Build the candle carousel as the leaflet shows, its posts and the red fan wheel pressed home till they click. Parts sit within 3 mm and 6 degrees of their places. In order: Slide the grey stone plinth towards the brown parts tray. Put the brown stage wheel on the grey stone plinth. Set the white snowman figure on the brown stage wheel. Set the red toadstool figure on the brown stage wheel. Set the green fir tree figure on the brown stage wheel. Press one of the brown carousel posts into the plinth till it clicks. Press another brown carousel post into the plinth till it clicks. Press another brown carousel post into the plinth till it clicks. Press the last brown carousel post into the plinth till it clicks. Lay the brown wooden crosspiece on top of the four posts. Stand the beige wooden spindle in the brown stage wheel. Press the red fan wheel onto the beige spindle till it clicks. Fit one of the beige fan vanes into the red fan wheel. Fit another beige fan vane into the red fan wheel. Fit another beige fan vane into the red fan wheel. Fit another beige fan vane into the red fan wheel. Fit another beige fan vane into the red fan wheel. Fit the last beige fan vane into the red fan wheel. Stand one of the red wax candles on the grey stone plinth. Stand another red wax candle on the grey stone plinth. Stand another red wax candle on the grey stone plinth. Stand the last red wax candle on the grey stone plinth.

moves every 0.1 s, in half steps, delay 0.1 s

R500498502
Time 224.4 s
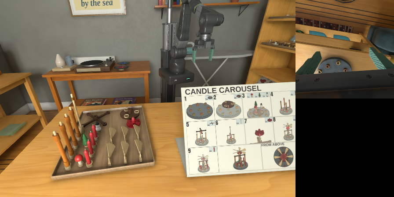C527 R584558493500600500596500527110e575457575

R500494502
R500482502e500482500
R500468502e500466498
R500466502e500464498
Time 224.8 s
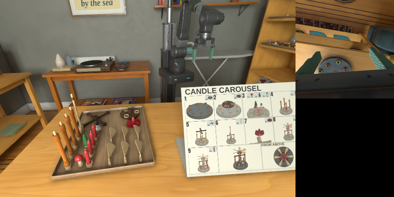C527 R585554493500600500596500527110e575454575

R500478502e500476498
hold
hold
hold
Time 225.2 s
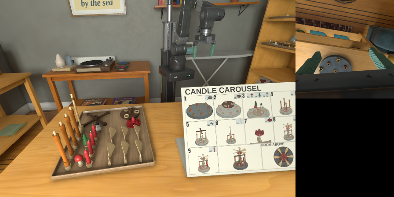C527 R585551493500600500596500527110e576451575

hold
hold
B501499500
B504494498
B508487495
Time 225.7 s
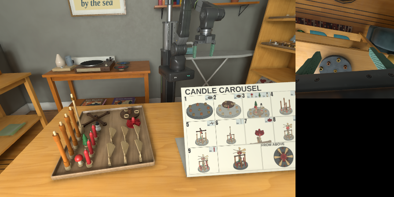C527 R584551492500600500596500527110e575451574

R496500498 B513479492
B518472489
B522465487
B525459485
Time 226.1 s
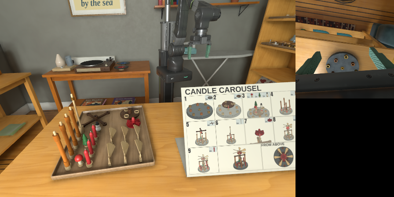C527 R570551481500600500597500524110e564451564

B528454483
B531449481
B533446479
B535443478
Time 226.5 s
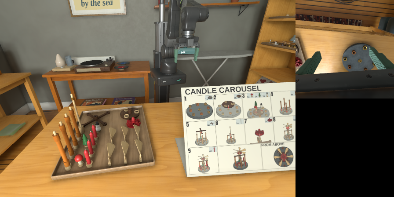C527 R545551462500600500598500519110e543451545

B536442478
B536441478
B535442478
B534444479
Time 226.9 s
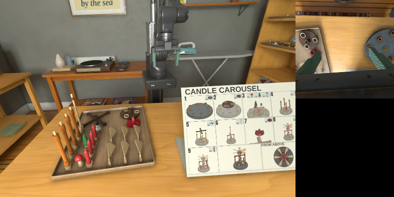C527 R513551442500600500599500512110e517451524

B533447480
B531450481
B528455483
B524461485
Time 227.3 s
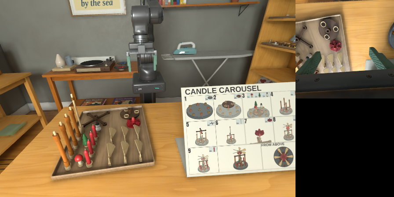C527 R485551426500600500600500506110e494451508

B520467488
B517473490
B513481493
B507489496
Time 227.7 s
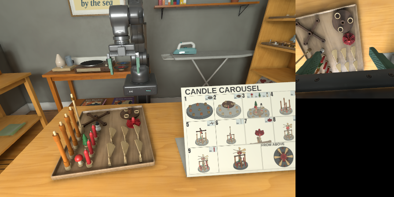C527 R469551418500600500600500503110e481450500

hold
hold
hold
hold
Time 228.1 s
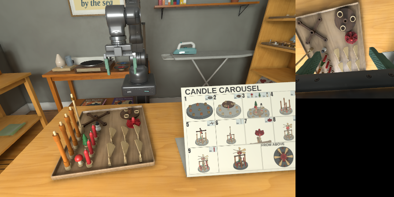C527 R468551417500600500600500503110e480451499

hold
hold
hold
E510500
E535499
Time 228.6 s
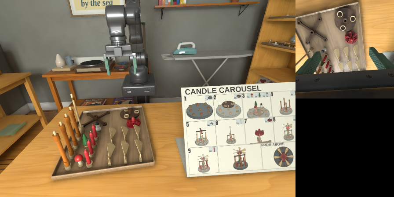C527 R468551417500600500600500503110e480451499

E568499
E596498
E608498
E601498
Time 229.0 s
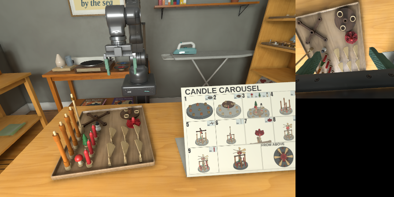C527 R468551417500600500600500503110e480451499

E576499
hold
hold
hold
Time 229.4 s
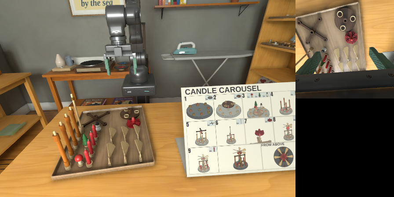C527 R468551417500600500600500503110e480451499

hold
hold
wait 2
R519496491500496500500
R541492481498492499500
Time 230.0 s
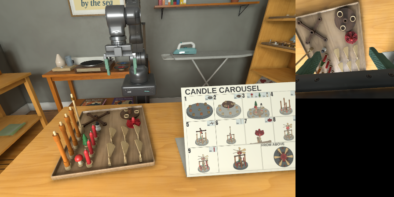C527 R469551417500600500600500503110e480451499

R559488472498480501500
R564486469496470501500
R557488471496464501500
R546490479496462501500
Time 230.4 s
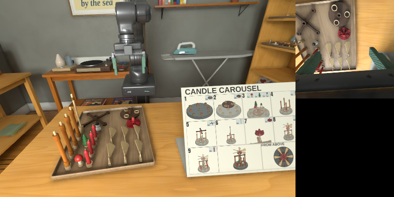C527 R481549411500600498598501520110e484452496

R539492481496462501500
R535492481495462503500
R535492481493462502500
R536492484494464500500
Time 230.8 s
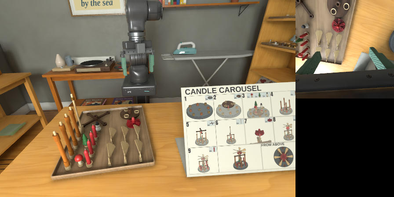C527 R490547406499600494588504548110e487452494

R536492484496464501500
R535492481495462503500
R535492481495462503500
R536492484495464503500
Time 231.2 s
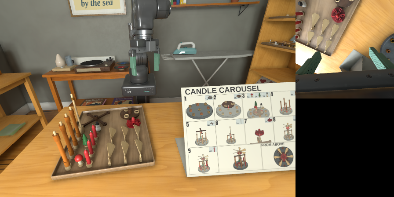C527 R498546401499600491570507571110e490453492

R536492484495464503500
R536492484494462505500
R535492481494462505500
R535492481495462503500
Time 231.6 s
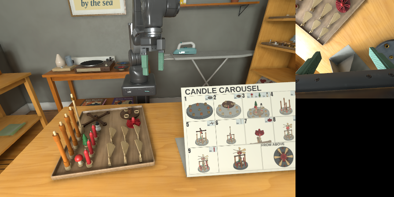C527 R506544397500599487547512588110e493454491

R534492483495464503500
R536490484494464505500
R536490484494462505500
R535492481494462505500
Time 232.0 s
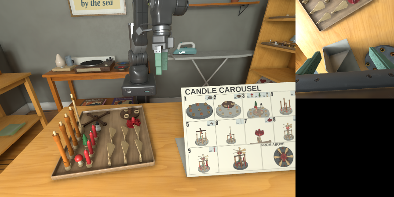C527 R514542393501599483520516597110e496456488

R535492481494464505500
R536492484494464505500
R536492484494464505500
R536490484493462504500
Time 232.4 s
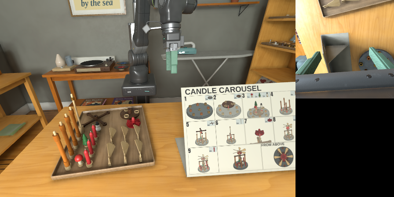C527 R523541388502598480491520598110e499458486

R534490483492462506500
R534492483494464506500
R537492482494464506500
R535490481494464506500
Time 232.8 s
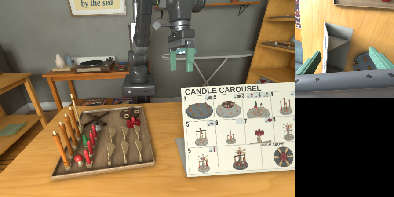C527 R531539384504597476463523590110e502459483

R536490484492464506500
R536492484492464506500
R534490483494464506500
R535492481494464506500
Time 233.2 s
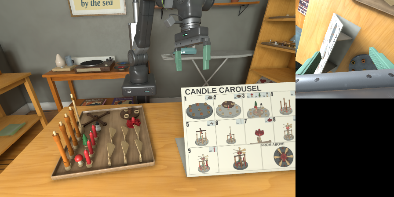C527 R539538380506596473438525575110e506462481

R537492482492462506500
R536490484491462508500
R534490483491464508500
R537490482491466508500
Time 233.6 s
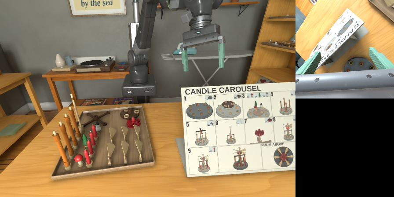C527 R548536375508595470418524552110e510465478

R537492482491464508500
R537492482493464508500
R537490482491464508500
R541490481491464508500
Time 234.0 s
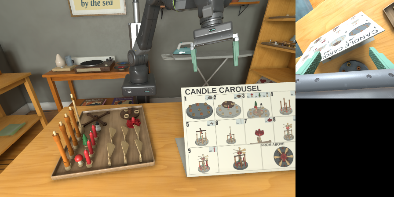C527 R556535371511594467406520527110e514468475

R549486475491466508500
R557488471492468506500
R554488475494478505500
R544488480497488503500
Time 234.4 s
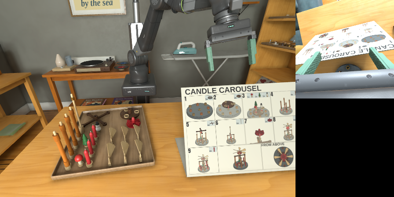C527 R568533365514593465401515501110e521475469

R529492488
R512496493
hold
hold
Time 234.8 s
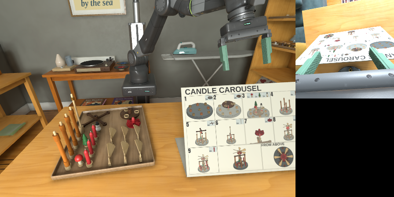C527 R574531362514592464401514498110e524479466

hold
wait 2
R497496503
R496494505
hold
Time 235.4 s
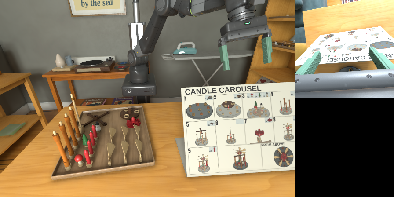C527 R573531362514592464401514498110e524479467

hold
hold
R501502525501504498500
R502504547501510496460
R505502558504520493460
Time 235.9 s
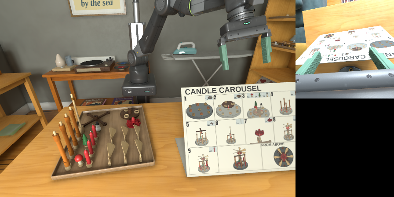C527 R574532366514592464401515500110e523475471

R507506559509530490460
R506506550512534489500
R504504541512534489500
R501504536510534488460
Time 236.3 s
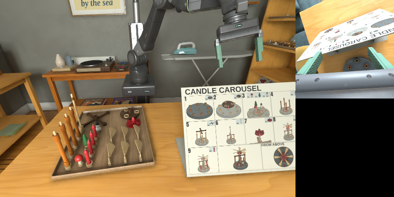C527 R576533377513594467405522523083e522470477

R500504534510536488472
R501504532509536490500
R502508528511534491500
R503514526511534491500
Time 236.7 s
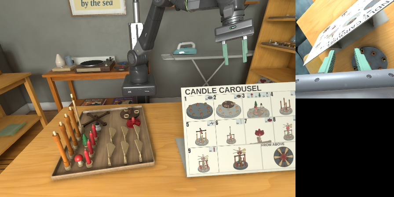C527 R576535384513595471417526550044e521468480

R501516525509536492500
R501518525509536492500
R499520523509536492500
R499520518509536492500
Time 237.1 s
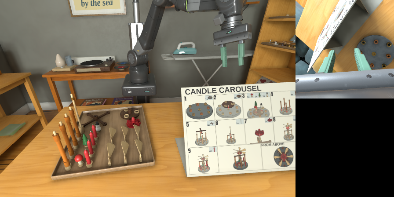C527 R577539389511596474436527572044e522468481

R501522517511534493500
R501522517511534493500
R500524515509536492500
R498524514508536494500
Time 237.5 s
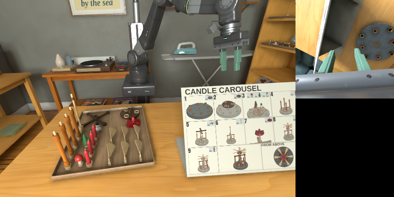C527 R578544392510597479459524588044e523468481

R498524514508536494500
R498524512508536494500
R498526512507536496500
R499526510507536496500
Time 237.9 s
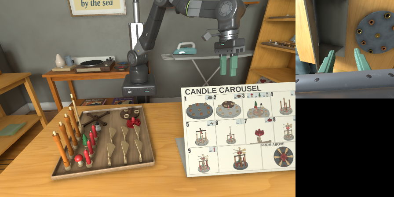C527 R578550394509598482487519597044e524469480

R499524510507538496500
R497524510507538496500
R497526510507536496500
R498526508507536496500
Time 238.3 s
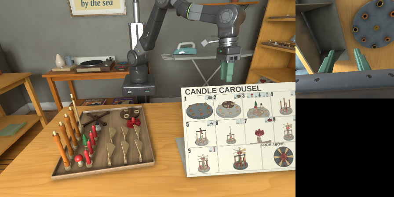C527 R578556396507599485516513598044e526471479

R498526508507536496500
R498526508507536498500
R498524508507538498500
R498524506507538498500
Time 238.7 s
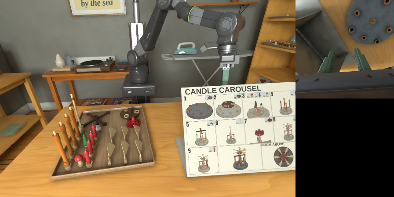C527 R578562398505599489543507590044e527473477

R498526506507536498500
R498526506506536500500
R498526506504538499500
R498526506504538499500
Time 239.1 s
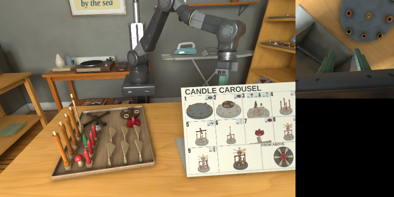C527 R578569398504600493567503574044e529476475

R498526506506536500500
R498526506506536500500
R496530505504538501500
R496536505504538501500
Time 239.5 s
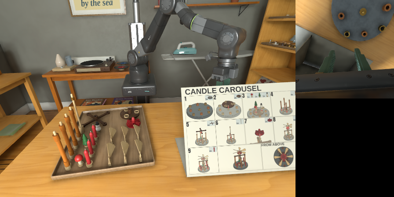C527 R578575399502600496585500552044e531479473

R498544506504536501500
R499556504504530501500
R499566504504524501500
R497560503502514501500
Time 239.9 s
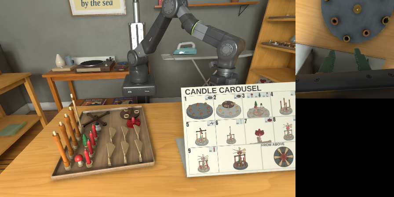C527 R578587400500600499596500529044e535485469

R497546503
R497530503
R498518501
R499510502
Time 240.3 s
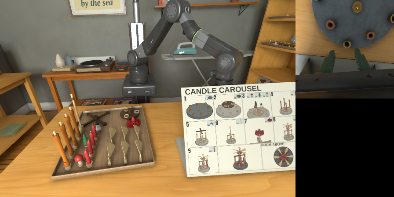C527 R578596400500600500597500525044e537488467

R499506502
R498502501
R498500501
hold
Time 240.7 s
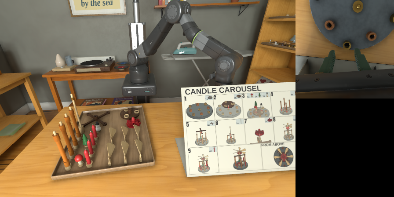C527 R578598400500600500597500525044e537488467

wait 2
R501512504
R504530507
R506540508
R505540506
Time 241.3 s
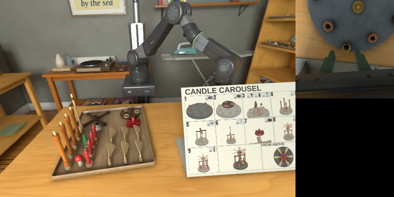C527 R578602401500600500597500525044e539491466

R501532502
R499520502
R499510504
hold
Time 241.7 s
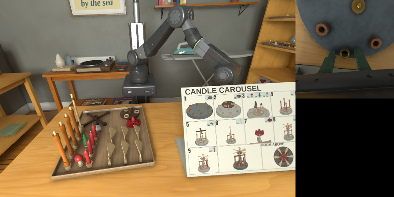C527 R579609401500600500597500525044e541494465

hold
R498498499501500498460
R498498499501500498460
R498498501500500500460
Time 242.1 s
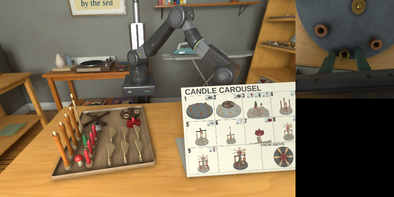C527 R579609401500600500597500525042e540494464

R499496502500500500469
hold
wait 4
R486496504500508500500
R473496506500516500500
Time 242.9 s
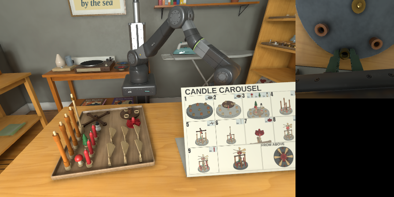C527 R579609401500600500597500523023e540494465

R460496509500520500500
R455498509502522501500
R455498511502520501500
R455498511502520501500
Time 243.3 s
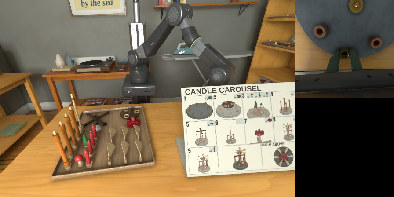C527 R572609402501600499600499507023e537490465

R457498512502520501500
R457498510504518501500
R457498510504518501500
R457498510502520501500
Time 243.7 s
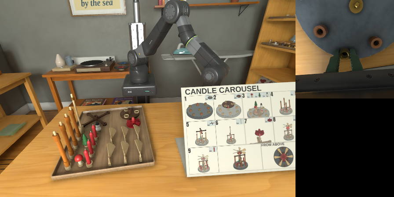C527 R566609403501600500600499492022e533487465

R457498510501518502500
R462498509501516502500
R472498508
hold
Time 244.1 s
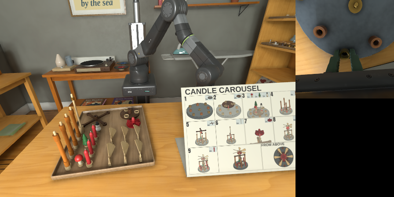C527 R560609404501600500598499480022e531485465

R489498503500500500500
hold
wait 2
R498498501500500500500
hold
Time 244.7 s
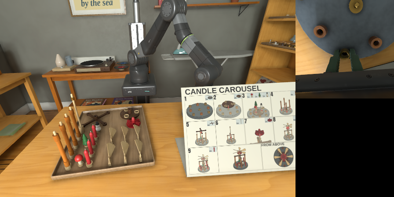C527 R560609404501600500598499480022e531485465

hold
R498498501
hold
hold
R499498502
hold
R499498502500500500520
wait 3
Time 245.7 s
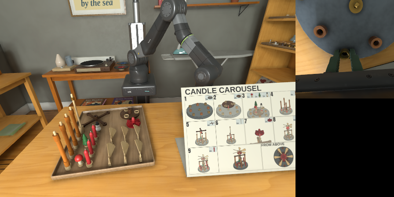C527 R560609404500600500598500479022e531486465

hold
hold
R498494501
R493478502500498500500
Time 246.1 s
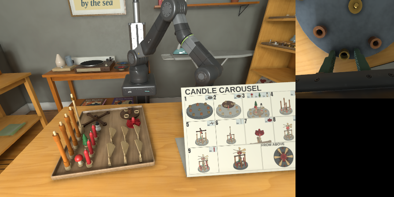C527 R560609404500600500598500480042e531485465

R484460504
R460452513500498500500
R435452522500496500500
R412460527500492500500
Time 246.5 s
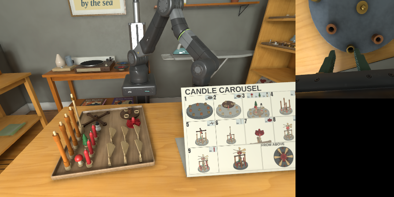C527 R552600407500600500598500482042e524477469

R401470530500490500500
R396478531500488500500
R394480532499486502500
R393482534499486502500
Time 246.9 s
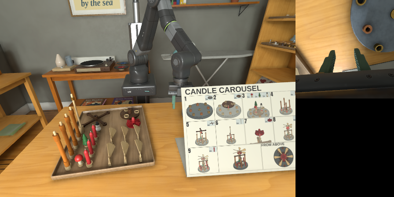C527 R529594413501600500600499491042e511467474

R395484535500486500500
R396486533502486501500
R394486532501486502500
R393486534499486502500
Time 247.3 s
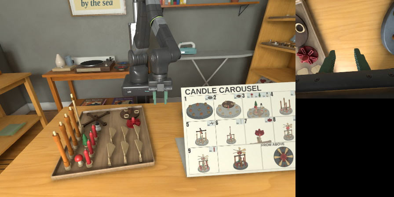C527 R506591420500600500600500502042e499461479

R393486534500486500500
R394488532500486500500
R396494531499488502500
R403504531499492502500
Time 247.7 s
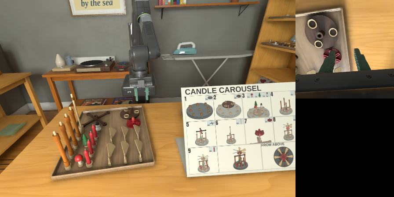C527 R483589428501600500599499512042e488457484

R415514526
R442524518501498502500
R472530508
R491526503
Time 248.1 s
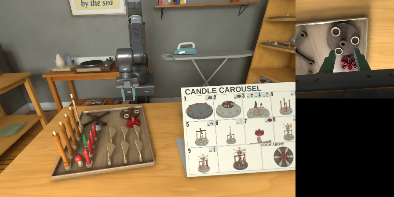C527 R470594432501600500599499515042e482458481

R498520501
R499512502
R499506502
R501502502
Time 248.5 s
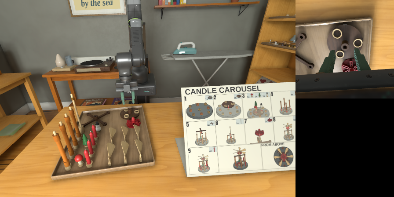C527 R469597432500600500599500514042e482459478

hold
R500500500
hold
hold
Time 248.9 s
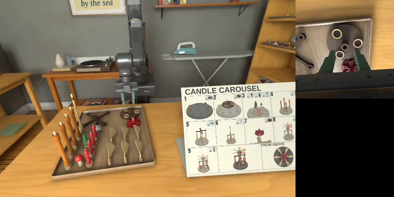C527 R469598432500600500599500514042e482459477

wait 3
R501500502
hold
hold
R502502501
R502516501
R500534500
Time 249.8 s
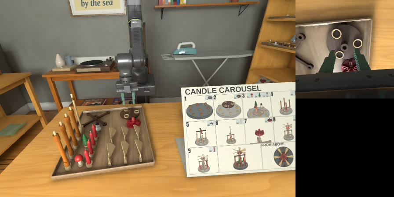C527 R470599432500600500599500514042e483460476

R499544502
R499546502
R499538502
R499526502
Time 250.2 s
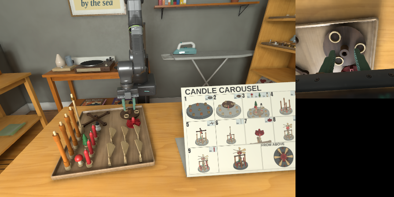C527 R470609431500600500599500514042e483466467

R501512502
hold
R499498502
R499498502498500499460
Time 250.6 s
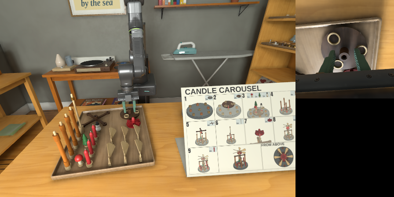C527 R470611432500600500599500514042e483467466

R499498502498500499460
R499498502500500500460
hold
hold
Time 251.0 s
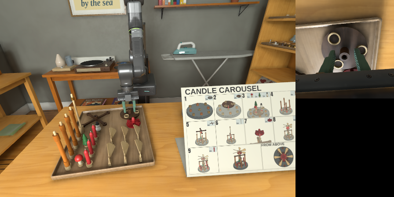C527 R470611432500600500599500514042e483467466

hold
R499500502500500500460
hold
hold
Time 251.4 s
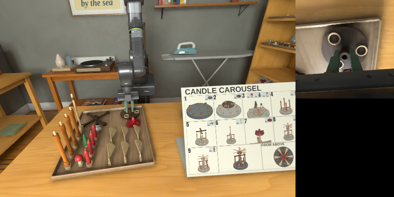C527 R470611432500600500599500514021e483467466

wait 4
R501480502
R508462502
R537454501
R568456496
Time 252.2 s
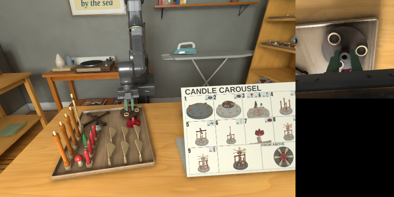C527 R471606432500600500599500514021e485463472

R590464494500502500500
R600472495501504498500
R604478496501504498500
R604482494501504498500
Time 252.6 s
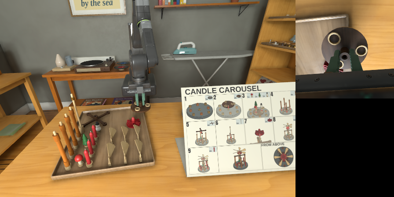C527 R492598430500600500599500512021e495460479

R606484495500504500500
R606486495500504500500
R604486494499504498500
R604486494499506498500
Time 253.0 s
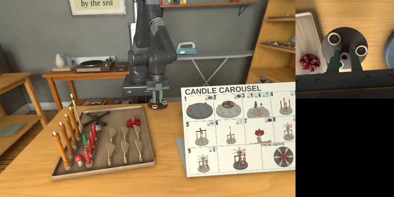C527 R515595429499600500600501509021e506461482

R604486496
R604486496501504498500
R602486494501504498500
R604488494501504498500
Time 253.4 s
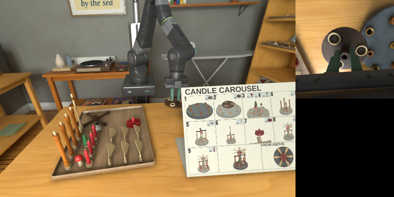C527 R538592427500600500600500506021e516464483

R604492494501504498500
R602496496500504500500
R594504495
R580514497
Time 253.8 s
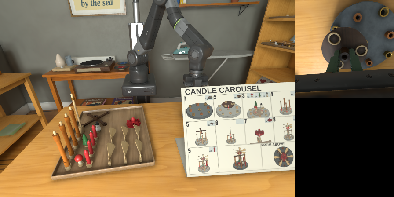C527 R561591426499600500600501503021e527470483

R551524499
R523528499
R506524500
R499516502
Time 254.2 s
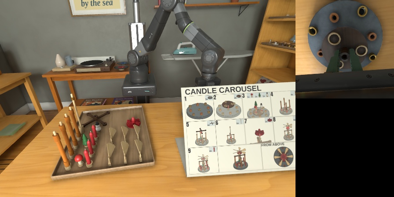C527 R571597425499600500600501503021e533475481

R497510503
R498506501
R498502501
hold
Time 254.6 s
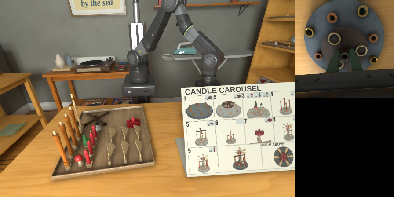C527 R571599425500600500600500503021e534476480

R498498501
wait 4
R498498501
hold
hold
R498500501
R498504501
R498506501
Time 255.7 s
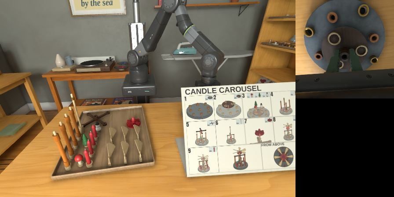C527 R571600425500600500600500503021e534476480

R497506503
R497508503
R498508501
R498508501
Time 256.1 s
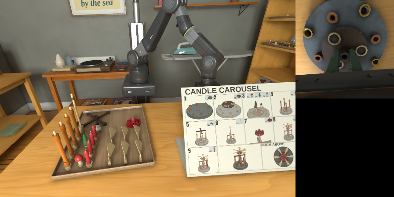C527 R571602425500600500600500503021e535477479

R498508501
R498508501
R498508501
R498506501
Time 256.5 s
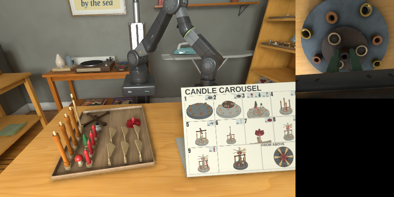C527 R571604425500600500600500503021e535478478

hold
hold
R498498501
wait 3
R498498501500500500515
hold
hold
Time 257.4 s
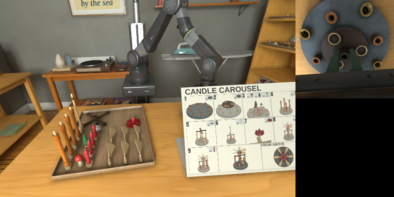C527 R571604425500600500600500503021e535478478

hold
hold
R499498502
R499492502
R498476501
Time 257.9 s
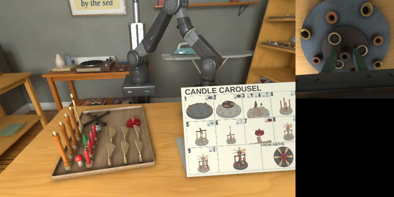C527 R571604425500600500600500503036e535478478

R490460499
R472450496
R447452490500502500504
R417464483500504500500
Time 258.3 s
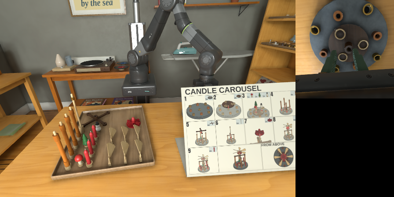C527 R565595424500600500600500502036e529472481

R398478479500506500500
R394484476500506500500
R394488476500506500500
R392492477500508500500
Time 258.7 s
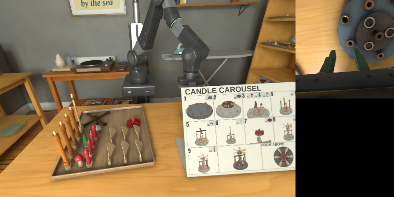C527 R542591418501600500600499498040e516467479

R392494477500508500500
R392494477499506502500
R392492475499506502500
R392494477499508502500
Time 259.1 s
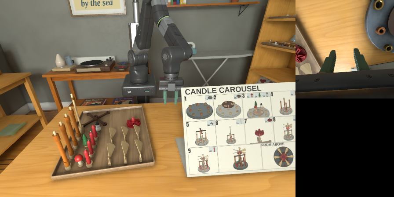C527 R519590413500600500600500492040e505464476

R392494477500508500500
R392494477498506499500
R392494475498506501500
R394494476499508502500
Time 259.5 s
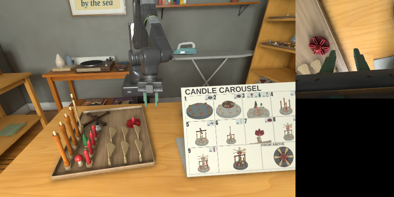C527 R495589408501600500599499487040e493464472

R394492476499508502500
R392492477499506502500
R392494477500506500500
R394496478500508500500
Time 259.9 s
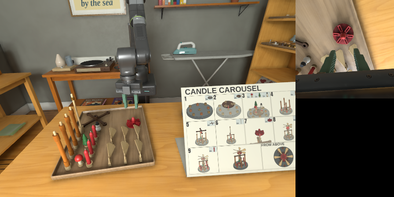C527 R471588402501600500598499482040e482465469

R394498478499508502500
R394500478499506502500
R396506477499506502500
R404514479
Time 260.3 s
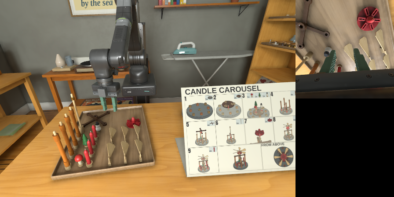C527 R447588397501600500597499477040e471469463

R424522483
R453530490
R480530496
R494524500
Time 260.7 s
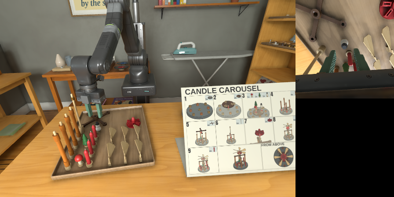C527 R436594394500600500597500476040e464474458

R499516502
R501510502
R501506502
hold
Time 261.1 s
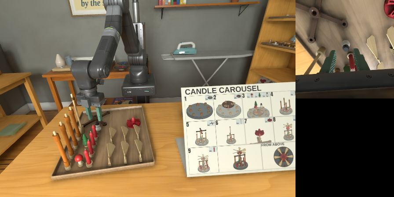C527 R435597394500600500597500476040e464476456

hold
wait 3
R506498502
hold
hold
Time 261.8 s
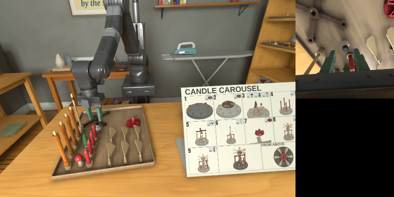C527 R436597394500600500597500476040e464475456

hold
R501514502
R502528501
R502536501
R500536500
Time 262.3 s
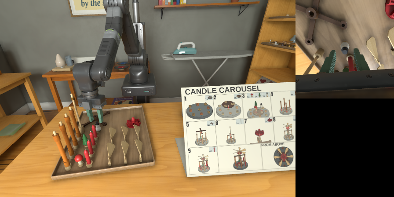C527 R436602394500600500597500476040e464478454

R501528502
R501518502
R501508502
hold
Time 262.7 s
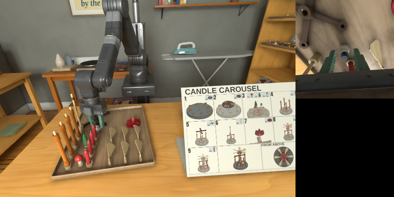C527 R436607394500600500597500476040e464481451

hold
R499498502500500500460
hold
hold
hold
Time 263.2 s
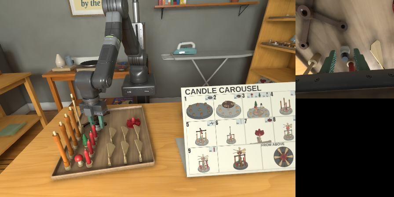C527 R436608394500600500597500476040e463481451

hold
hold
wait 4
R502480501
R506458502
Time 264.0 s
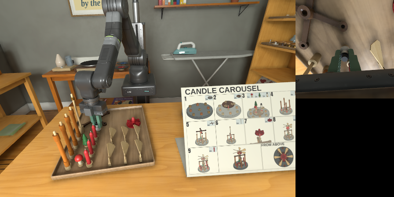C527 R436607394500600500597500476017e464480452

R527442508500496500500
R550438513500492500500
R576446519500484500500
R594460522500476500500
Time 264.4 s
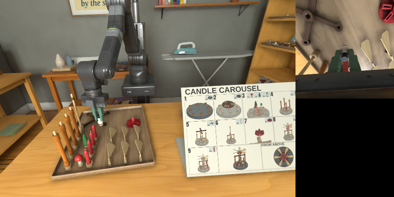C527 R444595396500600499598500481017e470472460

R602474523502472501500
R604484523502470499500
R605490526501470498500
R605490526499470498500
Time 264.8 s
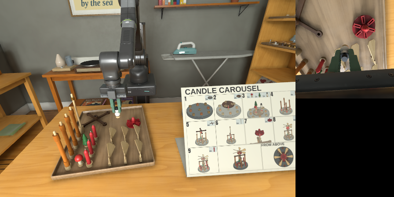C527 R466590400500600500600500502017e482466467

R605492526500468500500
R606494524500470500500
R606494524501470498500
R603494525501470498500
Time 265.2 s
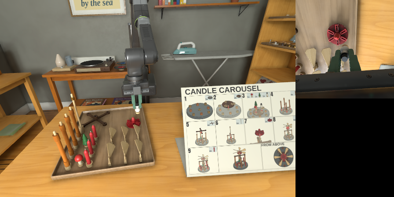C527 R490589406500600500597500525017e493464472

R603494525501470498500
R603494525501470498500
R603494525500468500500
R603494525498468499500
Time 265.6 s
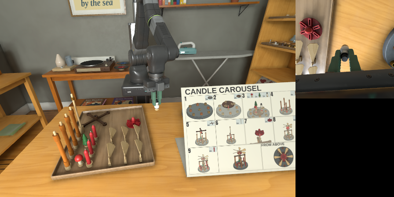C527 R513588411500600500588500547017e503464476

R606494524499470498500
R604492523501470498500
R604492523501470498500
R603494525500470500500
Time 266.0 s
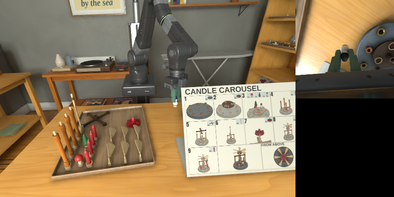C527 R536586416500600500574500567017e513465480

R603496525500470500500
R603496525501470498500
R601498525501472498500
R601502525501476498500
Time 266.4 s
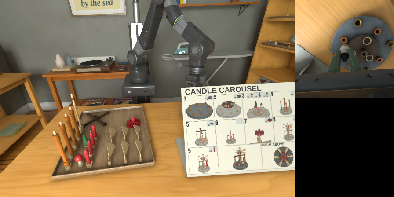C527 R560586421500600500557500582017e525468483

R594512522501484498500
R580520520498490499500
R552528514
R525530508
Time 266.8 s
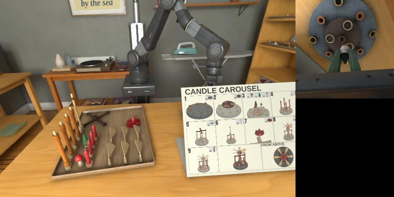C527 R579589425500600500547501588017e535475483

R506524502501500498500
R500518500
R498510501
R498506501
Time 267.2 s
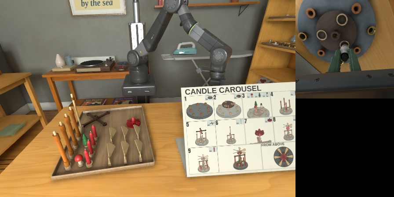C527 R581595425500600500547500588017e537477482

hold
hold
hold
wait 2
R495498503
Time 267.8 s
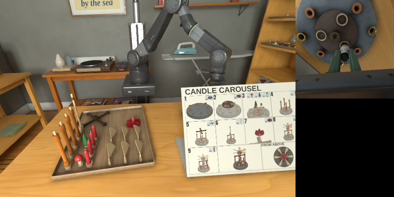C527 R581595425500600500547500588017e537477482

hold
hold
hold
R498500501
R498504501
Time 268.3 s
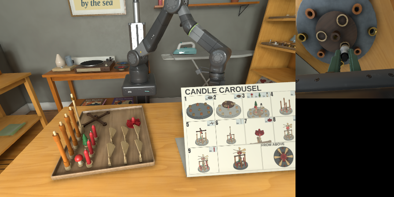C527 R581596425500600500547500588017e537477482

R498506501
R499508502
R499508502
R498508501
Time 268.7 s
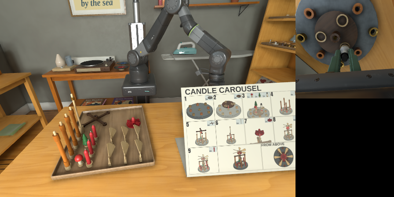C527 R581598425500600500547500588017e538478481

R498506501
R498506501
R499504502
hold
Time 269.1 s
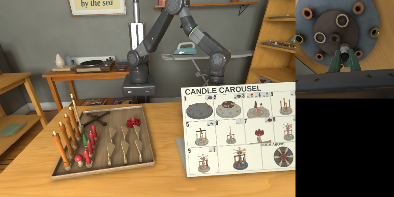C527 R581599425500600500547500588017e538479480

hold
hold
R498498501500500500515
hold
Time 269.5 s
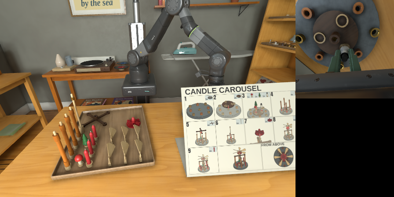C527 R581599425500600500547500588017e538479480

hold
hold
hold
hold
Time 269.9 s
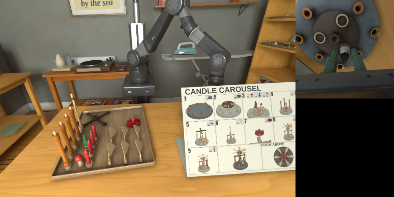C527 R581599425500600500547500588032e538479480

R498488501
R498470501
R492452500
R480442492500502500500
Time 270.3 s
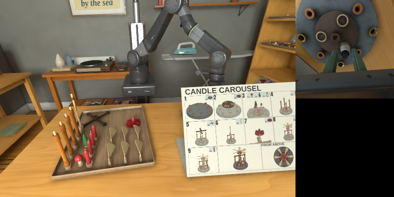C527 R580594425500600500547500588032e536476482

R455446478498510501514
R428462461498522501500
R416476453496530501500
R420486454495534503500
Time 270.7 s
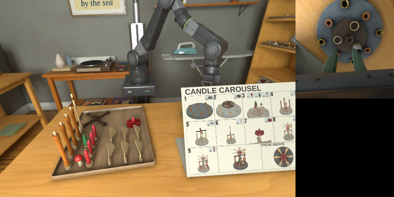C527 R567585417500600498560502580035e527470481

R424490460495536503500
R426492461493538502500
R424492460493538502500
R426494461493538502500
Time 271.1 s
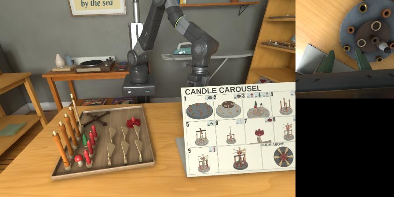C527 R550583408497600494580506560046e519469478

R427496459493538502500
R424496460495538503500
R424496460495538503500
R426494461493536502500
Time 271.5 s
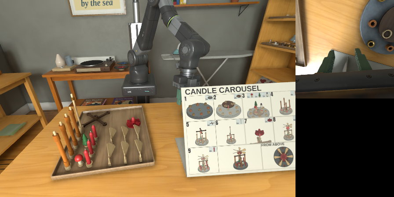C527 R534583399493599492594509534046e513469473

R426494461491536501500
R424494460493538502500
R426494461493538502500
R426496461493536502500
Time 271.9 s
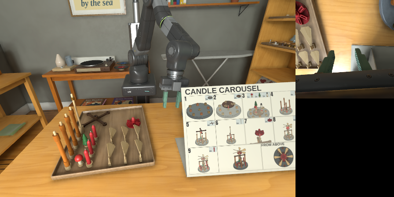C527 R518582390489599489599511505046e507469469

R426494463491536503500
R426494461491538503500
R426494461491538501500
R426496463493536502500
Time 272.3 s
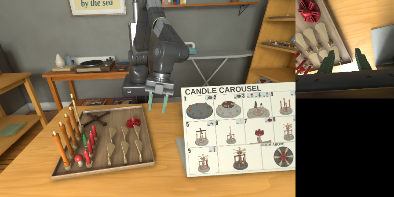C527 R502581381484598487596512476046e501471464

R426494463493536502500
R428494461491536501500
R428496461491538503500
R426496463491538503500
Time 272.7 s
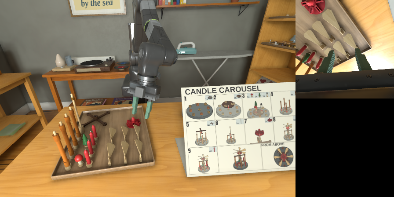C527 R485580372479597487585512449046e495475458

R426494463491536503500
R428494463491536503500
R428496461491536503500
R428502463491536501500
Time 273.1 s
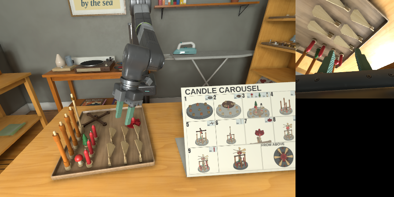C527 R469580363473596487567509427046e489480452

R428506463489536503500
R427508465489536503500
R427516465489536503500
R425526464490536505500
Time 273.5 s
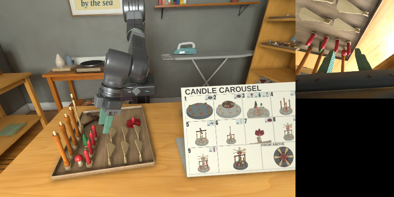C527 R453582355468594488544504410046e483487444

R427540465491530503500
R432554469493522502500
R446556479495512503500
R466548489498504501500
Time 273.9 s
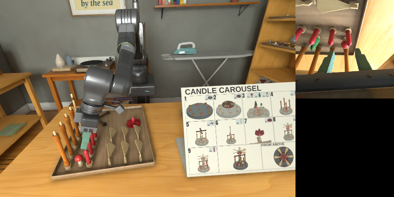C527 R438594348464593490528500404046e476500436

R482534497
R492522500
R496514499
R498508499
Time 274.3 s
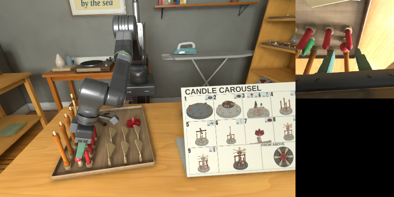C527 R436600347464593490527500404046e475504434

R498504501
R499500502
hold
hold
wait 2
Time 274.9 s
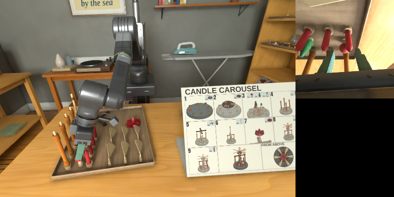C527 R435600347464593490527500404046e474504433

R504498501
hold
hold
hold
R495510503
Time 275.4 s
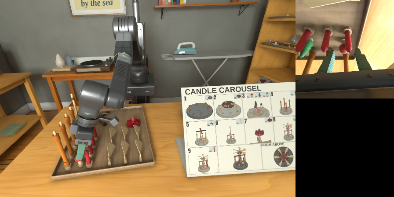C527 R436600347464593490527500404046e475504433

R491524501
R487532500
R488530498
R490522499
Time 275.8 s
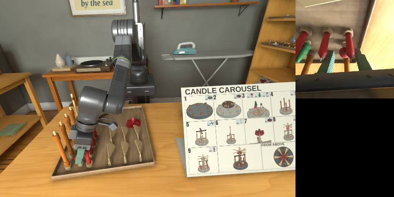C527 R433607347464593490527500404046e473508432

R494514500
R498506501
hold
R499498502500500500460
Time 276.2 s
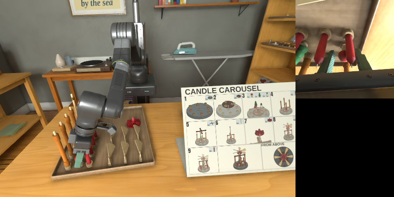C527 R432609346464593490528500404046e473509431

R499498502500500500460
R501498502500500500460
R501498502
R501498502500500500460
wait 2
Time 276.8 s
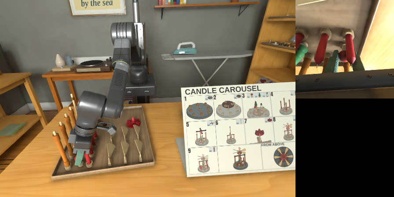C527 R432609347464593490528500404026e473510431

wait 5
R499478502
R501456502
R504430507500498500500
R509414513500494500500
R521404527499486502500
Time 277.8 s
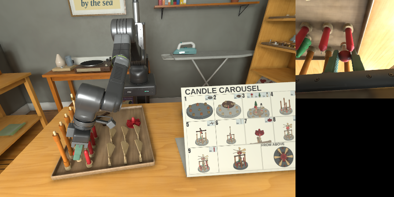C527 R433598347464593489529500404026e473501435

R535410542499482502500
R557430553500480500500
R574454558502478501500
R587472558501478502500
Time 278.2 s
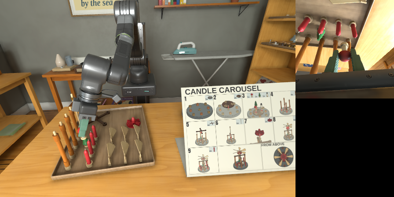C527 R443581357466592484542500409026e479482448

R594482556500478500500
R597492553500478500500
R597496551500478500500
R598498549500478500500
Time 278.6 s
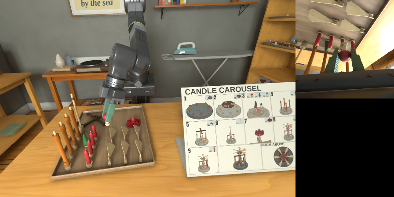C527 R463578368468592478557500418026e488472459

R598498549500478500500
R600500549501478498500
R600500549501478498500
R598500549501478498500
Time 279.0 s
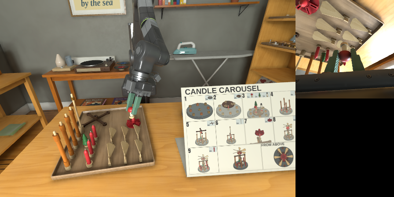C527 R486578379472592473570500429026e497467468

R598500549500476500500
R598500549500476500500
R598500549501478498500
R598504549501478498500
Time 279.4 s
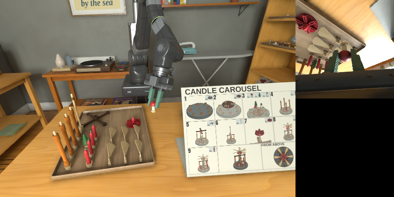C527 R508578389477592468582500442026e505464476

R600508549501478498500
R599508547501478498500
R599510547502478499500
R599514547502478499500
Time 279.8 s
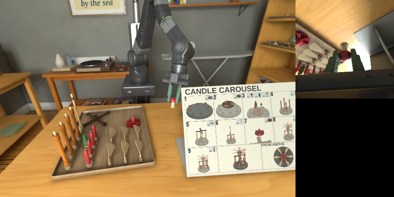C527 R530580399483592465590500457026e514464482

R599516547501478498500
R599518547501478498500
R595522544502482499500
R586532541502488499500
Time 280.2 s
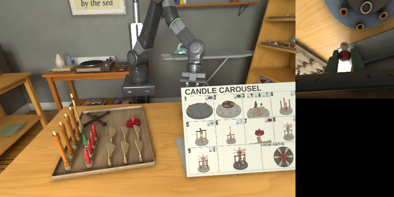C527 R552584409489593464596500472026e524466486

R573540535501494498500
R547540523
R519536512501498498500
R505528506
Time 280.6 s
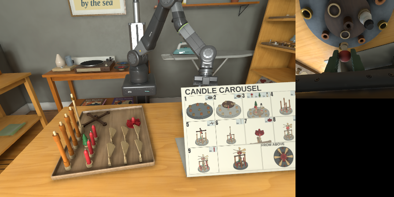C527 R566593416491593464597500476026e532472486

R499518502
R499512502
R498508501
hold
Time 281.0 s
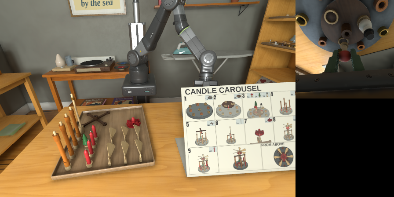C527 R567597416492593464597500477026e534473484

hold
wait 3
R496498501
hold
hold
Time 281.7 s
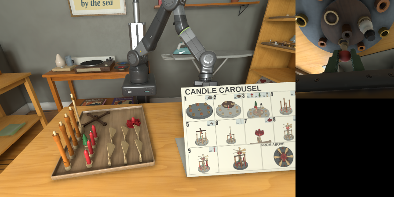C527 R566597416492593464597500477026e534473484

hold
R498500501
R498506501
R498510501
R498510499
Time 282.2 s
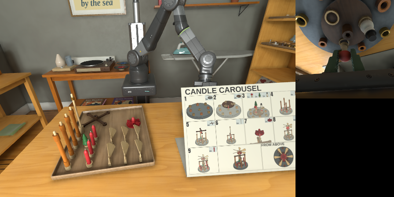C527 R566598416492593464597500477026e534474484

R498508499
R499508502
R499506502
R498504501
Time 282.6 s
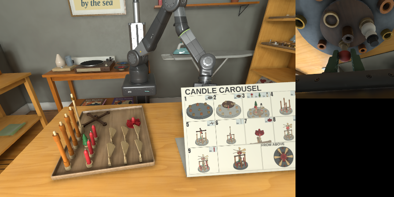C527 R566600416492593464597500477026e535475483

R498500501
hold
hold
R498498501500500500514
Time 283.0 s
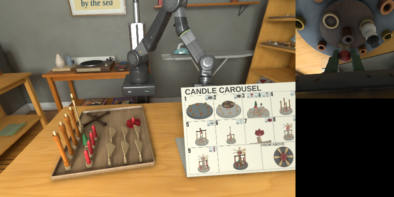C527 R566601416492593464597500477026e535475483

hold
hold
hold
hold
hold
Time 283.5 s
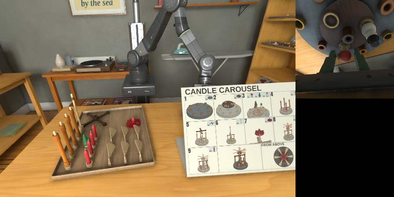C527 R566601416492593464597500477040e535475483

R498490506
R501474511
R495458515
R483450514500502500500
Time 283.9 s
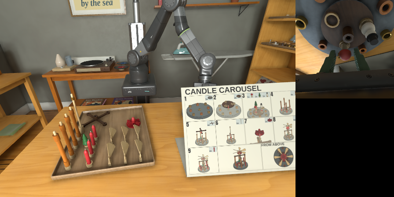C527 R566597417492593464597500477040e533472486

R456454501500506500491
R426466483500510500500
R404478473502518501500
R399486467502524501500
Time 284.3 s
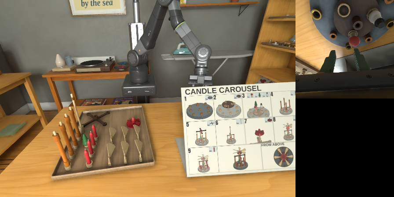C527 R554589416490593465596500471040e523466486

R397492466502526501500
R397494466502528501500
R398496464502528501500
R400496465502526501500
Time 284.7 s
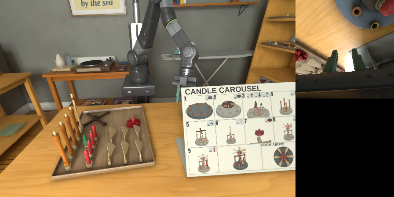C527 R532587408483594470588500452031e514465481

R400496465502526501500
R399496467502526499500
R399496467502526499500
R400496465501526498500
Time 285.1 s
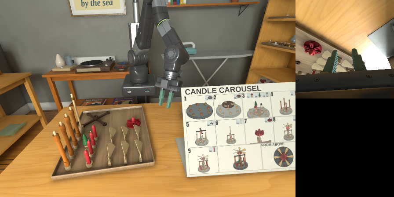C527 R510587400479595476577501436031e505465475

R400496465501526498500
R399496467502526499500
R401494468503526497500
R401496468503526497500
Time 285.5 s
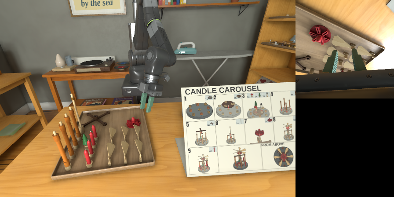C527 R488586392476595482562501422031e495467468

R402496466501526498500
R402496466501524496500
R402496466501524496500
R404498466501524496500
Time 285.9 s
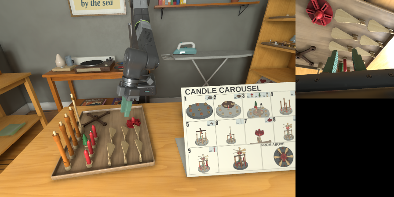C527 R466586384477597488546500411031e485471461

R404502466501524496500
R404506466501522496500
R409512468501516498500
R419518471500508500500
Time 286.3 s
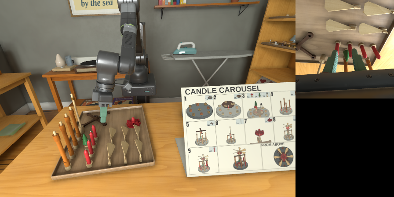C527 R445587377478597494530500405031e474478453

R439524479498504499500
R464528489
R483526495
R494520498
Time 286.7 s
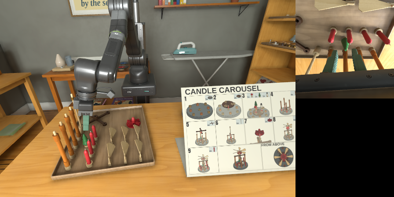C527 R433593372479598494527500404031e469483448

R498512501
R499508502
hold
hold
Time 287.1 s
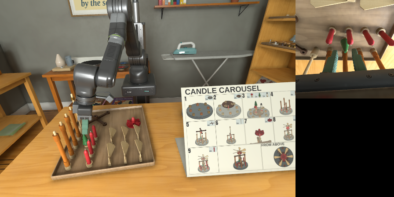C527 R432596372479597494527500404031e469485447

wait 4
R502500501
hold
hold
R501498502
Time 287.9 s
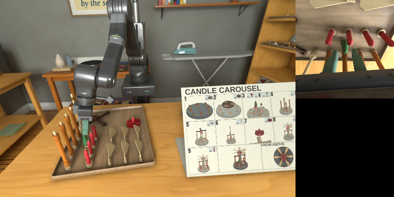C527 R433596372479597493527500404031e469485447

hold
R499500502
R496516501
R492534500
R490546499
R490546499
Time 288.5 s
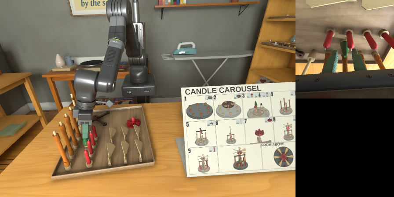C527 R431603372479597494527500404031e468488444

R492538500
R494526498
R498512499
R499502502
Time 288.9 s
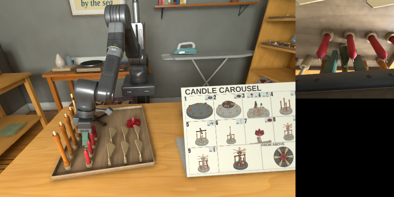C527 R429609371479597494527500404031e467492441

hold
R501498502500500500469
hold
hold
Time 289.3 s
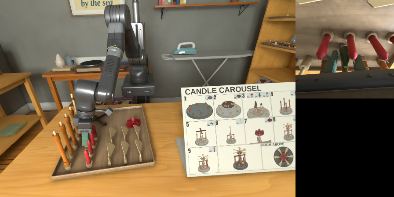C527 R429609371479597494527500404023e467492441

hold
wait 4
R501478502
R501454502500498500500
R505426506500494500500
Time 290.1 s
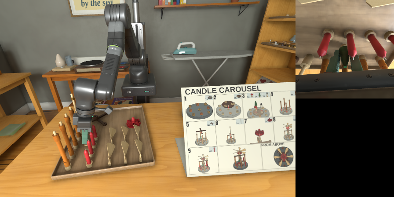C527 R430605371479597493528500404022e467490443

R511408512500488500500
R525404527501476498500
R541416542502468499500
R562438550502464501500
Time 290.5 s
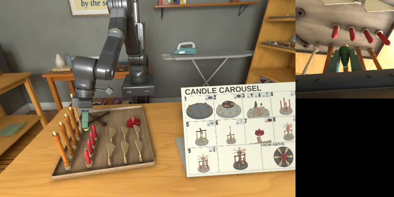C527 R435585376481598490544500410022e470476455

R580462554502462499500
R589478552502462499500
R592486549501462498500
R594492548501462498500
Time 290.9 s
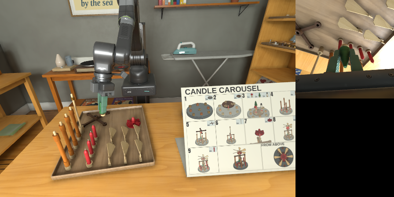C527 R454579387484598486568500427022e478466467

R594496548501462498500
R597498546500462500500
R597498544500462500500
R597498544501462498500
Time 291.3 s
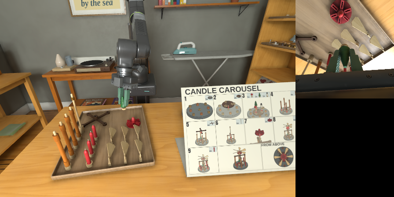C527 R475579397489598482586500449022e487460477

R598498543501462498500
R598500541501462498500
R601502539501462498500
R601504539501460498500
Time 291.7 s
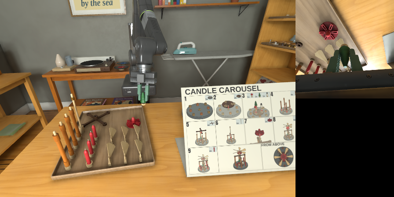C527 R497579406495598480597500476022e494457484

R599506539500460500500
R599506539500462500500
R601508539501462498500
R600510541499462498500
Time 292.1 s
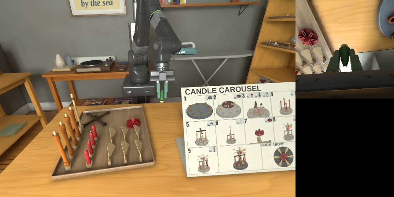C527 R520581414501598479600500506022e502457488

R598512541498462499500
R598512541498462499500
R598514543501462498500
R600516543501464498500
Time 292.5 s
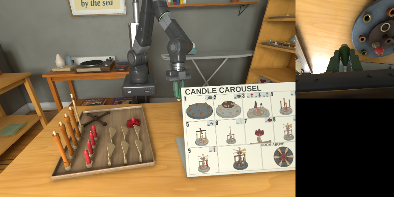C527 R542584423507598479594501535022e510458492

R598520541499468498500
R593526539499476498500
R581532535500486500500
R555534525500494500500
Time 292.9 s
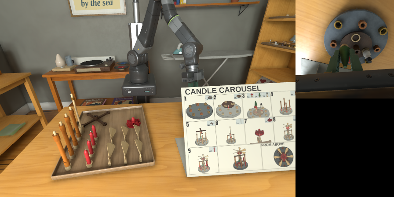C527 R562590432511597480586501551022e522462493

R529534515
R509526505
R499520502
R498512501
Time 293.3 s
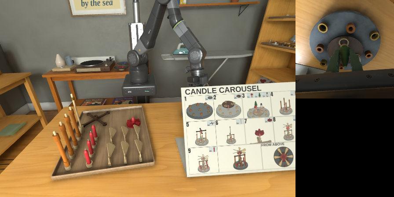C527 R566596433511597481585501552022e527466491

R498506499
R498502501
R498500501
hold
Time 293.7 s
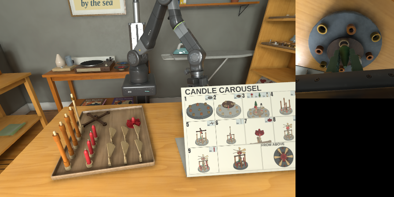C527 R566597433511597480585501552022e527466490

hold
hold
hold
R496500501
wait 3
R498500501
R498504501501500498500
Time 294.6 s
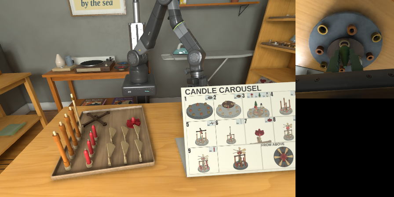C527 R566598433511597480585501552022e527466490

R498508501
R499510502
R499510502
R499510502
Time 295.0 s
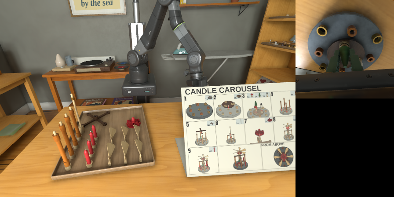C527 R566600433512597481585500552022e529468489

R498506501
hold
hold
hold
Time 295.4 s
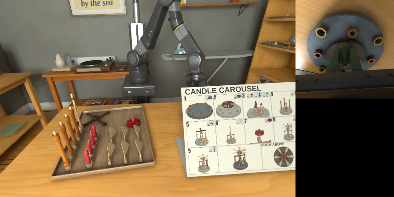C527 R566601433512597481585500552022e529468489

R500500500500500500514
hold
hold
R498498501
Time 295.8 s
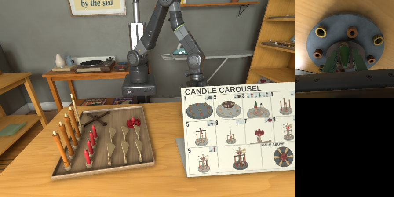C527 R566601433512597481585500552036e529468488

R497488503
R494470506
R491450510
R486436512
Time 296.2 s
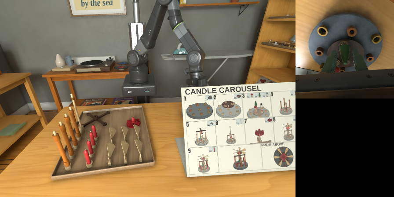C527 R565595434512597481585500552036e526465492

R465434504500502500503
R431444487501506502500
R406456471501512502500
R398466465503518505500
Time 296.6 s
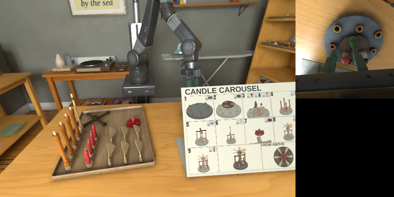C527 R552583432510598481588500548039e513457496

R396474464503522505500
R396478464503524505500
R394480463503522505500
R395482461503522505500
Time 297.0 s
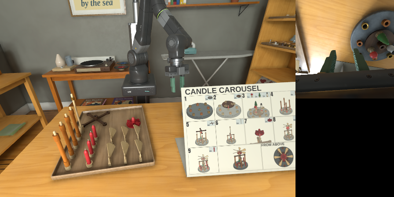C527 R529578424504598482594502533039e503455495

R395482461505524504500
R395482461505522504500
R397482462505522504500
R397480462503522503500
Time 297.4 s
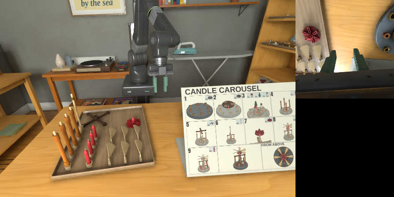C527 R507574415500599486599503517039e495454492

R397480462503522503500
R396482464506522502500
R397482462506522502500
R397482462504520501500
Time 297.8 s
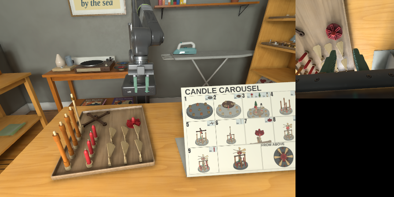C527 R484570407497599490600503500039e487455487

R399482463504520499500
R398480464506520500500
R398482464506520500500
R399482463504520499500
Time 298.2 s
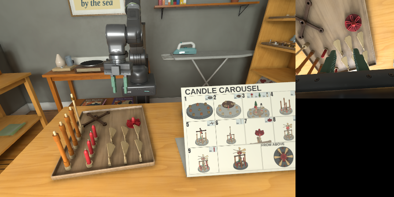C527 R461566399497600495599502485039e479458479

R400482463502520499500
R400482465503520497500
R400482465505520497500
R400486463505518497500
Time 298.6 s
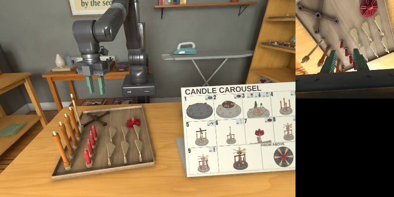C527 R439562390499600499595501470039e469464470

R404494464502514499500
R410504466500508500500
R429514474500504500500
R459526485
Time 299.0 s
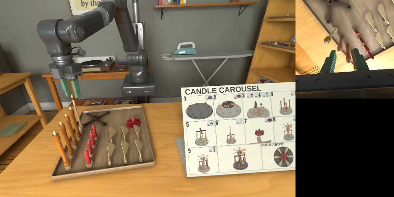C527 R419563383500600501593500463039e459473461

R483526495
R496520499
R501514502
R503512503
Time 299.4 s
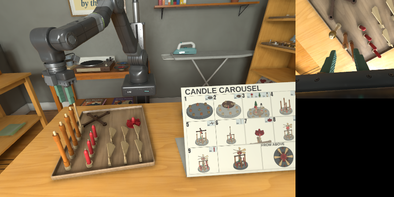C527 R417568382500600500593500463039e457475459

hold
hold
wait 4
R504498501
R506498502
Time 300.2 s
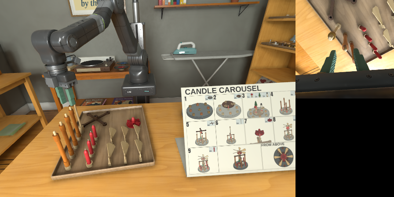C527 R417569382500600500593500463039e457475458

hold
R501498502
hold
R501502502
R501518502
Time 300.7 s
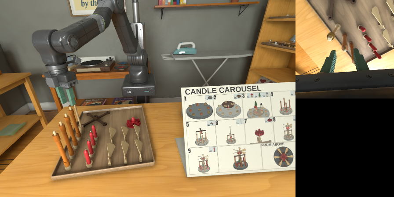C527 R417569382500600500593500463039e457475458

R501534502
R500544500
R501546502
R501538502
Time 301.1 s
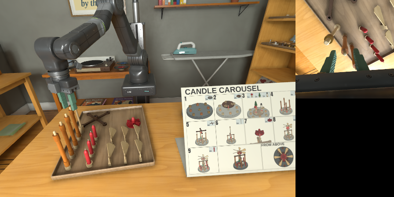C527 R417577382500600500593500463039e456478455

R501526502
R501512502
hold
hold
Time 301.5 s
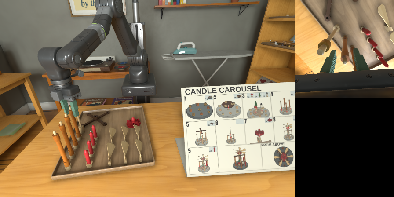C527 R417582382500600500593500463039e456480454

R502498501500500500462
hold
hold
hold
hold
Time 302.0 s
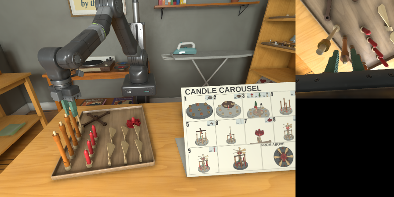C527 R417582382500600500593500463017e456480454

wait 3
R501480502
R501460502
R503440503
R510430503
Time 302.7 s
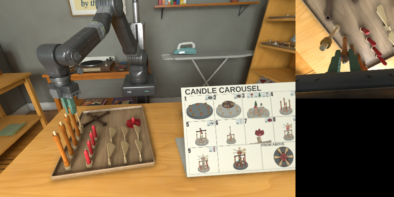C527 R417577382500600500593500463017e457477457

R532422506500494500500
R557420511500486500500
R579434516500480500500
R595456517500478500500
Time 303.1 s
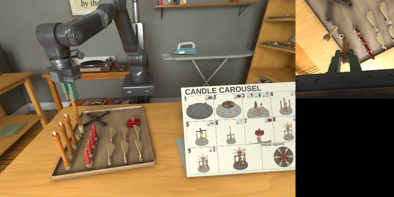C527 R426560383500600500595500470017e464469464

R604476517500476500500
R607488518501476498500
R607494518501476498500
R607500518500476500500
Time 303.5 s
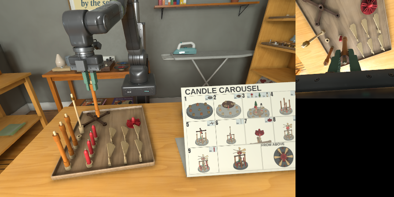C527 R449556387500600500599500487017e474463471

R607502518500476500500
R607502520501476498500
R605502520501476498500
R605502518500476500500
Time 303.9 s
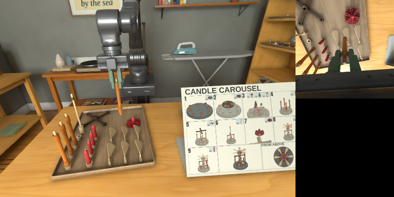C527 R473556391500600500600500506017e484461476

R605502518500476500500
R605502520499476498500
R605502520499474498500
R605502518500474500500
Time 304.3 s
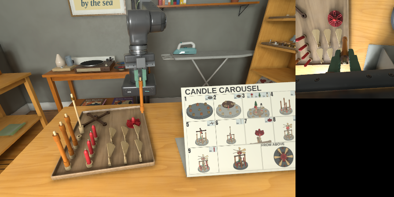C527 R496557394500600500597500525017e492460479

R607502518500476500500
R607502518501476498500
R605502518501476498500
R603502519500476500500
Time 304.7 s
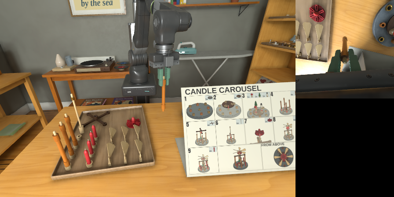C527 R520558398500600500590500543017e502461480

R603502519500476500500
R605502520501476498500
R605504518501476498500
R604506517501476498500
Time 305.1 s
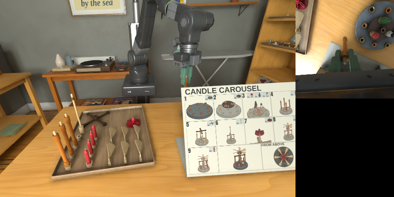C527 R544559401499600501581500559017e512464480

R603508519498478499500
R601512518498480499500
R593520518501486498500
R579526514501492498500
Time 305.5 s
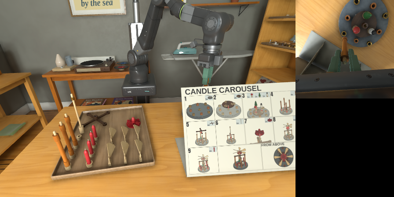C527 R567562405499600500570501571017e524470479

R551530510
R523532507
R505526504
R499516502
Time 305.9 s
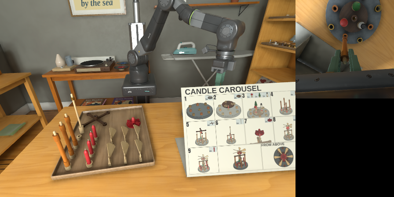C527 R577569407500600500569500572017e529474477

R498510501
R498506501
R498502501
hold
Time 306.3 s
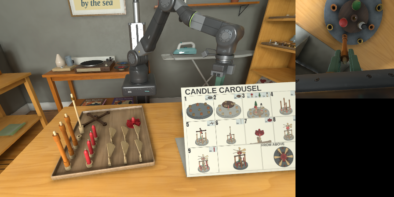C527 R577571406500600500569500572017e530475477

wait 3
R497498503
R495498503
hold
hold
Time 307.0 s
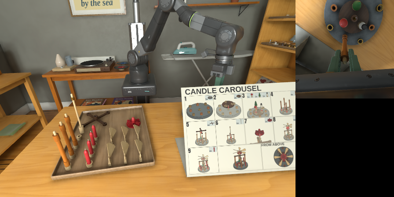C527 R576571406500600500569500572017e529475477

hold
R498500501
R499506502
R499508502
R499510502
R498510501
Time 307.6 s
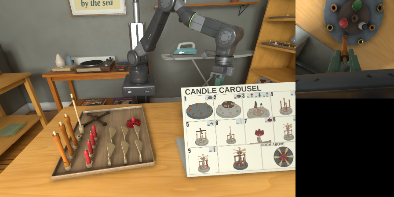C527 R577573406500600500569500572017e530475477

R498510501
R497508503
R499508504
R499508502
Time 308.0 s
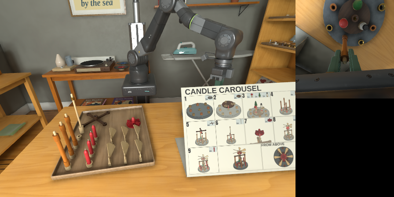C527 R576576407500600500569500572017e531476476

R498508501
R498508501
R498510501
R498516501
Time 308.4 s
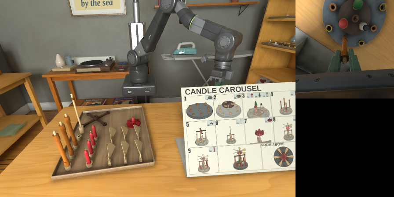C527 R576577407500600500569500573017e531476476

R498520501
R498520501
hold
R498518501
R498514501
R498510501
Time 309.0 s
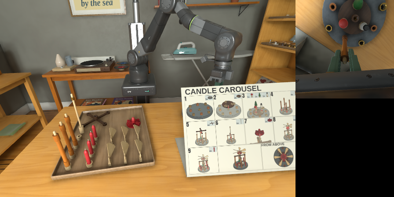C527 R577577406500600500569500572017e531477476

R498504501
R498500501
R497494503
R497492503
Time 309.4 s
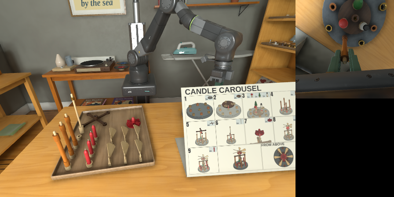C527 R577577406500600500569500572017e531476476

hold
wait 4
R498498501
hold
hold
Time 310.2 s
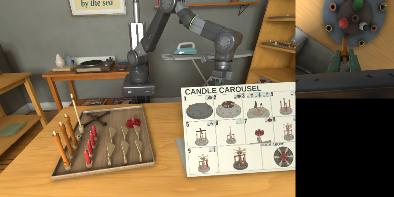C527 R577577406500600500569500572017e531476476

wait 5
R498498501500500500515
hold
hold
hold
R499494502
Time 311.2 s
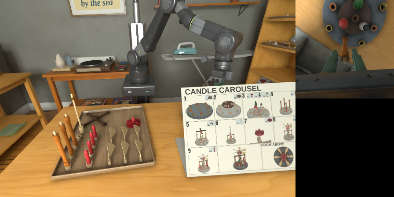C527 R576577406500600500569500572032e531477476

R499476504
R497454503
R495438503
R487436500500502500506
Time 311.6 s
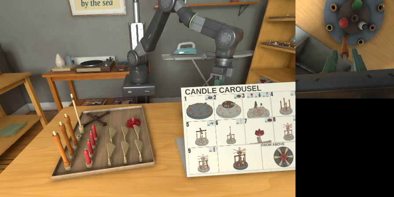C527 R576570406500600500569500572032e529474478

R455446490500504500500
R418460481500508500500
R400474478500516500500
R396484478500522500500
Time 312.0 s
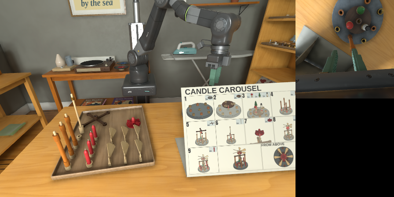C527 R564560403500600500573500569035e519468479

R396492478500524500500
R396494477499526502500
R396498477499526502500
R396498478500524500500
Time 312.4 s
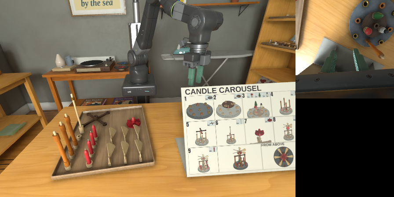C527 R542559398500600500584500554038e509464478

R396496478500524500500
R396496477500526500500
R396498477500526500500
R396500478499524502500
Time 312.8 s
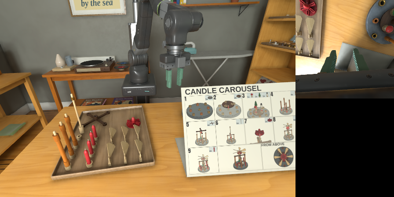C527 R519558393501600500593499537038e500463476

R396498478499524502500
R396498477500526500500
R396498477500526500500
R396498477499524502500
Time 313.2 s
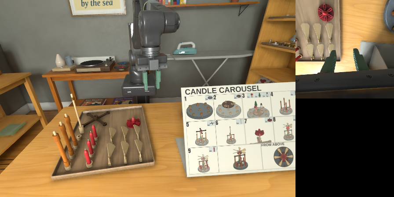C527 R496558387501600501598499518038e491463472

R396498477499524502500
R396498477500526500500
R398498477500526500500
R398498479499524502500
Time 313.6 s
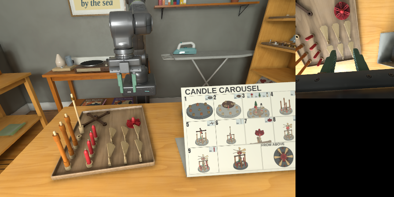C527 R473558382501600501600499499038e481466467

R398498479499524502500
R396498477498524501500
R397498475498526499500
R398502477500526500500
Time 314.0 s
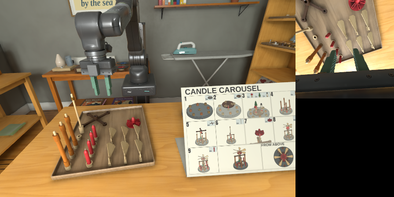C527 R450558377500600500598500480038e471471461

R398506477499522502500
R402510478499518502500
R410516481500512500500
R426524483500508500500
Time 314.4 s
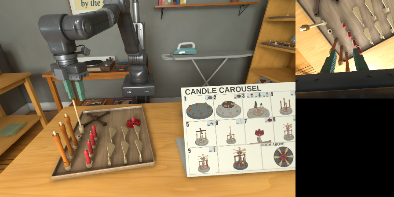C527 R428560371500600500594500465038e461479453

R455530490
R482530499
R496524501
R502516501
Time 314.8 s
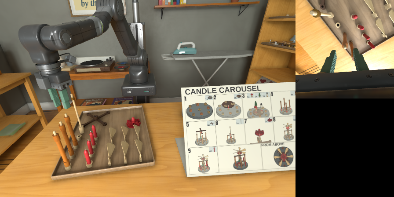C527 R419567369501600500593499463038e457484450

R503510503
R501506502
hold
hold
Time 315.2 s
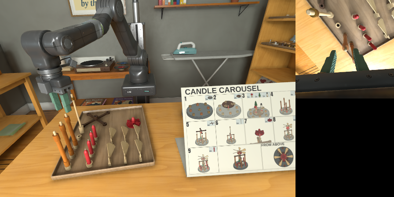C527 R419569369500600500593500463038e457484450

hold
hold
hold
R506498502
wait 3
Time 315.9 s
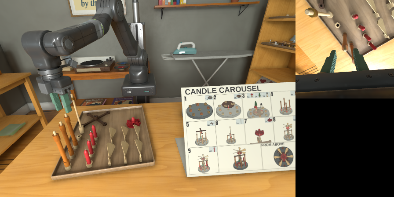C527 R419569369500600500593500463038e457484450

R501516502
R504536501
R504546501
R501546502
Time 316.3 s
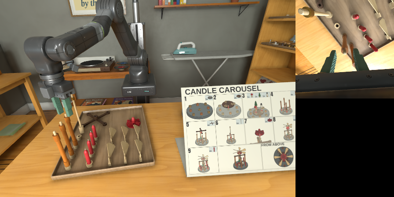C527 R420576369500600500593500463038e457486448

R501538502
R501526502
R501512502
hold
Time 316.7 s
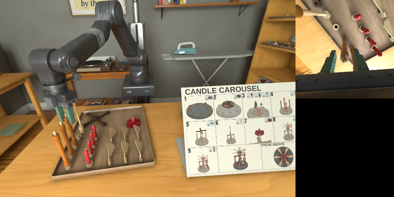C527 R420582369500600500593500463038e456488447

hold
R501498502500500500462
hold
R502498501
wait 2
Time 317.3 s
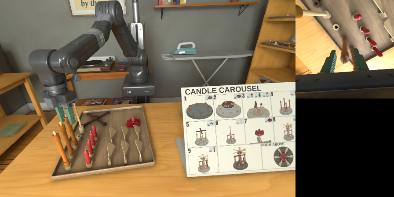C527 R420582369500600500593500463025e456488447

hold
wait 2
R501478502
R501458502
R503440503
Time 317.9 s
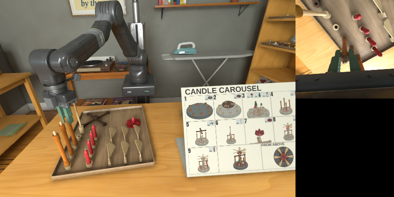C527 R420579369500600500593500463017e457486448

R509428505500498500500
R531418514500492500500
R554418523500486500500
R577432530500480500500
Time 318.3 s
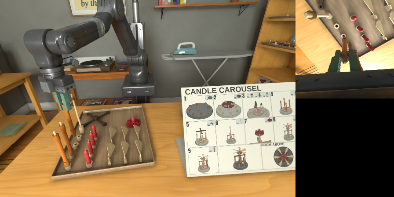C527 R424564371501600500594500467017e461478454

R592450534500476500500
R600468537500474500500
R601478539500474500500
R603488540500476500500
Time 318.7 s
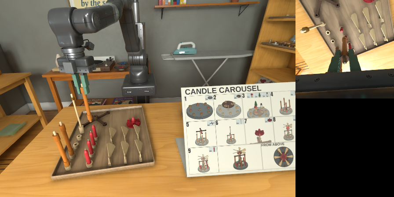C527 R444554378500600500599500484017e472468465

R603492540500476500500
R603494540500474500500
R603494540502474499500
R603494540502474499500
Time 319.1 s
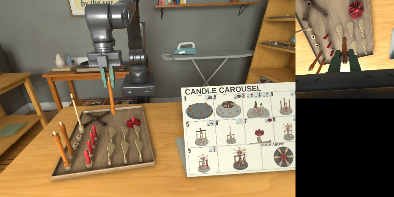C527 R467553386500600500600500504017e481462474

R603494540500474500500
R603494540500476500500
R603494540501476498500
R601494537501474498500
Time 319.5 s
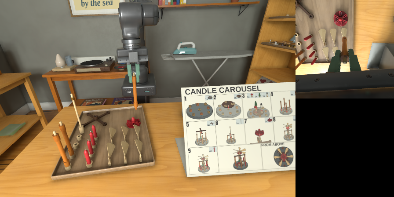C527 R490552395499600500597501523017e489458482

R601494539501474498500
R603496540500474500500
R603496540500474500500
R601494539501476498500
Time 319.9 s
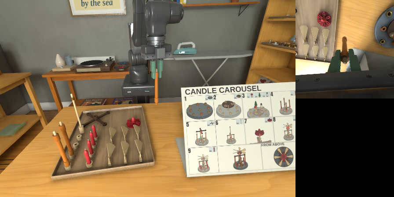C527 R513551403499600500591501542017e497456487

R601494539501476498500
R601494539501474498500
R601494539500474500500
R601494539500476500500
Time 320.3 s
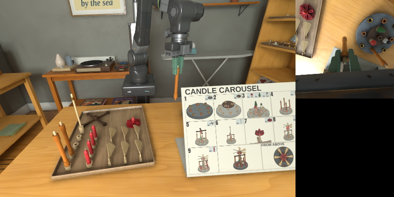C527 R536550411499600500581500559017e504457491

R601496539501474498500
R601496539501474498500
R601496539501474498500
R601502539501476498500
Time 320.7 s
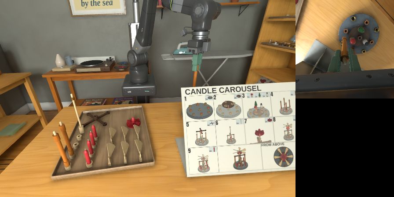C527 R559549419499600500568500573017e513459493

R599510539501476498500
R595524538500476500500
R588538535498478499500
R569556527499484498500
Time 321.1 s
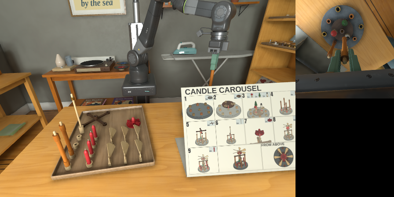C527 R581553427499600500553500585017e525464493

R549568519501492498500
R524562510
R507546504
R499530504
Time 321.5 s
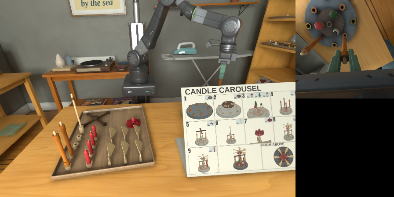C527 R590567431499600500548500588017e532469491

R497520503
R498510501
R498506499
hold
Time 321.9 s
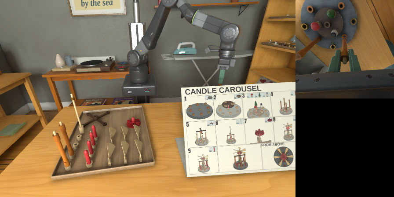C527 R590571431500600500548500587017e533470490

hold
hold
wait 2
R495498503
hold
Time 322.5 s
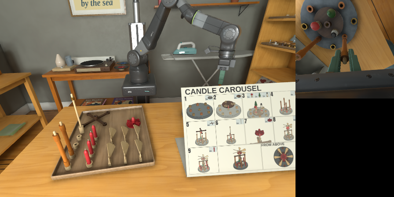C527 R590572431500600500548500587017e533470490

hold
hold
R498500501
R498506501
R498508501
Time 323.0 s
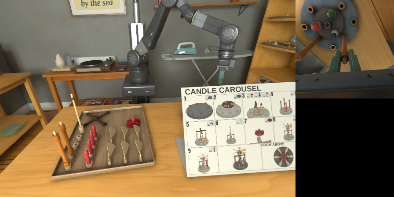C527 R590572431500600500548500587017e533470490

R498510501
R498510501
R499510502
R499508502
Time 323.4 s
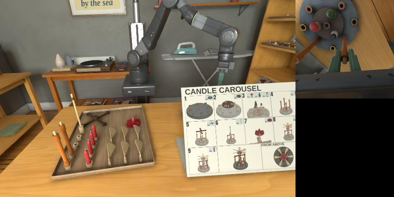C527 R590575431500600500549500587017e534471490

R498510501
R498508501
R498508501
R498510501
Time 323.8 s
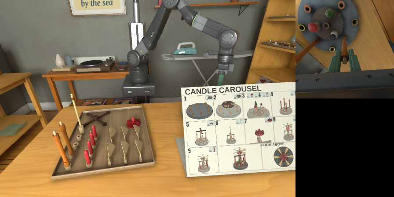C527 R590577431500600500548500587017e535471489

R498512501
R499516502
R499520502
R498522501
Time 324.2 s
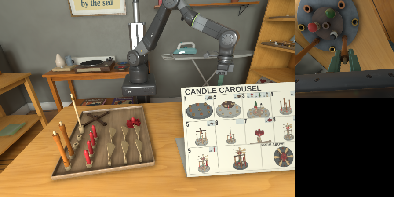C527 R590577431500600500548500587017e535472489

hold
R498520501
R497516503
R497510503
R497506503
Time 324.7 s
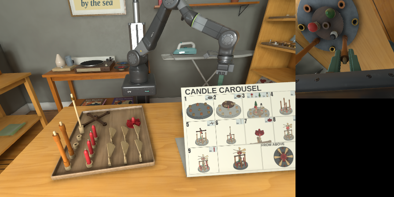C527 R590577431500600500548500587017e535472489

R497500503
R497496503
R497494503
hold
hold
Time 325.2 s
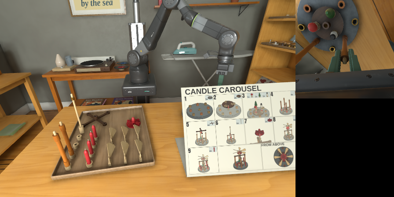C527 R590577431500600500549500587017e535471489

hold
hold
hold
R498498501500500500500
hold
hold
hold
R497498503500500500515
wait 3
R499498502
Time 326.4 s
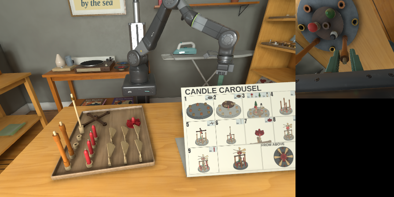C527 R590577431500600500549500587032e535471489

hold
R498492501
R498472501
R498452501
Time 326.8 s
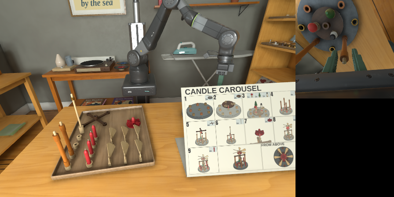C527 R590576431500600500549500587032e534470490

R494438500
R481434494500502500506
R446446479500506500500
R414462465501512498500
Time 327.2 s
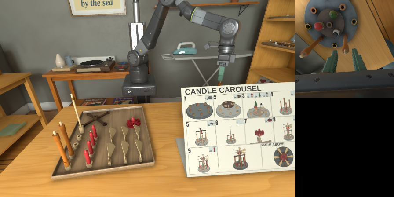C527 R587563430500600500550500587032e527466492

R400478459501520498500
R400490459498524499500
R400496459498526499500
R398496456496528499500
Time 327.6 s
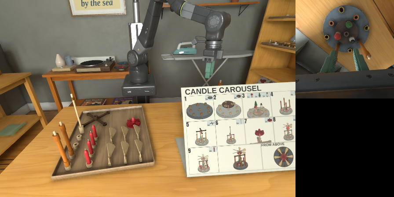C527 R565559421501600499562500578038e516461490

R398496458496528499500
R398496458498528499500
R398498458498528499500
R398500458496528499500
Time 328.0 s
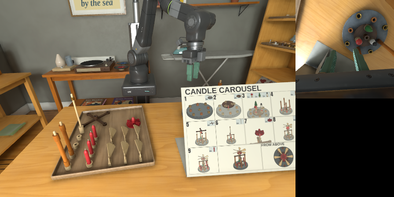C527 R543559411502600498578500563038e506459488

R398498458496528499500
R398496458498528499500
R398498458498526501500
R398498458496526501500
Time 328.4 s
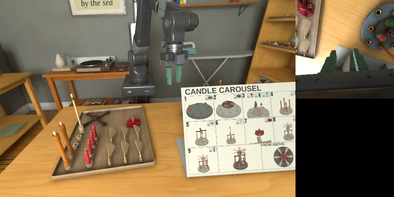C527 R520559401503600495589500545038e498458484

R398498458496528499500
R398498458498528499500
R400498457498528501500
R400498459496528501500
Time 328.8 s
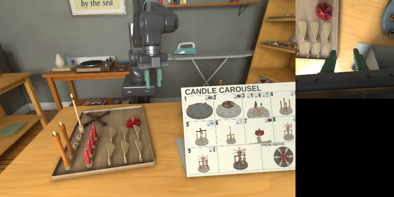C527 R498559391502600493597500525038e491460478

R398498458496528501500
R398498458496528501500
R398498458498526501500
R398498458498528501500
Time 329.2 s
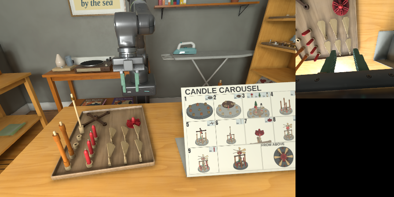C527 R475559382500600490600500504038e483463471

R400498459496528501500
R400498459496528501500
R398498458496528501500
R398502458498526501500
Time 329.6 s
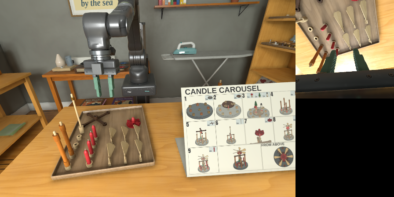C527 R453558372498599488598500482038e474469463

R400504459498524501500
R404510458496522501500
R410518460498516499500
R425524466498510499500
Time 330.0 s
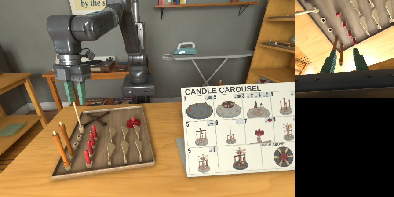C527 R431560363496599487594500466038e464479453

R452530479
R478528489
R493524496499500502500
R501516498
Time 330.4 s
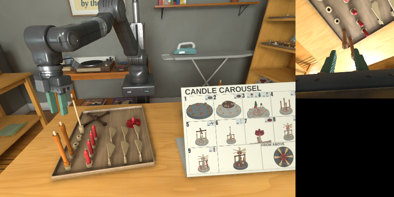C527 R421567358496599487593499463038e460485448

R502512501
R502506501
hold
hold
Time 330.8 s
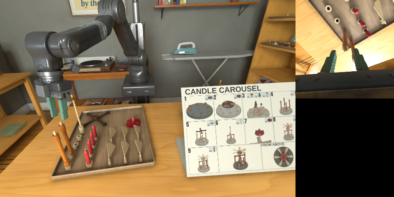C527 R421569358495599487593500463038e460486447

hold
R501498502
hold
R503498503
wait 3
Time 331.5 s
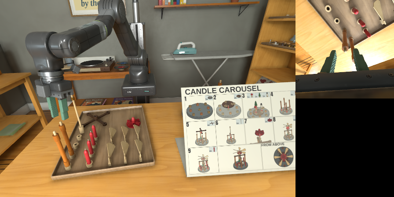C527 R422569358495599487593500463038e460486448

R502516499
R501536496
R500546494
R499546496
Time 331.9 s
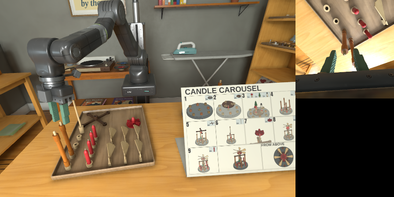C527 R422576356495599487593500463038e459489445

R499538498
R500524500
R500512500
hold
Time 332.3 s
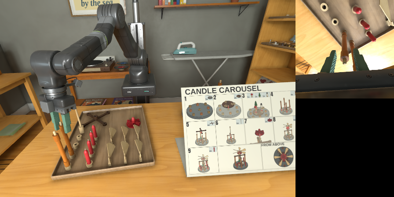C527 R421582356495599487593500463038e459491443

hold
R501496502500500500462
hold
R501498502
hold
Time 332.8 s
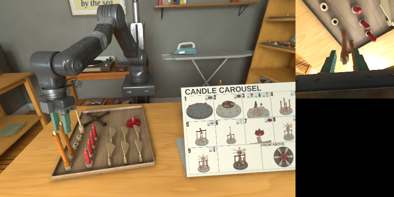C527 R421582356495599487593500463030e459492443

hold
hold
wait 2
R501480502
R501460502
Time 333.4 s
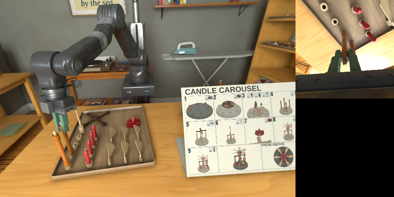C527 R421581356495599487593500463017e459491444

R503442503
R509434505500498500500
R527422515500492500500
R549420525500486500500
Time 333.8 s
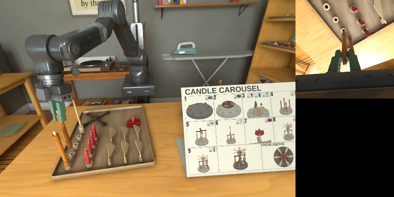C527 R424567357496599487594500465017e461485448

R570434536500480500500
R585456543500476500500
R592474547500474500500
R596486548500472500500
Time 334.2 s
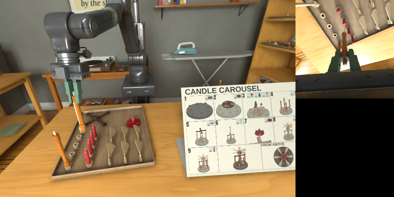C527 R441557365498599486598500482017e469472459

R598494549502472501500
R598500549502474501500
R596502548501474498500
R596502548501474498500
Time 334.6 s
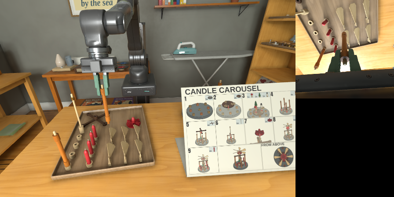C527 R463556376500599486600500503017e478464469

R596502548500474500500
R596502548500474500500
R596502548501474498500
R594504548501472498500
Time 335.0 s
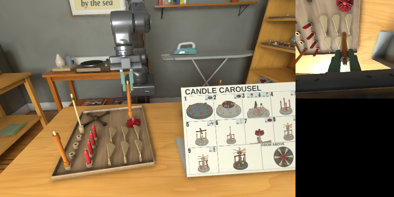C527 R484557386503599486597500523017e486459478

R594504550500472500500
R596502548500474500500
R596502548501474498500
R594502548501474498500
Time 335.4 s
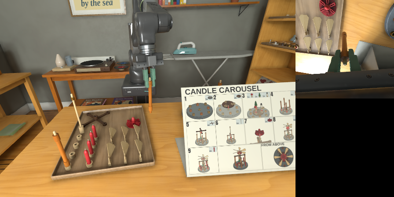C527 R505558396506599487591500542017e492457485

R594502550500474500500
R594504550500474500500
R594504550501474498500
R594504550501474498500
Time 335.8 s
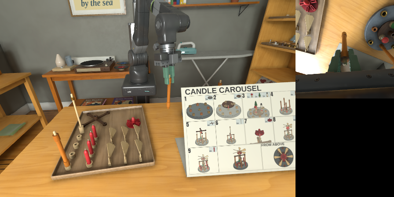C527 R527559407508599489580500559017e499455491

R594508548500474500500
R592514547500478500500
R583522542501486498500
R569528536501492498500
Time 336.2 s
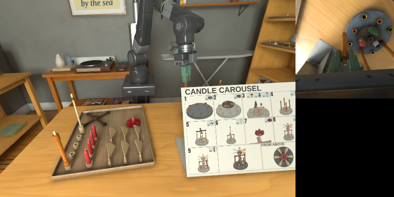C527 R547563417509599490570501571017e506456493

R543532524
R517532512
R503524505
R499518502
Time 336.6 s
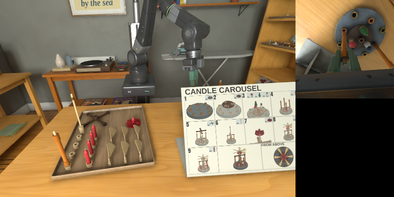C527 R553570420510599491569500572017e511458492

R499510502
R498506501
hold
hold
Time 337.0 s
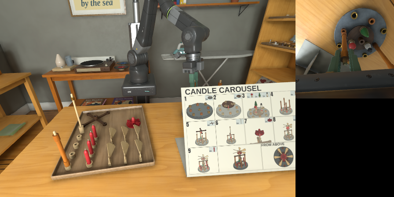C527 R553572420510599490569500572017e511459491

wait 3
R496498501
hold
hold
R498498501
hold
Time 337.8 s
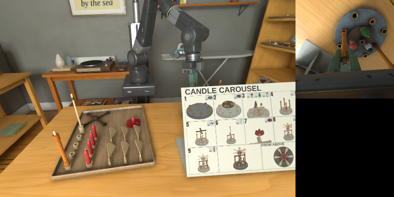C527 R553572419510599490569500572017e511459491

hold
R498504501
R498508501
R498510501
R498510501
R498510501
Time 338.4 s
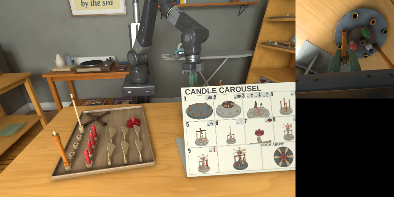C527 R553574419510599490569500572017e512459490

R499508502
R498510501
R498512501
R498510501
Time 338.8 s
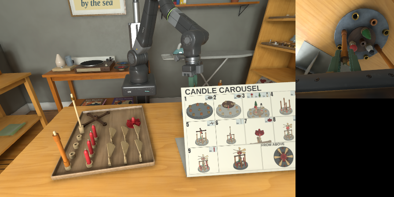C527 R553576419510599491569500572017e513460489

R499508502
R499510502
R498514501
R498518501
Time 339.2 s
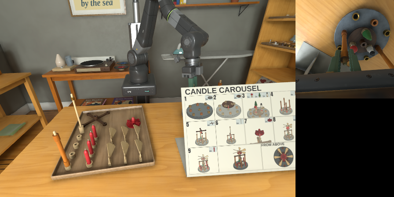C527 R553577419510599490569500572017e513460489

R498522501
hold
hold
R498518501
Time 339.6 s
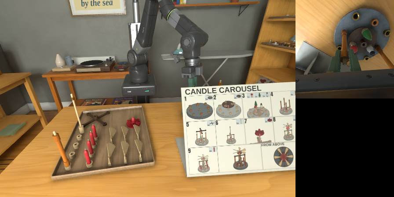C527 R553577419510599490569500572017e513460488

R498512501
R498508501
R497504503
R497498503
R498494501
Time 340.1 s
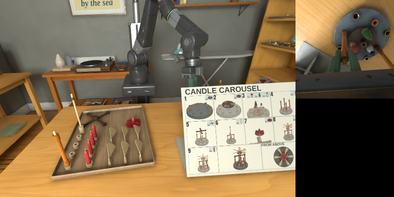C527 R553577419510599490569500572017e513460489

hold
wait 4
R498498501500500500500
hold
hold
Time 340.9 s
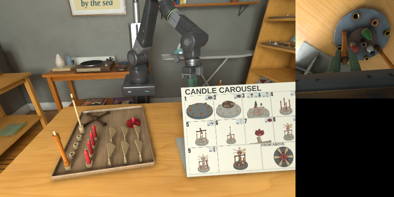C527 R553577419510599490569500572017e513460489

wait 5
R498498501500500500515
hold
hold
hold
R497494503
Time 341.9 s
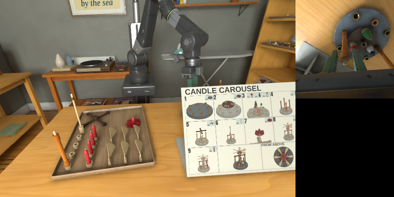C527 R553577419510599490569500572032e513460489

R496476505
R494456506
R489440507
R479434502500502500506
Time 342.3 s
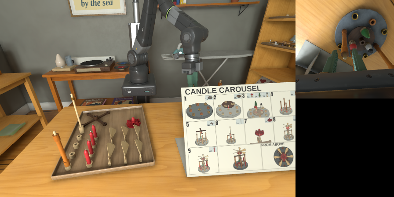C527 R552569420510599490569500572032e509457493

R450446480500506500500
R420462461500512500500
R405478450498520499500
R401488447498526499500
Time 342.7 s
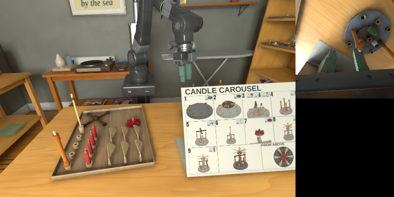C527 R537560413510599489576500566038e501455494

R404494445498528499500
R404498445496528499500
R404498445496528499500
R404498445496530499500
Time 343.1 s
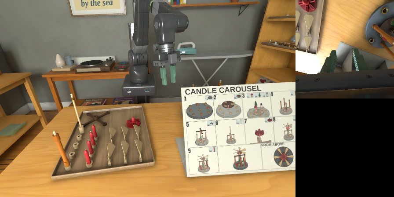C527 R515559400508599485588500548038e495456489

R404498445496530501500
R404498445496530501500
R403500447496528499500
R403498447496528499500
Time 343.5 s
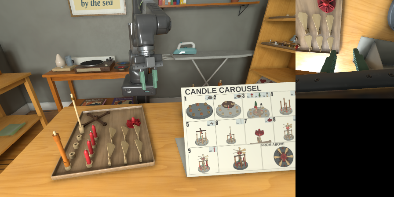C527 R494559388505598481596500527038e489458481

R404498445496530501500
R406498446496530501500
R405498448496530501500
R403498447496530501500
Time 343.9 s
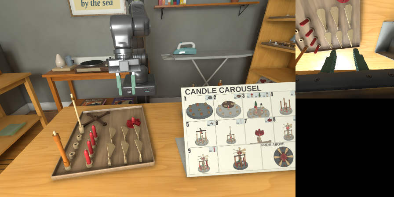C527 R473559376501598478600500505038e482462472

R404498445496528501500
R404498445496528501500
R405500448496530501500
R405502448495530503500
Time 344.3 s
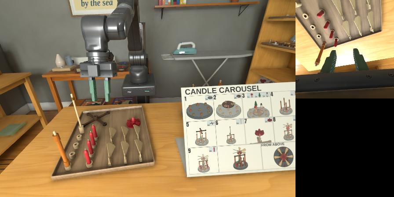C527 R451559363496597476598500482038e475470462

R406504446495528503500
R408508447496524501500
R415516451496518501500
R428522455498510501500
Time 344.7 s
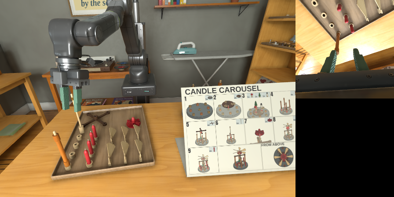C527 R431561352491596475593500464038e466480451

R455528469
R479530481
R492522491
R497516497
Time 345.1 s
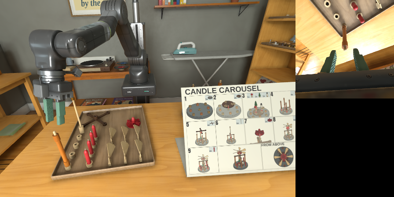C527 R424568346490596475593500463038e462488445

R500512500
R502506501
R502500501
hold
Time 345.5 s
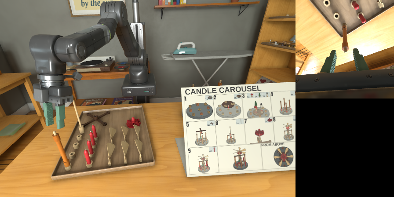C527 R424570346490596475593500463038e462489445

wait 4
R503498503
R505498504
hold
hold
R500502500
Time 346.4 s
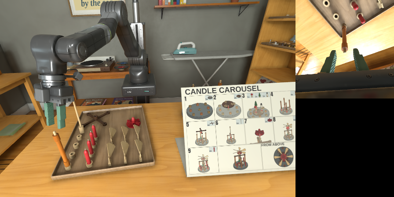C527 R424570346490596475593500463038e462489445

R499516496
R496532493
R495542490
R495546488
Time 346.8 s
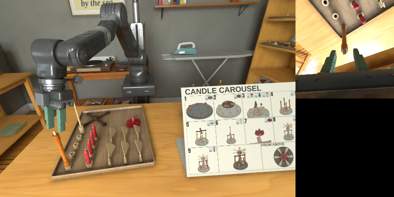C527 R424575344490596475593500463038e462493442

R499538491
R499526496
hold
R500502500
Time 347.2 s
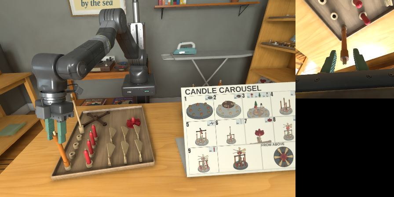C527 R423582342490596475593500463038e461496439

R501498502500500500462
R501498502
hold
hold
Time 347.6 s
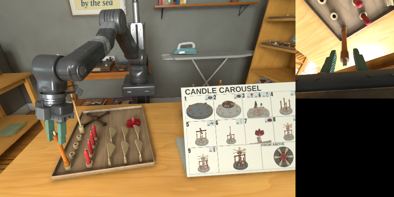C527 R423582342490596475593500463028e461496439

hold
hold
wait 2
R501480502
R501460502
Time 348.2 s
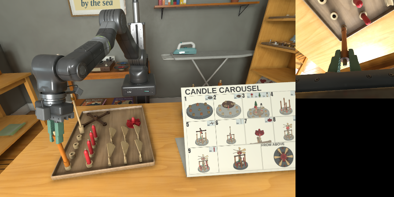C527 R423581342490596475593500463017e461496440

R503440503
R508430507500498500500
R526420518500492500500
R548420536500486500500
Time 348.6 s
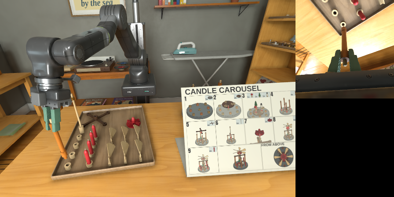C527 R425567344491596474594500466017e463489444

R566434550500480500500
R580456558501474498500
R588476561502472499500
R589486563502472501500
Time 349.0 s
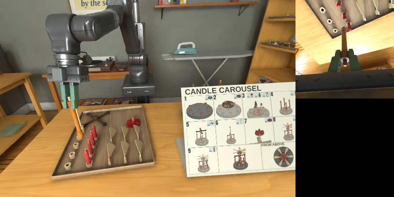C527 R442556355496596473599500483017e470474457

R591494566500472500500
R591500566501472498500
R591502566501472498500
R589502563500470500500
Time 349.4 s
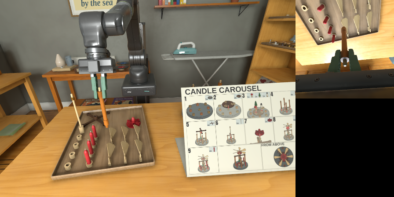C527 R462556369502596473600500505017e478464470

R589502565500472500500
R591502566502472499500
R591502566502472499500
R589502565500472500500
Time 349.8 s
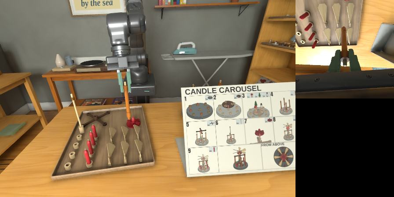C527 R482557383507596474596500526017e484458481

R589502565500472500500
R589502565501472498500
R589502565501472498500
R589502565500472500500
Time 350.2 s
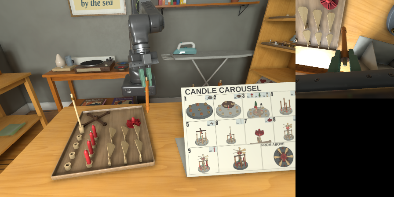C527 R502558397513596476589500546017e489454491

R588500567500474500500
R588500567501474498500
R587502564501472498500
R587502564500472500500
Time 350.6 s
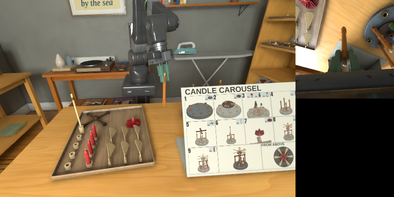C527 R522558411517596479577500564017e493451499

R587502564500472500500
R589502565501472498500
R589504565501474498500
R587504564501474498500
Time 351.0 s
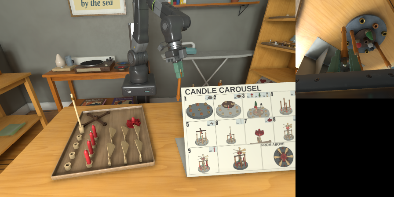C527 R542559426521596483562500578017e496451505

R587508564501474498500
R585512564501478498500
R578520559500486500500
R566528550500492500500
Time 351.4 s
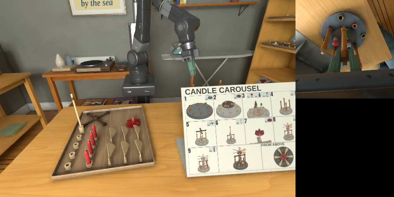C527 R560562439523596486549501587017e502451508

R543532532501496498500
R521532515
R505526506
R499520502
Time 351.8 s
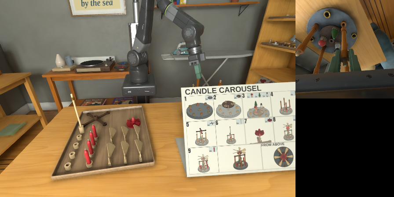C527 R567569444524596487547500588017e508453506

R498512499
R498506499
R496502501
hold
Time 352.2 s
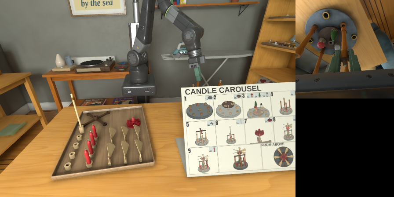C527 R567571444524596487548500588017e509453506

hold
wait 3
R496500499
hold
hold
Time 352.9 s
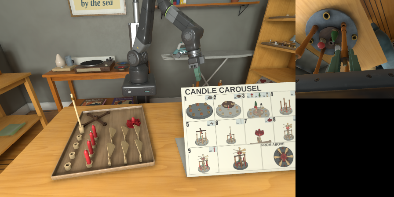C527 R566571443524596487548500588017e509453505

R498498501
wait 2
R498502501
R498508501
R500510500
R500510500
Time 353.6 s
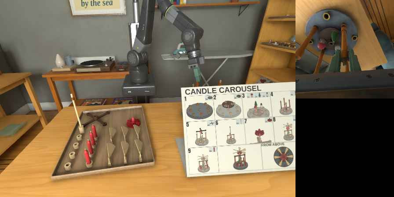C527 R566573443524596487548500588017e509454505

R498510501
R498510501
R498508501
R498508501
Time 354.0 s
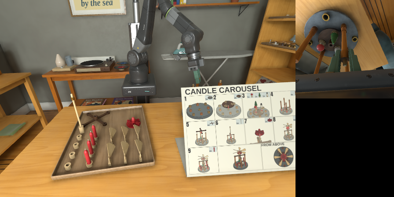C527 R567575443524596487548500588017e511454504

R498508501
R498510499
R498510499
R498514501
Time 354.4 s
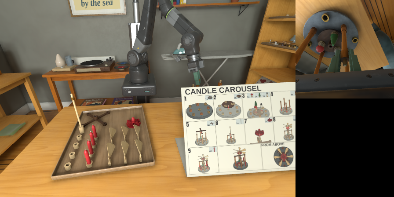C527 R567577443524596487548500588017e512455503

R498518501
R498522501
hold
R498520501
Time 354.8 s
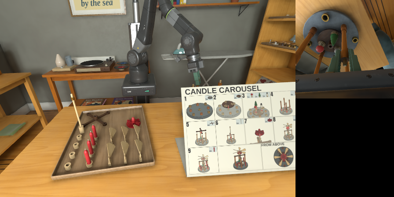C527 R567577443525596486548500588017e512455503

R498516501
R498512501
R498506501
R498502501
R498498501
R498492501
hold
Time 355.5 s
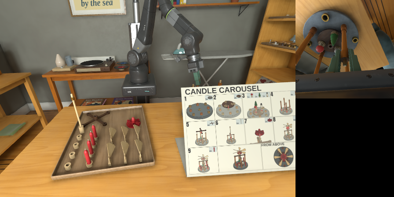C527 R567577443525596487548500588017e511455503

hold
hold
hold
hold
R498498501
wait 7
R498498501500500500515
hold
hold
hold
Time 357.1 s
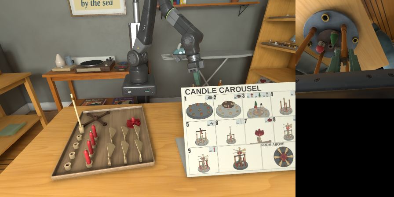C527 R567577443525596487548500588027e512455503

hold
hold
R498494501
R493476504
R486456506
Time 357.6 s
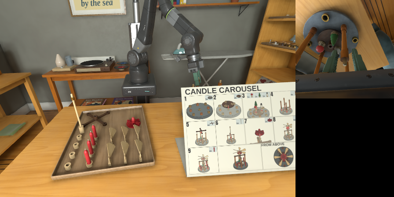C527 R566576443524596487548500588032e510454504

R479440508
R469440507502502501514
R435460499502508501500
R405486488501516502500
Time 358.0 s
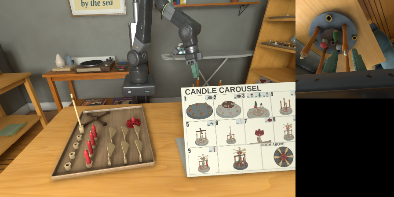C527 R561564445524596487549500587032e500450511

R391506481503524503500
R391516481505532506500
R391522479506536506500
R391526479506538506500
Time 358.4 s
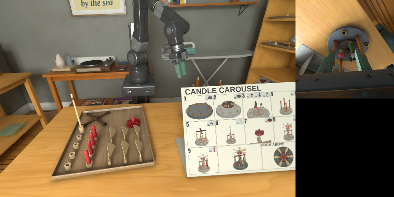C527 R537566441519597485565499576046e492449512

R391528479505538504500
R393528480505538504500
R391528479506538506500
R392526477506538506500
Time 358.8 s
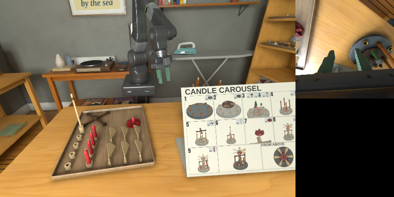C527 R514571436512598486584497554046e489449508

R393526480507538504500
R393528480505538504500
R393528480505538504500
R393528480507538504500
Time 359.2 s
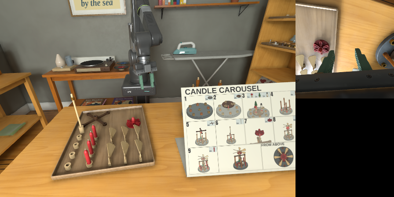C527 R490577432506599488596497528046e485451500

R393528480507538504500
R393528480506538502500
R395526480506538502500
R395526480508538502500
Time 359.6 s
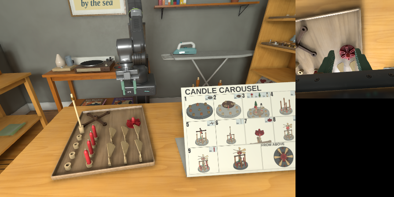C527 R467583428503600492600497500046e479454489

R395528482508538502500
R395532480506536502500
R397534481506536502500
R399536482506532502500
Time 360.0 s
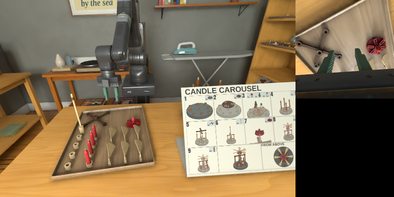C527 R444590423501600497596498472046e468460477

R409542483504522501500
R425546485502512501500
R452544492
R478536497499502502500
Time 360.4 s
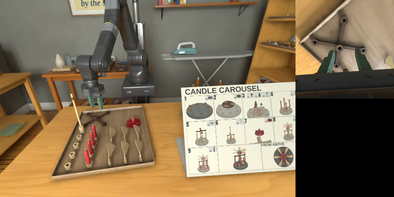C527 R426599420501600500591499459046e457469467

R494526500
R500518500
R502512501
R501506502
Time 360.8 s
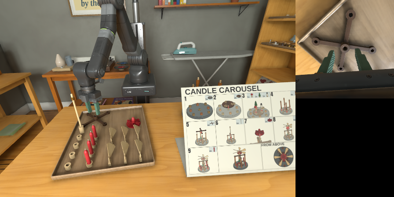C527 R424605419500600500591500458046e456471463

R501502502
hold
hold
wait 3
R504498501
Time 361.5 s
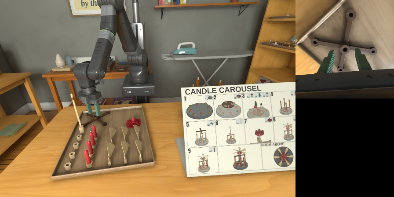C527 R424606419500600500591500458046e456472463

hold
R503498503
hold
hold
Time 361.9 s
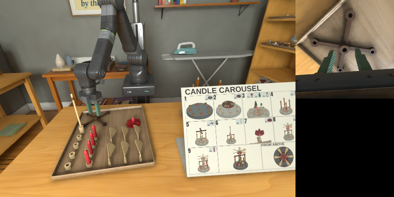C527 R425606420500600500591500458046e456471463

R501516502
R501530502
R501530502
R501522504
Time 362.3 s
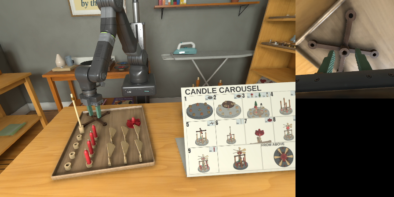C527 R425611420500600500591500458046e455474460

R501512502
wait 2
R501498502500500500460
R501498502500500500460
R501498502498500499460
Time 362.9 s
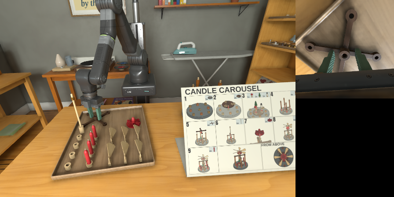C527 R425612420500600500591500458046e455475459

hold
R499498502499500502475
hold
hold
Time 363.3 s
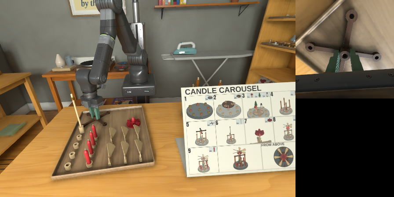C527 R425612420500600500591500458023e455475459

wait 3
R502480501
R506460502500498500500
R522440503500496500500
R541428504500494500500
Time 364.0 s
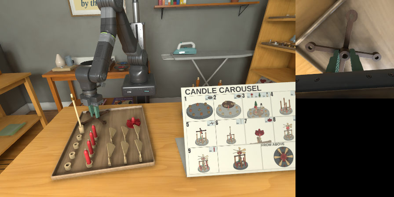C527 R425607420500600500591500459023e458470464

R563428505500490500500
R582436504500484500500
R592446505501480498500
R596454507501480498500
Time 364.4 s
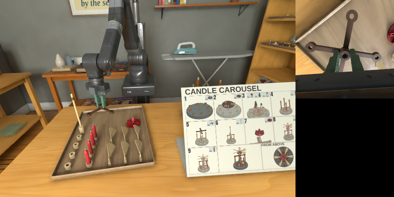C527 R440592420499600499595500468024e469461475

R598460507500480500500
R601462504500480500500
R601464506501478498500
R601464506501478498500
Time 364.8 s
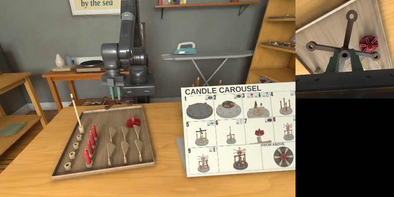C527 R462583421499600500599501483023e480456484

R601464506501480498500
R601466504501480498500
R601466504501478498500
R601464504500478500500
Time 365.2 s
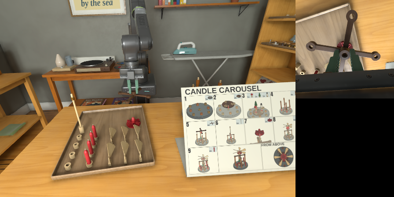C527 R485576422500600500600500499023e488454491

R599464505500480500500
R599466505501480498500
R601466506501478498500
R601464504501478498500
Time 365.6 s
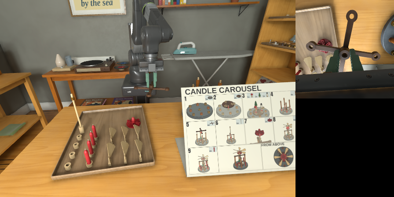C527 R507568423499600500599501515023e494453496

R599464503501480498500
R599466505499480498500
R599466505499480498500
R599466505500480500500
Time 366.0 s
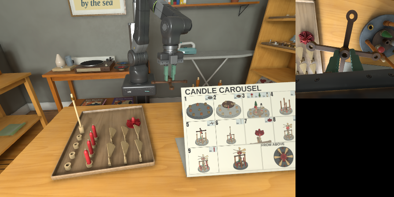C527 R529561424500600500595500531023e500453497

R599468505500478500500
R601470506501478498500
R601474506501482498500
R601484504500484500500
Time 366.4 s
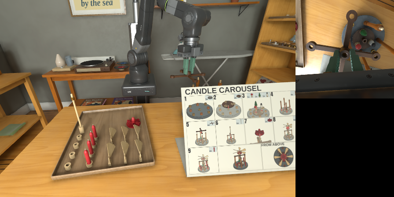C527 R552554425500600500589500546023e509456496

R591504505500488500500
R574524504501494498500
R543532503
R516534503
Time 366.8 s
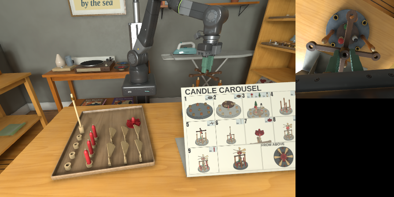C527 R571556425499600500585500552023e519461493

R501526502
R498518501
R498510501
R498506501
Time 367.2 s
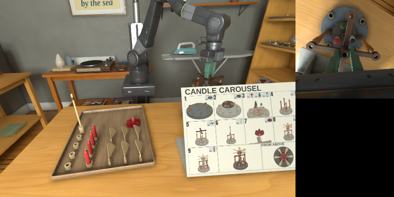C527 R572562425500600500585500552023e521462492

R498502501
hold
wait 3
R496498501
R495498503
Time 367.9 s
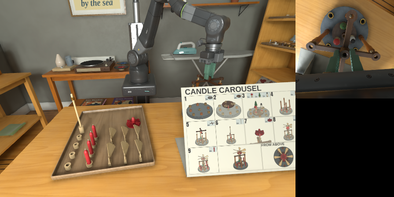C527 R571563425500600500585500552023e521462491

R495498503
hold
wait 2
R499500502
R499504502
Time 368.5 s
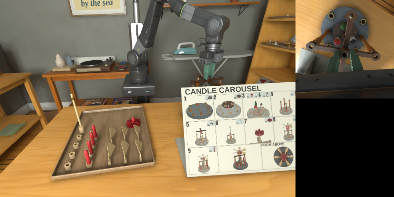C527 R571563425500600500585500552023e521462491

R498508501502498501500
R498508501
R498508501
R498508501
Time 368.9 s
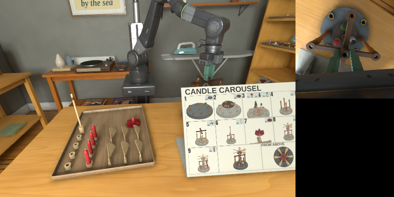C527 R571564425500600501585500553023e522463491

R498506501
R499506502
R499508502
R498508501
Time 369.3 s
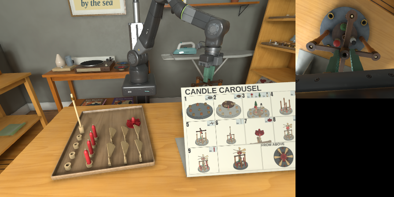C527 R571567425500600501585500553023e522464490

R498504501
hold
hold
R498498501
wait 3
R499498502500500500515
hold
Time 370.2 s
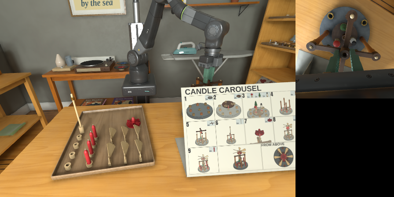C527 R571567425500600501585500553023e522464490

hold
hold
hold
hold
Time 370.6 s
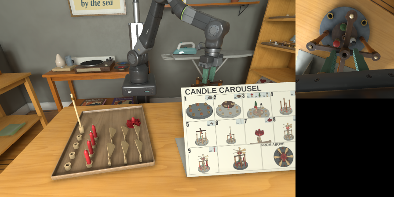C527 R571567425500600501585500553038e522464490

R498492501
R496476501
R480462498501502498500
R444458491501504498497
R413464484500508500500
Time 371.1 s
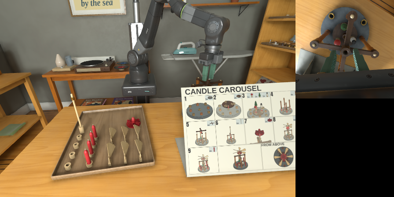C527 R568562425500600501585499552038e517461492

R397472481499514502500
R393482480499518502500
R391488481500520500500
R389490481500522500500
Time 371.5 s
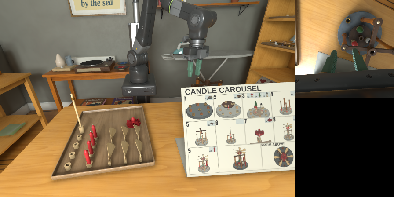C527 R546557420501600501591499542035e506456493

R389492479499522502500
R389492479498522501500
R389494479499522502500
R389492479499520502500
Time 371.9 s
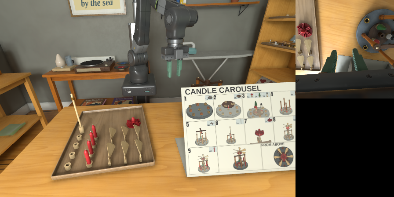C527 R522555415501600500597499526035e496454494

R391494479499520502500
R391492481500522500500
R391492479500522500500
R391492479499520502500
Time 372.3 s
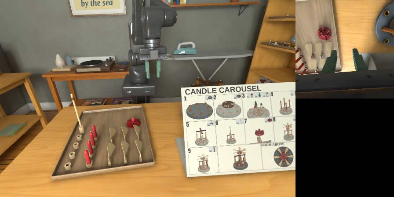C527 R497554411501600501599499510035e488453492

R391494479499520502500
R391494479499522502500
R391494479499522502500
R391492479499520502500
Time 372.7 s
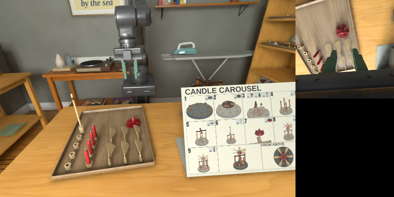C527 R473552406501600500600499494035e481454488

R391492479499520502500
R391494481499522502500
R393494480499522502500
R393494480500520500500
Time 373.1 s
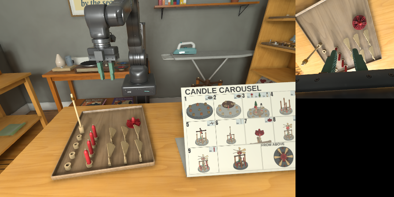C527 R449551401500600500597500478035e472457482

R393498480500520500500
R395504480499518502500
R401512482499512502500
R418522487
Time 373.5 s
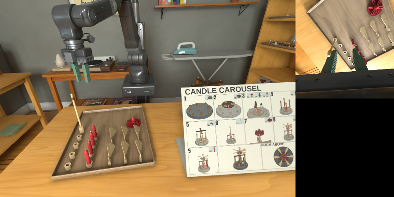C527 R426552396501600500593500464035e462463474

R448530492
R478530497
R494524498
R502516501
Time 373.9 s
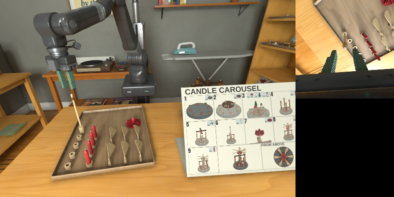C527 R415558394501600500593500463035e458467469

R503510503
R501506502
hold
hold
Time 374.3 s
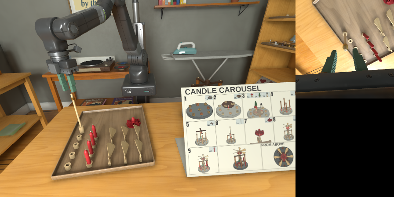C527 R415560394500600500593500463035e458467469

hold
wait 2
R506498502
hold
hold
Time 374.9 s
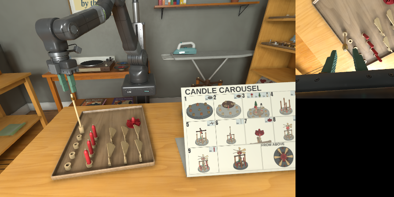C527 R416560394500600500593500464035e458467469

hold
R503514503498502501500
R503530503
R501538502498500501500
R501540502
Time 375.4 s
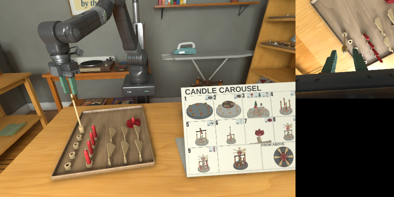C527 R416565394500600499593500463035e458468468

R501532502
R502522501
hold
hold
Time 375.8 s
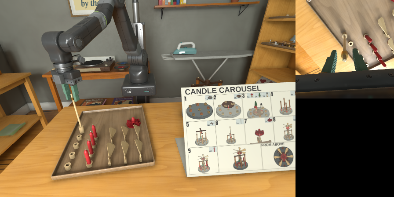C527 R416572394499600499593500463035e457469466

R501498502500500500465
hold
hold
hold
hold
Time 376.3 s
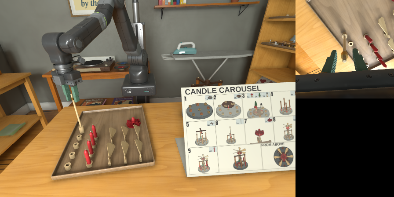C527 R416572394500600499593500463018e457469466

hold
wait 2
R501480502
R501458502
R501438502
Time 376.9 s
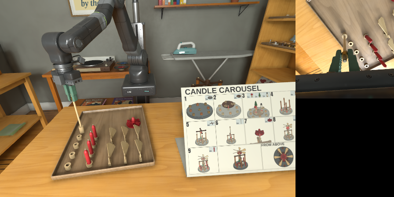C527 R416569394499600499593500463014e458468468

R507430504
R534428511500496500500
R568434517500492500500
R590444521500486500500
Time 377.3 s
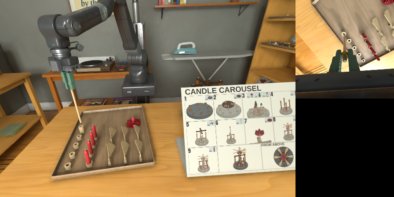C527 R421554395499600499594500465014e463462475

R598456522500480500500
R600464522501476498500
R600466522502474499500
R602468523502474501500
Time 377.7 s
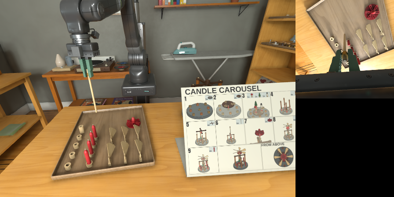C527 R442545400500600499598500480014e472456485

R602470523500476500500
R602470523501476498500
R602468523501476498500
R602470523501474498500
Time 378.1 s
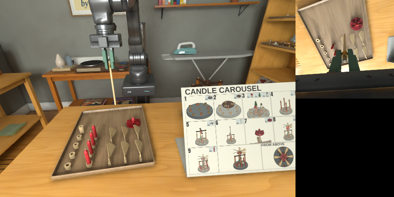C527 R465538404500600499600500499014e480452493

R602470523500474500500
R602470523500476500500
R602470523501476498500
R600470522501474498500
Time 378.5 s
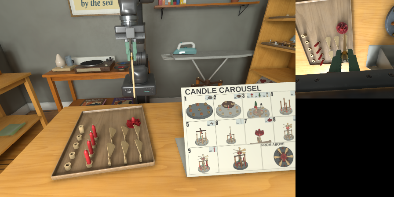C527 R488532409499600499598501518014e485451500

R600470522501474498500
R600470522501476498500
R600470522500476500500
R600470522500474500500
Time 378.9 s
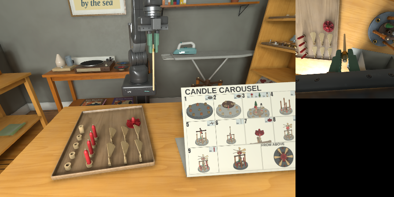C527 R510525413500600499593501537014e490450503

R600472522501474498500
R600472522501476498500
R600470522501476498500
R600470522501474498500
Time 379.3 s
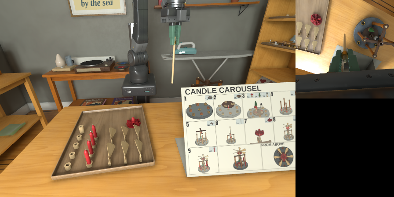C527 R533519418500600499584501554014e497451503

R600472522500476500500
R602476523500478500500
R600480522501478498500
R594490521501484498500
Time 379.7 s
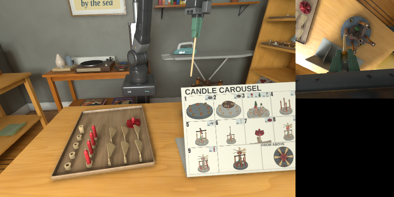C527 R555513422500600499573501568014e506454500

R583500517500492500500
R555514513
R525526508501500498500
R505524504
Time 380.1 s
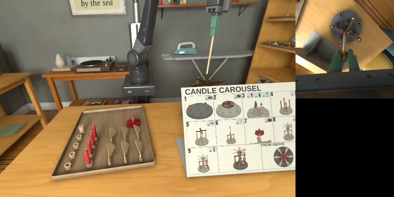C527 R571515425499600500569501573014e513457498

R499516502
R498512501
R498508501
hold
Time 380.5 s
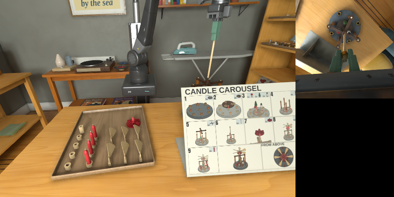C527 R572519425500600500569500572014e514457498

hold
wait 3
R493498502
hold
hold
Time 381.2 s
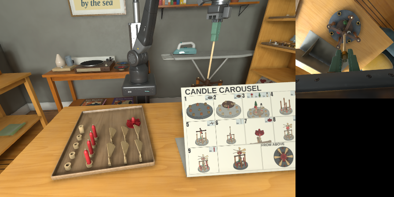C527 R571519425500600500569500572014e513457498

hold
R498504501
R498508499499500498500
R500510500
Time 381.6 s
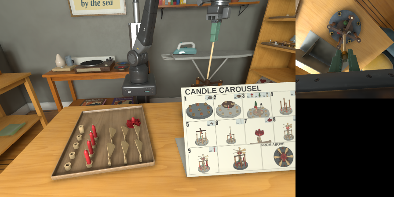C527 R571521425501600500569500572014e513457498

R499508502
R499510502
R498512501
R498522501
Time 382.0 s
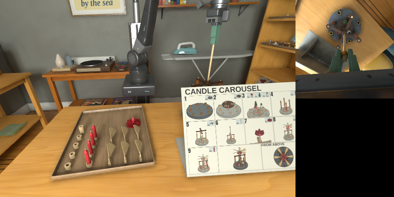C527 R571523425501600499569500572014e513457498

R497534503
R498546501
R498554501
R498556501
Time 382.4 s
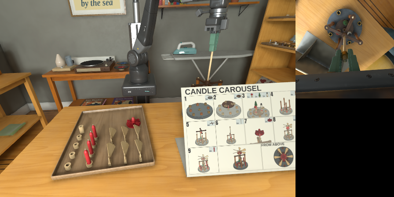C527 R571533425501600500569500572014e514458497

R498556501
R498556501
R498556501
R498556501
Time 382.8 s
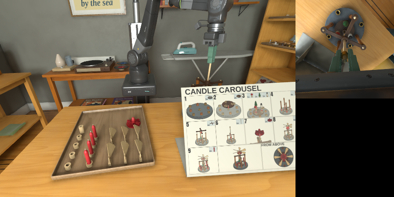C527 R571546425501600500569500572014e516459495

R498552501
R498538501
R498524501
R498516501
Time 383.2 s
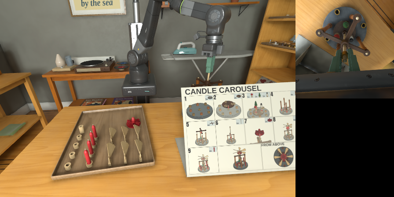C527 R571555425501600499569500572014e518461493

R499512502
R499510504
R497510503
R498510501
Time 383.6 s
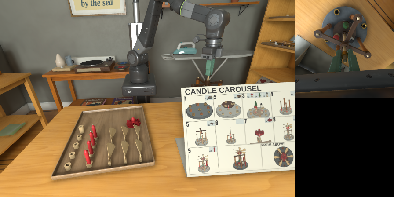C527 R571558425501600499569500572014e519461493

R498510501
R498512501
R498512501
R498510501
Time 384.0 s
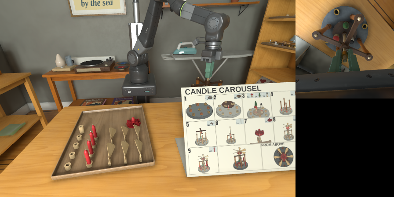C527 R571561425501600499569500572014e520462492

R499508502
R499504502
hold
hold
R498500501500500500516
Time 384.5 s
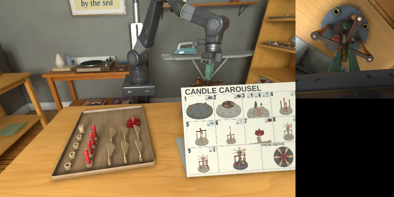C527 R571562425501600499569500572014e520462492

hold
hold
hold
hold
hold
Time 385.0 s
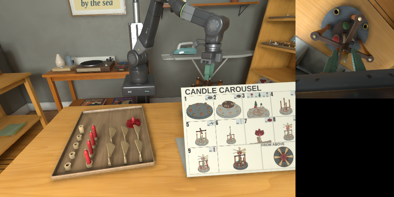C527 R571563425501600499569500572030e520462492

R498488501
R498470501
R497454503
R497444503
R478454497500502500506
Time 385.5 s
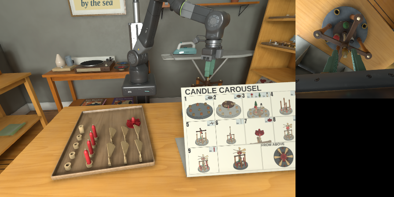C527 R571556425501600499569500572030e518460494

R442480491500506500500
R414504486500512500500
R400522484500518500500
R396534483500522500500
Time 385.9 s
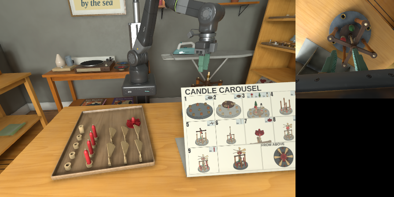C527 R558553423501600499574500568036e510457495

R396538483500522500500
R396538483500522500500
R397538481499524502500
R399538482499524502500
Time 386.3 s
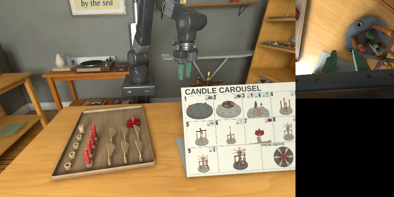C527 R535562419501600500584499554036e502456492

R398538483499522502500
R398538483500522500500
R398538483500522500500
R398542483499522502500
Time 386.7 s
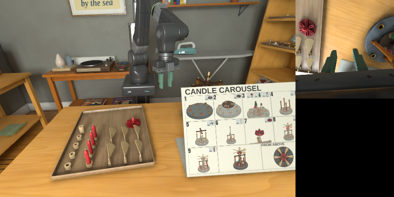C527 R513570415501600500592499538036e496457487

R398544483499524502500
R402548485499522502500
R407552484499520502500
R416560487500518500500
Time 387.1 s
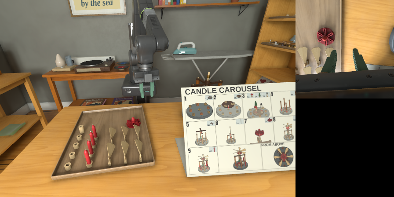C527 R491581411500600500598500522036e490460478

R428568488500512500500
R450564493499506502500
R476552497
R492536500
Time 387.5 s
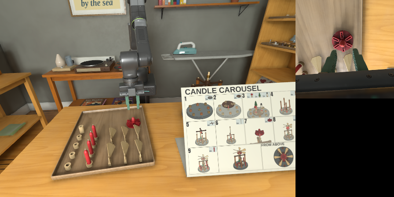C527 R477595408500600500599500514036e486466467

R498524501
R499516502
R501510502
hold
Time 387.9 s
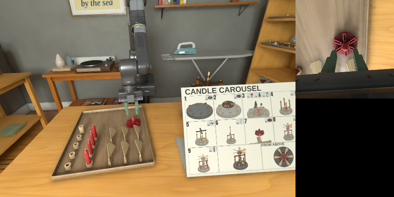C527 R477601408500600500599500514036e486468464

R499500502
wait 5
R502500501
hold
hold
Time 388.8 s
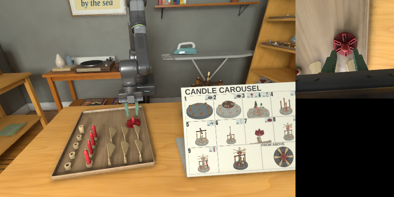C527 R477601408500600500599500514036e486469464

hold
R501512502
R501524502
R499530502
R499530502
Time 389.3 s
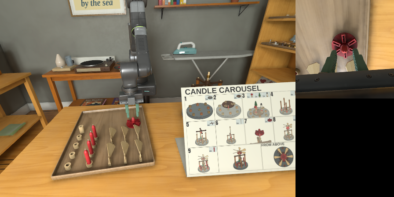C527 R477605408500600500599500514036e487471461

R499524502
R499516502
hold
hold
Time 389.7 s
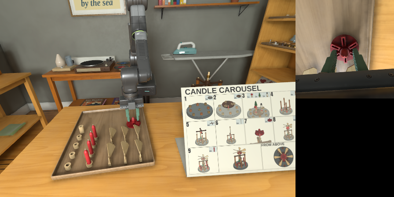C527 R477610408500600500599500514036e487473458

R499498502500500500464
hold
hold
hold
hold
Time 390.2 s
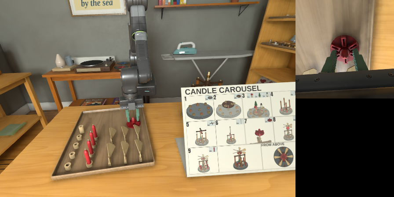C527 R477610408500600500599500514019e487473458

hold
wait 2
R501480502
R505460504
R525442506500496500500
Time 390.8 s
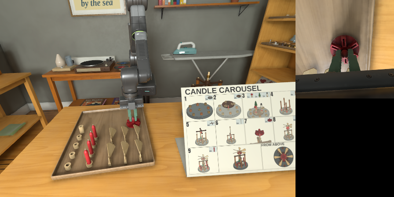C527 R477607408500600500599500514015e487471461

R547432510500492500500
R567430514500484500500
R578432518500476500500
R583434517501472498500
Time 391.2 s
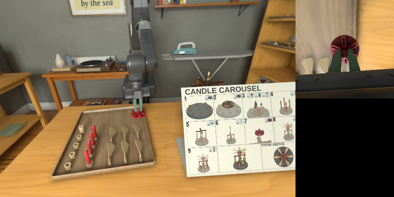C527 R489593410500600500597500523015e492463473

R585436516501472498500
R585440516500470500500
R586440518500470500500
R586440520501472498500
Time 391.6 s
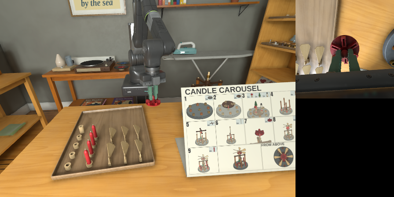C527 R508579414499600499590501545015e498458484

R585440518501472498500
R585440518500470500500
R586440518500470500500
R586440518501470498500
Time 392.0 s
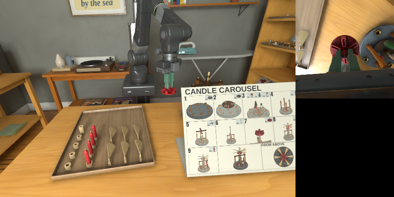C527 R527566417500600499577501563015e502456492

R585440518502472499500
R585440518500472500500
R587442516500470500500
R586442518501472498500
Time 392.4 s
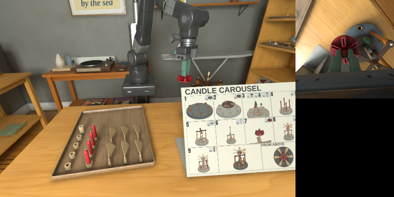C527 R546553421499600500561501579015e507456495

R586448518501478498500
R585458518500486500500
R577472515500492500500
R551494511
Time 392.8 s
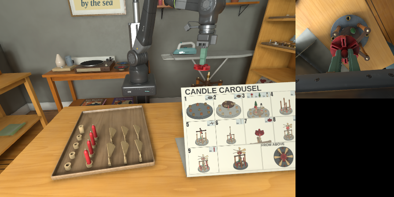C527 R566542424499600500549501587015e514458496

R524516505501498498500
R508520502
R499518502
R498512501
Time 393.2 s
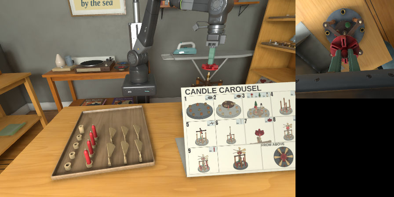C527 R571545425500600500548500588015e517459495

R498506501
R498502501
hold
hold
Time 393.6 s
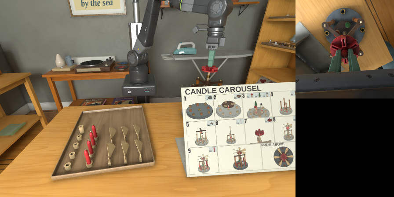C527 R571547425500600500548500588015e517459495

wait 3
R497498503
hold
hold
R498498501
hold
R498500501
R498506501
R498508501
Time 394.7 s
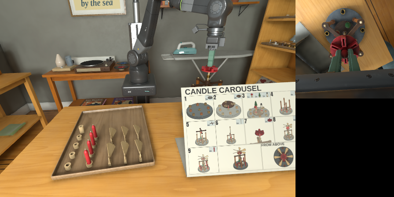C527 R571547425500600500548500588015e517459495

R498508501
R498508501
R498510501
R498510501
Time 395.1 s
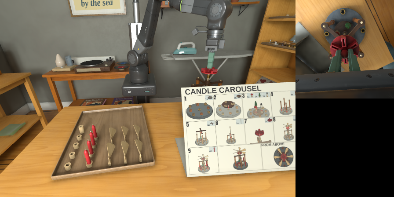C527 R571550425500600500548500588015e517460494

R498508501
R498508501
R498508501
R498508501
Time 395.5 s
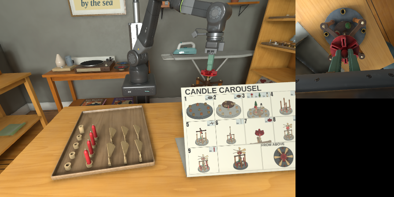C527 R571552425500600500548500588015e518460494

R498508501
R498510501
R499514502
R499520502
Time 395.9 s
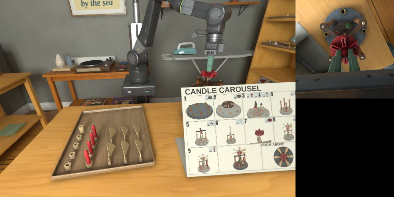C527 R571553425500600500548500588015e518460494

R498524501
R498524501
hold
R498520501
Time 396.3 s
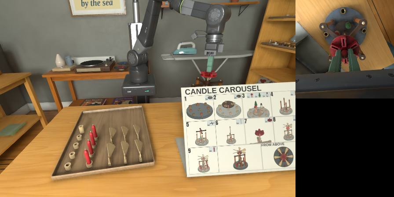C527 R571553425501600499548500588015e518460494

R498516501
R498512501
R498508501
R498502501
R498498501
R498496501
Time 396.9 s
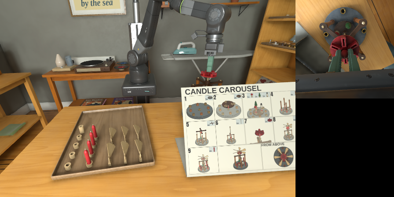C527 R571553425500600500548500588015e518460494

hold
hold
hold
R498498501500500500516
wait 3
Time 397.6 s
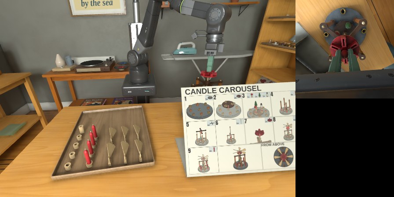C527 R571553425500600500548500588015e518460494

hold
hold
R499488502
R499472502
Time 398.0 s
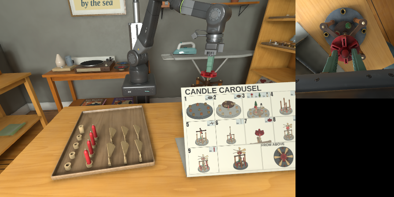C527 R571552425500600500548500588031e518460494

R497458503
R495450503498502499500
R478466491498504499484
R447500473500508500500
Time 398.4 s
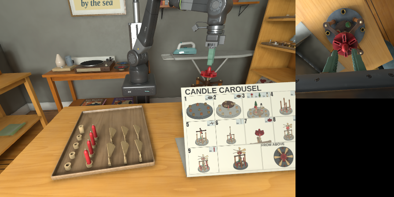C527 R569543424500600499549501587031e515458496

R424526460500516500500
R417538456500522500500
R415542457498526499500
R417546458498528499500
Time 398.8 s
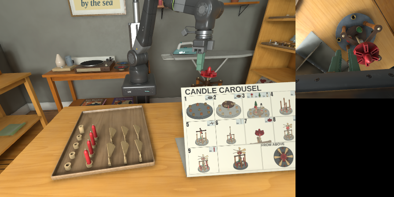C527 R552551415501600499562500578015e510458491

R417546458499528498500
R417548458499530498500
R417548458498530499500
R419546458496528501500
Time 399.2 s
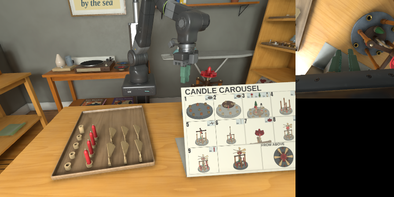C527 R534562405502600498578500563015e506460484

R419546458496528499500
R417546458498528499500
R417548456498528499500
R419546456498528499500
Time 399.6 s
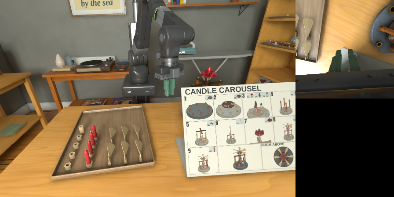C527 R516573395502600496590500545015e501464474

R419546458498530499500
R419548458496530499500
R421552459496526499500
R422554459498524501500
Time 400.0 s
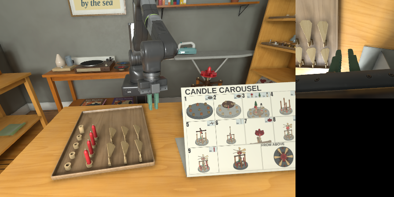C527 R498584386502600495597499524015e495470463

R430556464498518501500
R440558469498510499500
R458552479500506500500
R479542487
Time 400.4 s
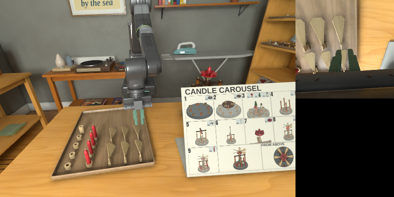C527 R485597378501600494599499514015e490478453

R493530496
R500520500
R499512502
R499508502
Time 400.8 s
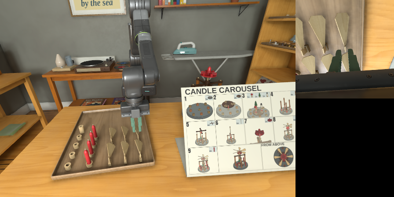C527 R484602378501600494599500514015e490481450

R499504502
hold
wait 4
R502498501
hold
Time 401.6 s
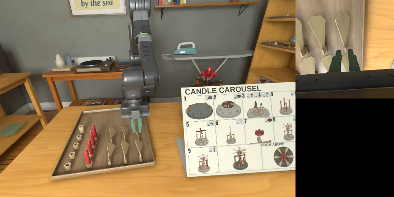C527 R485603378501600494599500514015e490482450

R501500502
hold
hold
R499510502
R499522502
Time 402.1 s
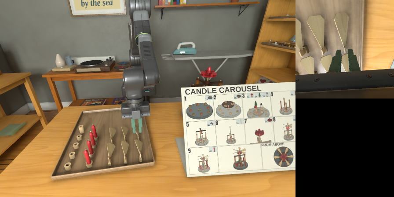C527 R485604378501600494599500514015e490482449

R499522502
R499516502498500499500
hold
hold
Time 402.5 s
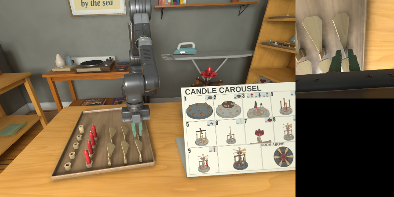C527 R485608378501600493599500514015e491484448

hold
R500498500500500500486
hold
hold
hold
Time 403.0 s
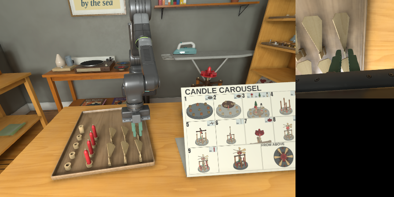C527 R485608378501600494599500514003e491484448

hold
hold
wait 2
R501480504
R502460507500498500500
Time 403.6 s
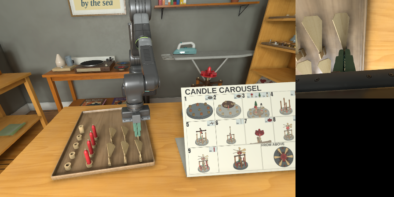C527 R485606378501600494599500514002e490483448

R509442511500496500500
R521436515500490500500
R534440519501478502500
R541450523501468502500
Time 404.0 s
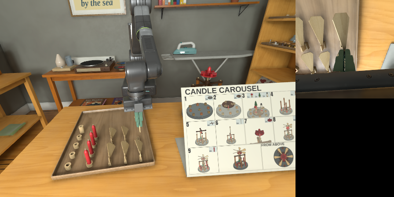C527 R489594380501600494597501523002e492476456

R541460523501464502500
R534468519500462500500
R531472516500462500500
R529474515501462502500
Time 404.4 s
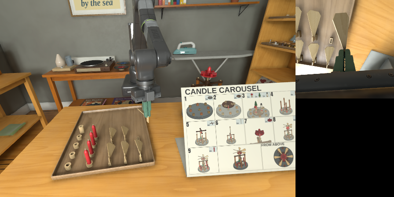C527 R497586384502600494587501550002e495471462

R531474516501462502500
R530476518500464500500
R530476518500464500500
R530476518499462502500
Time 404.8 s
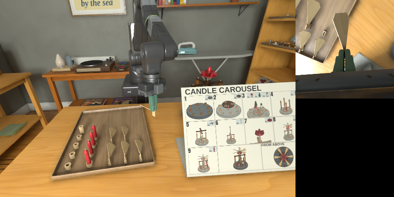C527 R504581388502600495569502572002e497469466

R531476516501462502500
R531476516501464502500
R531476516500464500500
R530476518500462500500
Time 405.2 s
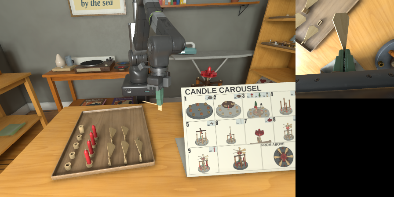C527 R512576391502600496545503589002e500466470

R528476517499462502500
R530476518499462502500
R530476518502462501500
R531478516502464501500
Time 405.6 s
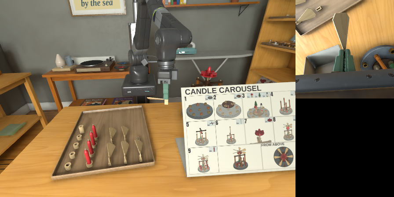C527 R518571394502600497517503598002e502464474

R531478516500464500500
R530476518499462502500
R530474518499462502500
R531476516500462500500
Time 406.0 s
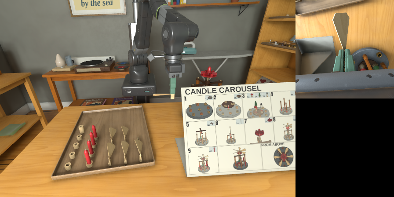C527 R525566398501600497489503599002e504463478

R531478516500462500500
R528478517500464500500
R528476517500464500500
R530476518500462500500
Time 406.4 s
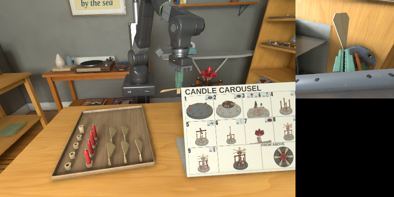C527 R532561401502600498461503592002e505461481

R530476518501462502500
R530476518501462502500
R531476516500464500500
R531476516500464500500
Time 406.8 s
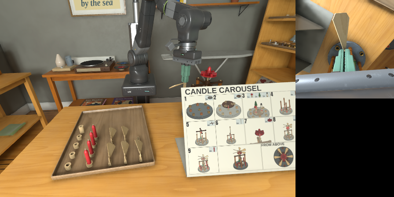C527 R540556404501600499436502577002e507461484

R528476517500462500500
R528476517500462500500
R530476518500462500500
R530476518500462500500
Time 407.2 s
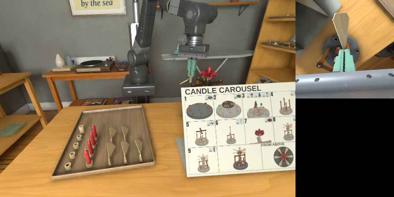C527 R546551407501600499417501555002e509460487

R530476518500464500500
R528478517502464501500
R530478518502462501500
R532478518500462500500
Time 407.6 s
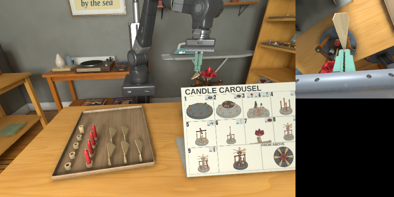C527 R554547411500600500404500529002e511460489

R536474519500464500500
R541472523500464500500
R554472529500470500500
R561476531500478500500
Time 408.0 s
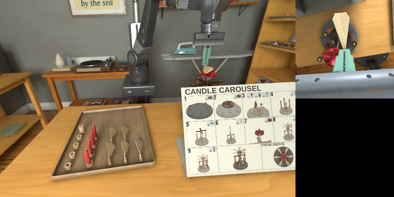C527 R564541416500600500400500503002e514460491

R549496525500488500500
R526516516
R510520507
R501516502
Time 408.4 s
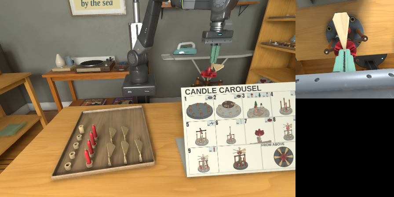C527 R571543419500600500400500498002e518461492

R498512501
R498508501
hold
hold
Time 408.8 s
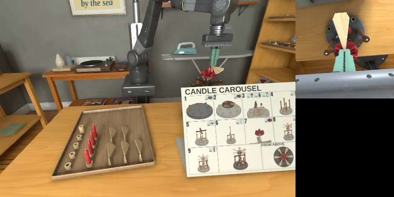C527 R572545419500600500400500498002e518462491

hold
hold
hold
R495498503
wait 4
R498502501
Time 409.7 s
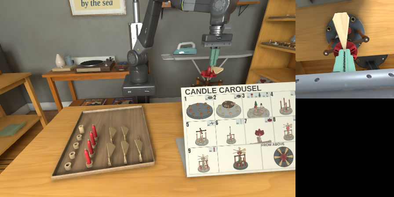C527 R571545419500600500400500498002e518461491

R498506501
R498508501502500501500
R498508501
R498508501
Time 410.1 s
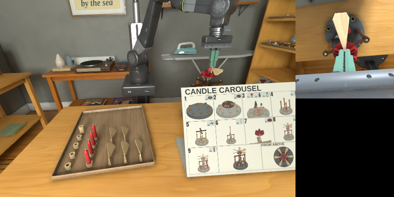C527 R571547419499600501400499498002e519462491

R498508501
R499508502
R499508504
R497508503
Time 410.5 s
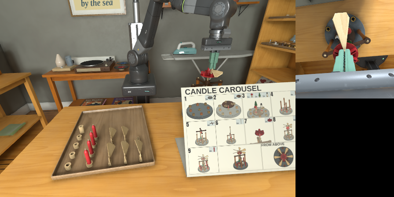C527 R571549419500600501400500498002e519462490

R498506501
R498504501
hold
hold
hold
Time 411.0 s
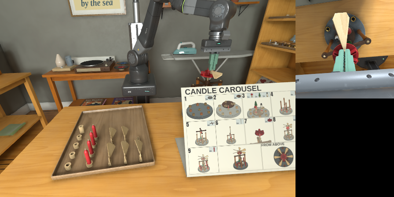C527 R571550419500600501400500498002e519462490

R498500501501500498510
R498500501501500498508
hold
hold
hold
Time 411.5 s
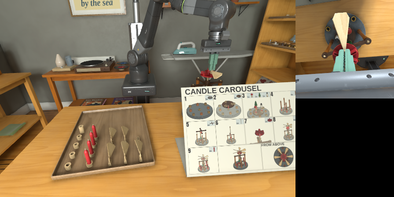C527 R571550419500600501400500498006e519462490

hold
R496488501
R490470497
R471466487500508500504
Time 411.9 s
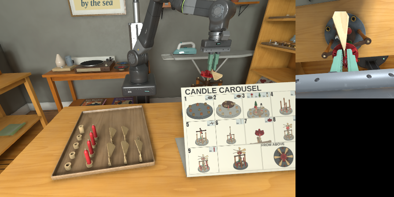C527 R571549419500600501400500498010e518462490

R443478474500520500500
R431492466498528499500
R438500470500534500500
R451504477500536500500
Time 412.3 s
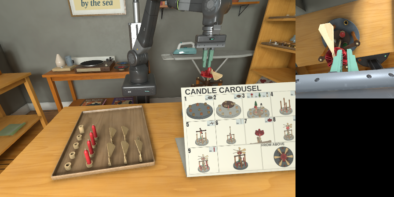C527 R559545413501600501401501514014e513460489

R456504478498536499500
R456504478498536499500
R458506481500536500500
R458508481500536500500
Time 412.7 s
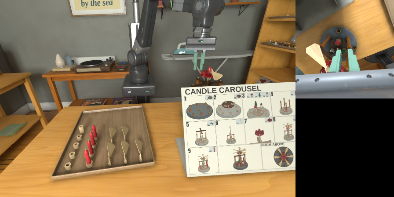C527 R550547408501600500409501541014e509460487

R458506481500536500500
R458506481500534500500
R458508481498534499500
R458508481498536499500
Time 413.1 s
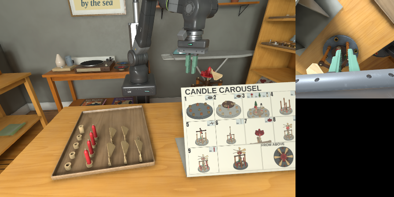C527 R541549403502600500423501564014e506460484

R458506481500536500500
R458506481500536500500
R458508481500536500500
R458508481498536499500
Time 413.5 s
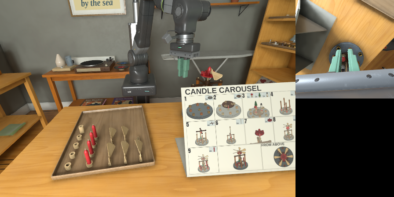C527 R532550398502600499444502583014e504461481

R460508481498536499500
R458506481500536500500
R456508480500534500500
R451510477500534500500
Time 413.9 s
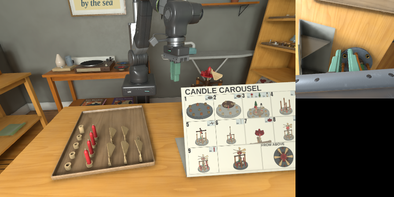C527 R523552393502600499469502595014e501462478

R442512472500534500500
R442512472498526499500
R451510477498514499500
R467504486500506500500
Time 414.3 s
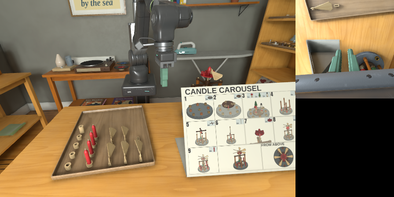C527 R511555387502600498490502599014e497463474

R481502492
R490500497
hold
hold
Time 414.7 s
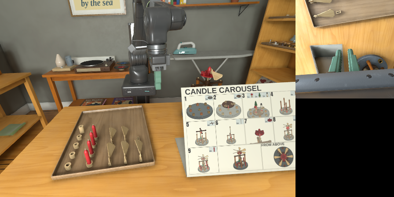C527 R507556385502600498492502600014e496464472

hold
hold
hold
R501500502
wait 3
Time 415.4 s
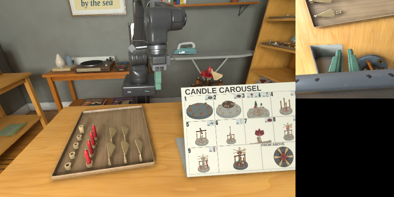C527 R508556385502600498492502600014e496464472

B500504500
B500514500
R501498502 B500528500
B499542500
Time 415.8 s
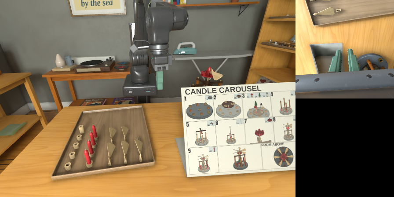C527 R513556385502600498492502600014e502464473

B499552500
B499557501
B500557501
B500553500
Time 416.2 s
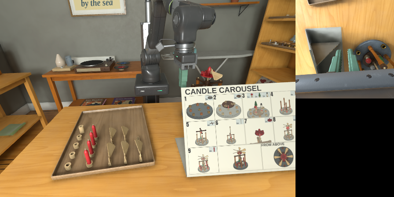C527 R538556386502600498491502600014e526464474

B499544500
B499533500
B500519500
hold
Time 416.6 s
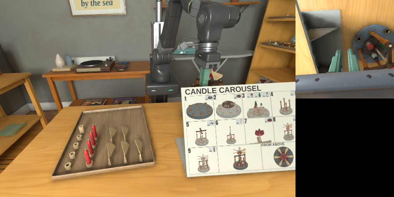C527 R554556387502600498491502600014e541464474

hold
hold
hold
hold
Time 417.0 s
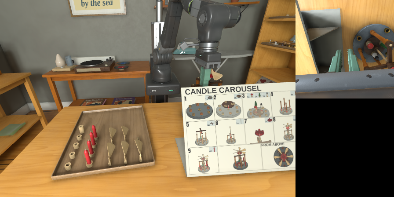C527 R553556387502600498491502600014e541464474

hold
hold
R475496505500502500500
R451494508500506500500
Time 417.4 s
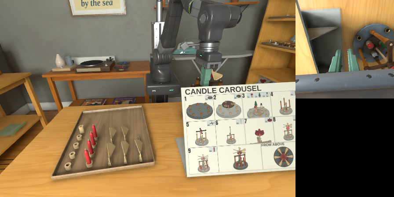C527 R551556387502600498492502600014e541464474

R426492511500516500500
R411492510498526499500
R411494510499534497500
R420496507501538498500
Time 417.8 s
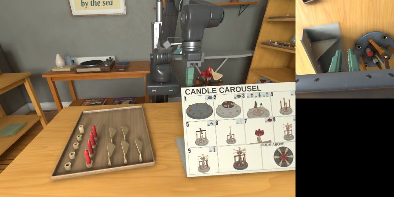C527 R534555389503600497510503599014e533461477

R426500502500538500500
R428502497500538500500
R429504493500538500500
R431508485500538500500
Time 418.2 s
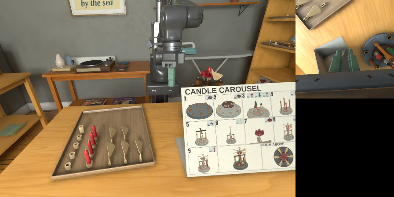C527 R517556388502600497539502592014e527462475

R436516478500538500500
R440520471498538499500
R447526463498538499500
R452530458500538500500
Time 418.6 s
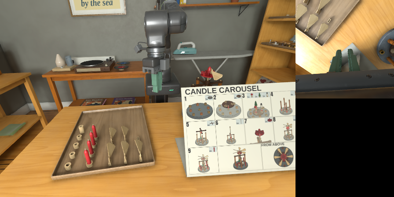C527 R504560382502600496564502577014e522466468

R460536454500538500500
R467538452498538499500
R471540451499538497500
R475542452499536497500
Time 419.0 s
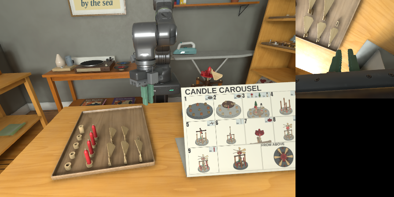C527 R496569371502600496584501555014e518476457

R477546453498536499500
R479548454498538499500
R481556454498538499500
R483564455498536499500
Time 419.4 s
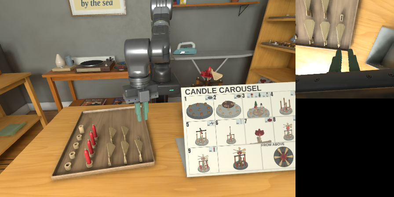C527 R491580360501600495596500529014e515488446

R485576460498528499500
R489580469498518499500
R495568482
R500548494
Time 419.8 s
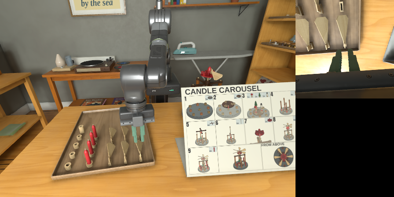C527 R488597353501600494599500514014e513500438

R501530498
R502518501
R502512501
R501506503
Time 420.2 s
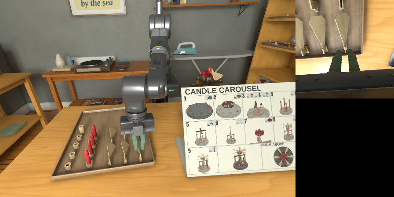C527 R488602352501600494599500515014e513503436

R499502502
hold
hold
hold
R503510503
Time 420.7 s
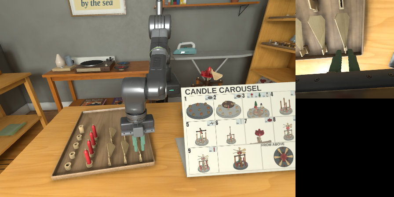C527 R488603352501600494599500515014e513504436

R504520501
R504522501
R502516501
R501508503
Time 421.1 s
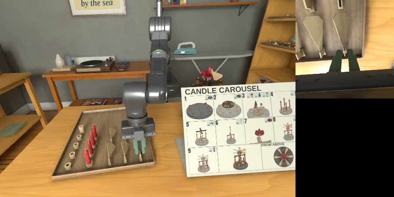C527 R489607352501600494599500515014e513506435

hold
hold
R499498502500500500486
hold
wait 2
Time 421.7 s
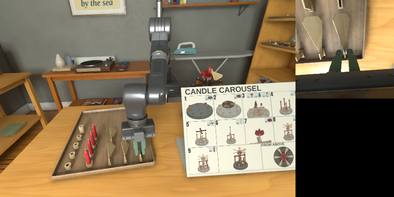C527 R489608352501600494599500515012e513506435

hold
hold
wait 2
R501480503
R501458504
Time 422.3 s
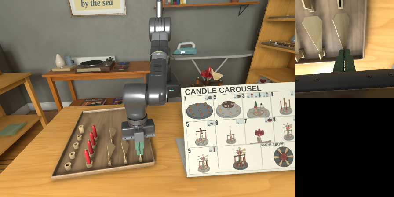C527 R489607352501600494599500515002e513505435

R502436507499502502500
R503428509500506500500
R510416514501518498500
R517410520501528498500
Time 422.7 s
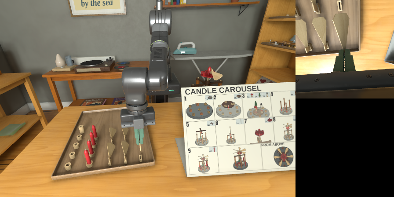C527 R490591354501600494600500508002e514496440

R524416524503534499500
R528430525503536497500
R531440528501538496500
R534444531501538496500
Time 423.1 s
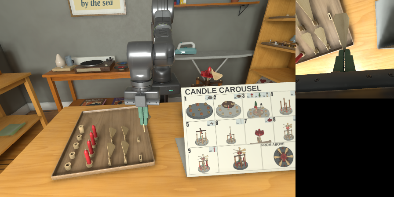C527 R495575359501600494598498480002e517486448

R539448535503536497500
R543452536503536499500
R545458537503538499500
R548462540503538499500
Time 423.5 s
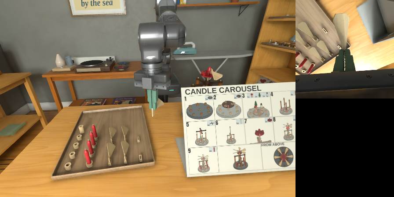C527 R505565367501600496588497453002e522476456

R550466541501538498500
R552466541501536498500
R552470543503536497500
R552474543503538497500
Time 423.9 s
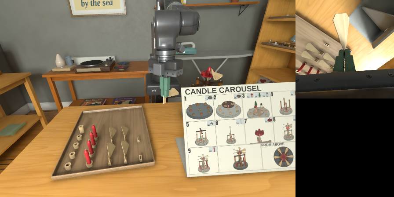C527 R516558375501600496572497430002e527469465

R552474541503538499500
R554472544503536499500
R554474544503536499500
R552474543501538498500
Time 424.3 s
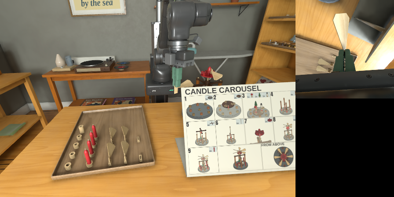C527 R528552385501600498549497413002e531463474

R552472541501538498500
R554472544503538499500
R552474543503536499500
R552474543502536501500
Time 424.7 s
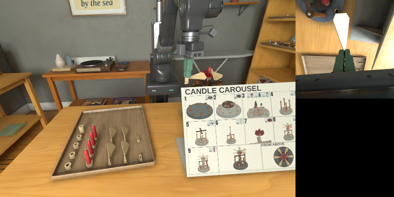C527 R540547394501600498522498402002e535458483

R552474543502538501500
R552474541501538498500
R552474543501538498500
R554474544502538501500
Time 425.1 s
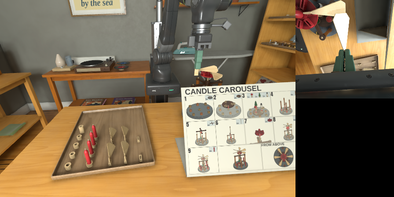C527 R551541403501600499493499400002e537455491

R554474544502536501500
R554478544503536499500
R556480549501538498500
R562484550500536500500
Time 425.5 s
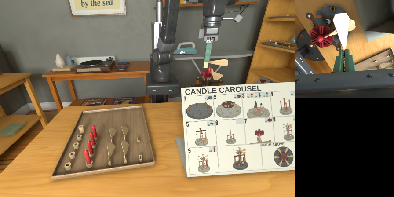C527 R564536412500600500465500406002e539452498

R565500554500526500500
R562518550502516501500
R540528533501508498500
R517534514501502498500
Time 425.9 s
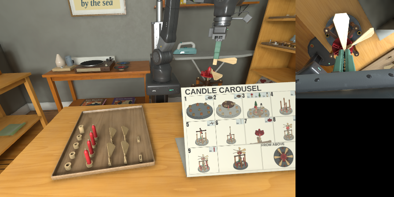C527 R576539422500600500452500412002e542452503

R503530503
R499520502
R497512501
R497508501
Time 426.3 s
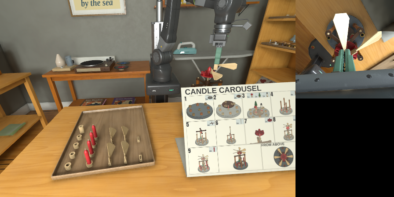C527 R577544422500600500452500412002e543452502

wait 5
R497498501
hold
hold
hold
R497502501
R497504501
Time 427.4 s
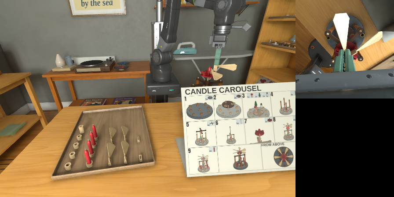C527 R577545422500600500452500412002e543452501

R497508501
R497508501
R497508501
R497508501
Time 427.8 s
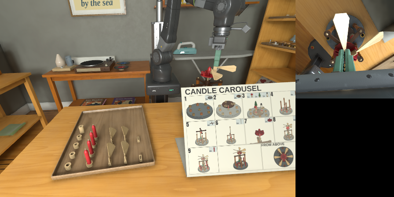C527 R577547422500600500452500412002e543452501

R497508501
R499508502
R499508502
R497508501
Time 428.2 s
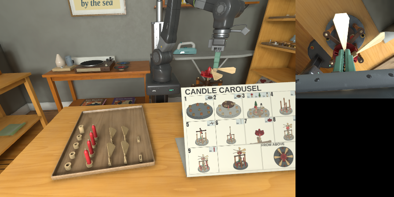C527 R577549422500600500452500412002e544453500

R497506501
hold
hold
R499498502500500500510
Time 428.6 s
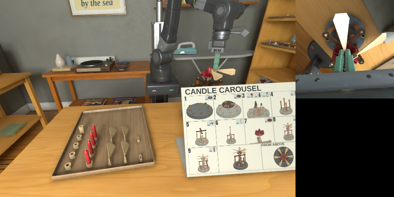C527 R577550422500600500452500412002e544453500

R499498502500500500508
hold
hold
R497496501
R496476501498498499500
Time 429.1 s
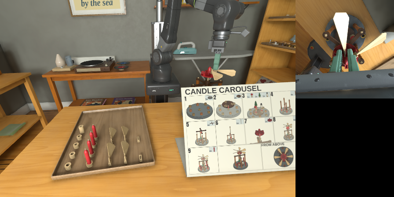C527 R577550422500600500452500412010e544453500

R492456498498494499504
R479456487500482500500
R465468477500468500500
R462486474500462500500
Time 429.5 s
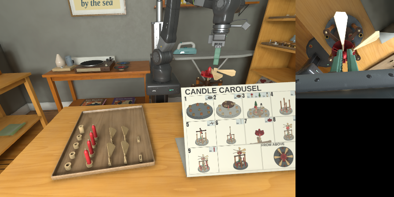C527 R574542420500600500461500408011e541452501

R463500476498462499500
R467510479498462499500
R467514479498462499500
R469518480500462500500
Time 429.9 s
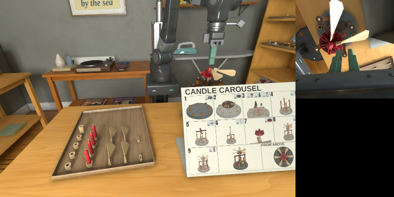C527 R566543414501600499490499401014e540453498

R469518480499462502500
R470518480497462501500
R470518482498462499500
R470518482498462499500
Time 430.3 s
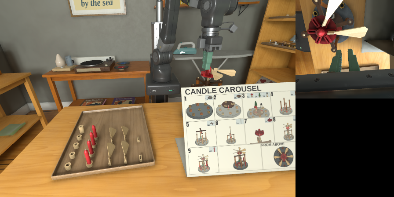C527 R559547409501600498519498402014e539454494

R469518480497462501500
R467520479497462501500
R465522477497464501500
R465522477497472501500
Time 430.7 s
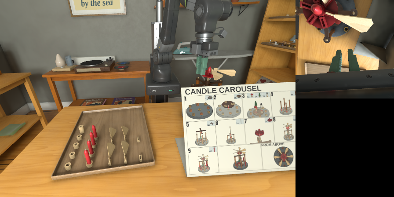C527 R552552404501600498547497412014e538456489

R467520479500482500500
R475514486500492500500
R486508491
hold
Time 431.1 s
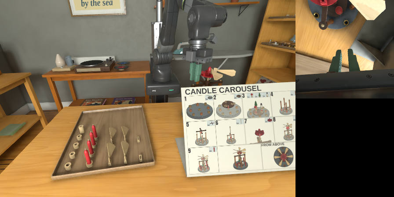C527 R546556400501600498557497418014e537457485

hold
hold
B500496500
B500486500
B500471500
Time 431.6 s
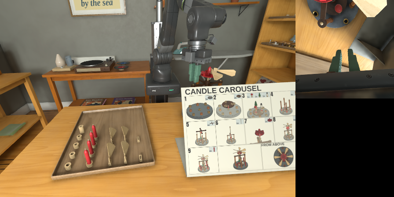C527 R545556400501600497557497418014e535457485

B500458500
B501448499
B501444499
R499500502500498500500 B500444499
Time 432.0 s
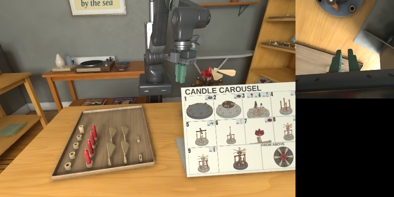C527 R525556399501600497556497417014e513457484

B500449500
B500457500
B500469500
B500484500
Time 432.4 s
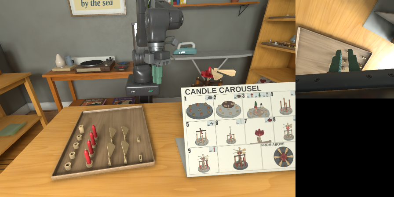C527 R504556399501600497557497418014e494457484

hold
hold
hold
hold
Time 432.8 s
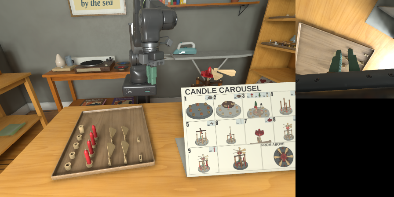C527 R502556399501600497557497418014e493457484

hold
hold
R498500501
R485514493500496500500
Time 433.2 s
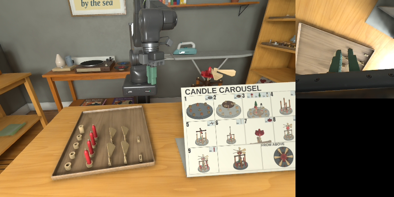C527 R502556398501600497557497418014e493458483

R474528484500490500500
R465538477498480499500
R461542476498470501500
R463538478498464501500
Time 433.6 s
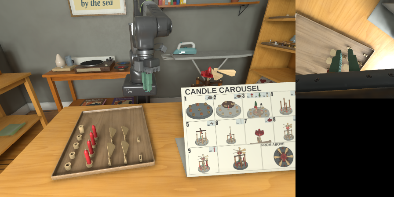C527 R495564394501600497569497427014e492461477

R468532480498462501500
R470530482498462501500
R472532483498464501500
R472532483498464501500
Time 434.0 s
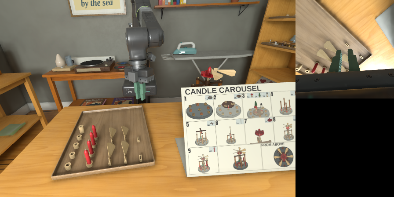C527 R488572389502600496586496450014e490464470

R472530481497462503500
R470530480497464503500
R472530481498464501500
R474532484499464502500
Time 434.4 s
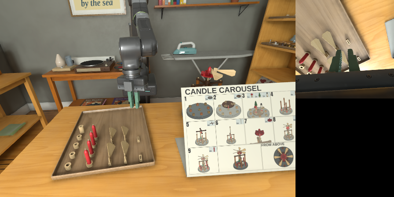C527 R482579384502600495597497476014e488468464

R472534483499464504500
R472536481497462503500
R470540480498464501500
R469550480498472501500
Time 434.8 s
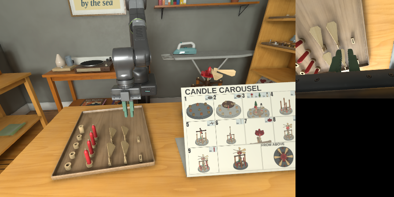C527 R476587380501600494600499504014e485474458

R469560478499480502500
R477554485499488502500
R490542493
R498528499
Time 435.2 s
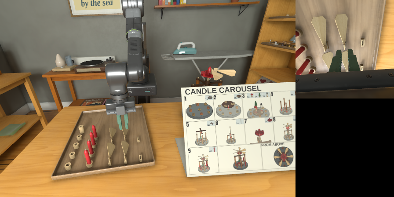C527 R471599376501600494599500515014e483481450

R500518500
R500510500
R500508500
hold
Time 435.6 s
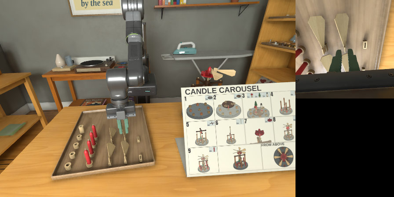C527 R471603376501600494599500514014e483483448

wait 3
R501498502
hold
R501498502
hold
hold
R499512502
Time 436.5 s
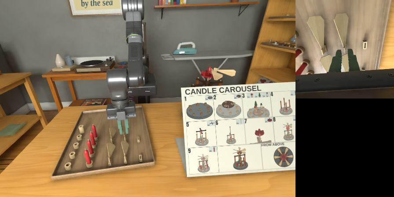C527 R471603376501600494599500514014e483483448

R500522500499500498500
R500522500
R500516500
hold
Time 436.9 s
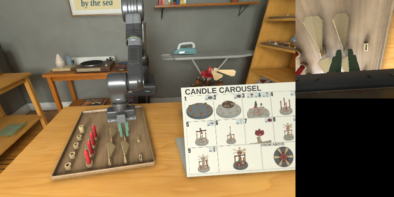C527 R471607376502600493599499514014e483485446

hold
R499498502500500500486
hold
hold
hold
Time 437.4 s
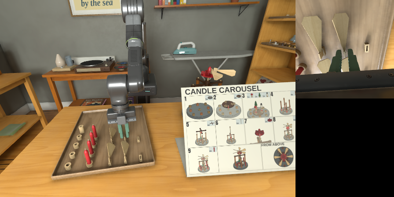C527 R471608376502600494599499514014e483486446

hold
hold
hold
hold
R501480504
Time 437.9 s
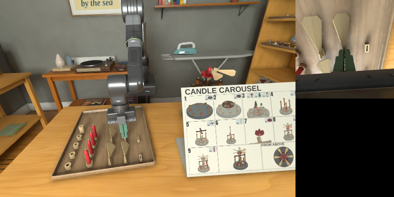C527 R471608376502600494599499514002e483486446

R503458505
R511442512500496500500
R524436516499492502500
R545434524499482502500
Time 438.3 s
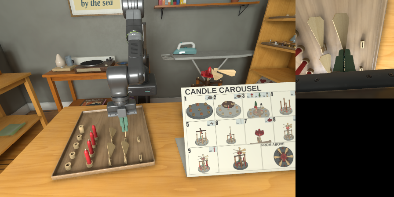C527 R474597378502600493598499517002e484479452

R559438533502470501500
R559448533502464501500
R554458529501462502500
R553462527501462502500
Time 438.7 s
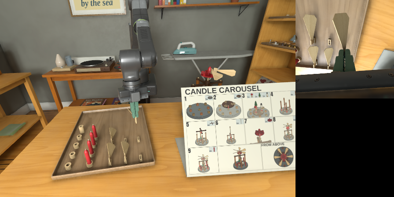C527 R486585384502600494591501542002e490471462

R553462527502462501500
R552464528502464501500
R552464528501464502500
R554464527499462502500
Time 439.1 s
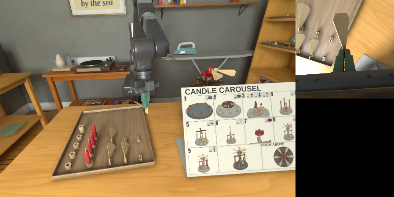C527 R498577390502600496575501566002e495466469

R554464527500462500500
R553464527502462501500
R553464527502462501500
R554464529500462500500
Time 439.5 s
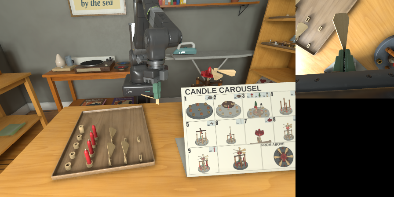C527 R510569395502600497553502585002e498462476

R554464529500462500500
R552464528501462502500
R553466527501462502500
R553464527500462500500
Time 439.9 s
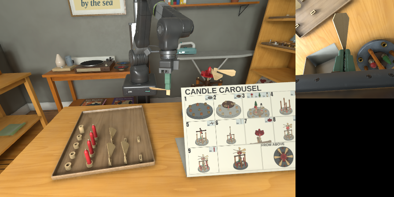C527 R522562401501600498526502597002e502460482

R552464528500464500500
R552464528502464501500
R552464528502462501500
R552464528500462500500
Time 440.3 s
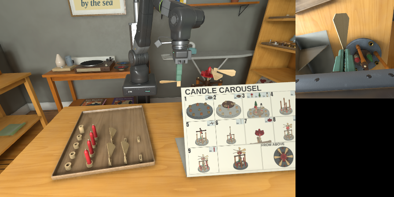C527 R534554407501600499497501600002e504458487

R552464528500462500500
R552464528502462501500
R554464527502462501500
R558466530499464502500
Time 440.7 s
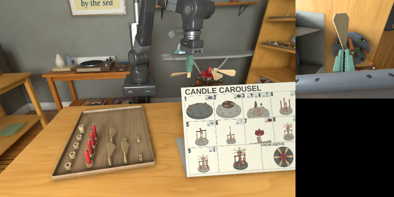C527 R546547413501600500468500595002e508457492

R563464532499466502500
R570466536500472500500
R572474537501480498500
R552496528
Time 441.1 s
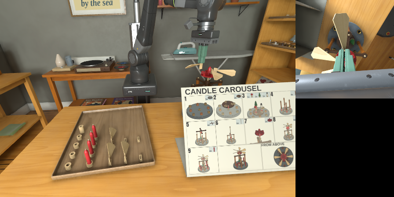C527 R562540420500600499449501586002e512457495

R528516517500498500500
R510522507
R501518502
R498512501
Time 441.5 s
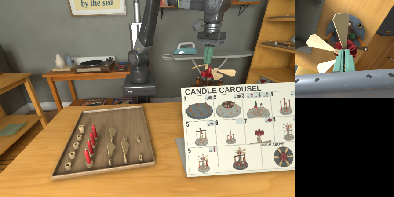C527 R566544422500600499448500585002e515458495

R498508501
hold
R498500501
hold
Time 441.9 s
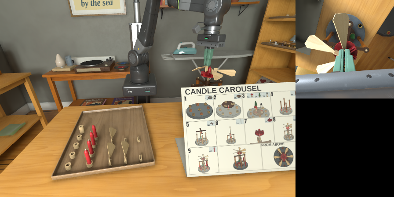C527 R566545422500600499448500585002e515458495

hold
hold
hold
R496498501
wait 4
R498504501
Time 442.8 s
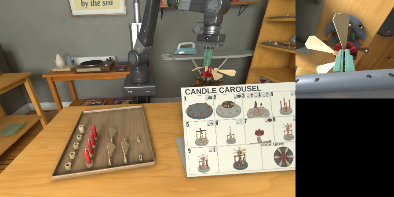C527 R566545422500600499448500585002e515458495

R498506501499500502500
R499508502
R499508502
R498508501
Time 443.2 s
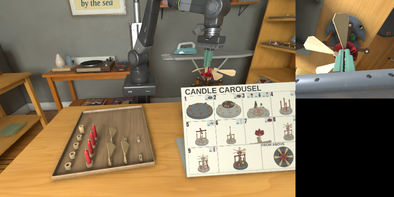C527 R566547422499600499448500585002e516459494

R498506501
R497506503
R497508503
R498508501
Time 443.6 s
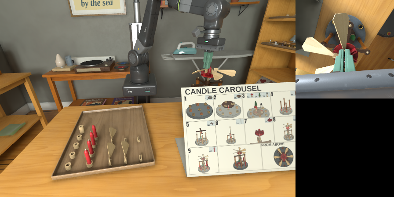C527 R566549422499600499448500585002e516459494

R498506501
hold
hold
hold
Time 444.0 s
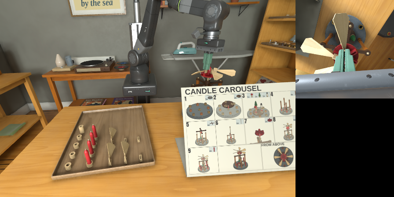C527 R566550422499600499448500585002e516459494

R499498502500500500510
R498498501500500500508
R498500501
hold
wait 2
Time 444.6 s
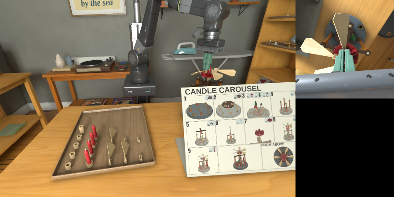C527 R566550422499600499448500585002e516459493

hold
R498498501
R496486501
R496466501
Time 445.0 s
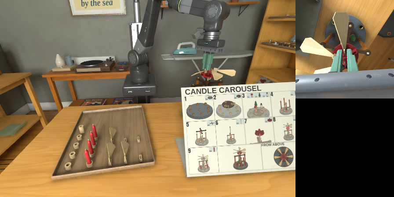C527 R566550422499600499448500585010e516459494

R479456487500506500504
R450462464500516500500
R432478450499526498500
R430498449499532498500
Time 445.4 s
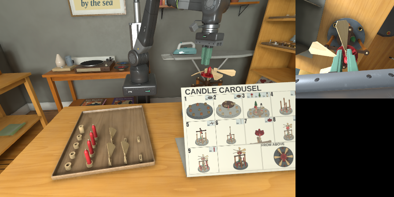C527 R559542416499600499455500589010e512458492

R435512453498536499500
R440520457498536499500
R441522459500536500500
R441524459500538500500
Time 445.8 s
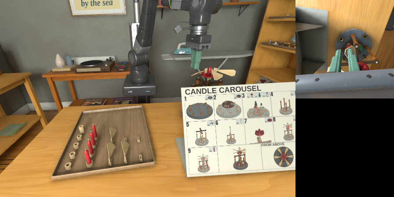C527 R545545406500600499481501598014e508459486

R442526457499538498500
R441524459499536498500
R441524459498536499500
R441526459498536499500
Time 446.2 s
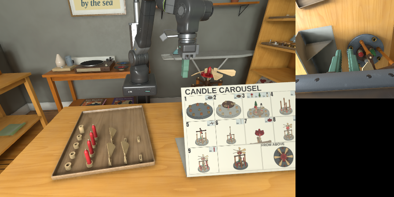C527 R532551396501600499509501600014e505462480

R441526459498536499500
R441524459498536499500
R443524460498536499500
R443526460499538498500
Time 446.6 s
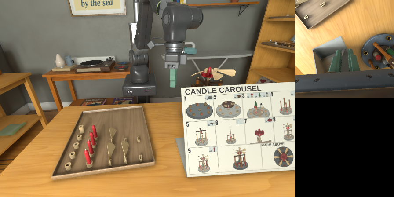C527 R520557387501600498537502593014e502466472

R442526457499538498500
R442526457498536499500
R443524460498536499500
R443526460498536499500
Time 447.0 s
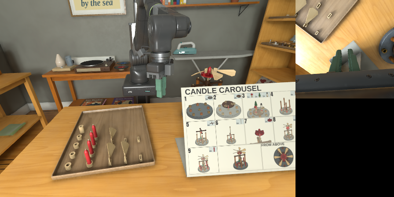C527 R507563377501600497561502579014e498470464

R441526459499536498500
R443528460499536498500
R445528460498538499500
R448532459498536499500
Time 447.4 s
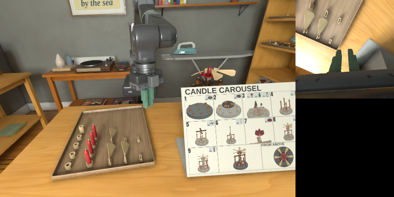C527 R495570367502600496581501559014e493477455

R447536461499536498500
R449540461499536498500
R451546462498536499500
R453558463498536499500
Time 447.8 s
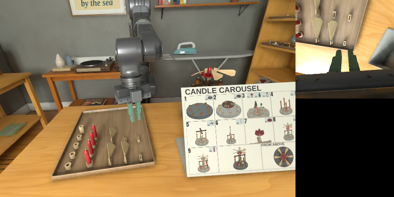C527 R483578358502600495594500534014e488486446

R458568466498530499500
R466576473498518499500
R480570483498510499500
R492552493
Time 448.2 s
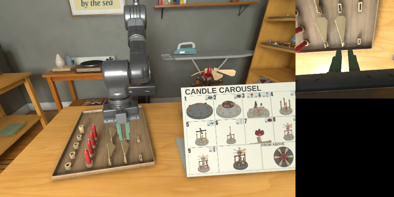C527 R475594351501600494599500515014e485497438

R499534498
R500522500
R500514500
R499508502
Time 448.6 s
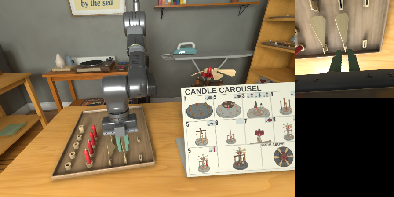C527 R474602350501600494599500514014e485500436

R499504502
hold
hold
R501498502
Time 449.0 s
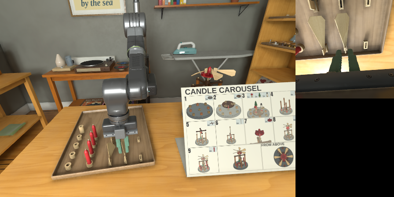C527 R475603350501600494599500514014e485501436

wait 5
R501498502
hold
hold
hold
R500512500
R502522501499498502500
R502524501
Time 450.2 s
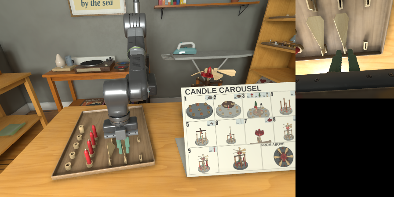C527 R475605350501600494599500515014e486502435

R500516500
R499508502
R499500502
hold
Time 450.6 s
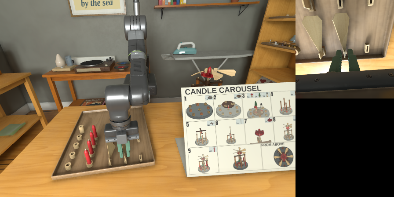C527 R475608350500600493599501515014e486503434

R499498502500500500486
hold
hold
hold
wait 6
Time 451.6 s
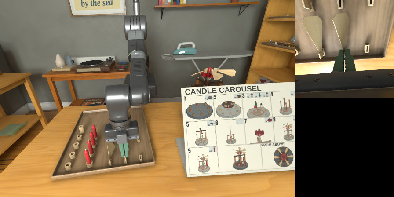C527 R475608350500600494599501515002e486503434

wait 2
R499480502
R501458504
R500438506
R501428509500504500500
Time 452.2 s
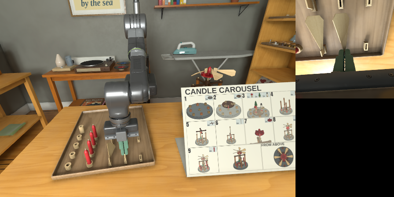C527 R475602351500600493599501515002e486499437

R507410512502510501500
R512398516502514499500
R520394523501520498500
R527398529501524498500
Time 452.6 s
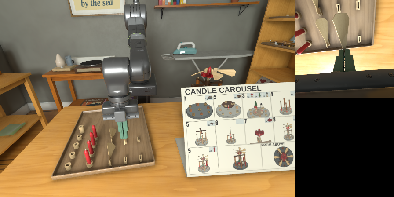C527 R477582353500600494600500507002e486488444

R539402535503526497500
R548410542503526497500
R558422549502526499500
R567432556502526499500
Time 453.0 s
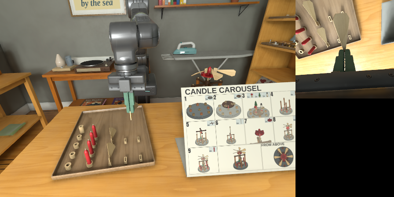C527 R486561361501600495599499487002e491476455

R574446558502524499500
R579458562502524499500
R583468565502526499500
R583472565503526497500
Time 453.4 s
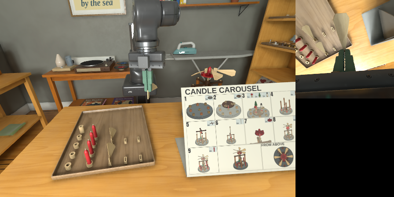C527 R503550374500600496595498468002e497467468

R583474565503526497500
R585474566502526499500
R585474566502524501500
R585474564502524499500
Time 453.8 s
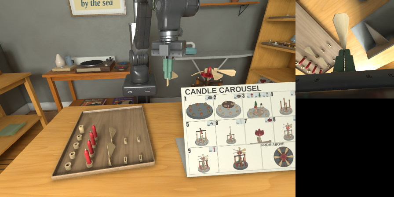C527 R522545388501600497586498449002e502462478

R583474563502526499500
R583474565502526499500
R583472565502526499500
R583472565502526501500
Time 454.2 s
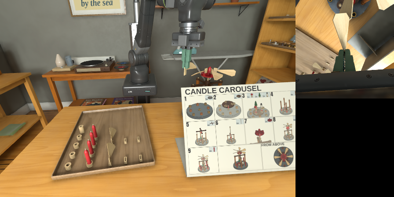C527 R541539402500600499575499433002e507459487

R585476566502526501500
R585478566500524500500
R582484567501524498500
R582492567502522499500
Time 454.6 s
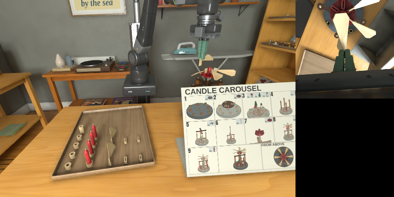C527 R560535416499600499560500420002e513458494

R576510559502514501500
R564528549500508500500
R537538530
R512536514
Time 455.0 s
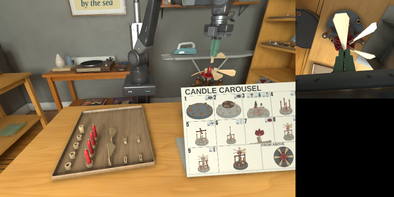C527 R576538428499600500552501415002e519459497

R501528504
R499520502
R498512501
R498508501
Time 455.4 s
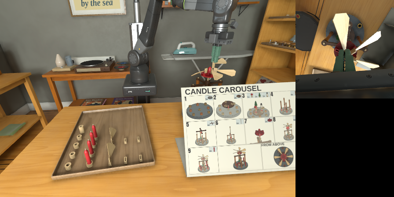C527 R577544428499600500552500415002e520460496

hold
hold
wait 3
R496498501
hold
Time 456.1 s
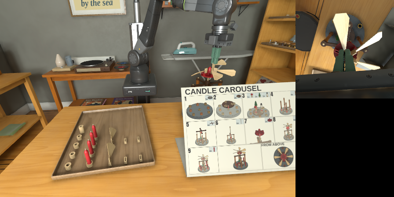C527 R577545428499600500552500415002e520460496

hold
hold
R498500501
R498504501
R498508501
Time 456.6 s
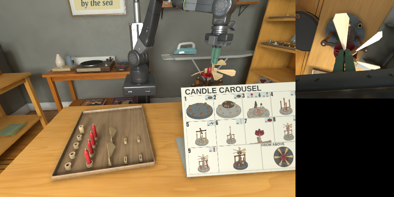C527 R577546428499600500552500415002e520460496

R498508501
R499506502
R499506502
R498508501
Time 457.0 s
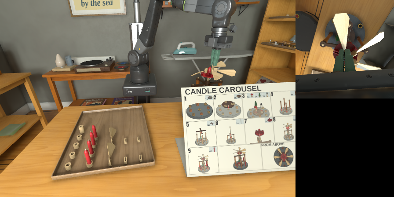C527 R577548428499600500552500415002e520460496

R498508501
R498506501
R497506503
R497506503
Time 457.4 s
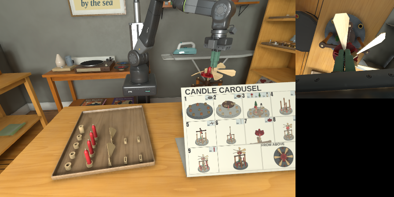C527 R577550428499600500552500415002e521460496

hold
hold
R498498499498500499510
R498498499498500499508
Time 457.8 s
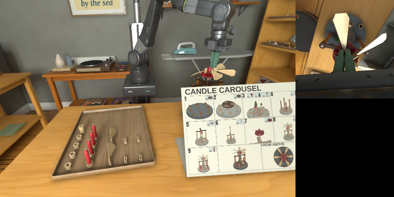C527 R577550428499600500552500415002e521460496

hold
hold
R498496501
R496478501
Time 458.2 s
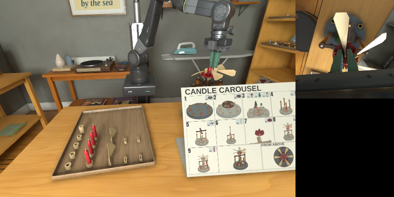C527 R576550428500600499552500415010e520460496

R488460498500498500504
R460456486500494500500
R431466473501490498500
R413486463501482498500
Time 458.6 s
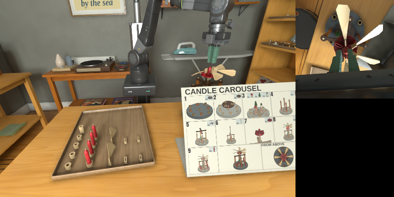C527 R569542425500600499556499417014e515458497

R405506461500476500500
R405520461498474499500
R407526461498474499500
R407530461498474501500
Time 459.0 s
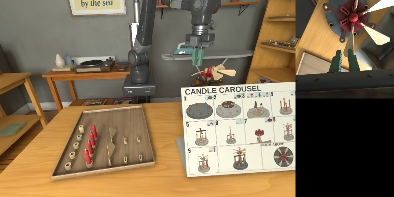C527 R548546416501600499571498429014e507456494

R407532461498474501500
R407532461498474499500
R407532461498474499500
R407532461498474501500
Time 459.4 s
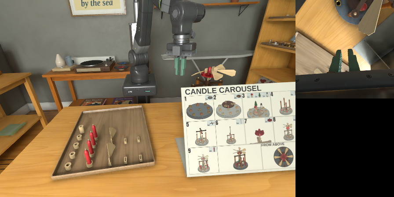C527 R528553407502600498583497445014e501457489

R407532461498474501500
R407530461498472501500
R407532461498472501500
R407532461498474501500
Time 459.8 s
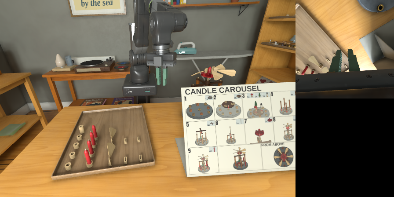C527 R507561398502600497593497464014e496459481

R409530462498474501500
R409530462498474501500
R409532464497474503500
R409536462497474503500
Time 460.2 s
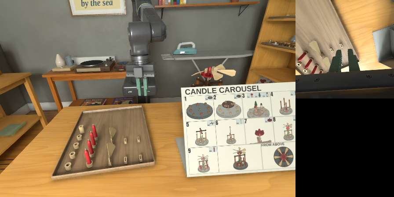C527 R487568389502600496598497483014e489463472

R411538462497474503500
R413544463498474501500
R417550464498474501500
R425562466497476503500
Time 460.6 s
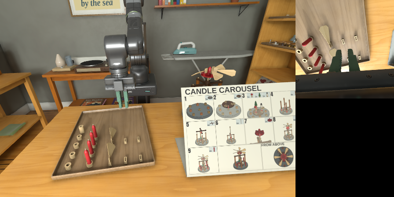C527 R468578380502600495600498503014e481471461

R436572470497480503500
R455576476498488501500
R471572485498494501500
R486558491
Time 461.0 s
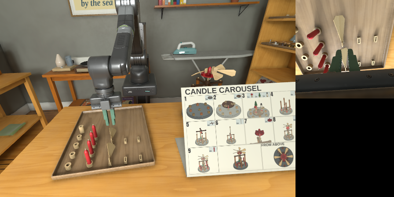C527 R457595375502600494599499514014e476481450

R497542497
R500526500
R499516502
R500510500
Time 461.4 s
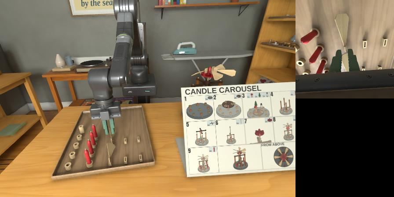C527 R456602374501600494599500514014e475484447

R502506501
R501502502
hold
hold
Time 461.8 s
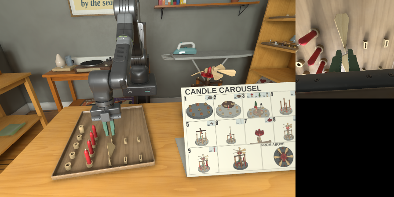C527 R456603374501600494599500514014e475485447

hold
hold
hold
R504500501
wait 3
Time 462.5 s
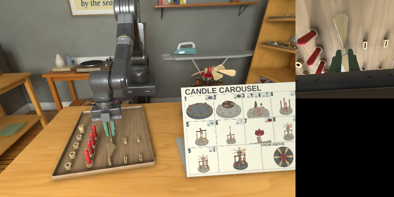C527 R457603374501600494599500514014e476485447

R500510500500498500500
R500522500
R500522500
R500514500
R499506502
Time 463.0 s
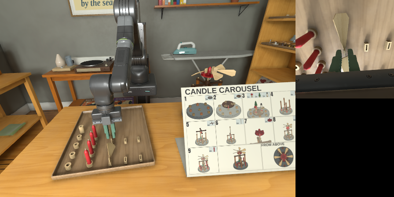C527 R457607374501600494599500515014e476487445

R499502502
hold
R501498502500500500486
R501498502
hold
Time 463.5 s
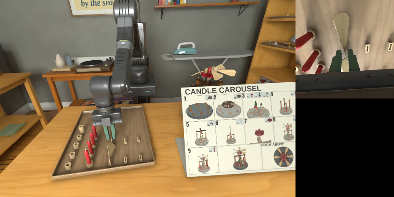C527 R457608374501600494599500515014e475488444

hold
hold
hold
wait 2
R499480502
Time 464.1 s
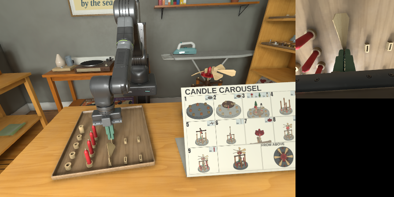C527 R457608374501600494599500515002e475488444

R503458505
R512440510
R526436518500496500500
R550432528500490500500
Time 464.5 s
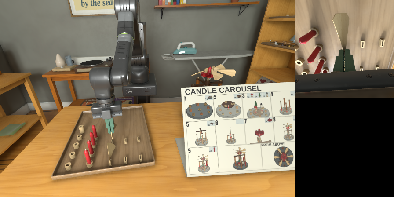C527 R460597376501600494599500516002e477481450

R570434538502486501500
R581436542502480501500
R585440545502478501500
R585444545502476501500
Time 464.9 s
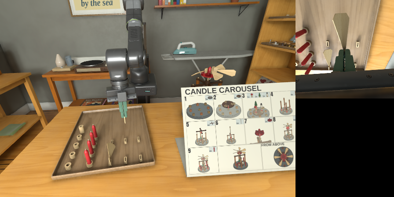C527 R477583384501600495596500529002e485470462

R587446545502476499500
R587446545504476499500
R587446543502476501500
R587448545502476501500
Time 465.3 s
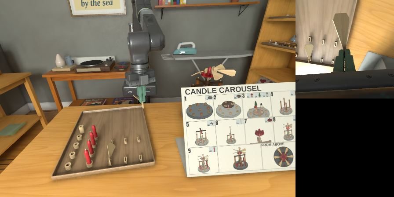C527 R496571393502600496588500547002e493462474

R587446545502476501500
R585446545502476501500
R585446545502476501500
R587448545502476499500
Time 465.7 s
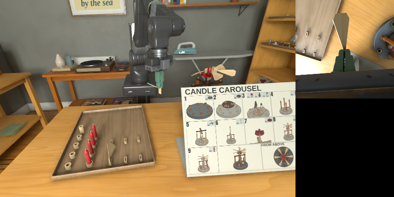C527 R515559403501600498578501562002e498457485

R587448545502476499500
R585446545502476501500
R585446545502476501500
R585446545502476501500
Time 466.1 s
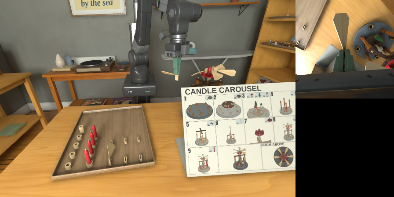C527 R534548413501600499565500576002e502455494

R585450545502476501500
R587454545502476501500
R588460546502478501500
R587478545502486501500
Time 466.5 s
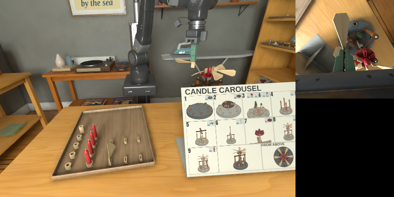C527 R554538422499600500551500586002e507455498

R576500540502492501500
R547522525
R519534512
R503530503
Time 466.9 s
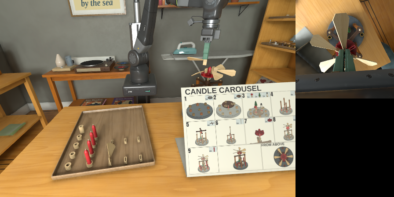C527 R566541428499600501548500588002e513456499

R498520501
R498512501
R498508501
hold
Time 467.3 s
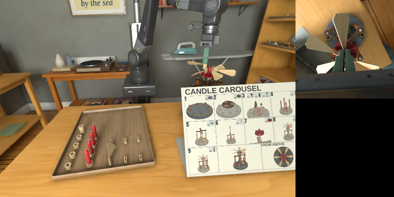C527 R566545428499600501548500588002e514457498

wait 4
R495498503
hold
hold
hold
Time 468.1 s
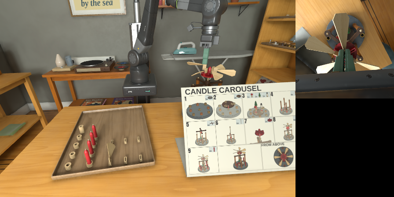C527 R566545428499600501548500588002e513457498

hold
R498502501
R498506499
R498508499
R498508501500502500500
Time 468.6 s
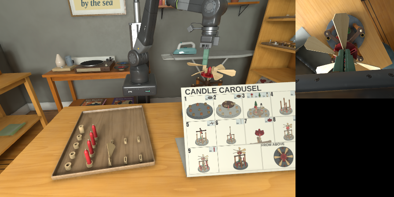C527 R566546428499600501548500588002e514457498

R497506503
R498506501
R498508501
R498508501
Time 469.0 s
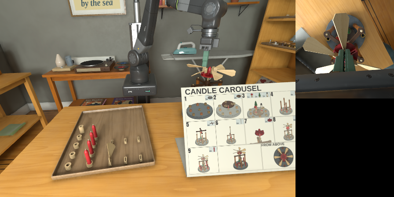C527 R566548428499600501549500587002e514457497

R498508501
R498506501
R498504501
hold
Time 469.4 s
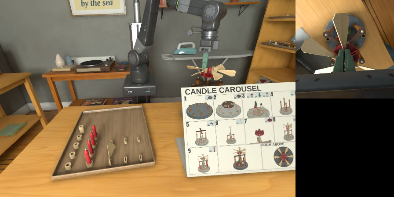C527 R566550428499600501549500587002e515457497

hold
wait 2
R498500501500500500510
R498500501500500500508
hold
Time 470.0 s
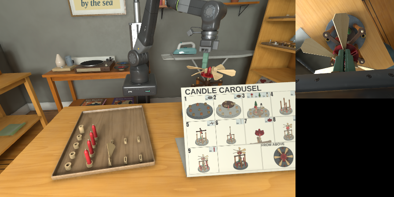C527 R566550428499600501549500587012e515458497

hold
R498486501
R496466501
R477456487498502499504
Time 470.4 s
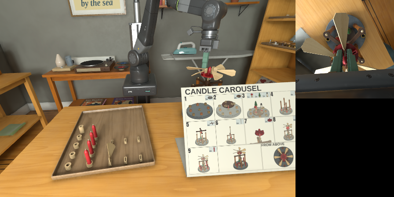C527 R565547428499600501549500587010e514457497

R448462463498506499500
R425482446501512498500
R414506438501518498500
R415524436498522499500
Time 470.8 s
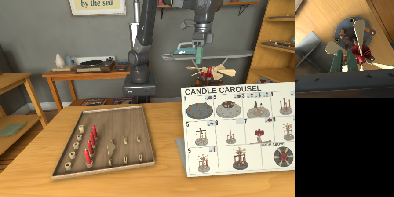C527 R551543417500600501556499583014e508456494

R416532439498522499500
R416536441498522499500
R416538441498524499500
R416538439498524499500
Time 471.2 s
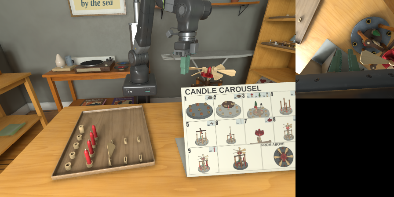C527 R533551403501600500570499572014e504459485

R416538439496522499500
R416538441496522499500
R418538441498522499500
R418538441498522499500
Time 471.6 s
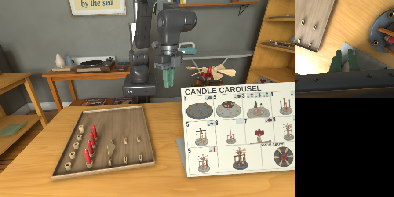C527 R514560389502600499581499559014e500464474

R418538441498522499500
R416538441498522501500
R416538439496524501500
R418538439496524499500
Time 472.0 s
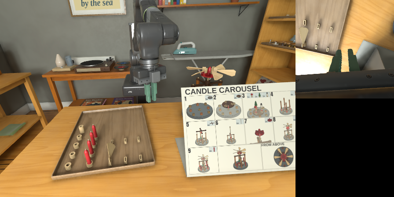C527 R496569376502600497590500544014e494471462

R418538441498522499500
R418542441498522499500
R419544442496522501500
R421546442496522501500
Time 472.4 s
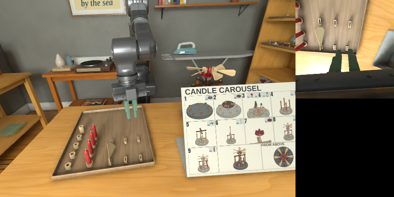C527 R478579362502600495596500528014e486482450

R423552443498520499500
R432560448498516499500
R444566458498512501500
R461562471
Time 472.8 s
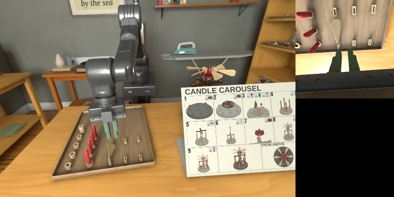C527 R463592351501600494599500515014e479496438

R480552483
R496536493
R500524500
R501516502
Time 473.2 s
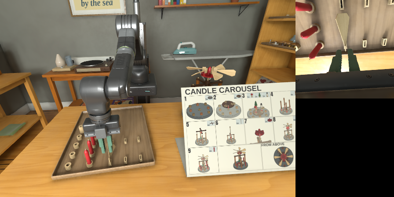C527 R460601348501600494599500515014e478503434

R502510501
hold
R499500502
hold
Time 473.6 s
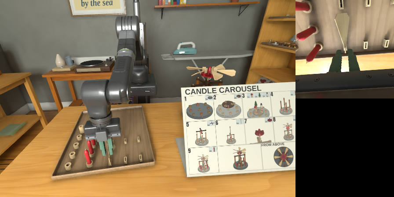C527 R460603348501600494599500515014e478504434

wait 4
R504498501
hold
R501498502
hold
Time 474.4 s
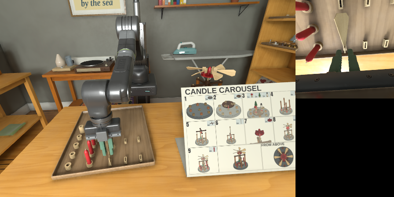C527 R461603348501600494599500515014e478504434

hold
R501510502
R502522501
R500524500
R500516500
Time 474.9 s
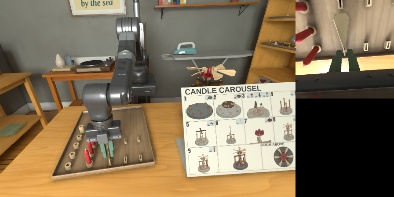C527 R461607348501600494599500515014e478506433

R499506502
R501500502
hold
R501498502500500500486
R499498502
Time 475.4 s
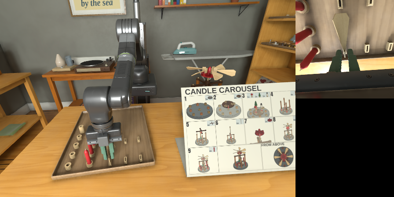C527 R461608348501600494599500515014e478506433

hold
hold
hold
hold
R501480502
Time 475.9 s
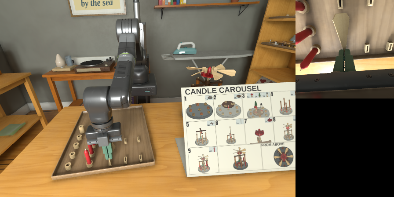C527 R461608348501600494599500515002e478506433

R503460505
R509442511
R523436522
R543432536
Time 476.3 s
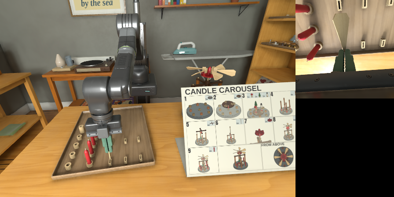C527 R463597350501600493599500515003e479498437

R562434550502502501500
R572438558502504499500
R574442558
R576446559502502499500
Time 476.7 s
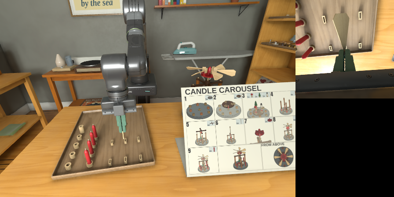C527 R478583362501600494599500513002e486483448

R576446559502502499500
R576446559502504499500
R576448559
R576448559502502499500
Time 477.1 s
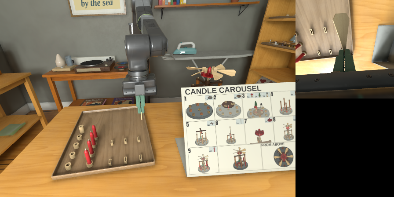C527 R495572374501600495599499511002e494472461

R576448559504502499500
R576448559504504499500
R576448561
R576448561502502499500
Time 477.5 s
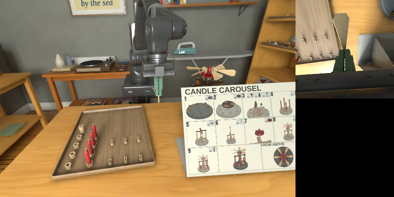C527 R512560387501600497600499509002e499464473

R576448559502502499500
R576448559502502501500
R576448559502504501500
R574448558
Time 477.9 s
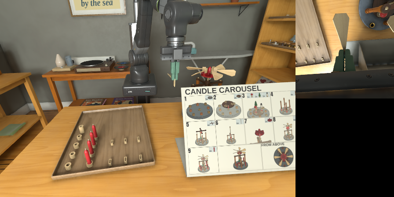C527 R529549400501600498600499506002e503459484

R574448558502502499500
R576448561502502501500
R576448561502502501500
R576450561502504501500
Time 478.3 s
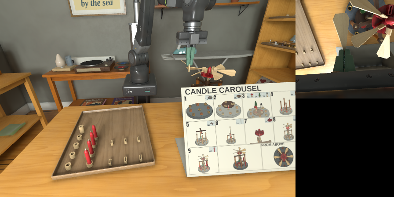C527 R547538413500600499600500505002e506456494

R576456561
R579468562502502501500
R579484562
R568518552
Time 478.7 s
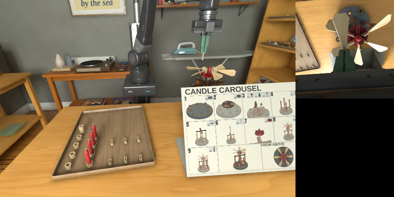C527 R564531426499600500600501503002e511455499

R548546540501502498500
R525552522
R506544508
R499532502
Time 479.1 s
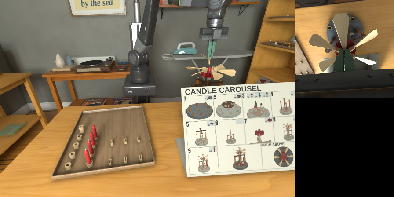C527 R572541431500600500600500502002e515457500

R498520501
R498510501
R498506501
hold
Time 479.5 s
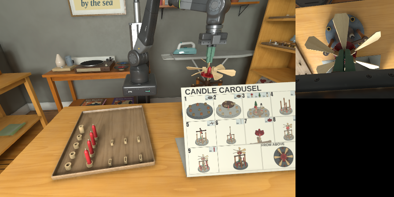C527 R572545431500600500600500502002e516457499

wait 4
R496498501
hold
hold
hold
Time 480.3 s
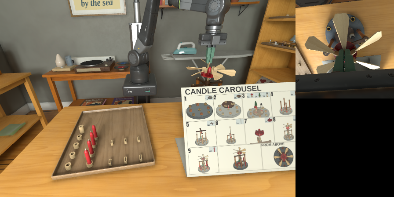C527 R571545431500600500600500502002e515457499

R498500501
R498504501502500501500
R498508501
R498508501502498499500
R498508501
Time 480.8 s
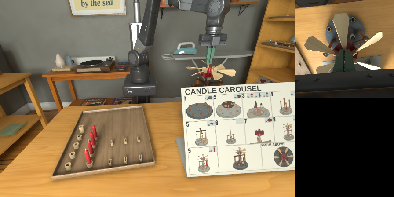C527 R571546431500600502600500502002e516457498

R496508501
R498508501
R498508501
R498508501
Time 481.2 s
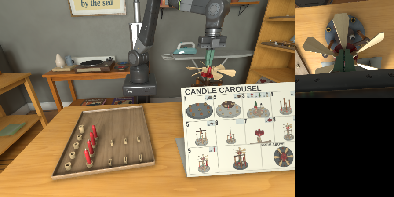C527 R571548431500600502600500503002e516458498

R498508501
hold
R498500501
hold
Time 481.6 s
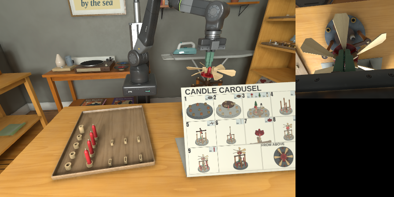C527 R571550431500600502600500503002e517458498

hold
R499500502500500500510
R499500502500500500508
hold
hold
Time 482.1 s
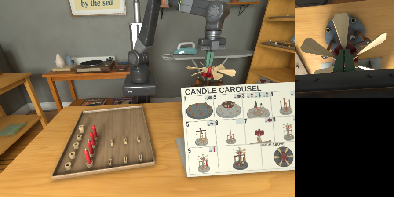C527 R571550431500600502600500503002e517458497

hold
R498498501
R496486501
R496464501
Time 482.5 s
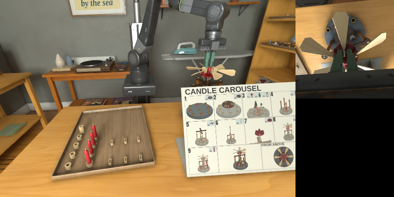C527 R571550431500600502600500503010e516458498

R482442503499498504524
R458424506497494510500
R433424507495488517500
R409444510494482525500
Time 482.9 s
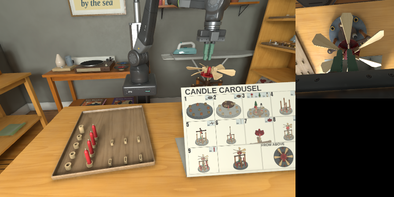C527 R565536432495600500600505506010e511454502

R396466510495480530500
R393478509497480530500
R392492505501478532500
R391504500503476532500
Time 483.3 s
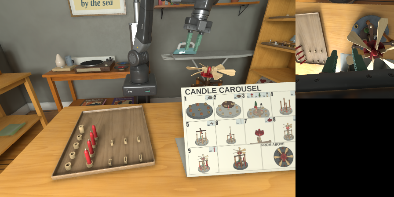C527 R543529433474597495594526520034e503451508

R395516495505478531500
R399524490505478531500
R405534483509476532500
R410540479512476531500
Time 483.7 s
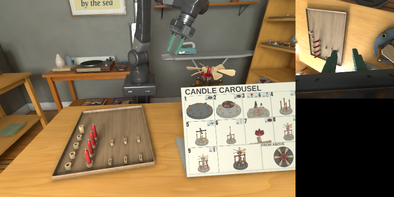C527 R521533432454589493581545537034e500451507

R416544472512478529500
R421546470515478527500
R427548465517478526500
R433548461517478526500
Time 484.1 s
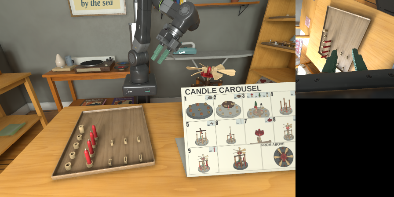C527 R503543425438578493563555555034e502453499

R436550455519478527500
R441550453520478525500
R446550452522478523500
R448550453522480523500
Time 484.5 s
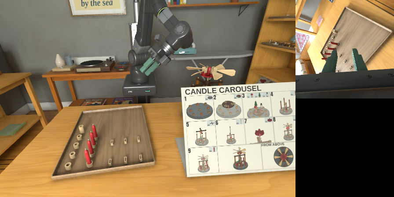C527 R490553415425566492542556572034e506460485

R450552451523480522500
R452552452525480520500
R453552456525480520500
R453552456525480520500
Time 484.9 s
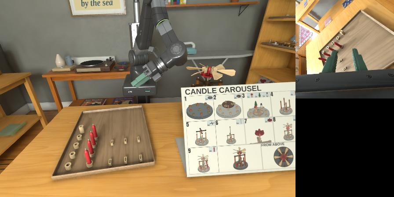C527 R479564405417555492522546586034e509470469

R454554459526480518500
R455554461528482517500
R457556464528482517500
R459558464528482517500
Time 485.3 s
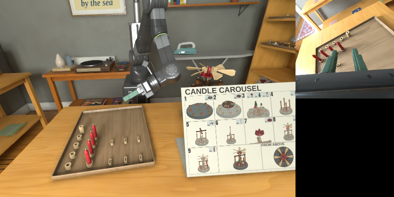C527 R469576395411544491504528596034e508481455

R456558466529482515500
R447560467527482515500
R438558469524486511500
R431552473517490507500
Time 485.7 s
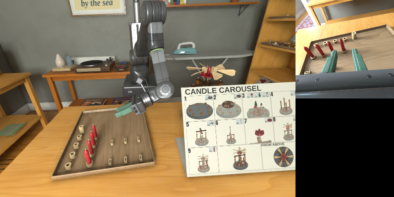C527 R459590387408536488489506599034e503494443

R434540482507494504500
R447526490
R464514495
R476508497
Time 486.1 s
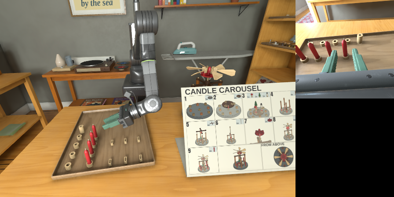C527 R446598383407534487486500599034e495500437

R485504500500500500500
R489502501
R494500500
hold
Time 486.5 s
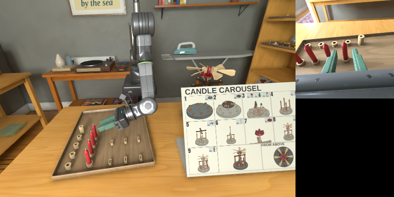C527 R442599383407534487486500599034e493501436

hold
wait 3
R501500502
hold
R501498502
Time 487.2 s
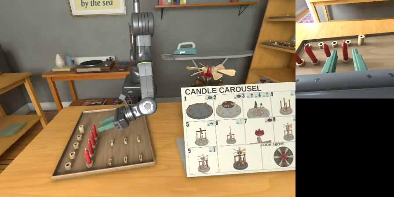C527 R443599383407534487486500599034e493501436

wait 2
R485504500
R473508498499500502500
R466512496
R466512496
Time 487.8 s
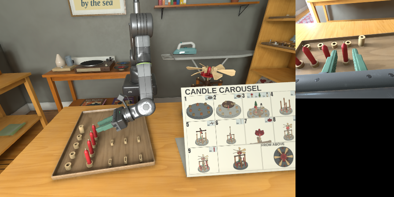C527 R439600382407533487486500599034e490503435

R473508498
R481504500
hold
hold
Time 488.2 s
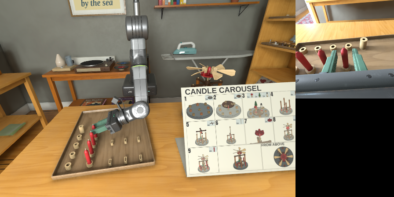C527 R434602382407533487486500599034e487504434

R499498502500500500466
hold
hold
hold
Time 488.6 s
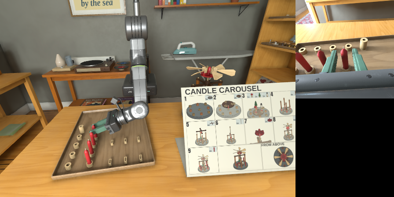C527 R434602382407533487486500599014e487504434

hold
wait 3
R502480501
R504458501
R511440504
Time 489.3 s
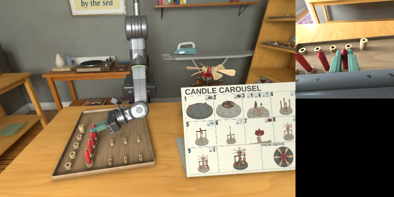C527 R434600382407533487486500599013e487500436

R524432505499498502500
R547424504499490502500
R568420504499482502500
R579420503499474502500
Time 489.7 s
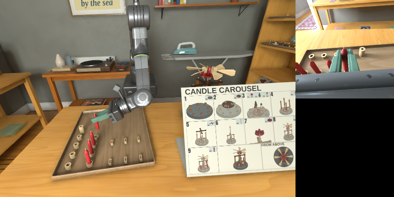C527 R442584382407533481480500598013e492488445

R581424502497468503500
R583426502497466503500
R587428504498466501500
R587428504498466501500
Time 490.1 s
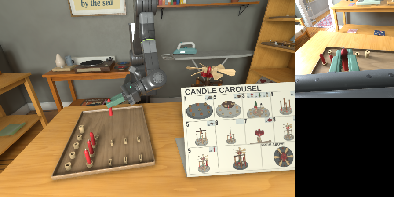C527 R460568382414530459457501591013e498474459

R587428504498468501500
R587428504498470499500
R587430504498470499500
R588432506498472499500
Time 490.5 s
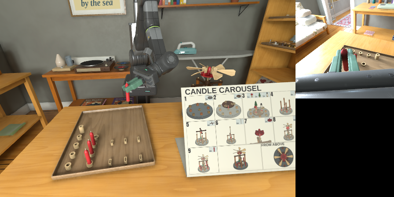C527 R480552383426529439437502578013e502464474

R592436505498474499500
R596442506498478499500
R599448505498480499500
R603454506498482499500
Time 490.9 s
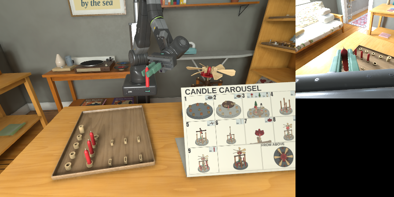C527 R501539384439529426424503564013e505459485

R605462507500482500500
R606470507500486500500
R607476506498488499500
R607484506500492500500
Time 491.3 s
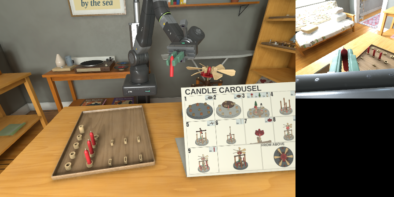C527 R525531385448528419417503555013e512460489

R607492506500494500500
R609496506
R607500506
R606502507501502498500
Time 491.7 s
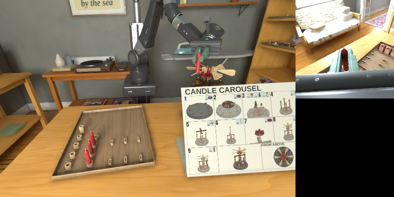C527 R549530385451528418415503552013e525466488

R606504507502504499500
R606508509502504501500
R603512513500506500500
R600520516501510498500
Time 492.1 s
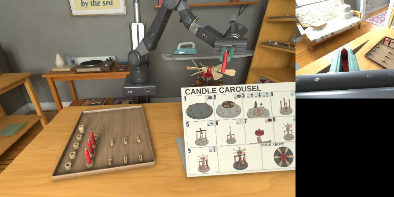C527 R573532387448530420416503555013e542478485

R597530519502512499500
R589544525502514501500
R578558532502516501500
R557576538502516499500
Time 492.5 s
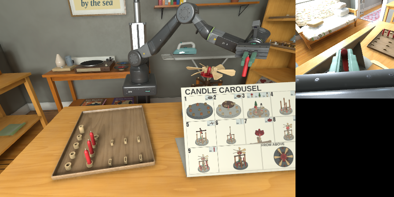C527 R595540391440531426422502563013e559498484

R533590543502518499500
R509594547502520499500
R489596549502520499500
R470592549502516499500
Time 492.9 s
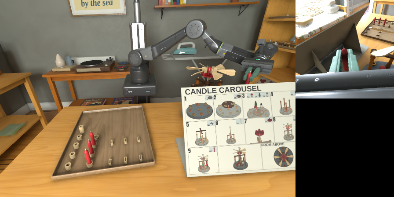C527 R601560401431533436432501573013e568513484

R456588547502514499500
R452584540502510499500
R459580531502506499500
R475564520
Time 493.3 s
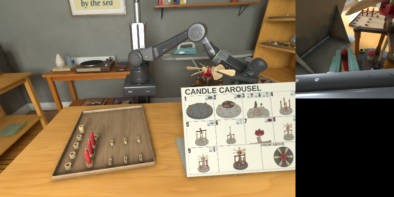C527 R592580410426534442439500579013e570514486

R488546511
R494532505
R498520501
R498512501
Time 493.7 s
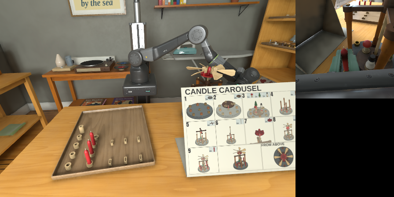C527 R590590412425535443439500580013e571517485

R498506501
hold
hold
hold
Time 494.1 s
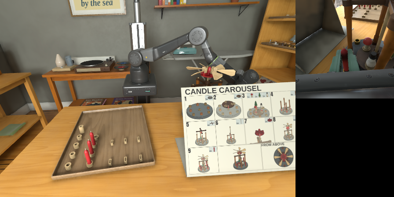C527 R590591412425535443439500580013e571518485

hold
hold
R498498501
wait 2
R498500501
R498504501499500502500
R495508503
R497508503498500501500
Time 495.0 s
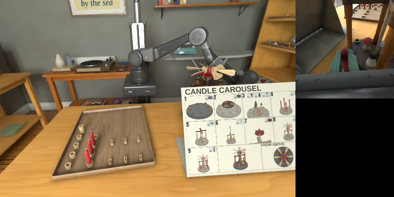C527 R590593412425534443439499580013e571519485

R498508501498500501500
R498510501
R498510501
R498510501
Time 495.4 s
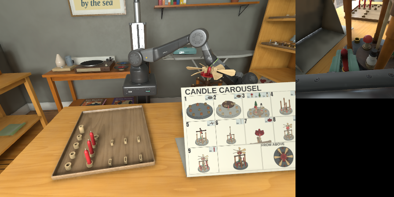C527 R590595412425533443439500580013e572521485

R498510501
R498508501
R498506501
hold
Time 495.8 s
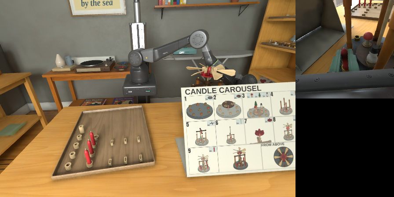C527 R590597412425533443439500580013e573522484

hold
R498500501500500500516
hold
hold
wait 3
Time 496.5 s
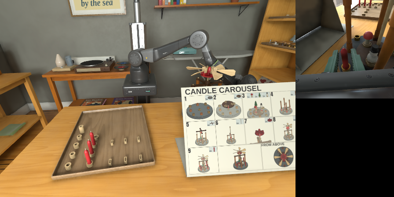C527 R589597412425533443439500580029e573523484

R501496502
R513490512
R526486525
R538480539
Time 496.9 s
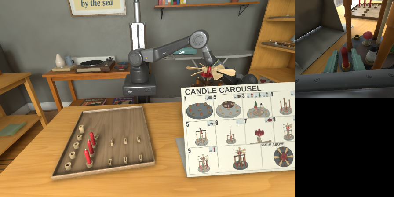C527 R593596414425533443439500580029e574523486

R543476551500498500505
R532474575500494500500
R511476593501492498500
R482482599501488498500
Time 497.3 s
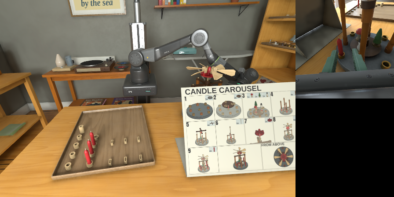C527 R600591430427533440436500577034e576517497

R457492593501486498500
R438496588501486498500
R429498581503486497500
R423498573503486497500
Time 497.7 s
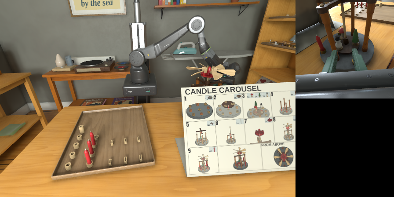C527 R588590449435535432428500569034e571500511

R415496566502488499500
R408496555502490499500
R401496543502492499500
R396496525502494499500
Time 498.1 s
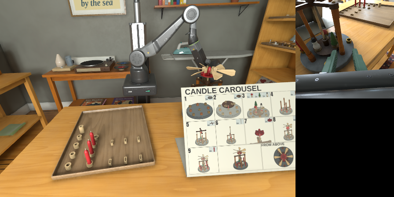C527 R568589462442536427422500562034e563487519

R392498505502496499500
R392502484502498499500
R395502468503498497500
R398504458
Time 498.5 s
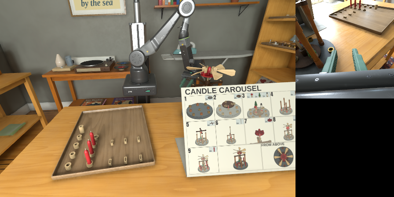C527 R545589459445538426420501560034e556480515

R400506451502502499500
R406506446502506499500
R407504442502508499500
R407504440502508499500
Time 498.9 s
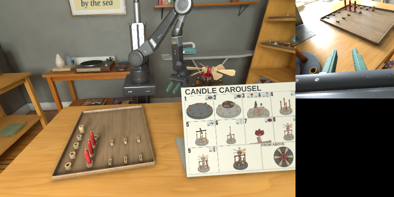C527 R524591448443540428422501562034e549478499

R407506440502510499500
R407506442503514497500
R407506442501516496500
R407506442501516498500
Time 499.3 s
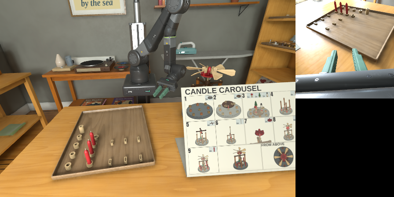C527 R503592435437543435429501570034e535477478

R407504440502518499500
R410504437502522499500
R413504436501524496500
R418502433501524496500
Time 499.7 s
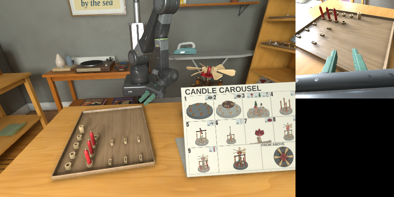C527 R484594421428545447441500581034e518478463

R422500428501526498500
R427500423501528498500
R435500419501530496500
R442498415501530496500
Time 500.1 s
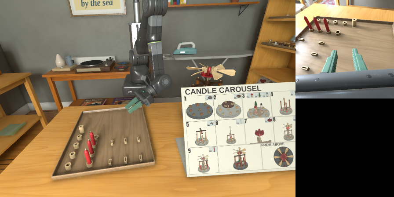C527 R467594404419547464460500592034e505481454

R450496411501530496500
R455496409501528496500
R457498409501526498500
R455502415501520498500
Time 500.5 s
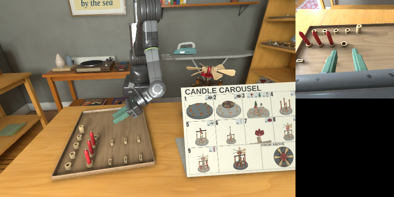C527 R455594384415550483481500598034e499490445

R456506426501510498500
R461510448498504499500
R468512474
R478510489
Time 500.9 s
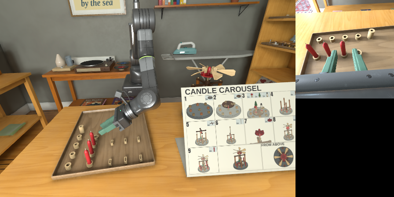C527 R446596372414550488487500599034e493498438

R485508495
R490506499
R494504500
hold
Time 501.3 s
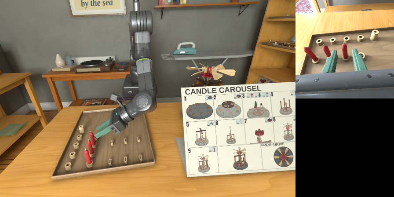C527 R443598371414550488486500599034e491499437

hold
R499498502
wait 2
R490506499
R478514497501500502500
R470518497
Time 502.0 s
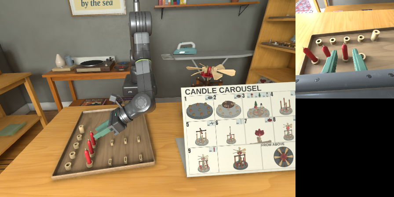C527 R441600371414550488486500599034e490501436

R471516498
R477512499
R484508499
R492502500
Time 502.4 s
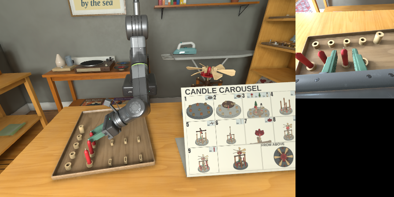C527 R436603370414549488486499599034e487503434

hold
hold
R499498502498500499466
hold
R499498502500500500500
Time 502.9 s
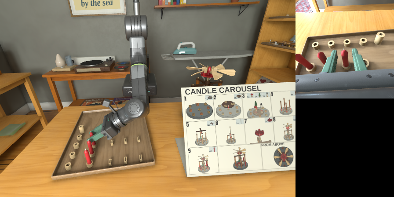C527 R435603370414549488486500599034e486503434

hold
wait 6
R501500502
hold
hold
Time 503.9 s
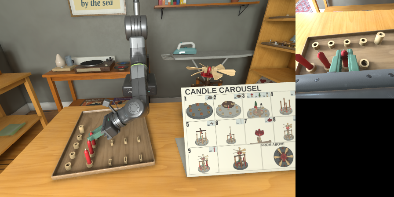C527 R436603370414549488486500599013e486503434

R501500502
hold
R501496502
R501480502
R503462503
R515448507499502498500
R530444511495506494500
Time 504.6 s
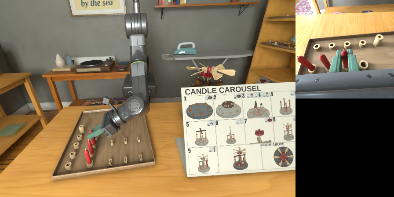C527 R436598370414550488486500599013e487498437

R549456517490516491500
R558474522486526485500
R555486519484530483500
R547490518484530483500
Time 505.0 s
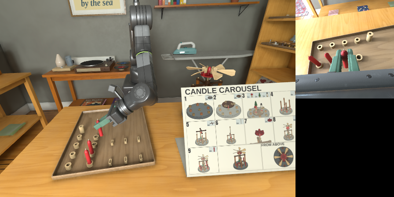C527 R447589374417556495500509600013e494493442

R541494517486530483500
R539494516486530483500
R539496516484532485500
R539496516486532485500
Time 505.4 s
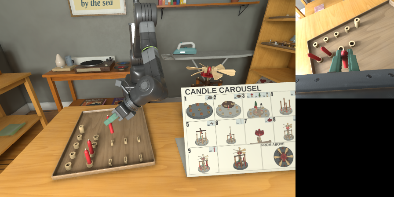C527 R456588377425566506525519595013e497491444

R539496516488532484500
R539496516488532484500
R539496516488532486500
R540496514488534486500
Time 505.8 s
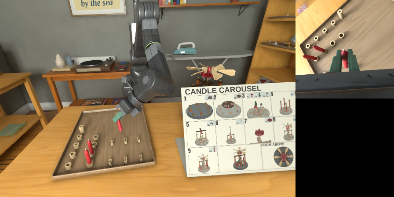C527 R465588380436575516549524584013e499490445

R541496515488534484500
R541496517490532484500
R541496515491534487500
R541496515491534487500
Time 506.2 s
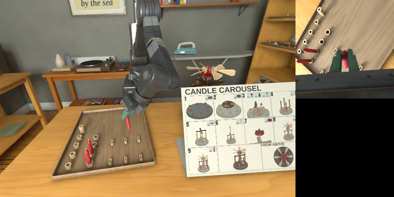C527 R475587383450583524571524566013e500488446

R541496515491534487500
R541496515492534485500
R541496515494534486500
R541496515496536486500
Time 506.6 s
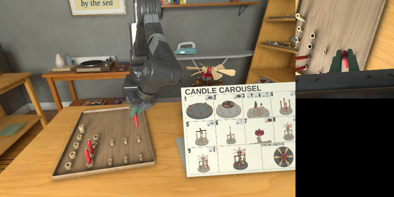C527 R484587386466589530588519544013e500487448

R541496515496536486500
R542494513496536486500
R544494513498536487500
R542494513498534487500
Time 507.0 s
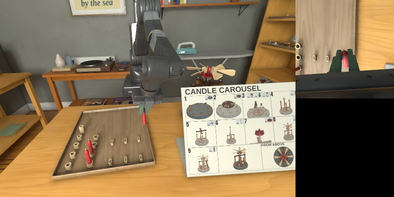C527 R494586388484593534598511517013e500485449

R542494513500534487500
R543494515500536485500
R544494513500536485500
R542492513502534486500
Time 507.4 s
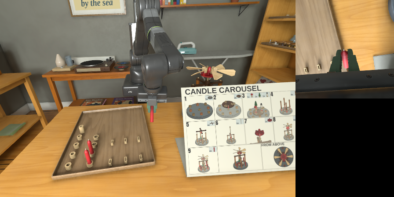C527 R504585391502594535600501490013e499482451

R544494513504534487500
R544494513504536487500
R545492512505536485500
R542492513507534485500
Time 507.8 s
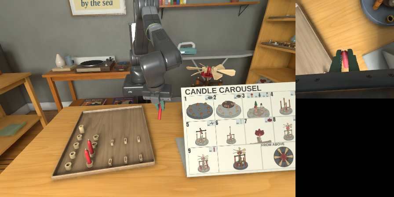C527 R514584394521591535593492464013e498480453

R542492513509534486500
R543492511509534486500
R543492511509532484500
R543492511509532484500
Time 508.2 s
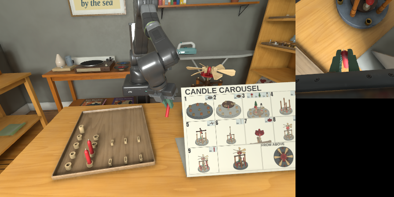C527 R523583396539586532579486441013e497479454

R543490511511534485500
R542490513512532483500
R542492513514532483500
R543492511515532484500
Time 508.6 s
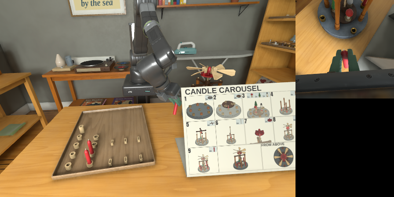C527 R533581398557578527560484422013e496477456

R543492509514530483500
R543494511514528483500
R543494511516528482500
R545496512518528481500
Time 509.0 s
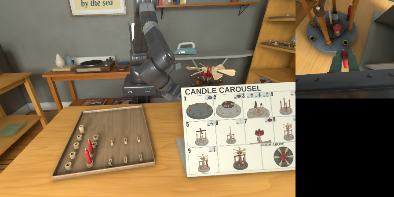C527 R543580400571567521539487409013e496476457

R548498513518528481500
R554504514518526482500
R559518518515520486500
R561532519512516489500
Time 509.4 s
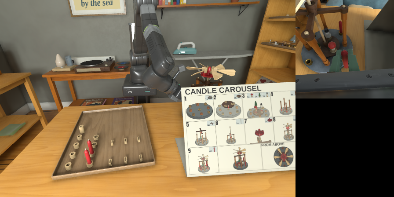C527 R555581402583554514518497402013e499478455

R542538513506508494500
R517538507501502496500
R503530503
R499518502
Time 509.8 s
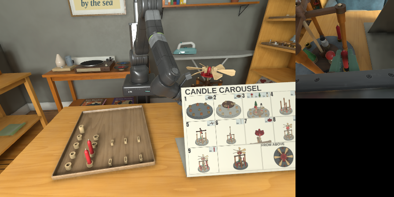C527 R562589405586549511513500401013e502483451

R499510502
R498506501
R498502501
hold
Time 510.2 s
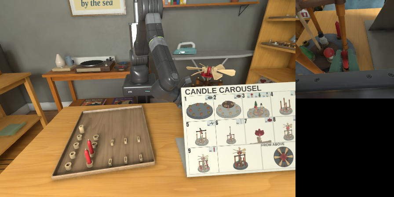C527 R562592404586549511513500401013e502484450

hold
R499502502
R501506502
R501508502
R499508502
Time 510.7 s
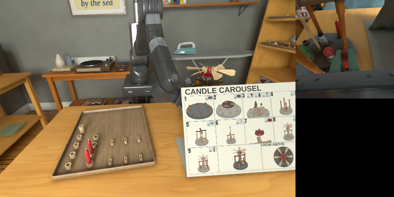C527 R563593405586549511513500401013e503485450

R499508502
R499510502
R499510502
R499510502
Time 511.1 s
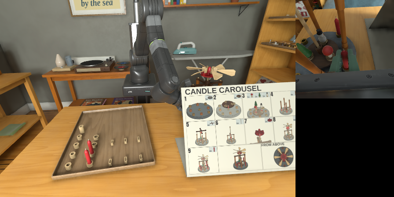C527 R563595405586550511513500401013e503487448

R499508502
R498508501
R498508501
hold
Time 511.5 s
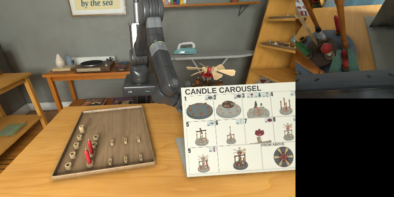C527 R563597405586549511513500401013e503488447

hold
R499498502
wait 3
R499498502500500500515
hold
hold
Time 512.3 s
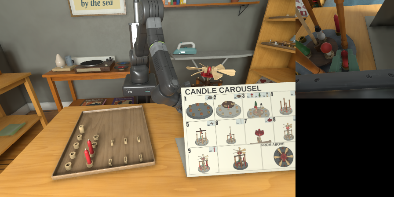C527 R563597405586550511513500401013e503488448

hold
hold
hold
R491496501
R477488499
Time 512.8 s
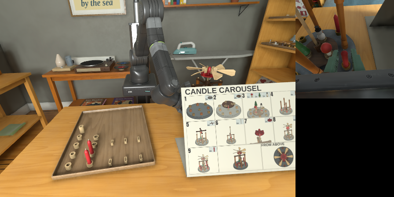C527 R563597405586550511513500401028e503488448

R461480497
R444476493501502498500
R426476488499508498506
R408482480498516499500
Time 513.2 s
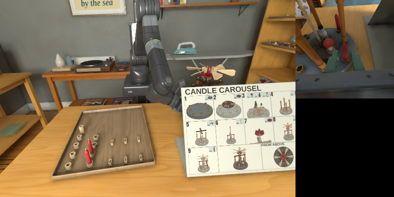C527 R553593403587549510511500401028e495484449

R399488475499524502500
R397494473500532500500
R399498473500536500500
R398498471499538502500
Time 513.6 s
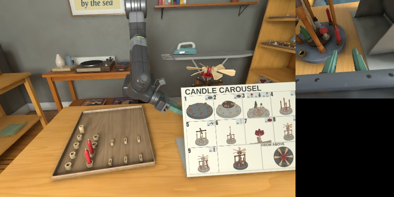C527 R531592397587549492491500400034e481480450

R398498471498538501500
R398500471498538499500
R398500471500538500500
R397500473500538500500
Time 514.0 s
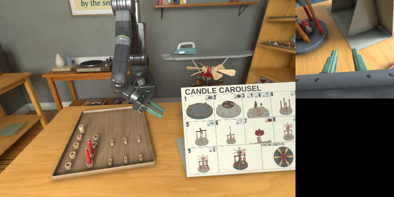C527 R508592391581549467463499407034e468478453

R397500475499538502500
R397500473499538502500
R397500473500536500500
R397502475500536500500
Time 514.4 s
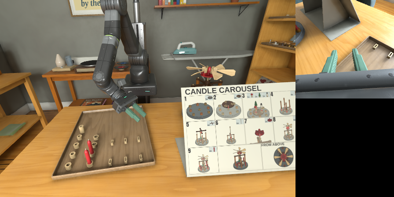C527 R485592385568549445438499422034e457478457

R397502475502538501500
R397500475502538501500
R396500472500538500500
R394504470500536500500
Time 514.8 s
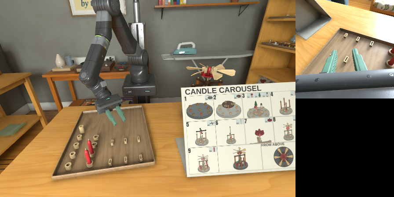C527 R461592379550550429418500442034e448478459

R397506466500532500500
R409508464500522500500
R430512462500512500500
R463516464
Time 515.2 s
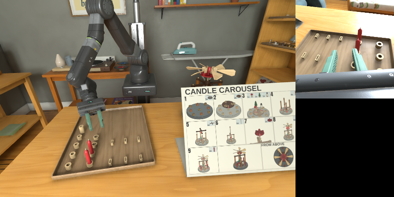C527 R440594371535550421409501460034e441483458

R490516470
R505510478
R506506487
R506502494
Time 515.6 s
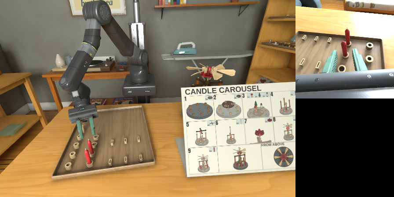C527 R437598364535550421408501460034e440487454

R505502497
hold
R502498501
hold
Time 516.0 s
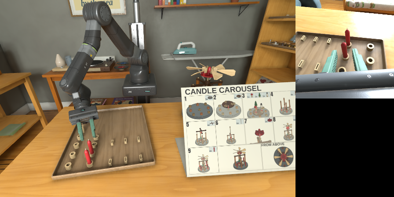C527 R438598363534550420408500461034e440488454

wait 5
R503498503
hold
hold
R502498501
R503500497
R508506488
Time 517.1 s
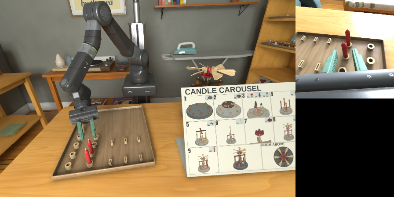C527 R438598363534550420408500461034e441488454

R513512479501500502500
R515516473
R514514475
R512512483
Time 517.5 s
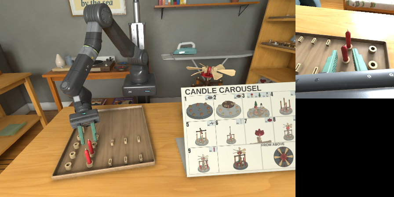C527 R440601358534551421408500460034e442491450

R505504489
R503500497
hold
hold
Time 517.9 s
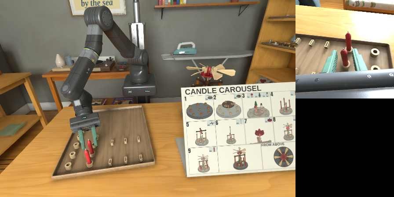C527 R441603356534551421408500461034e443493449

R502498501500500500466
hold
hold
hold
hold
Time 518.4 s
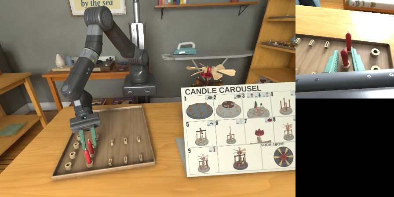C527 R441603356534551421408500461013e443493449

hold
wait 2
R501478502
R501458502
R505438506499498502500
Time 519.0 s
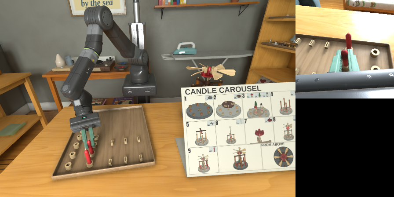C527 R441600356534551421408500461013e444490450

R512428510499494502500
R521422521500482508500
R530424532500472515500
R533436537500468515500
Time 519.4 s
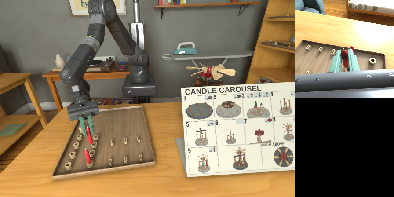C527 R444584359539552424412495452013e449479459

R533452537500466515500
R533460537499464516500
R533462537497464516500
R532464539498466514500
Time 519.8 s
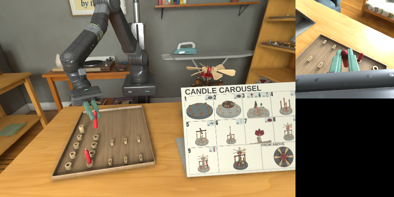C527 R451574367551557435429485431013e453472465

R534468540498466514500
R535468542498464514500
R535470544498464514500
R535472544498464514500
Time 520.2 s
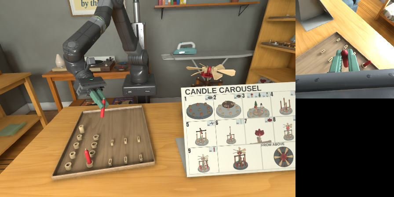C527 R458567376560562449451477416013e457467469

R535474544498464514500
R534476546498464512500
R533474548496464511500
R533476548496464511500
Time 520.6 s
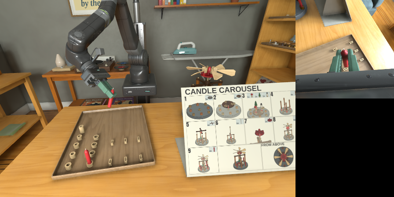C527 R465561385565567465478472406013e461463474

R534476546496464511500
R534478546496464511500
R533478548496464511500
R533480550496464511500
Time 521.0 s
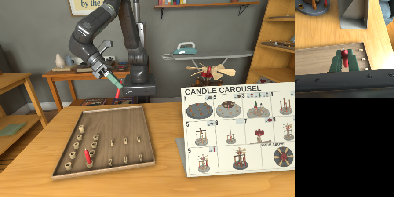C527 R473557395566573481507468405013e466460478

R533480548497464510500
R533480548497464510500
R531478549497464510500
R531478549497464510500
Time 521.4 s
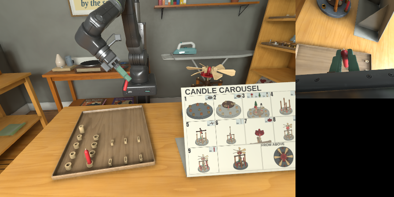C527 R480552406563577496535468412013e471457484

R532480547497462510500
R531482549497462510500
R531480549497464510500
R529480549498464508500
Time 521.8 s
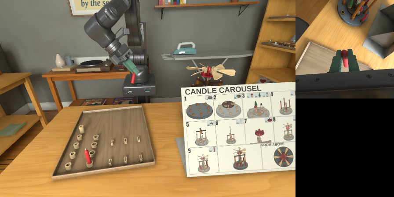C527 R487548416556582511560469427013e476454489

R530480547498464508500
R530480547500464508500
R532480547500462508500
R532484547498462508500
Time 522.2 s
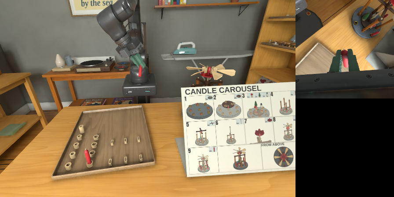C527 R493544426546586525580473447013e480452495

R534484546498464508500
R534486546498464508500
R535486544500462508500
R535488542500464508500
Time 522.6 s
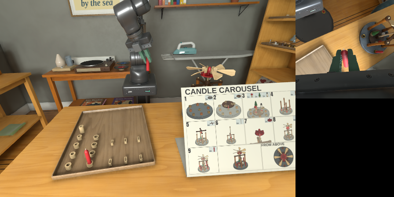C527 R501541436532589534593477473013e484450502

R535490542500464508500
R535492542500464506500
R538494541500464506500
R538496539500462508500
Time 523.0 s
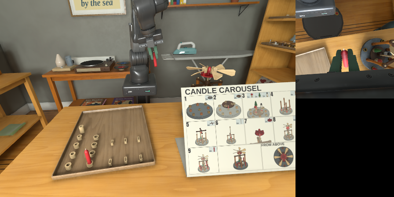C527 R509539445516590541599483500013e488449506

R541496538500462508500
R541498536500464506500
R539500535500464506500
R540502533501464509500
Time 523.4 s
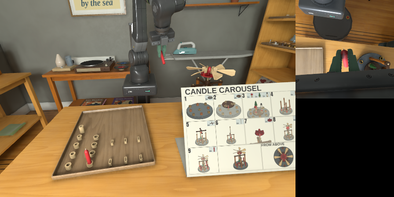C527 R518539453498591542595489528013e492449509

R543504532501464509500
R543506530502464507500
R543506530502464507500
R544508528501464509500
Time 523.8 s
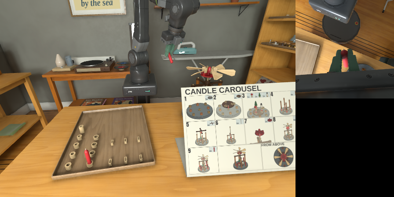C527 R528540459480589540584495553013e498450509

R544510526501464509500
R545510524501464509500
R545510524501464509500
R545512524501464511500
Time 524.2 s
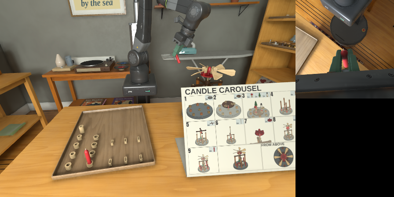C527 R538542465463587533566500575013e506452509

R545512522501466511500
R548514521501466511500
R547516518501464511500
R548518515503464511500
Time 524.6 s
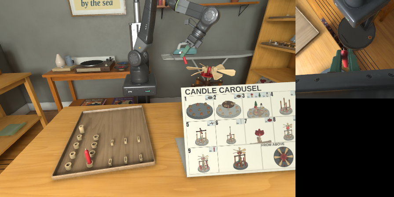C527 R549545470448583521543504590013e517455510

R549518511503466511500
R548522506500466513500
R547526504500464513500
R547530498500464513500
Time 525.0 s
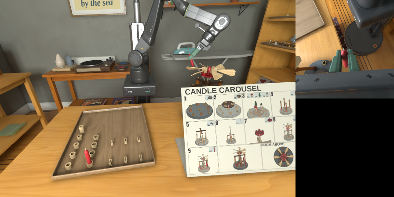C527 R560550471436577507517506598013e531461511

R545532489500466513500
R542536479500466515500
R536540471500466515500
R530542465500466515500
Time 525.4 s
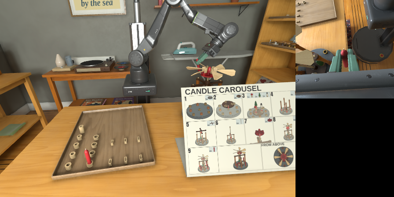C527 R570557468429569489490506599013e544470511

R524542457498466514500
R518542453497466516500
R515542450497466516500
R516548448497466518500
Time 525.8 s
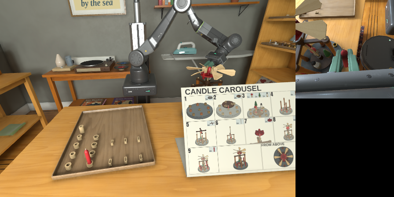C527 R576567459426560470464503593013e554478509

R515552450497468516500
R509534469497480510500
R501510490
hold
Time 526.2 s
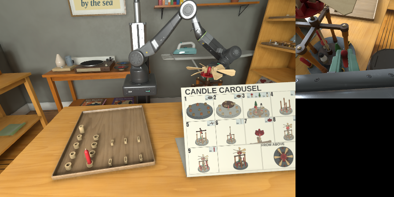C527 R579576450427552455448501585013e559485507

hold
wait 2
R496500499
R494500498
hold
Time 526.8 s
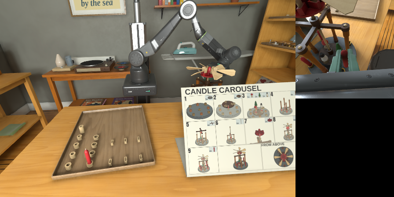C527 R579576450428552455448501585013e559485507

hold
R498498501
hold
R500514492500498500500
R508548475499492504500
R509566469498490506500
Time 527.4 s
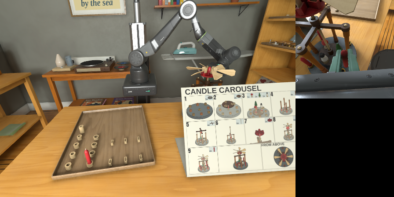C527 R579578448428552454447501585013e561488505

R508558480
R502540494
R498526499
R498516501
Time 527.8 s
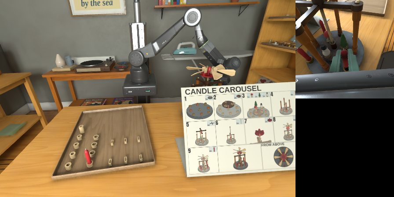C527 R580590445429550451444500583013e566495503

R498510501
hold
R498502499
hold
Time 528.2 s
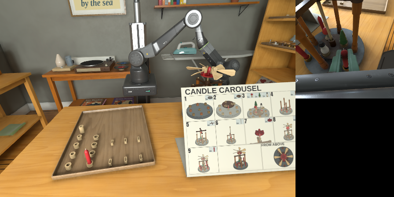C527 R580592445429550451444500583013e567496503

hold
hold
R499500502
R498504501
R498508501
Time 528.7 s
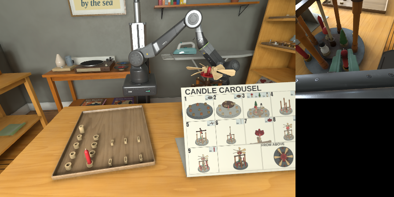C527 R580593445429550451444500583013e567496503

R498510501
R498508501
R498508501
R498508499
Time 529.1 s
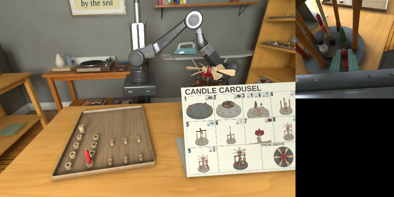C527 R580595445429550451443500583013e568498503

R498510499
R498510501
R498508501
R498506499
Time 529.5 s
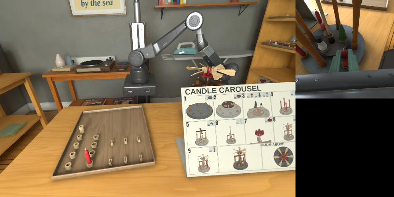C527 R580597445429550451444500583013e568499502

R498504499
hold
hold
R498500499
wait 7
R498498499500500500515
hold
hold
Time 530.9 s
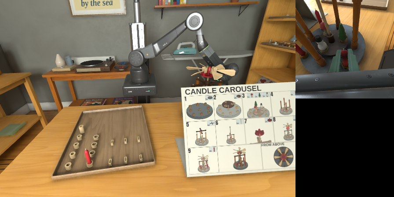C527 R580597445429550451444500583013e569500502

hold
hold
hold
R501498502
R512492510
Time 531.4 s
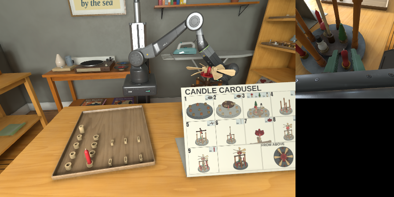C527 R580597445429550451444500583028e569500502

R523484522
R523472534
R513466546501498498506
R479466556501494498500
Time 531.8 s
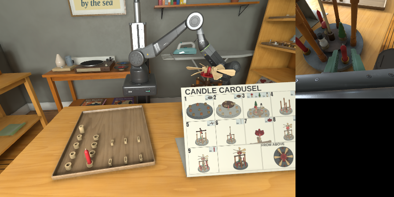C527 R585593450429550451443500582028e568497508

R441468562501492498500
R418474556502488499500
R407484543502484499500
R399494521501484498500
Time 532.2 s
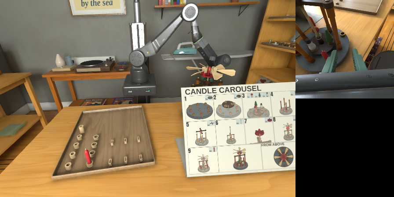C527 R572587463434552446436500577034e559482516

R397500502501486498500
R399506482502488499500
R401508468502488499500
R405508456502488499500
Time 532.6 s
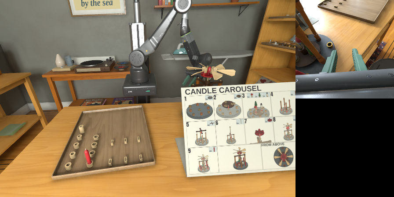C527 R550588462441553439428500570034e549473514

R409506449500490500500
R411504441500492500500
R412504438501494498500
R414504434
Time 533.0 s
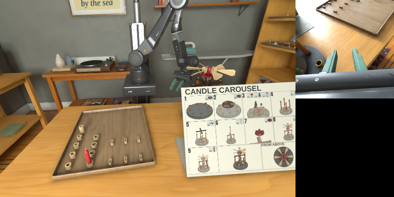C527 R530589450446554435424500564034e541470501

R418502433
R418502433
R416500432498502499500
R419500431498506499500
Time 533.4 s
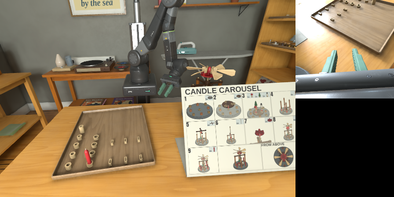C527 R511590435446554435423500564034e528470483

R418500433500510500500
R416502432500512500500
R416502432498512499500
R419500431498516501500
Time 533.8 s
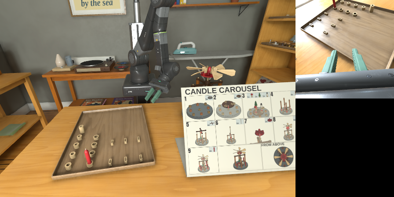C527 R493591420441554440429501570034e513471470

R424500429498518501500
R427502425498520501500
R430502422499522502500
R437502418499526502500
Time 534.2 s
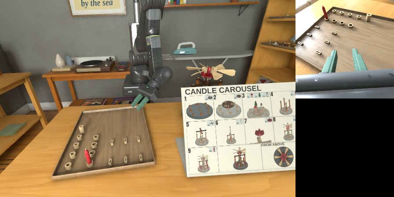C527 R476591404433553448440501580034e503475460

R444502416498528501500
R451502414498528501500
R456502411499530502500
R465502408499530502500
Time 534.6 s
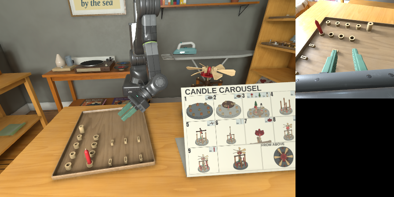C527 R463592384423552464458501591034e499485449

R475504404499530504500
R477506403499530504500
R479506404499526502500
R479508412499518502500
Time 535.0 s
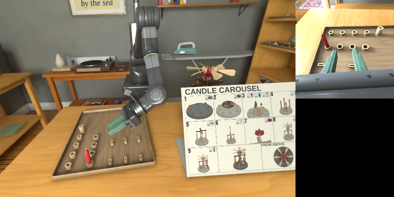C527 R456593363416551482479500598034e498502436

R477510424499510502500
R475512446
R478512470
R483510486
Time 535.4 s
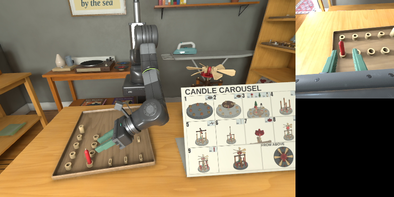C527 R450596348414550488486500599034e495515430

R487508496
R490506499
R494504500
R498500501
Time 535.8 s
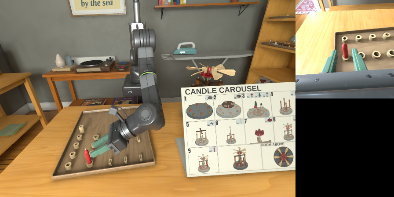C527 R447598347414550488486500599034e494517429

hold
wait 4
R501498502
hold
hold
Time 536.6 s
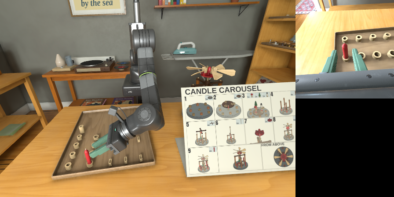C527 R447598347414550488486500599034e494517429

hold
R489506503
R477514501
R470516497
R470514497
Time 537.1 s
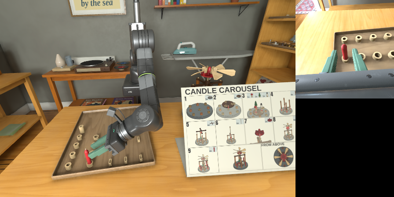C527 R444600347414550488486500599034e492519428

R475512499
R485508500
R492502500
R498500501
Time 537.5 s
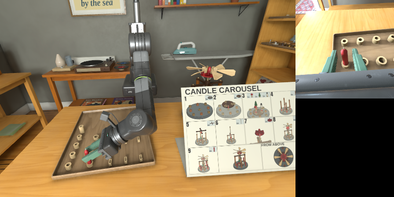C527 R440603346414550488486500599034e489520427

hold
R499498502500500500466
R499498502
hold
hold
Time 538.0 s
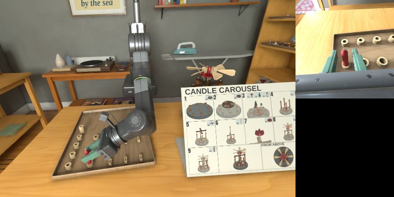C527 R440603346414550488486500599034e489520427

hold
hold
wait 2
R499480502
R499458502
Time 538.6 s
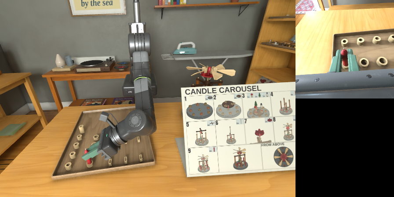C527 R440603346414550488486500599013e489519428

R503438505499502498500
R507428511497506495500
R521428521493514488500
R534436533489522480500
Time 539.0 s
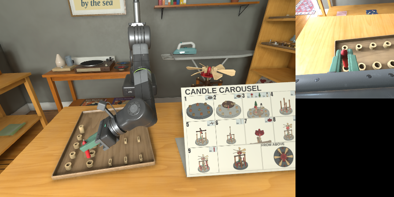C527 R441589348415552490489502599013e490509432

R541452538487526479500
R541470538490528478500
R540484539490530478500
R540488539489530480500
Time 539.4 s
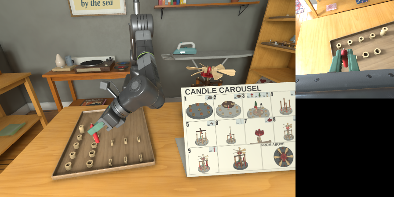C527 R450580355424565500510511599013e493500437

R542490540491530481500
R542494540491532481500
R542496540491532481500
R544498541493532481500
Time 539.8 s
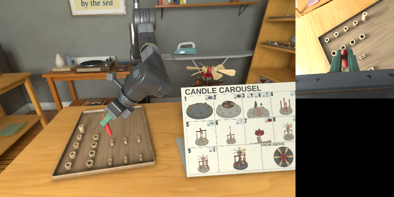C527 R459579364436576511534515593013e495495440

R544500541495534482500
R545502539495534484500
R545502539495534484500
R544502541496534484500
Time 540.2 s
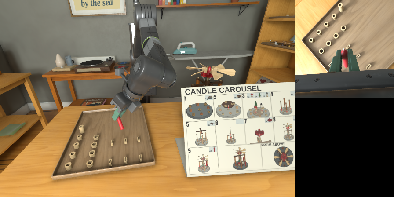C527 R469579372450584522558514580013e497491443

R542502540498534485500
R544504541498536485500
R544502541500536485500
R545500539500536487500
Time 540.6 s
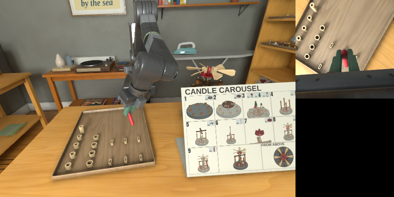C527 R479580381467589531579507561013e497488446

R545500539502536488500
R545500539502534488500
R545500539504534489500
R545500539504536487500
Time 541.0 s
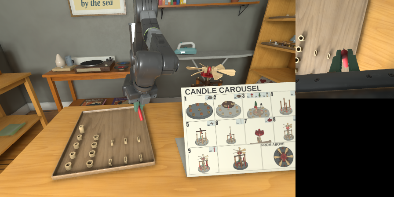C527 R489581389485591539592499538013e497484449

R543502538506536487500
R543500536507536490500
R545500537507536490500
R545500539507536490500
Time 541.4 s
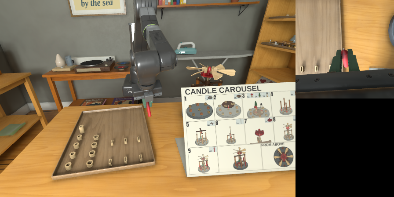C527 R499581397504589545599490511013e496481452

R543498538509534490500
R543498536511534491500
R543498536513536491500
R543498536513534491500
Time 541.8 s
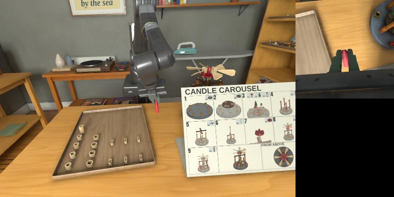C527 R509581405522585548597484484013e495478454

R543498536513534491500
R544498534513534491500
R542498534515534492500
R541496536517532491500
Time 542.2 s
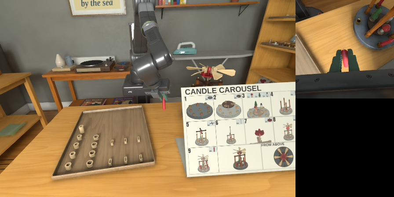C527 R519581412540578548589482457013e495476457

R541496536517532491500
R544498534517532493500
R542498534519532491500
R542498534519530491500
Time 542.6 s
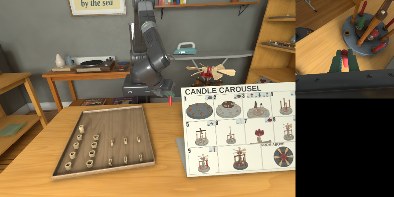C527 R529581420556569546574484435013e494474459

R540500533519530491500
R542500534521530492500
R545502537521530492500
R550506542521526492500
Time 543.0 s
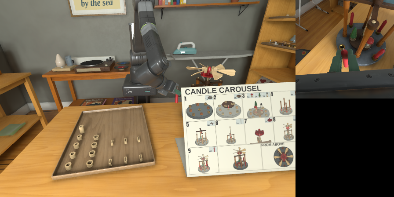C527 R538581427570558542556492417013e495473460

R556514549517520493500
R558524549512516495500
R541530538507508498500
R519532520
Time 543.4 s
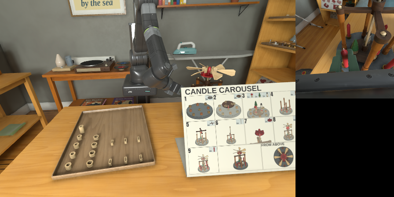C527 R551586437578550537543500410013e500474460

R504528507
R499520502
R499512502
R499506502
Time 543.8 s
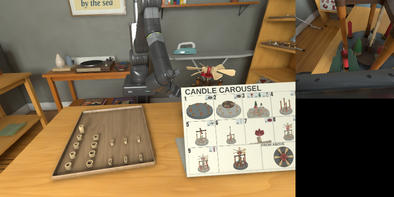C527 R552591438578550537543500410013e501477457

hold
R498500501
hold
hold
hold
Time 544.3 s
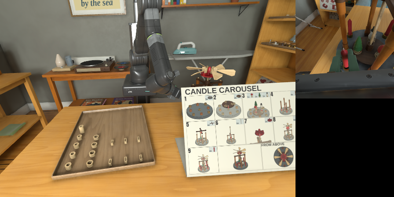C527 R552592438578550537543500410013e501477457

R499500502
R499504502
R499508502
R499510502
R499510502
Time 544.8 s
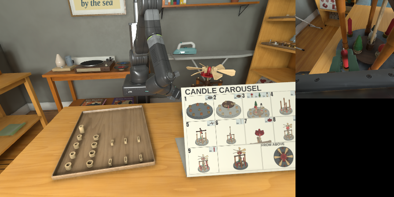C527 R552594438578550538543500410013e502479456

R499508502
R499508502
R499510502
R499510502
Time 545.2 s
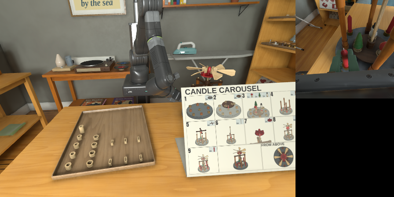C527 R552596438578550537543500410013e502480454

R499510502
R499506502
hold
hold
R499498502
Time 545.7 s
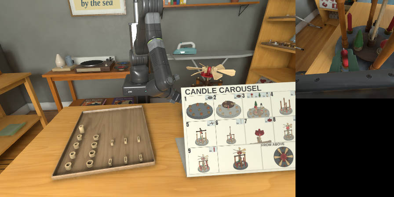C527 R552597438578550537543500410013e502481453

hold
hold
hold
R499498502500500500516
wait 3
R494496498
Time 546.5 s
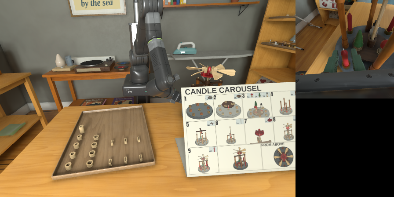C527 R552597438578550537543500410029e502481453

R480488492
R463478484499500498500
R450468478
R439460473501500498531
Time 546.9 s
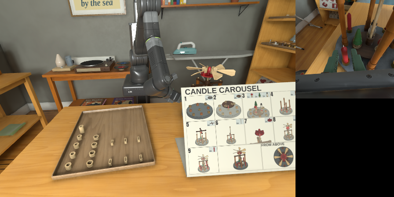C527 R547594435579549537543500410029e497479454

R428450468501500498500
R421444463
R419444463
R426450467
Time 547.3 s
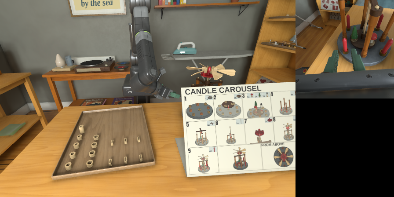C527 R531583427579549537543499410043e486474457

R445462475499500502500
R465474485
R481486492
R490494497
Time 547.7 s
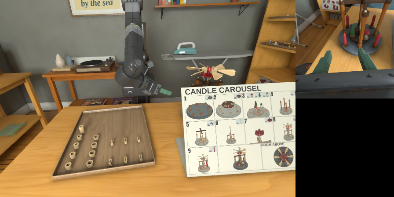C527 R520576422579550537543500410060e481473459

hold
hold
hold
hold
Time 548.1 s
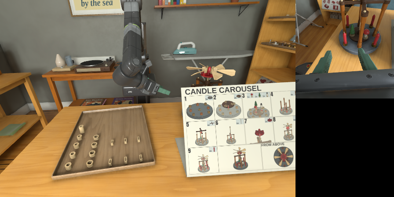C527 R519575422579550537543500410060e481472459

hold
hold
hold
hold
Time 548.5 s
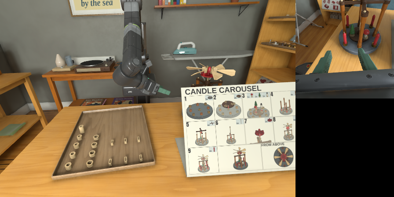C527 R519575422579549537543500410060e481473459

hold
hold
hold
hold
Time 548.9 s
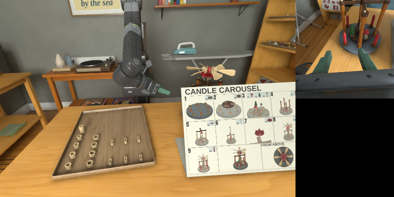C527 R519575422579549537543500410060e481473459

done
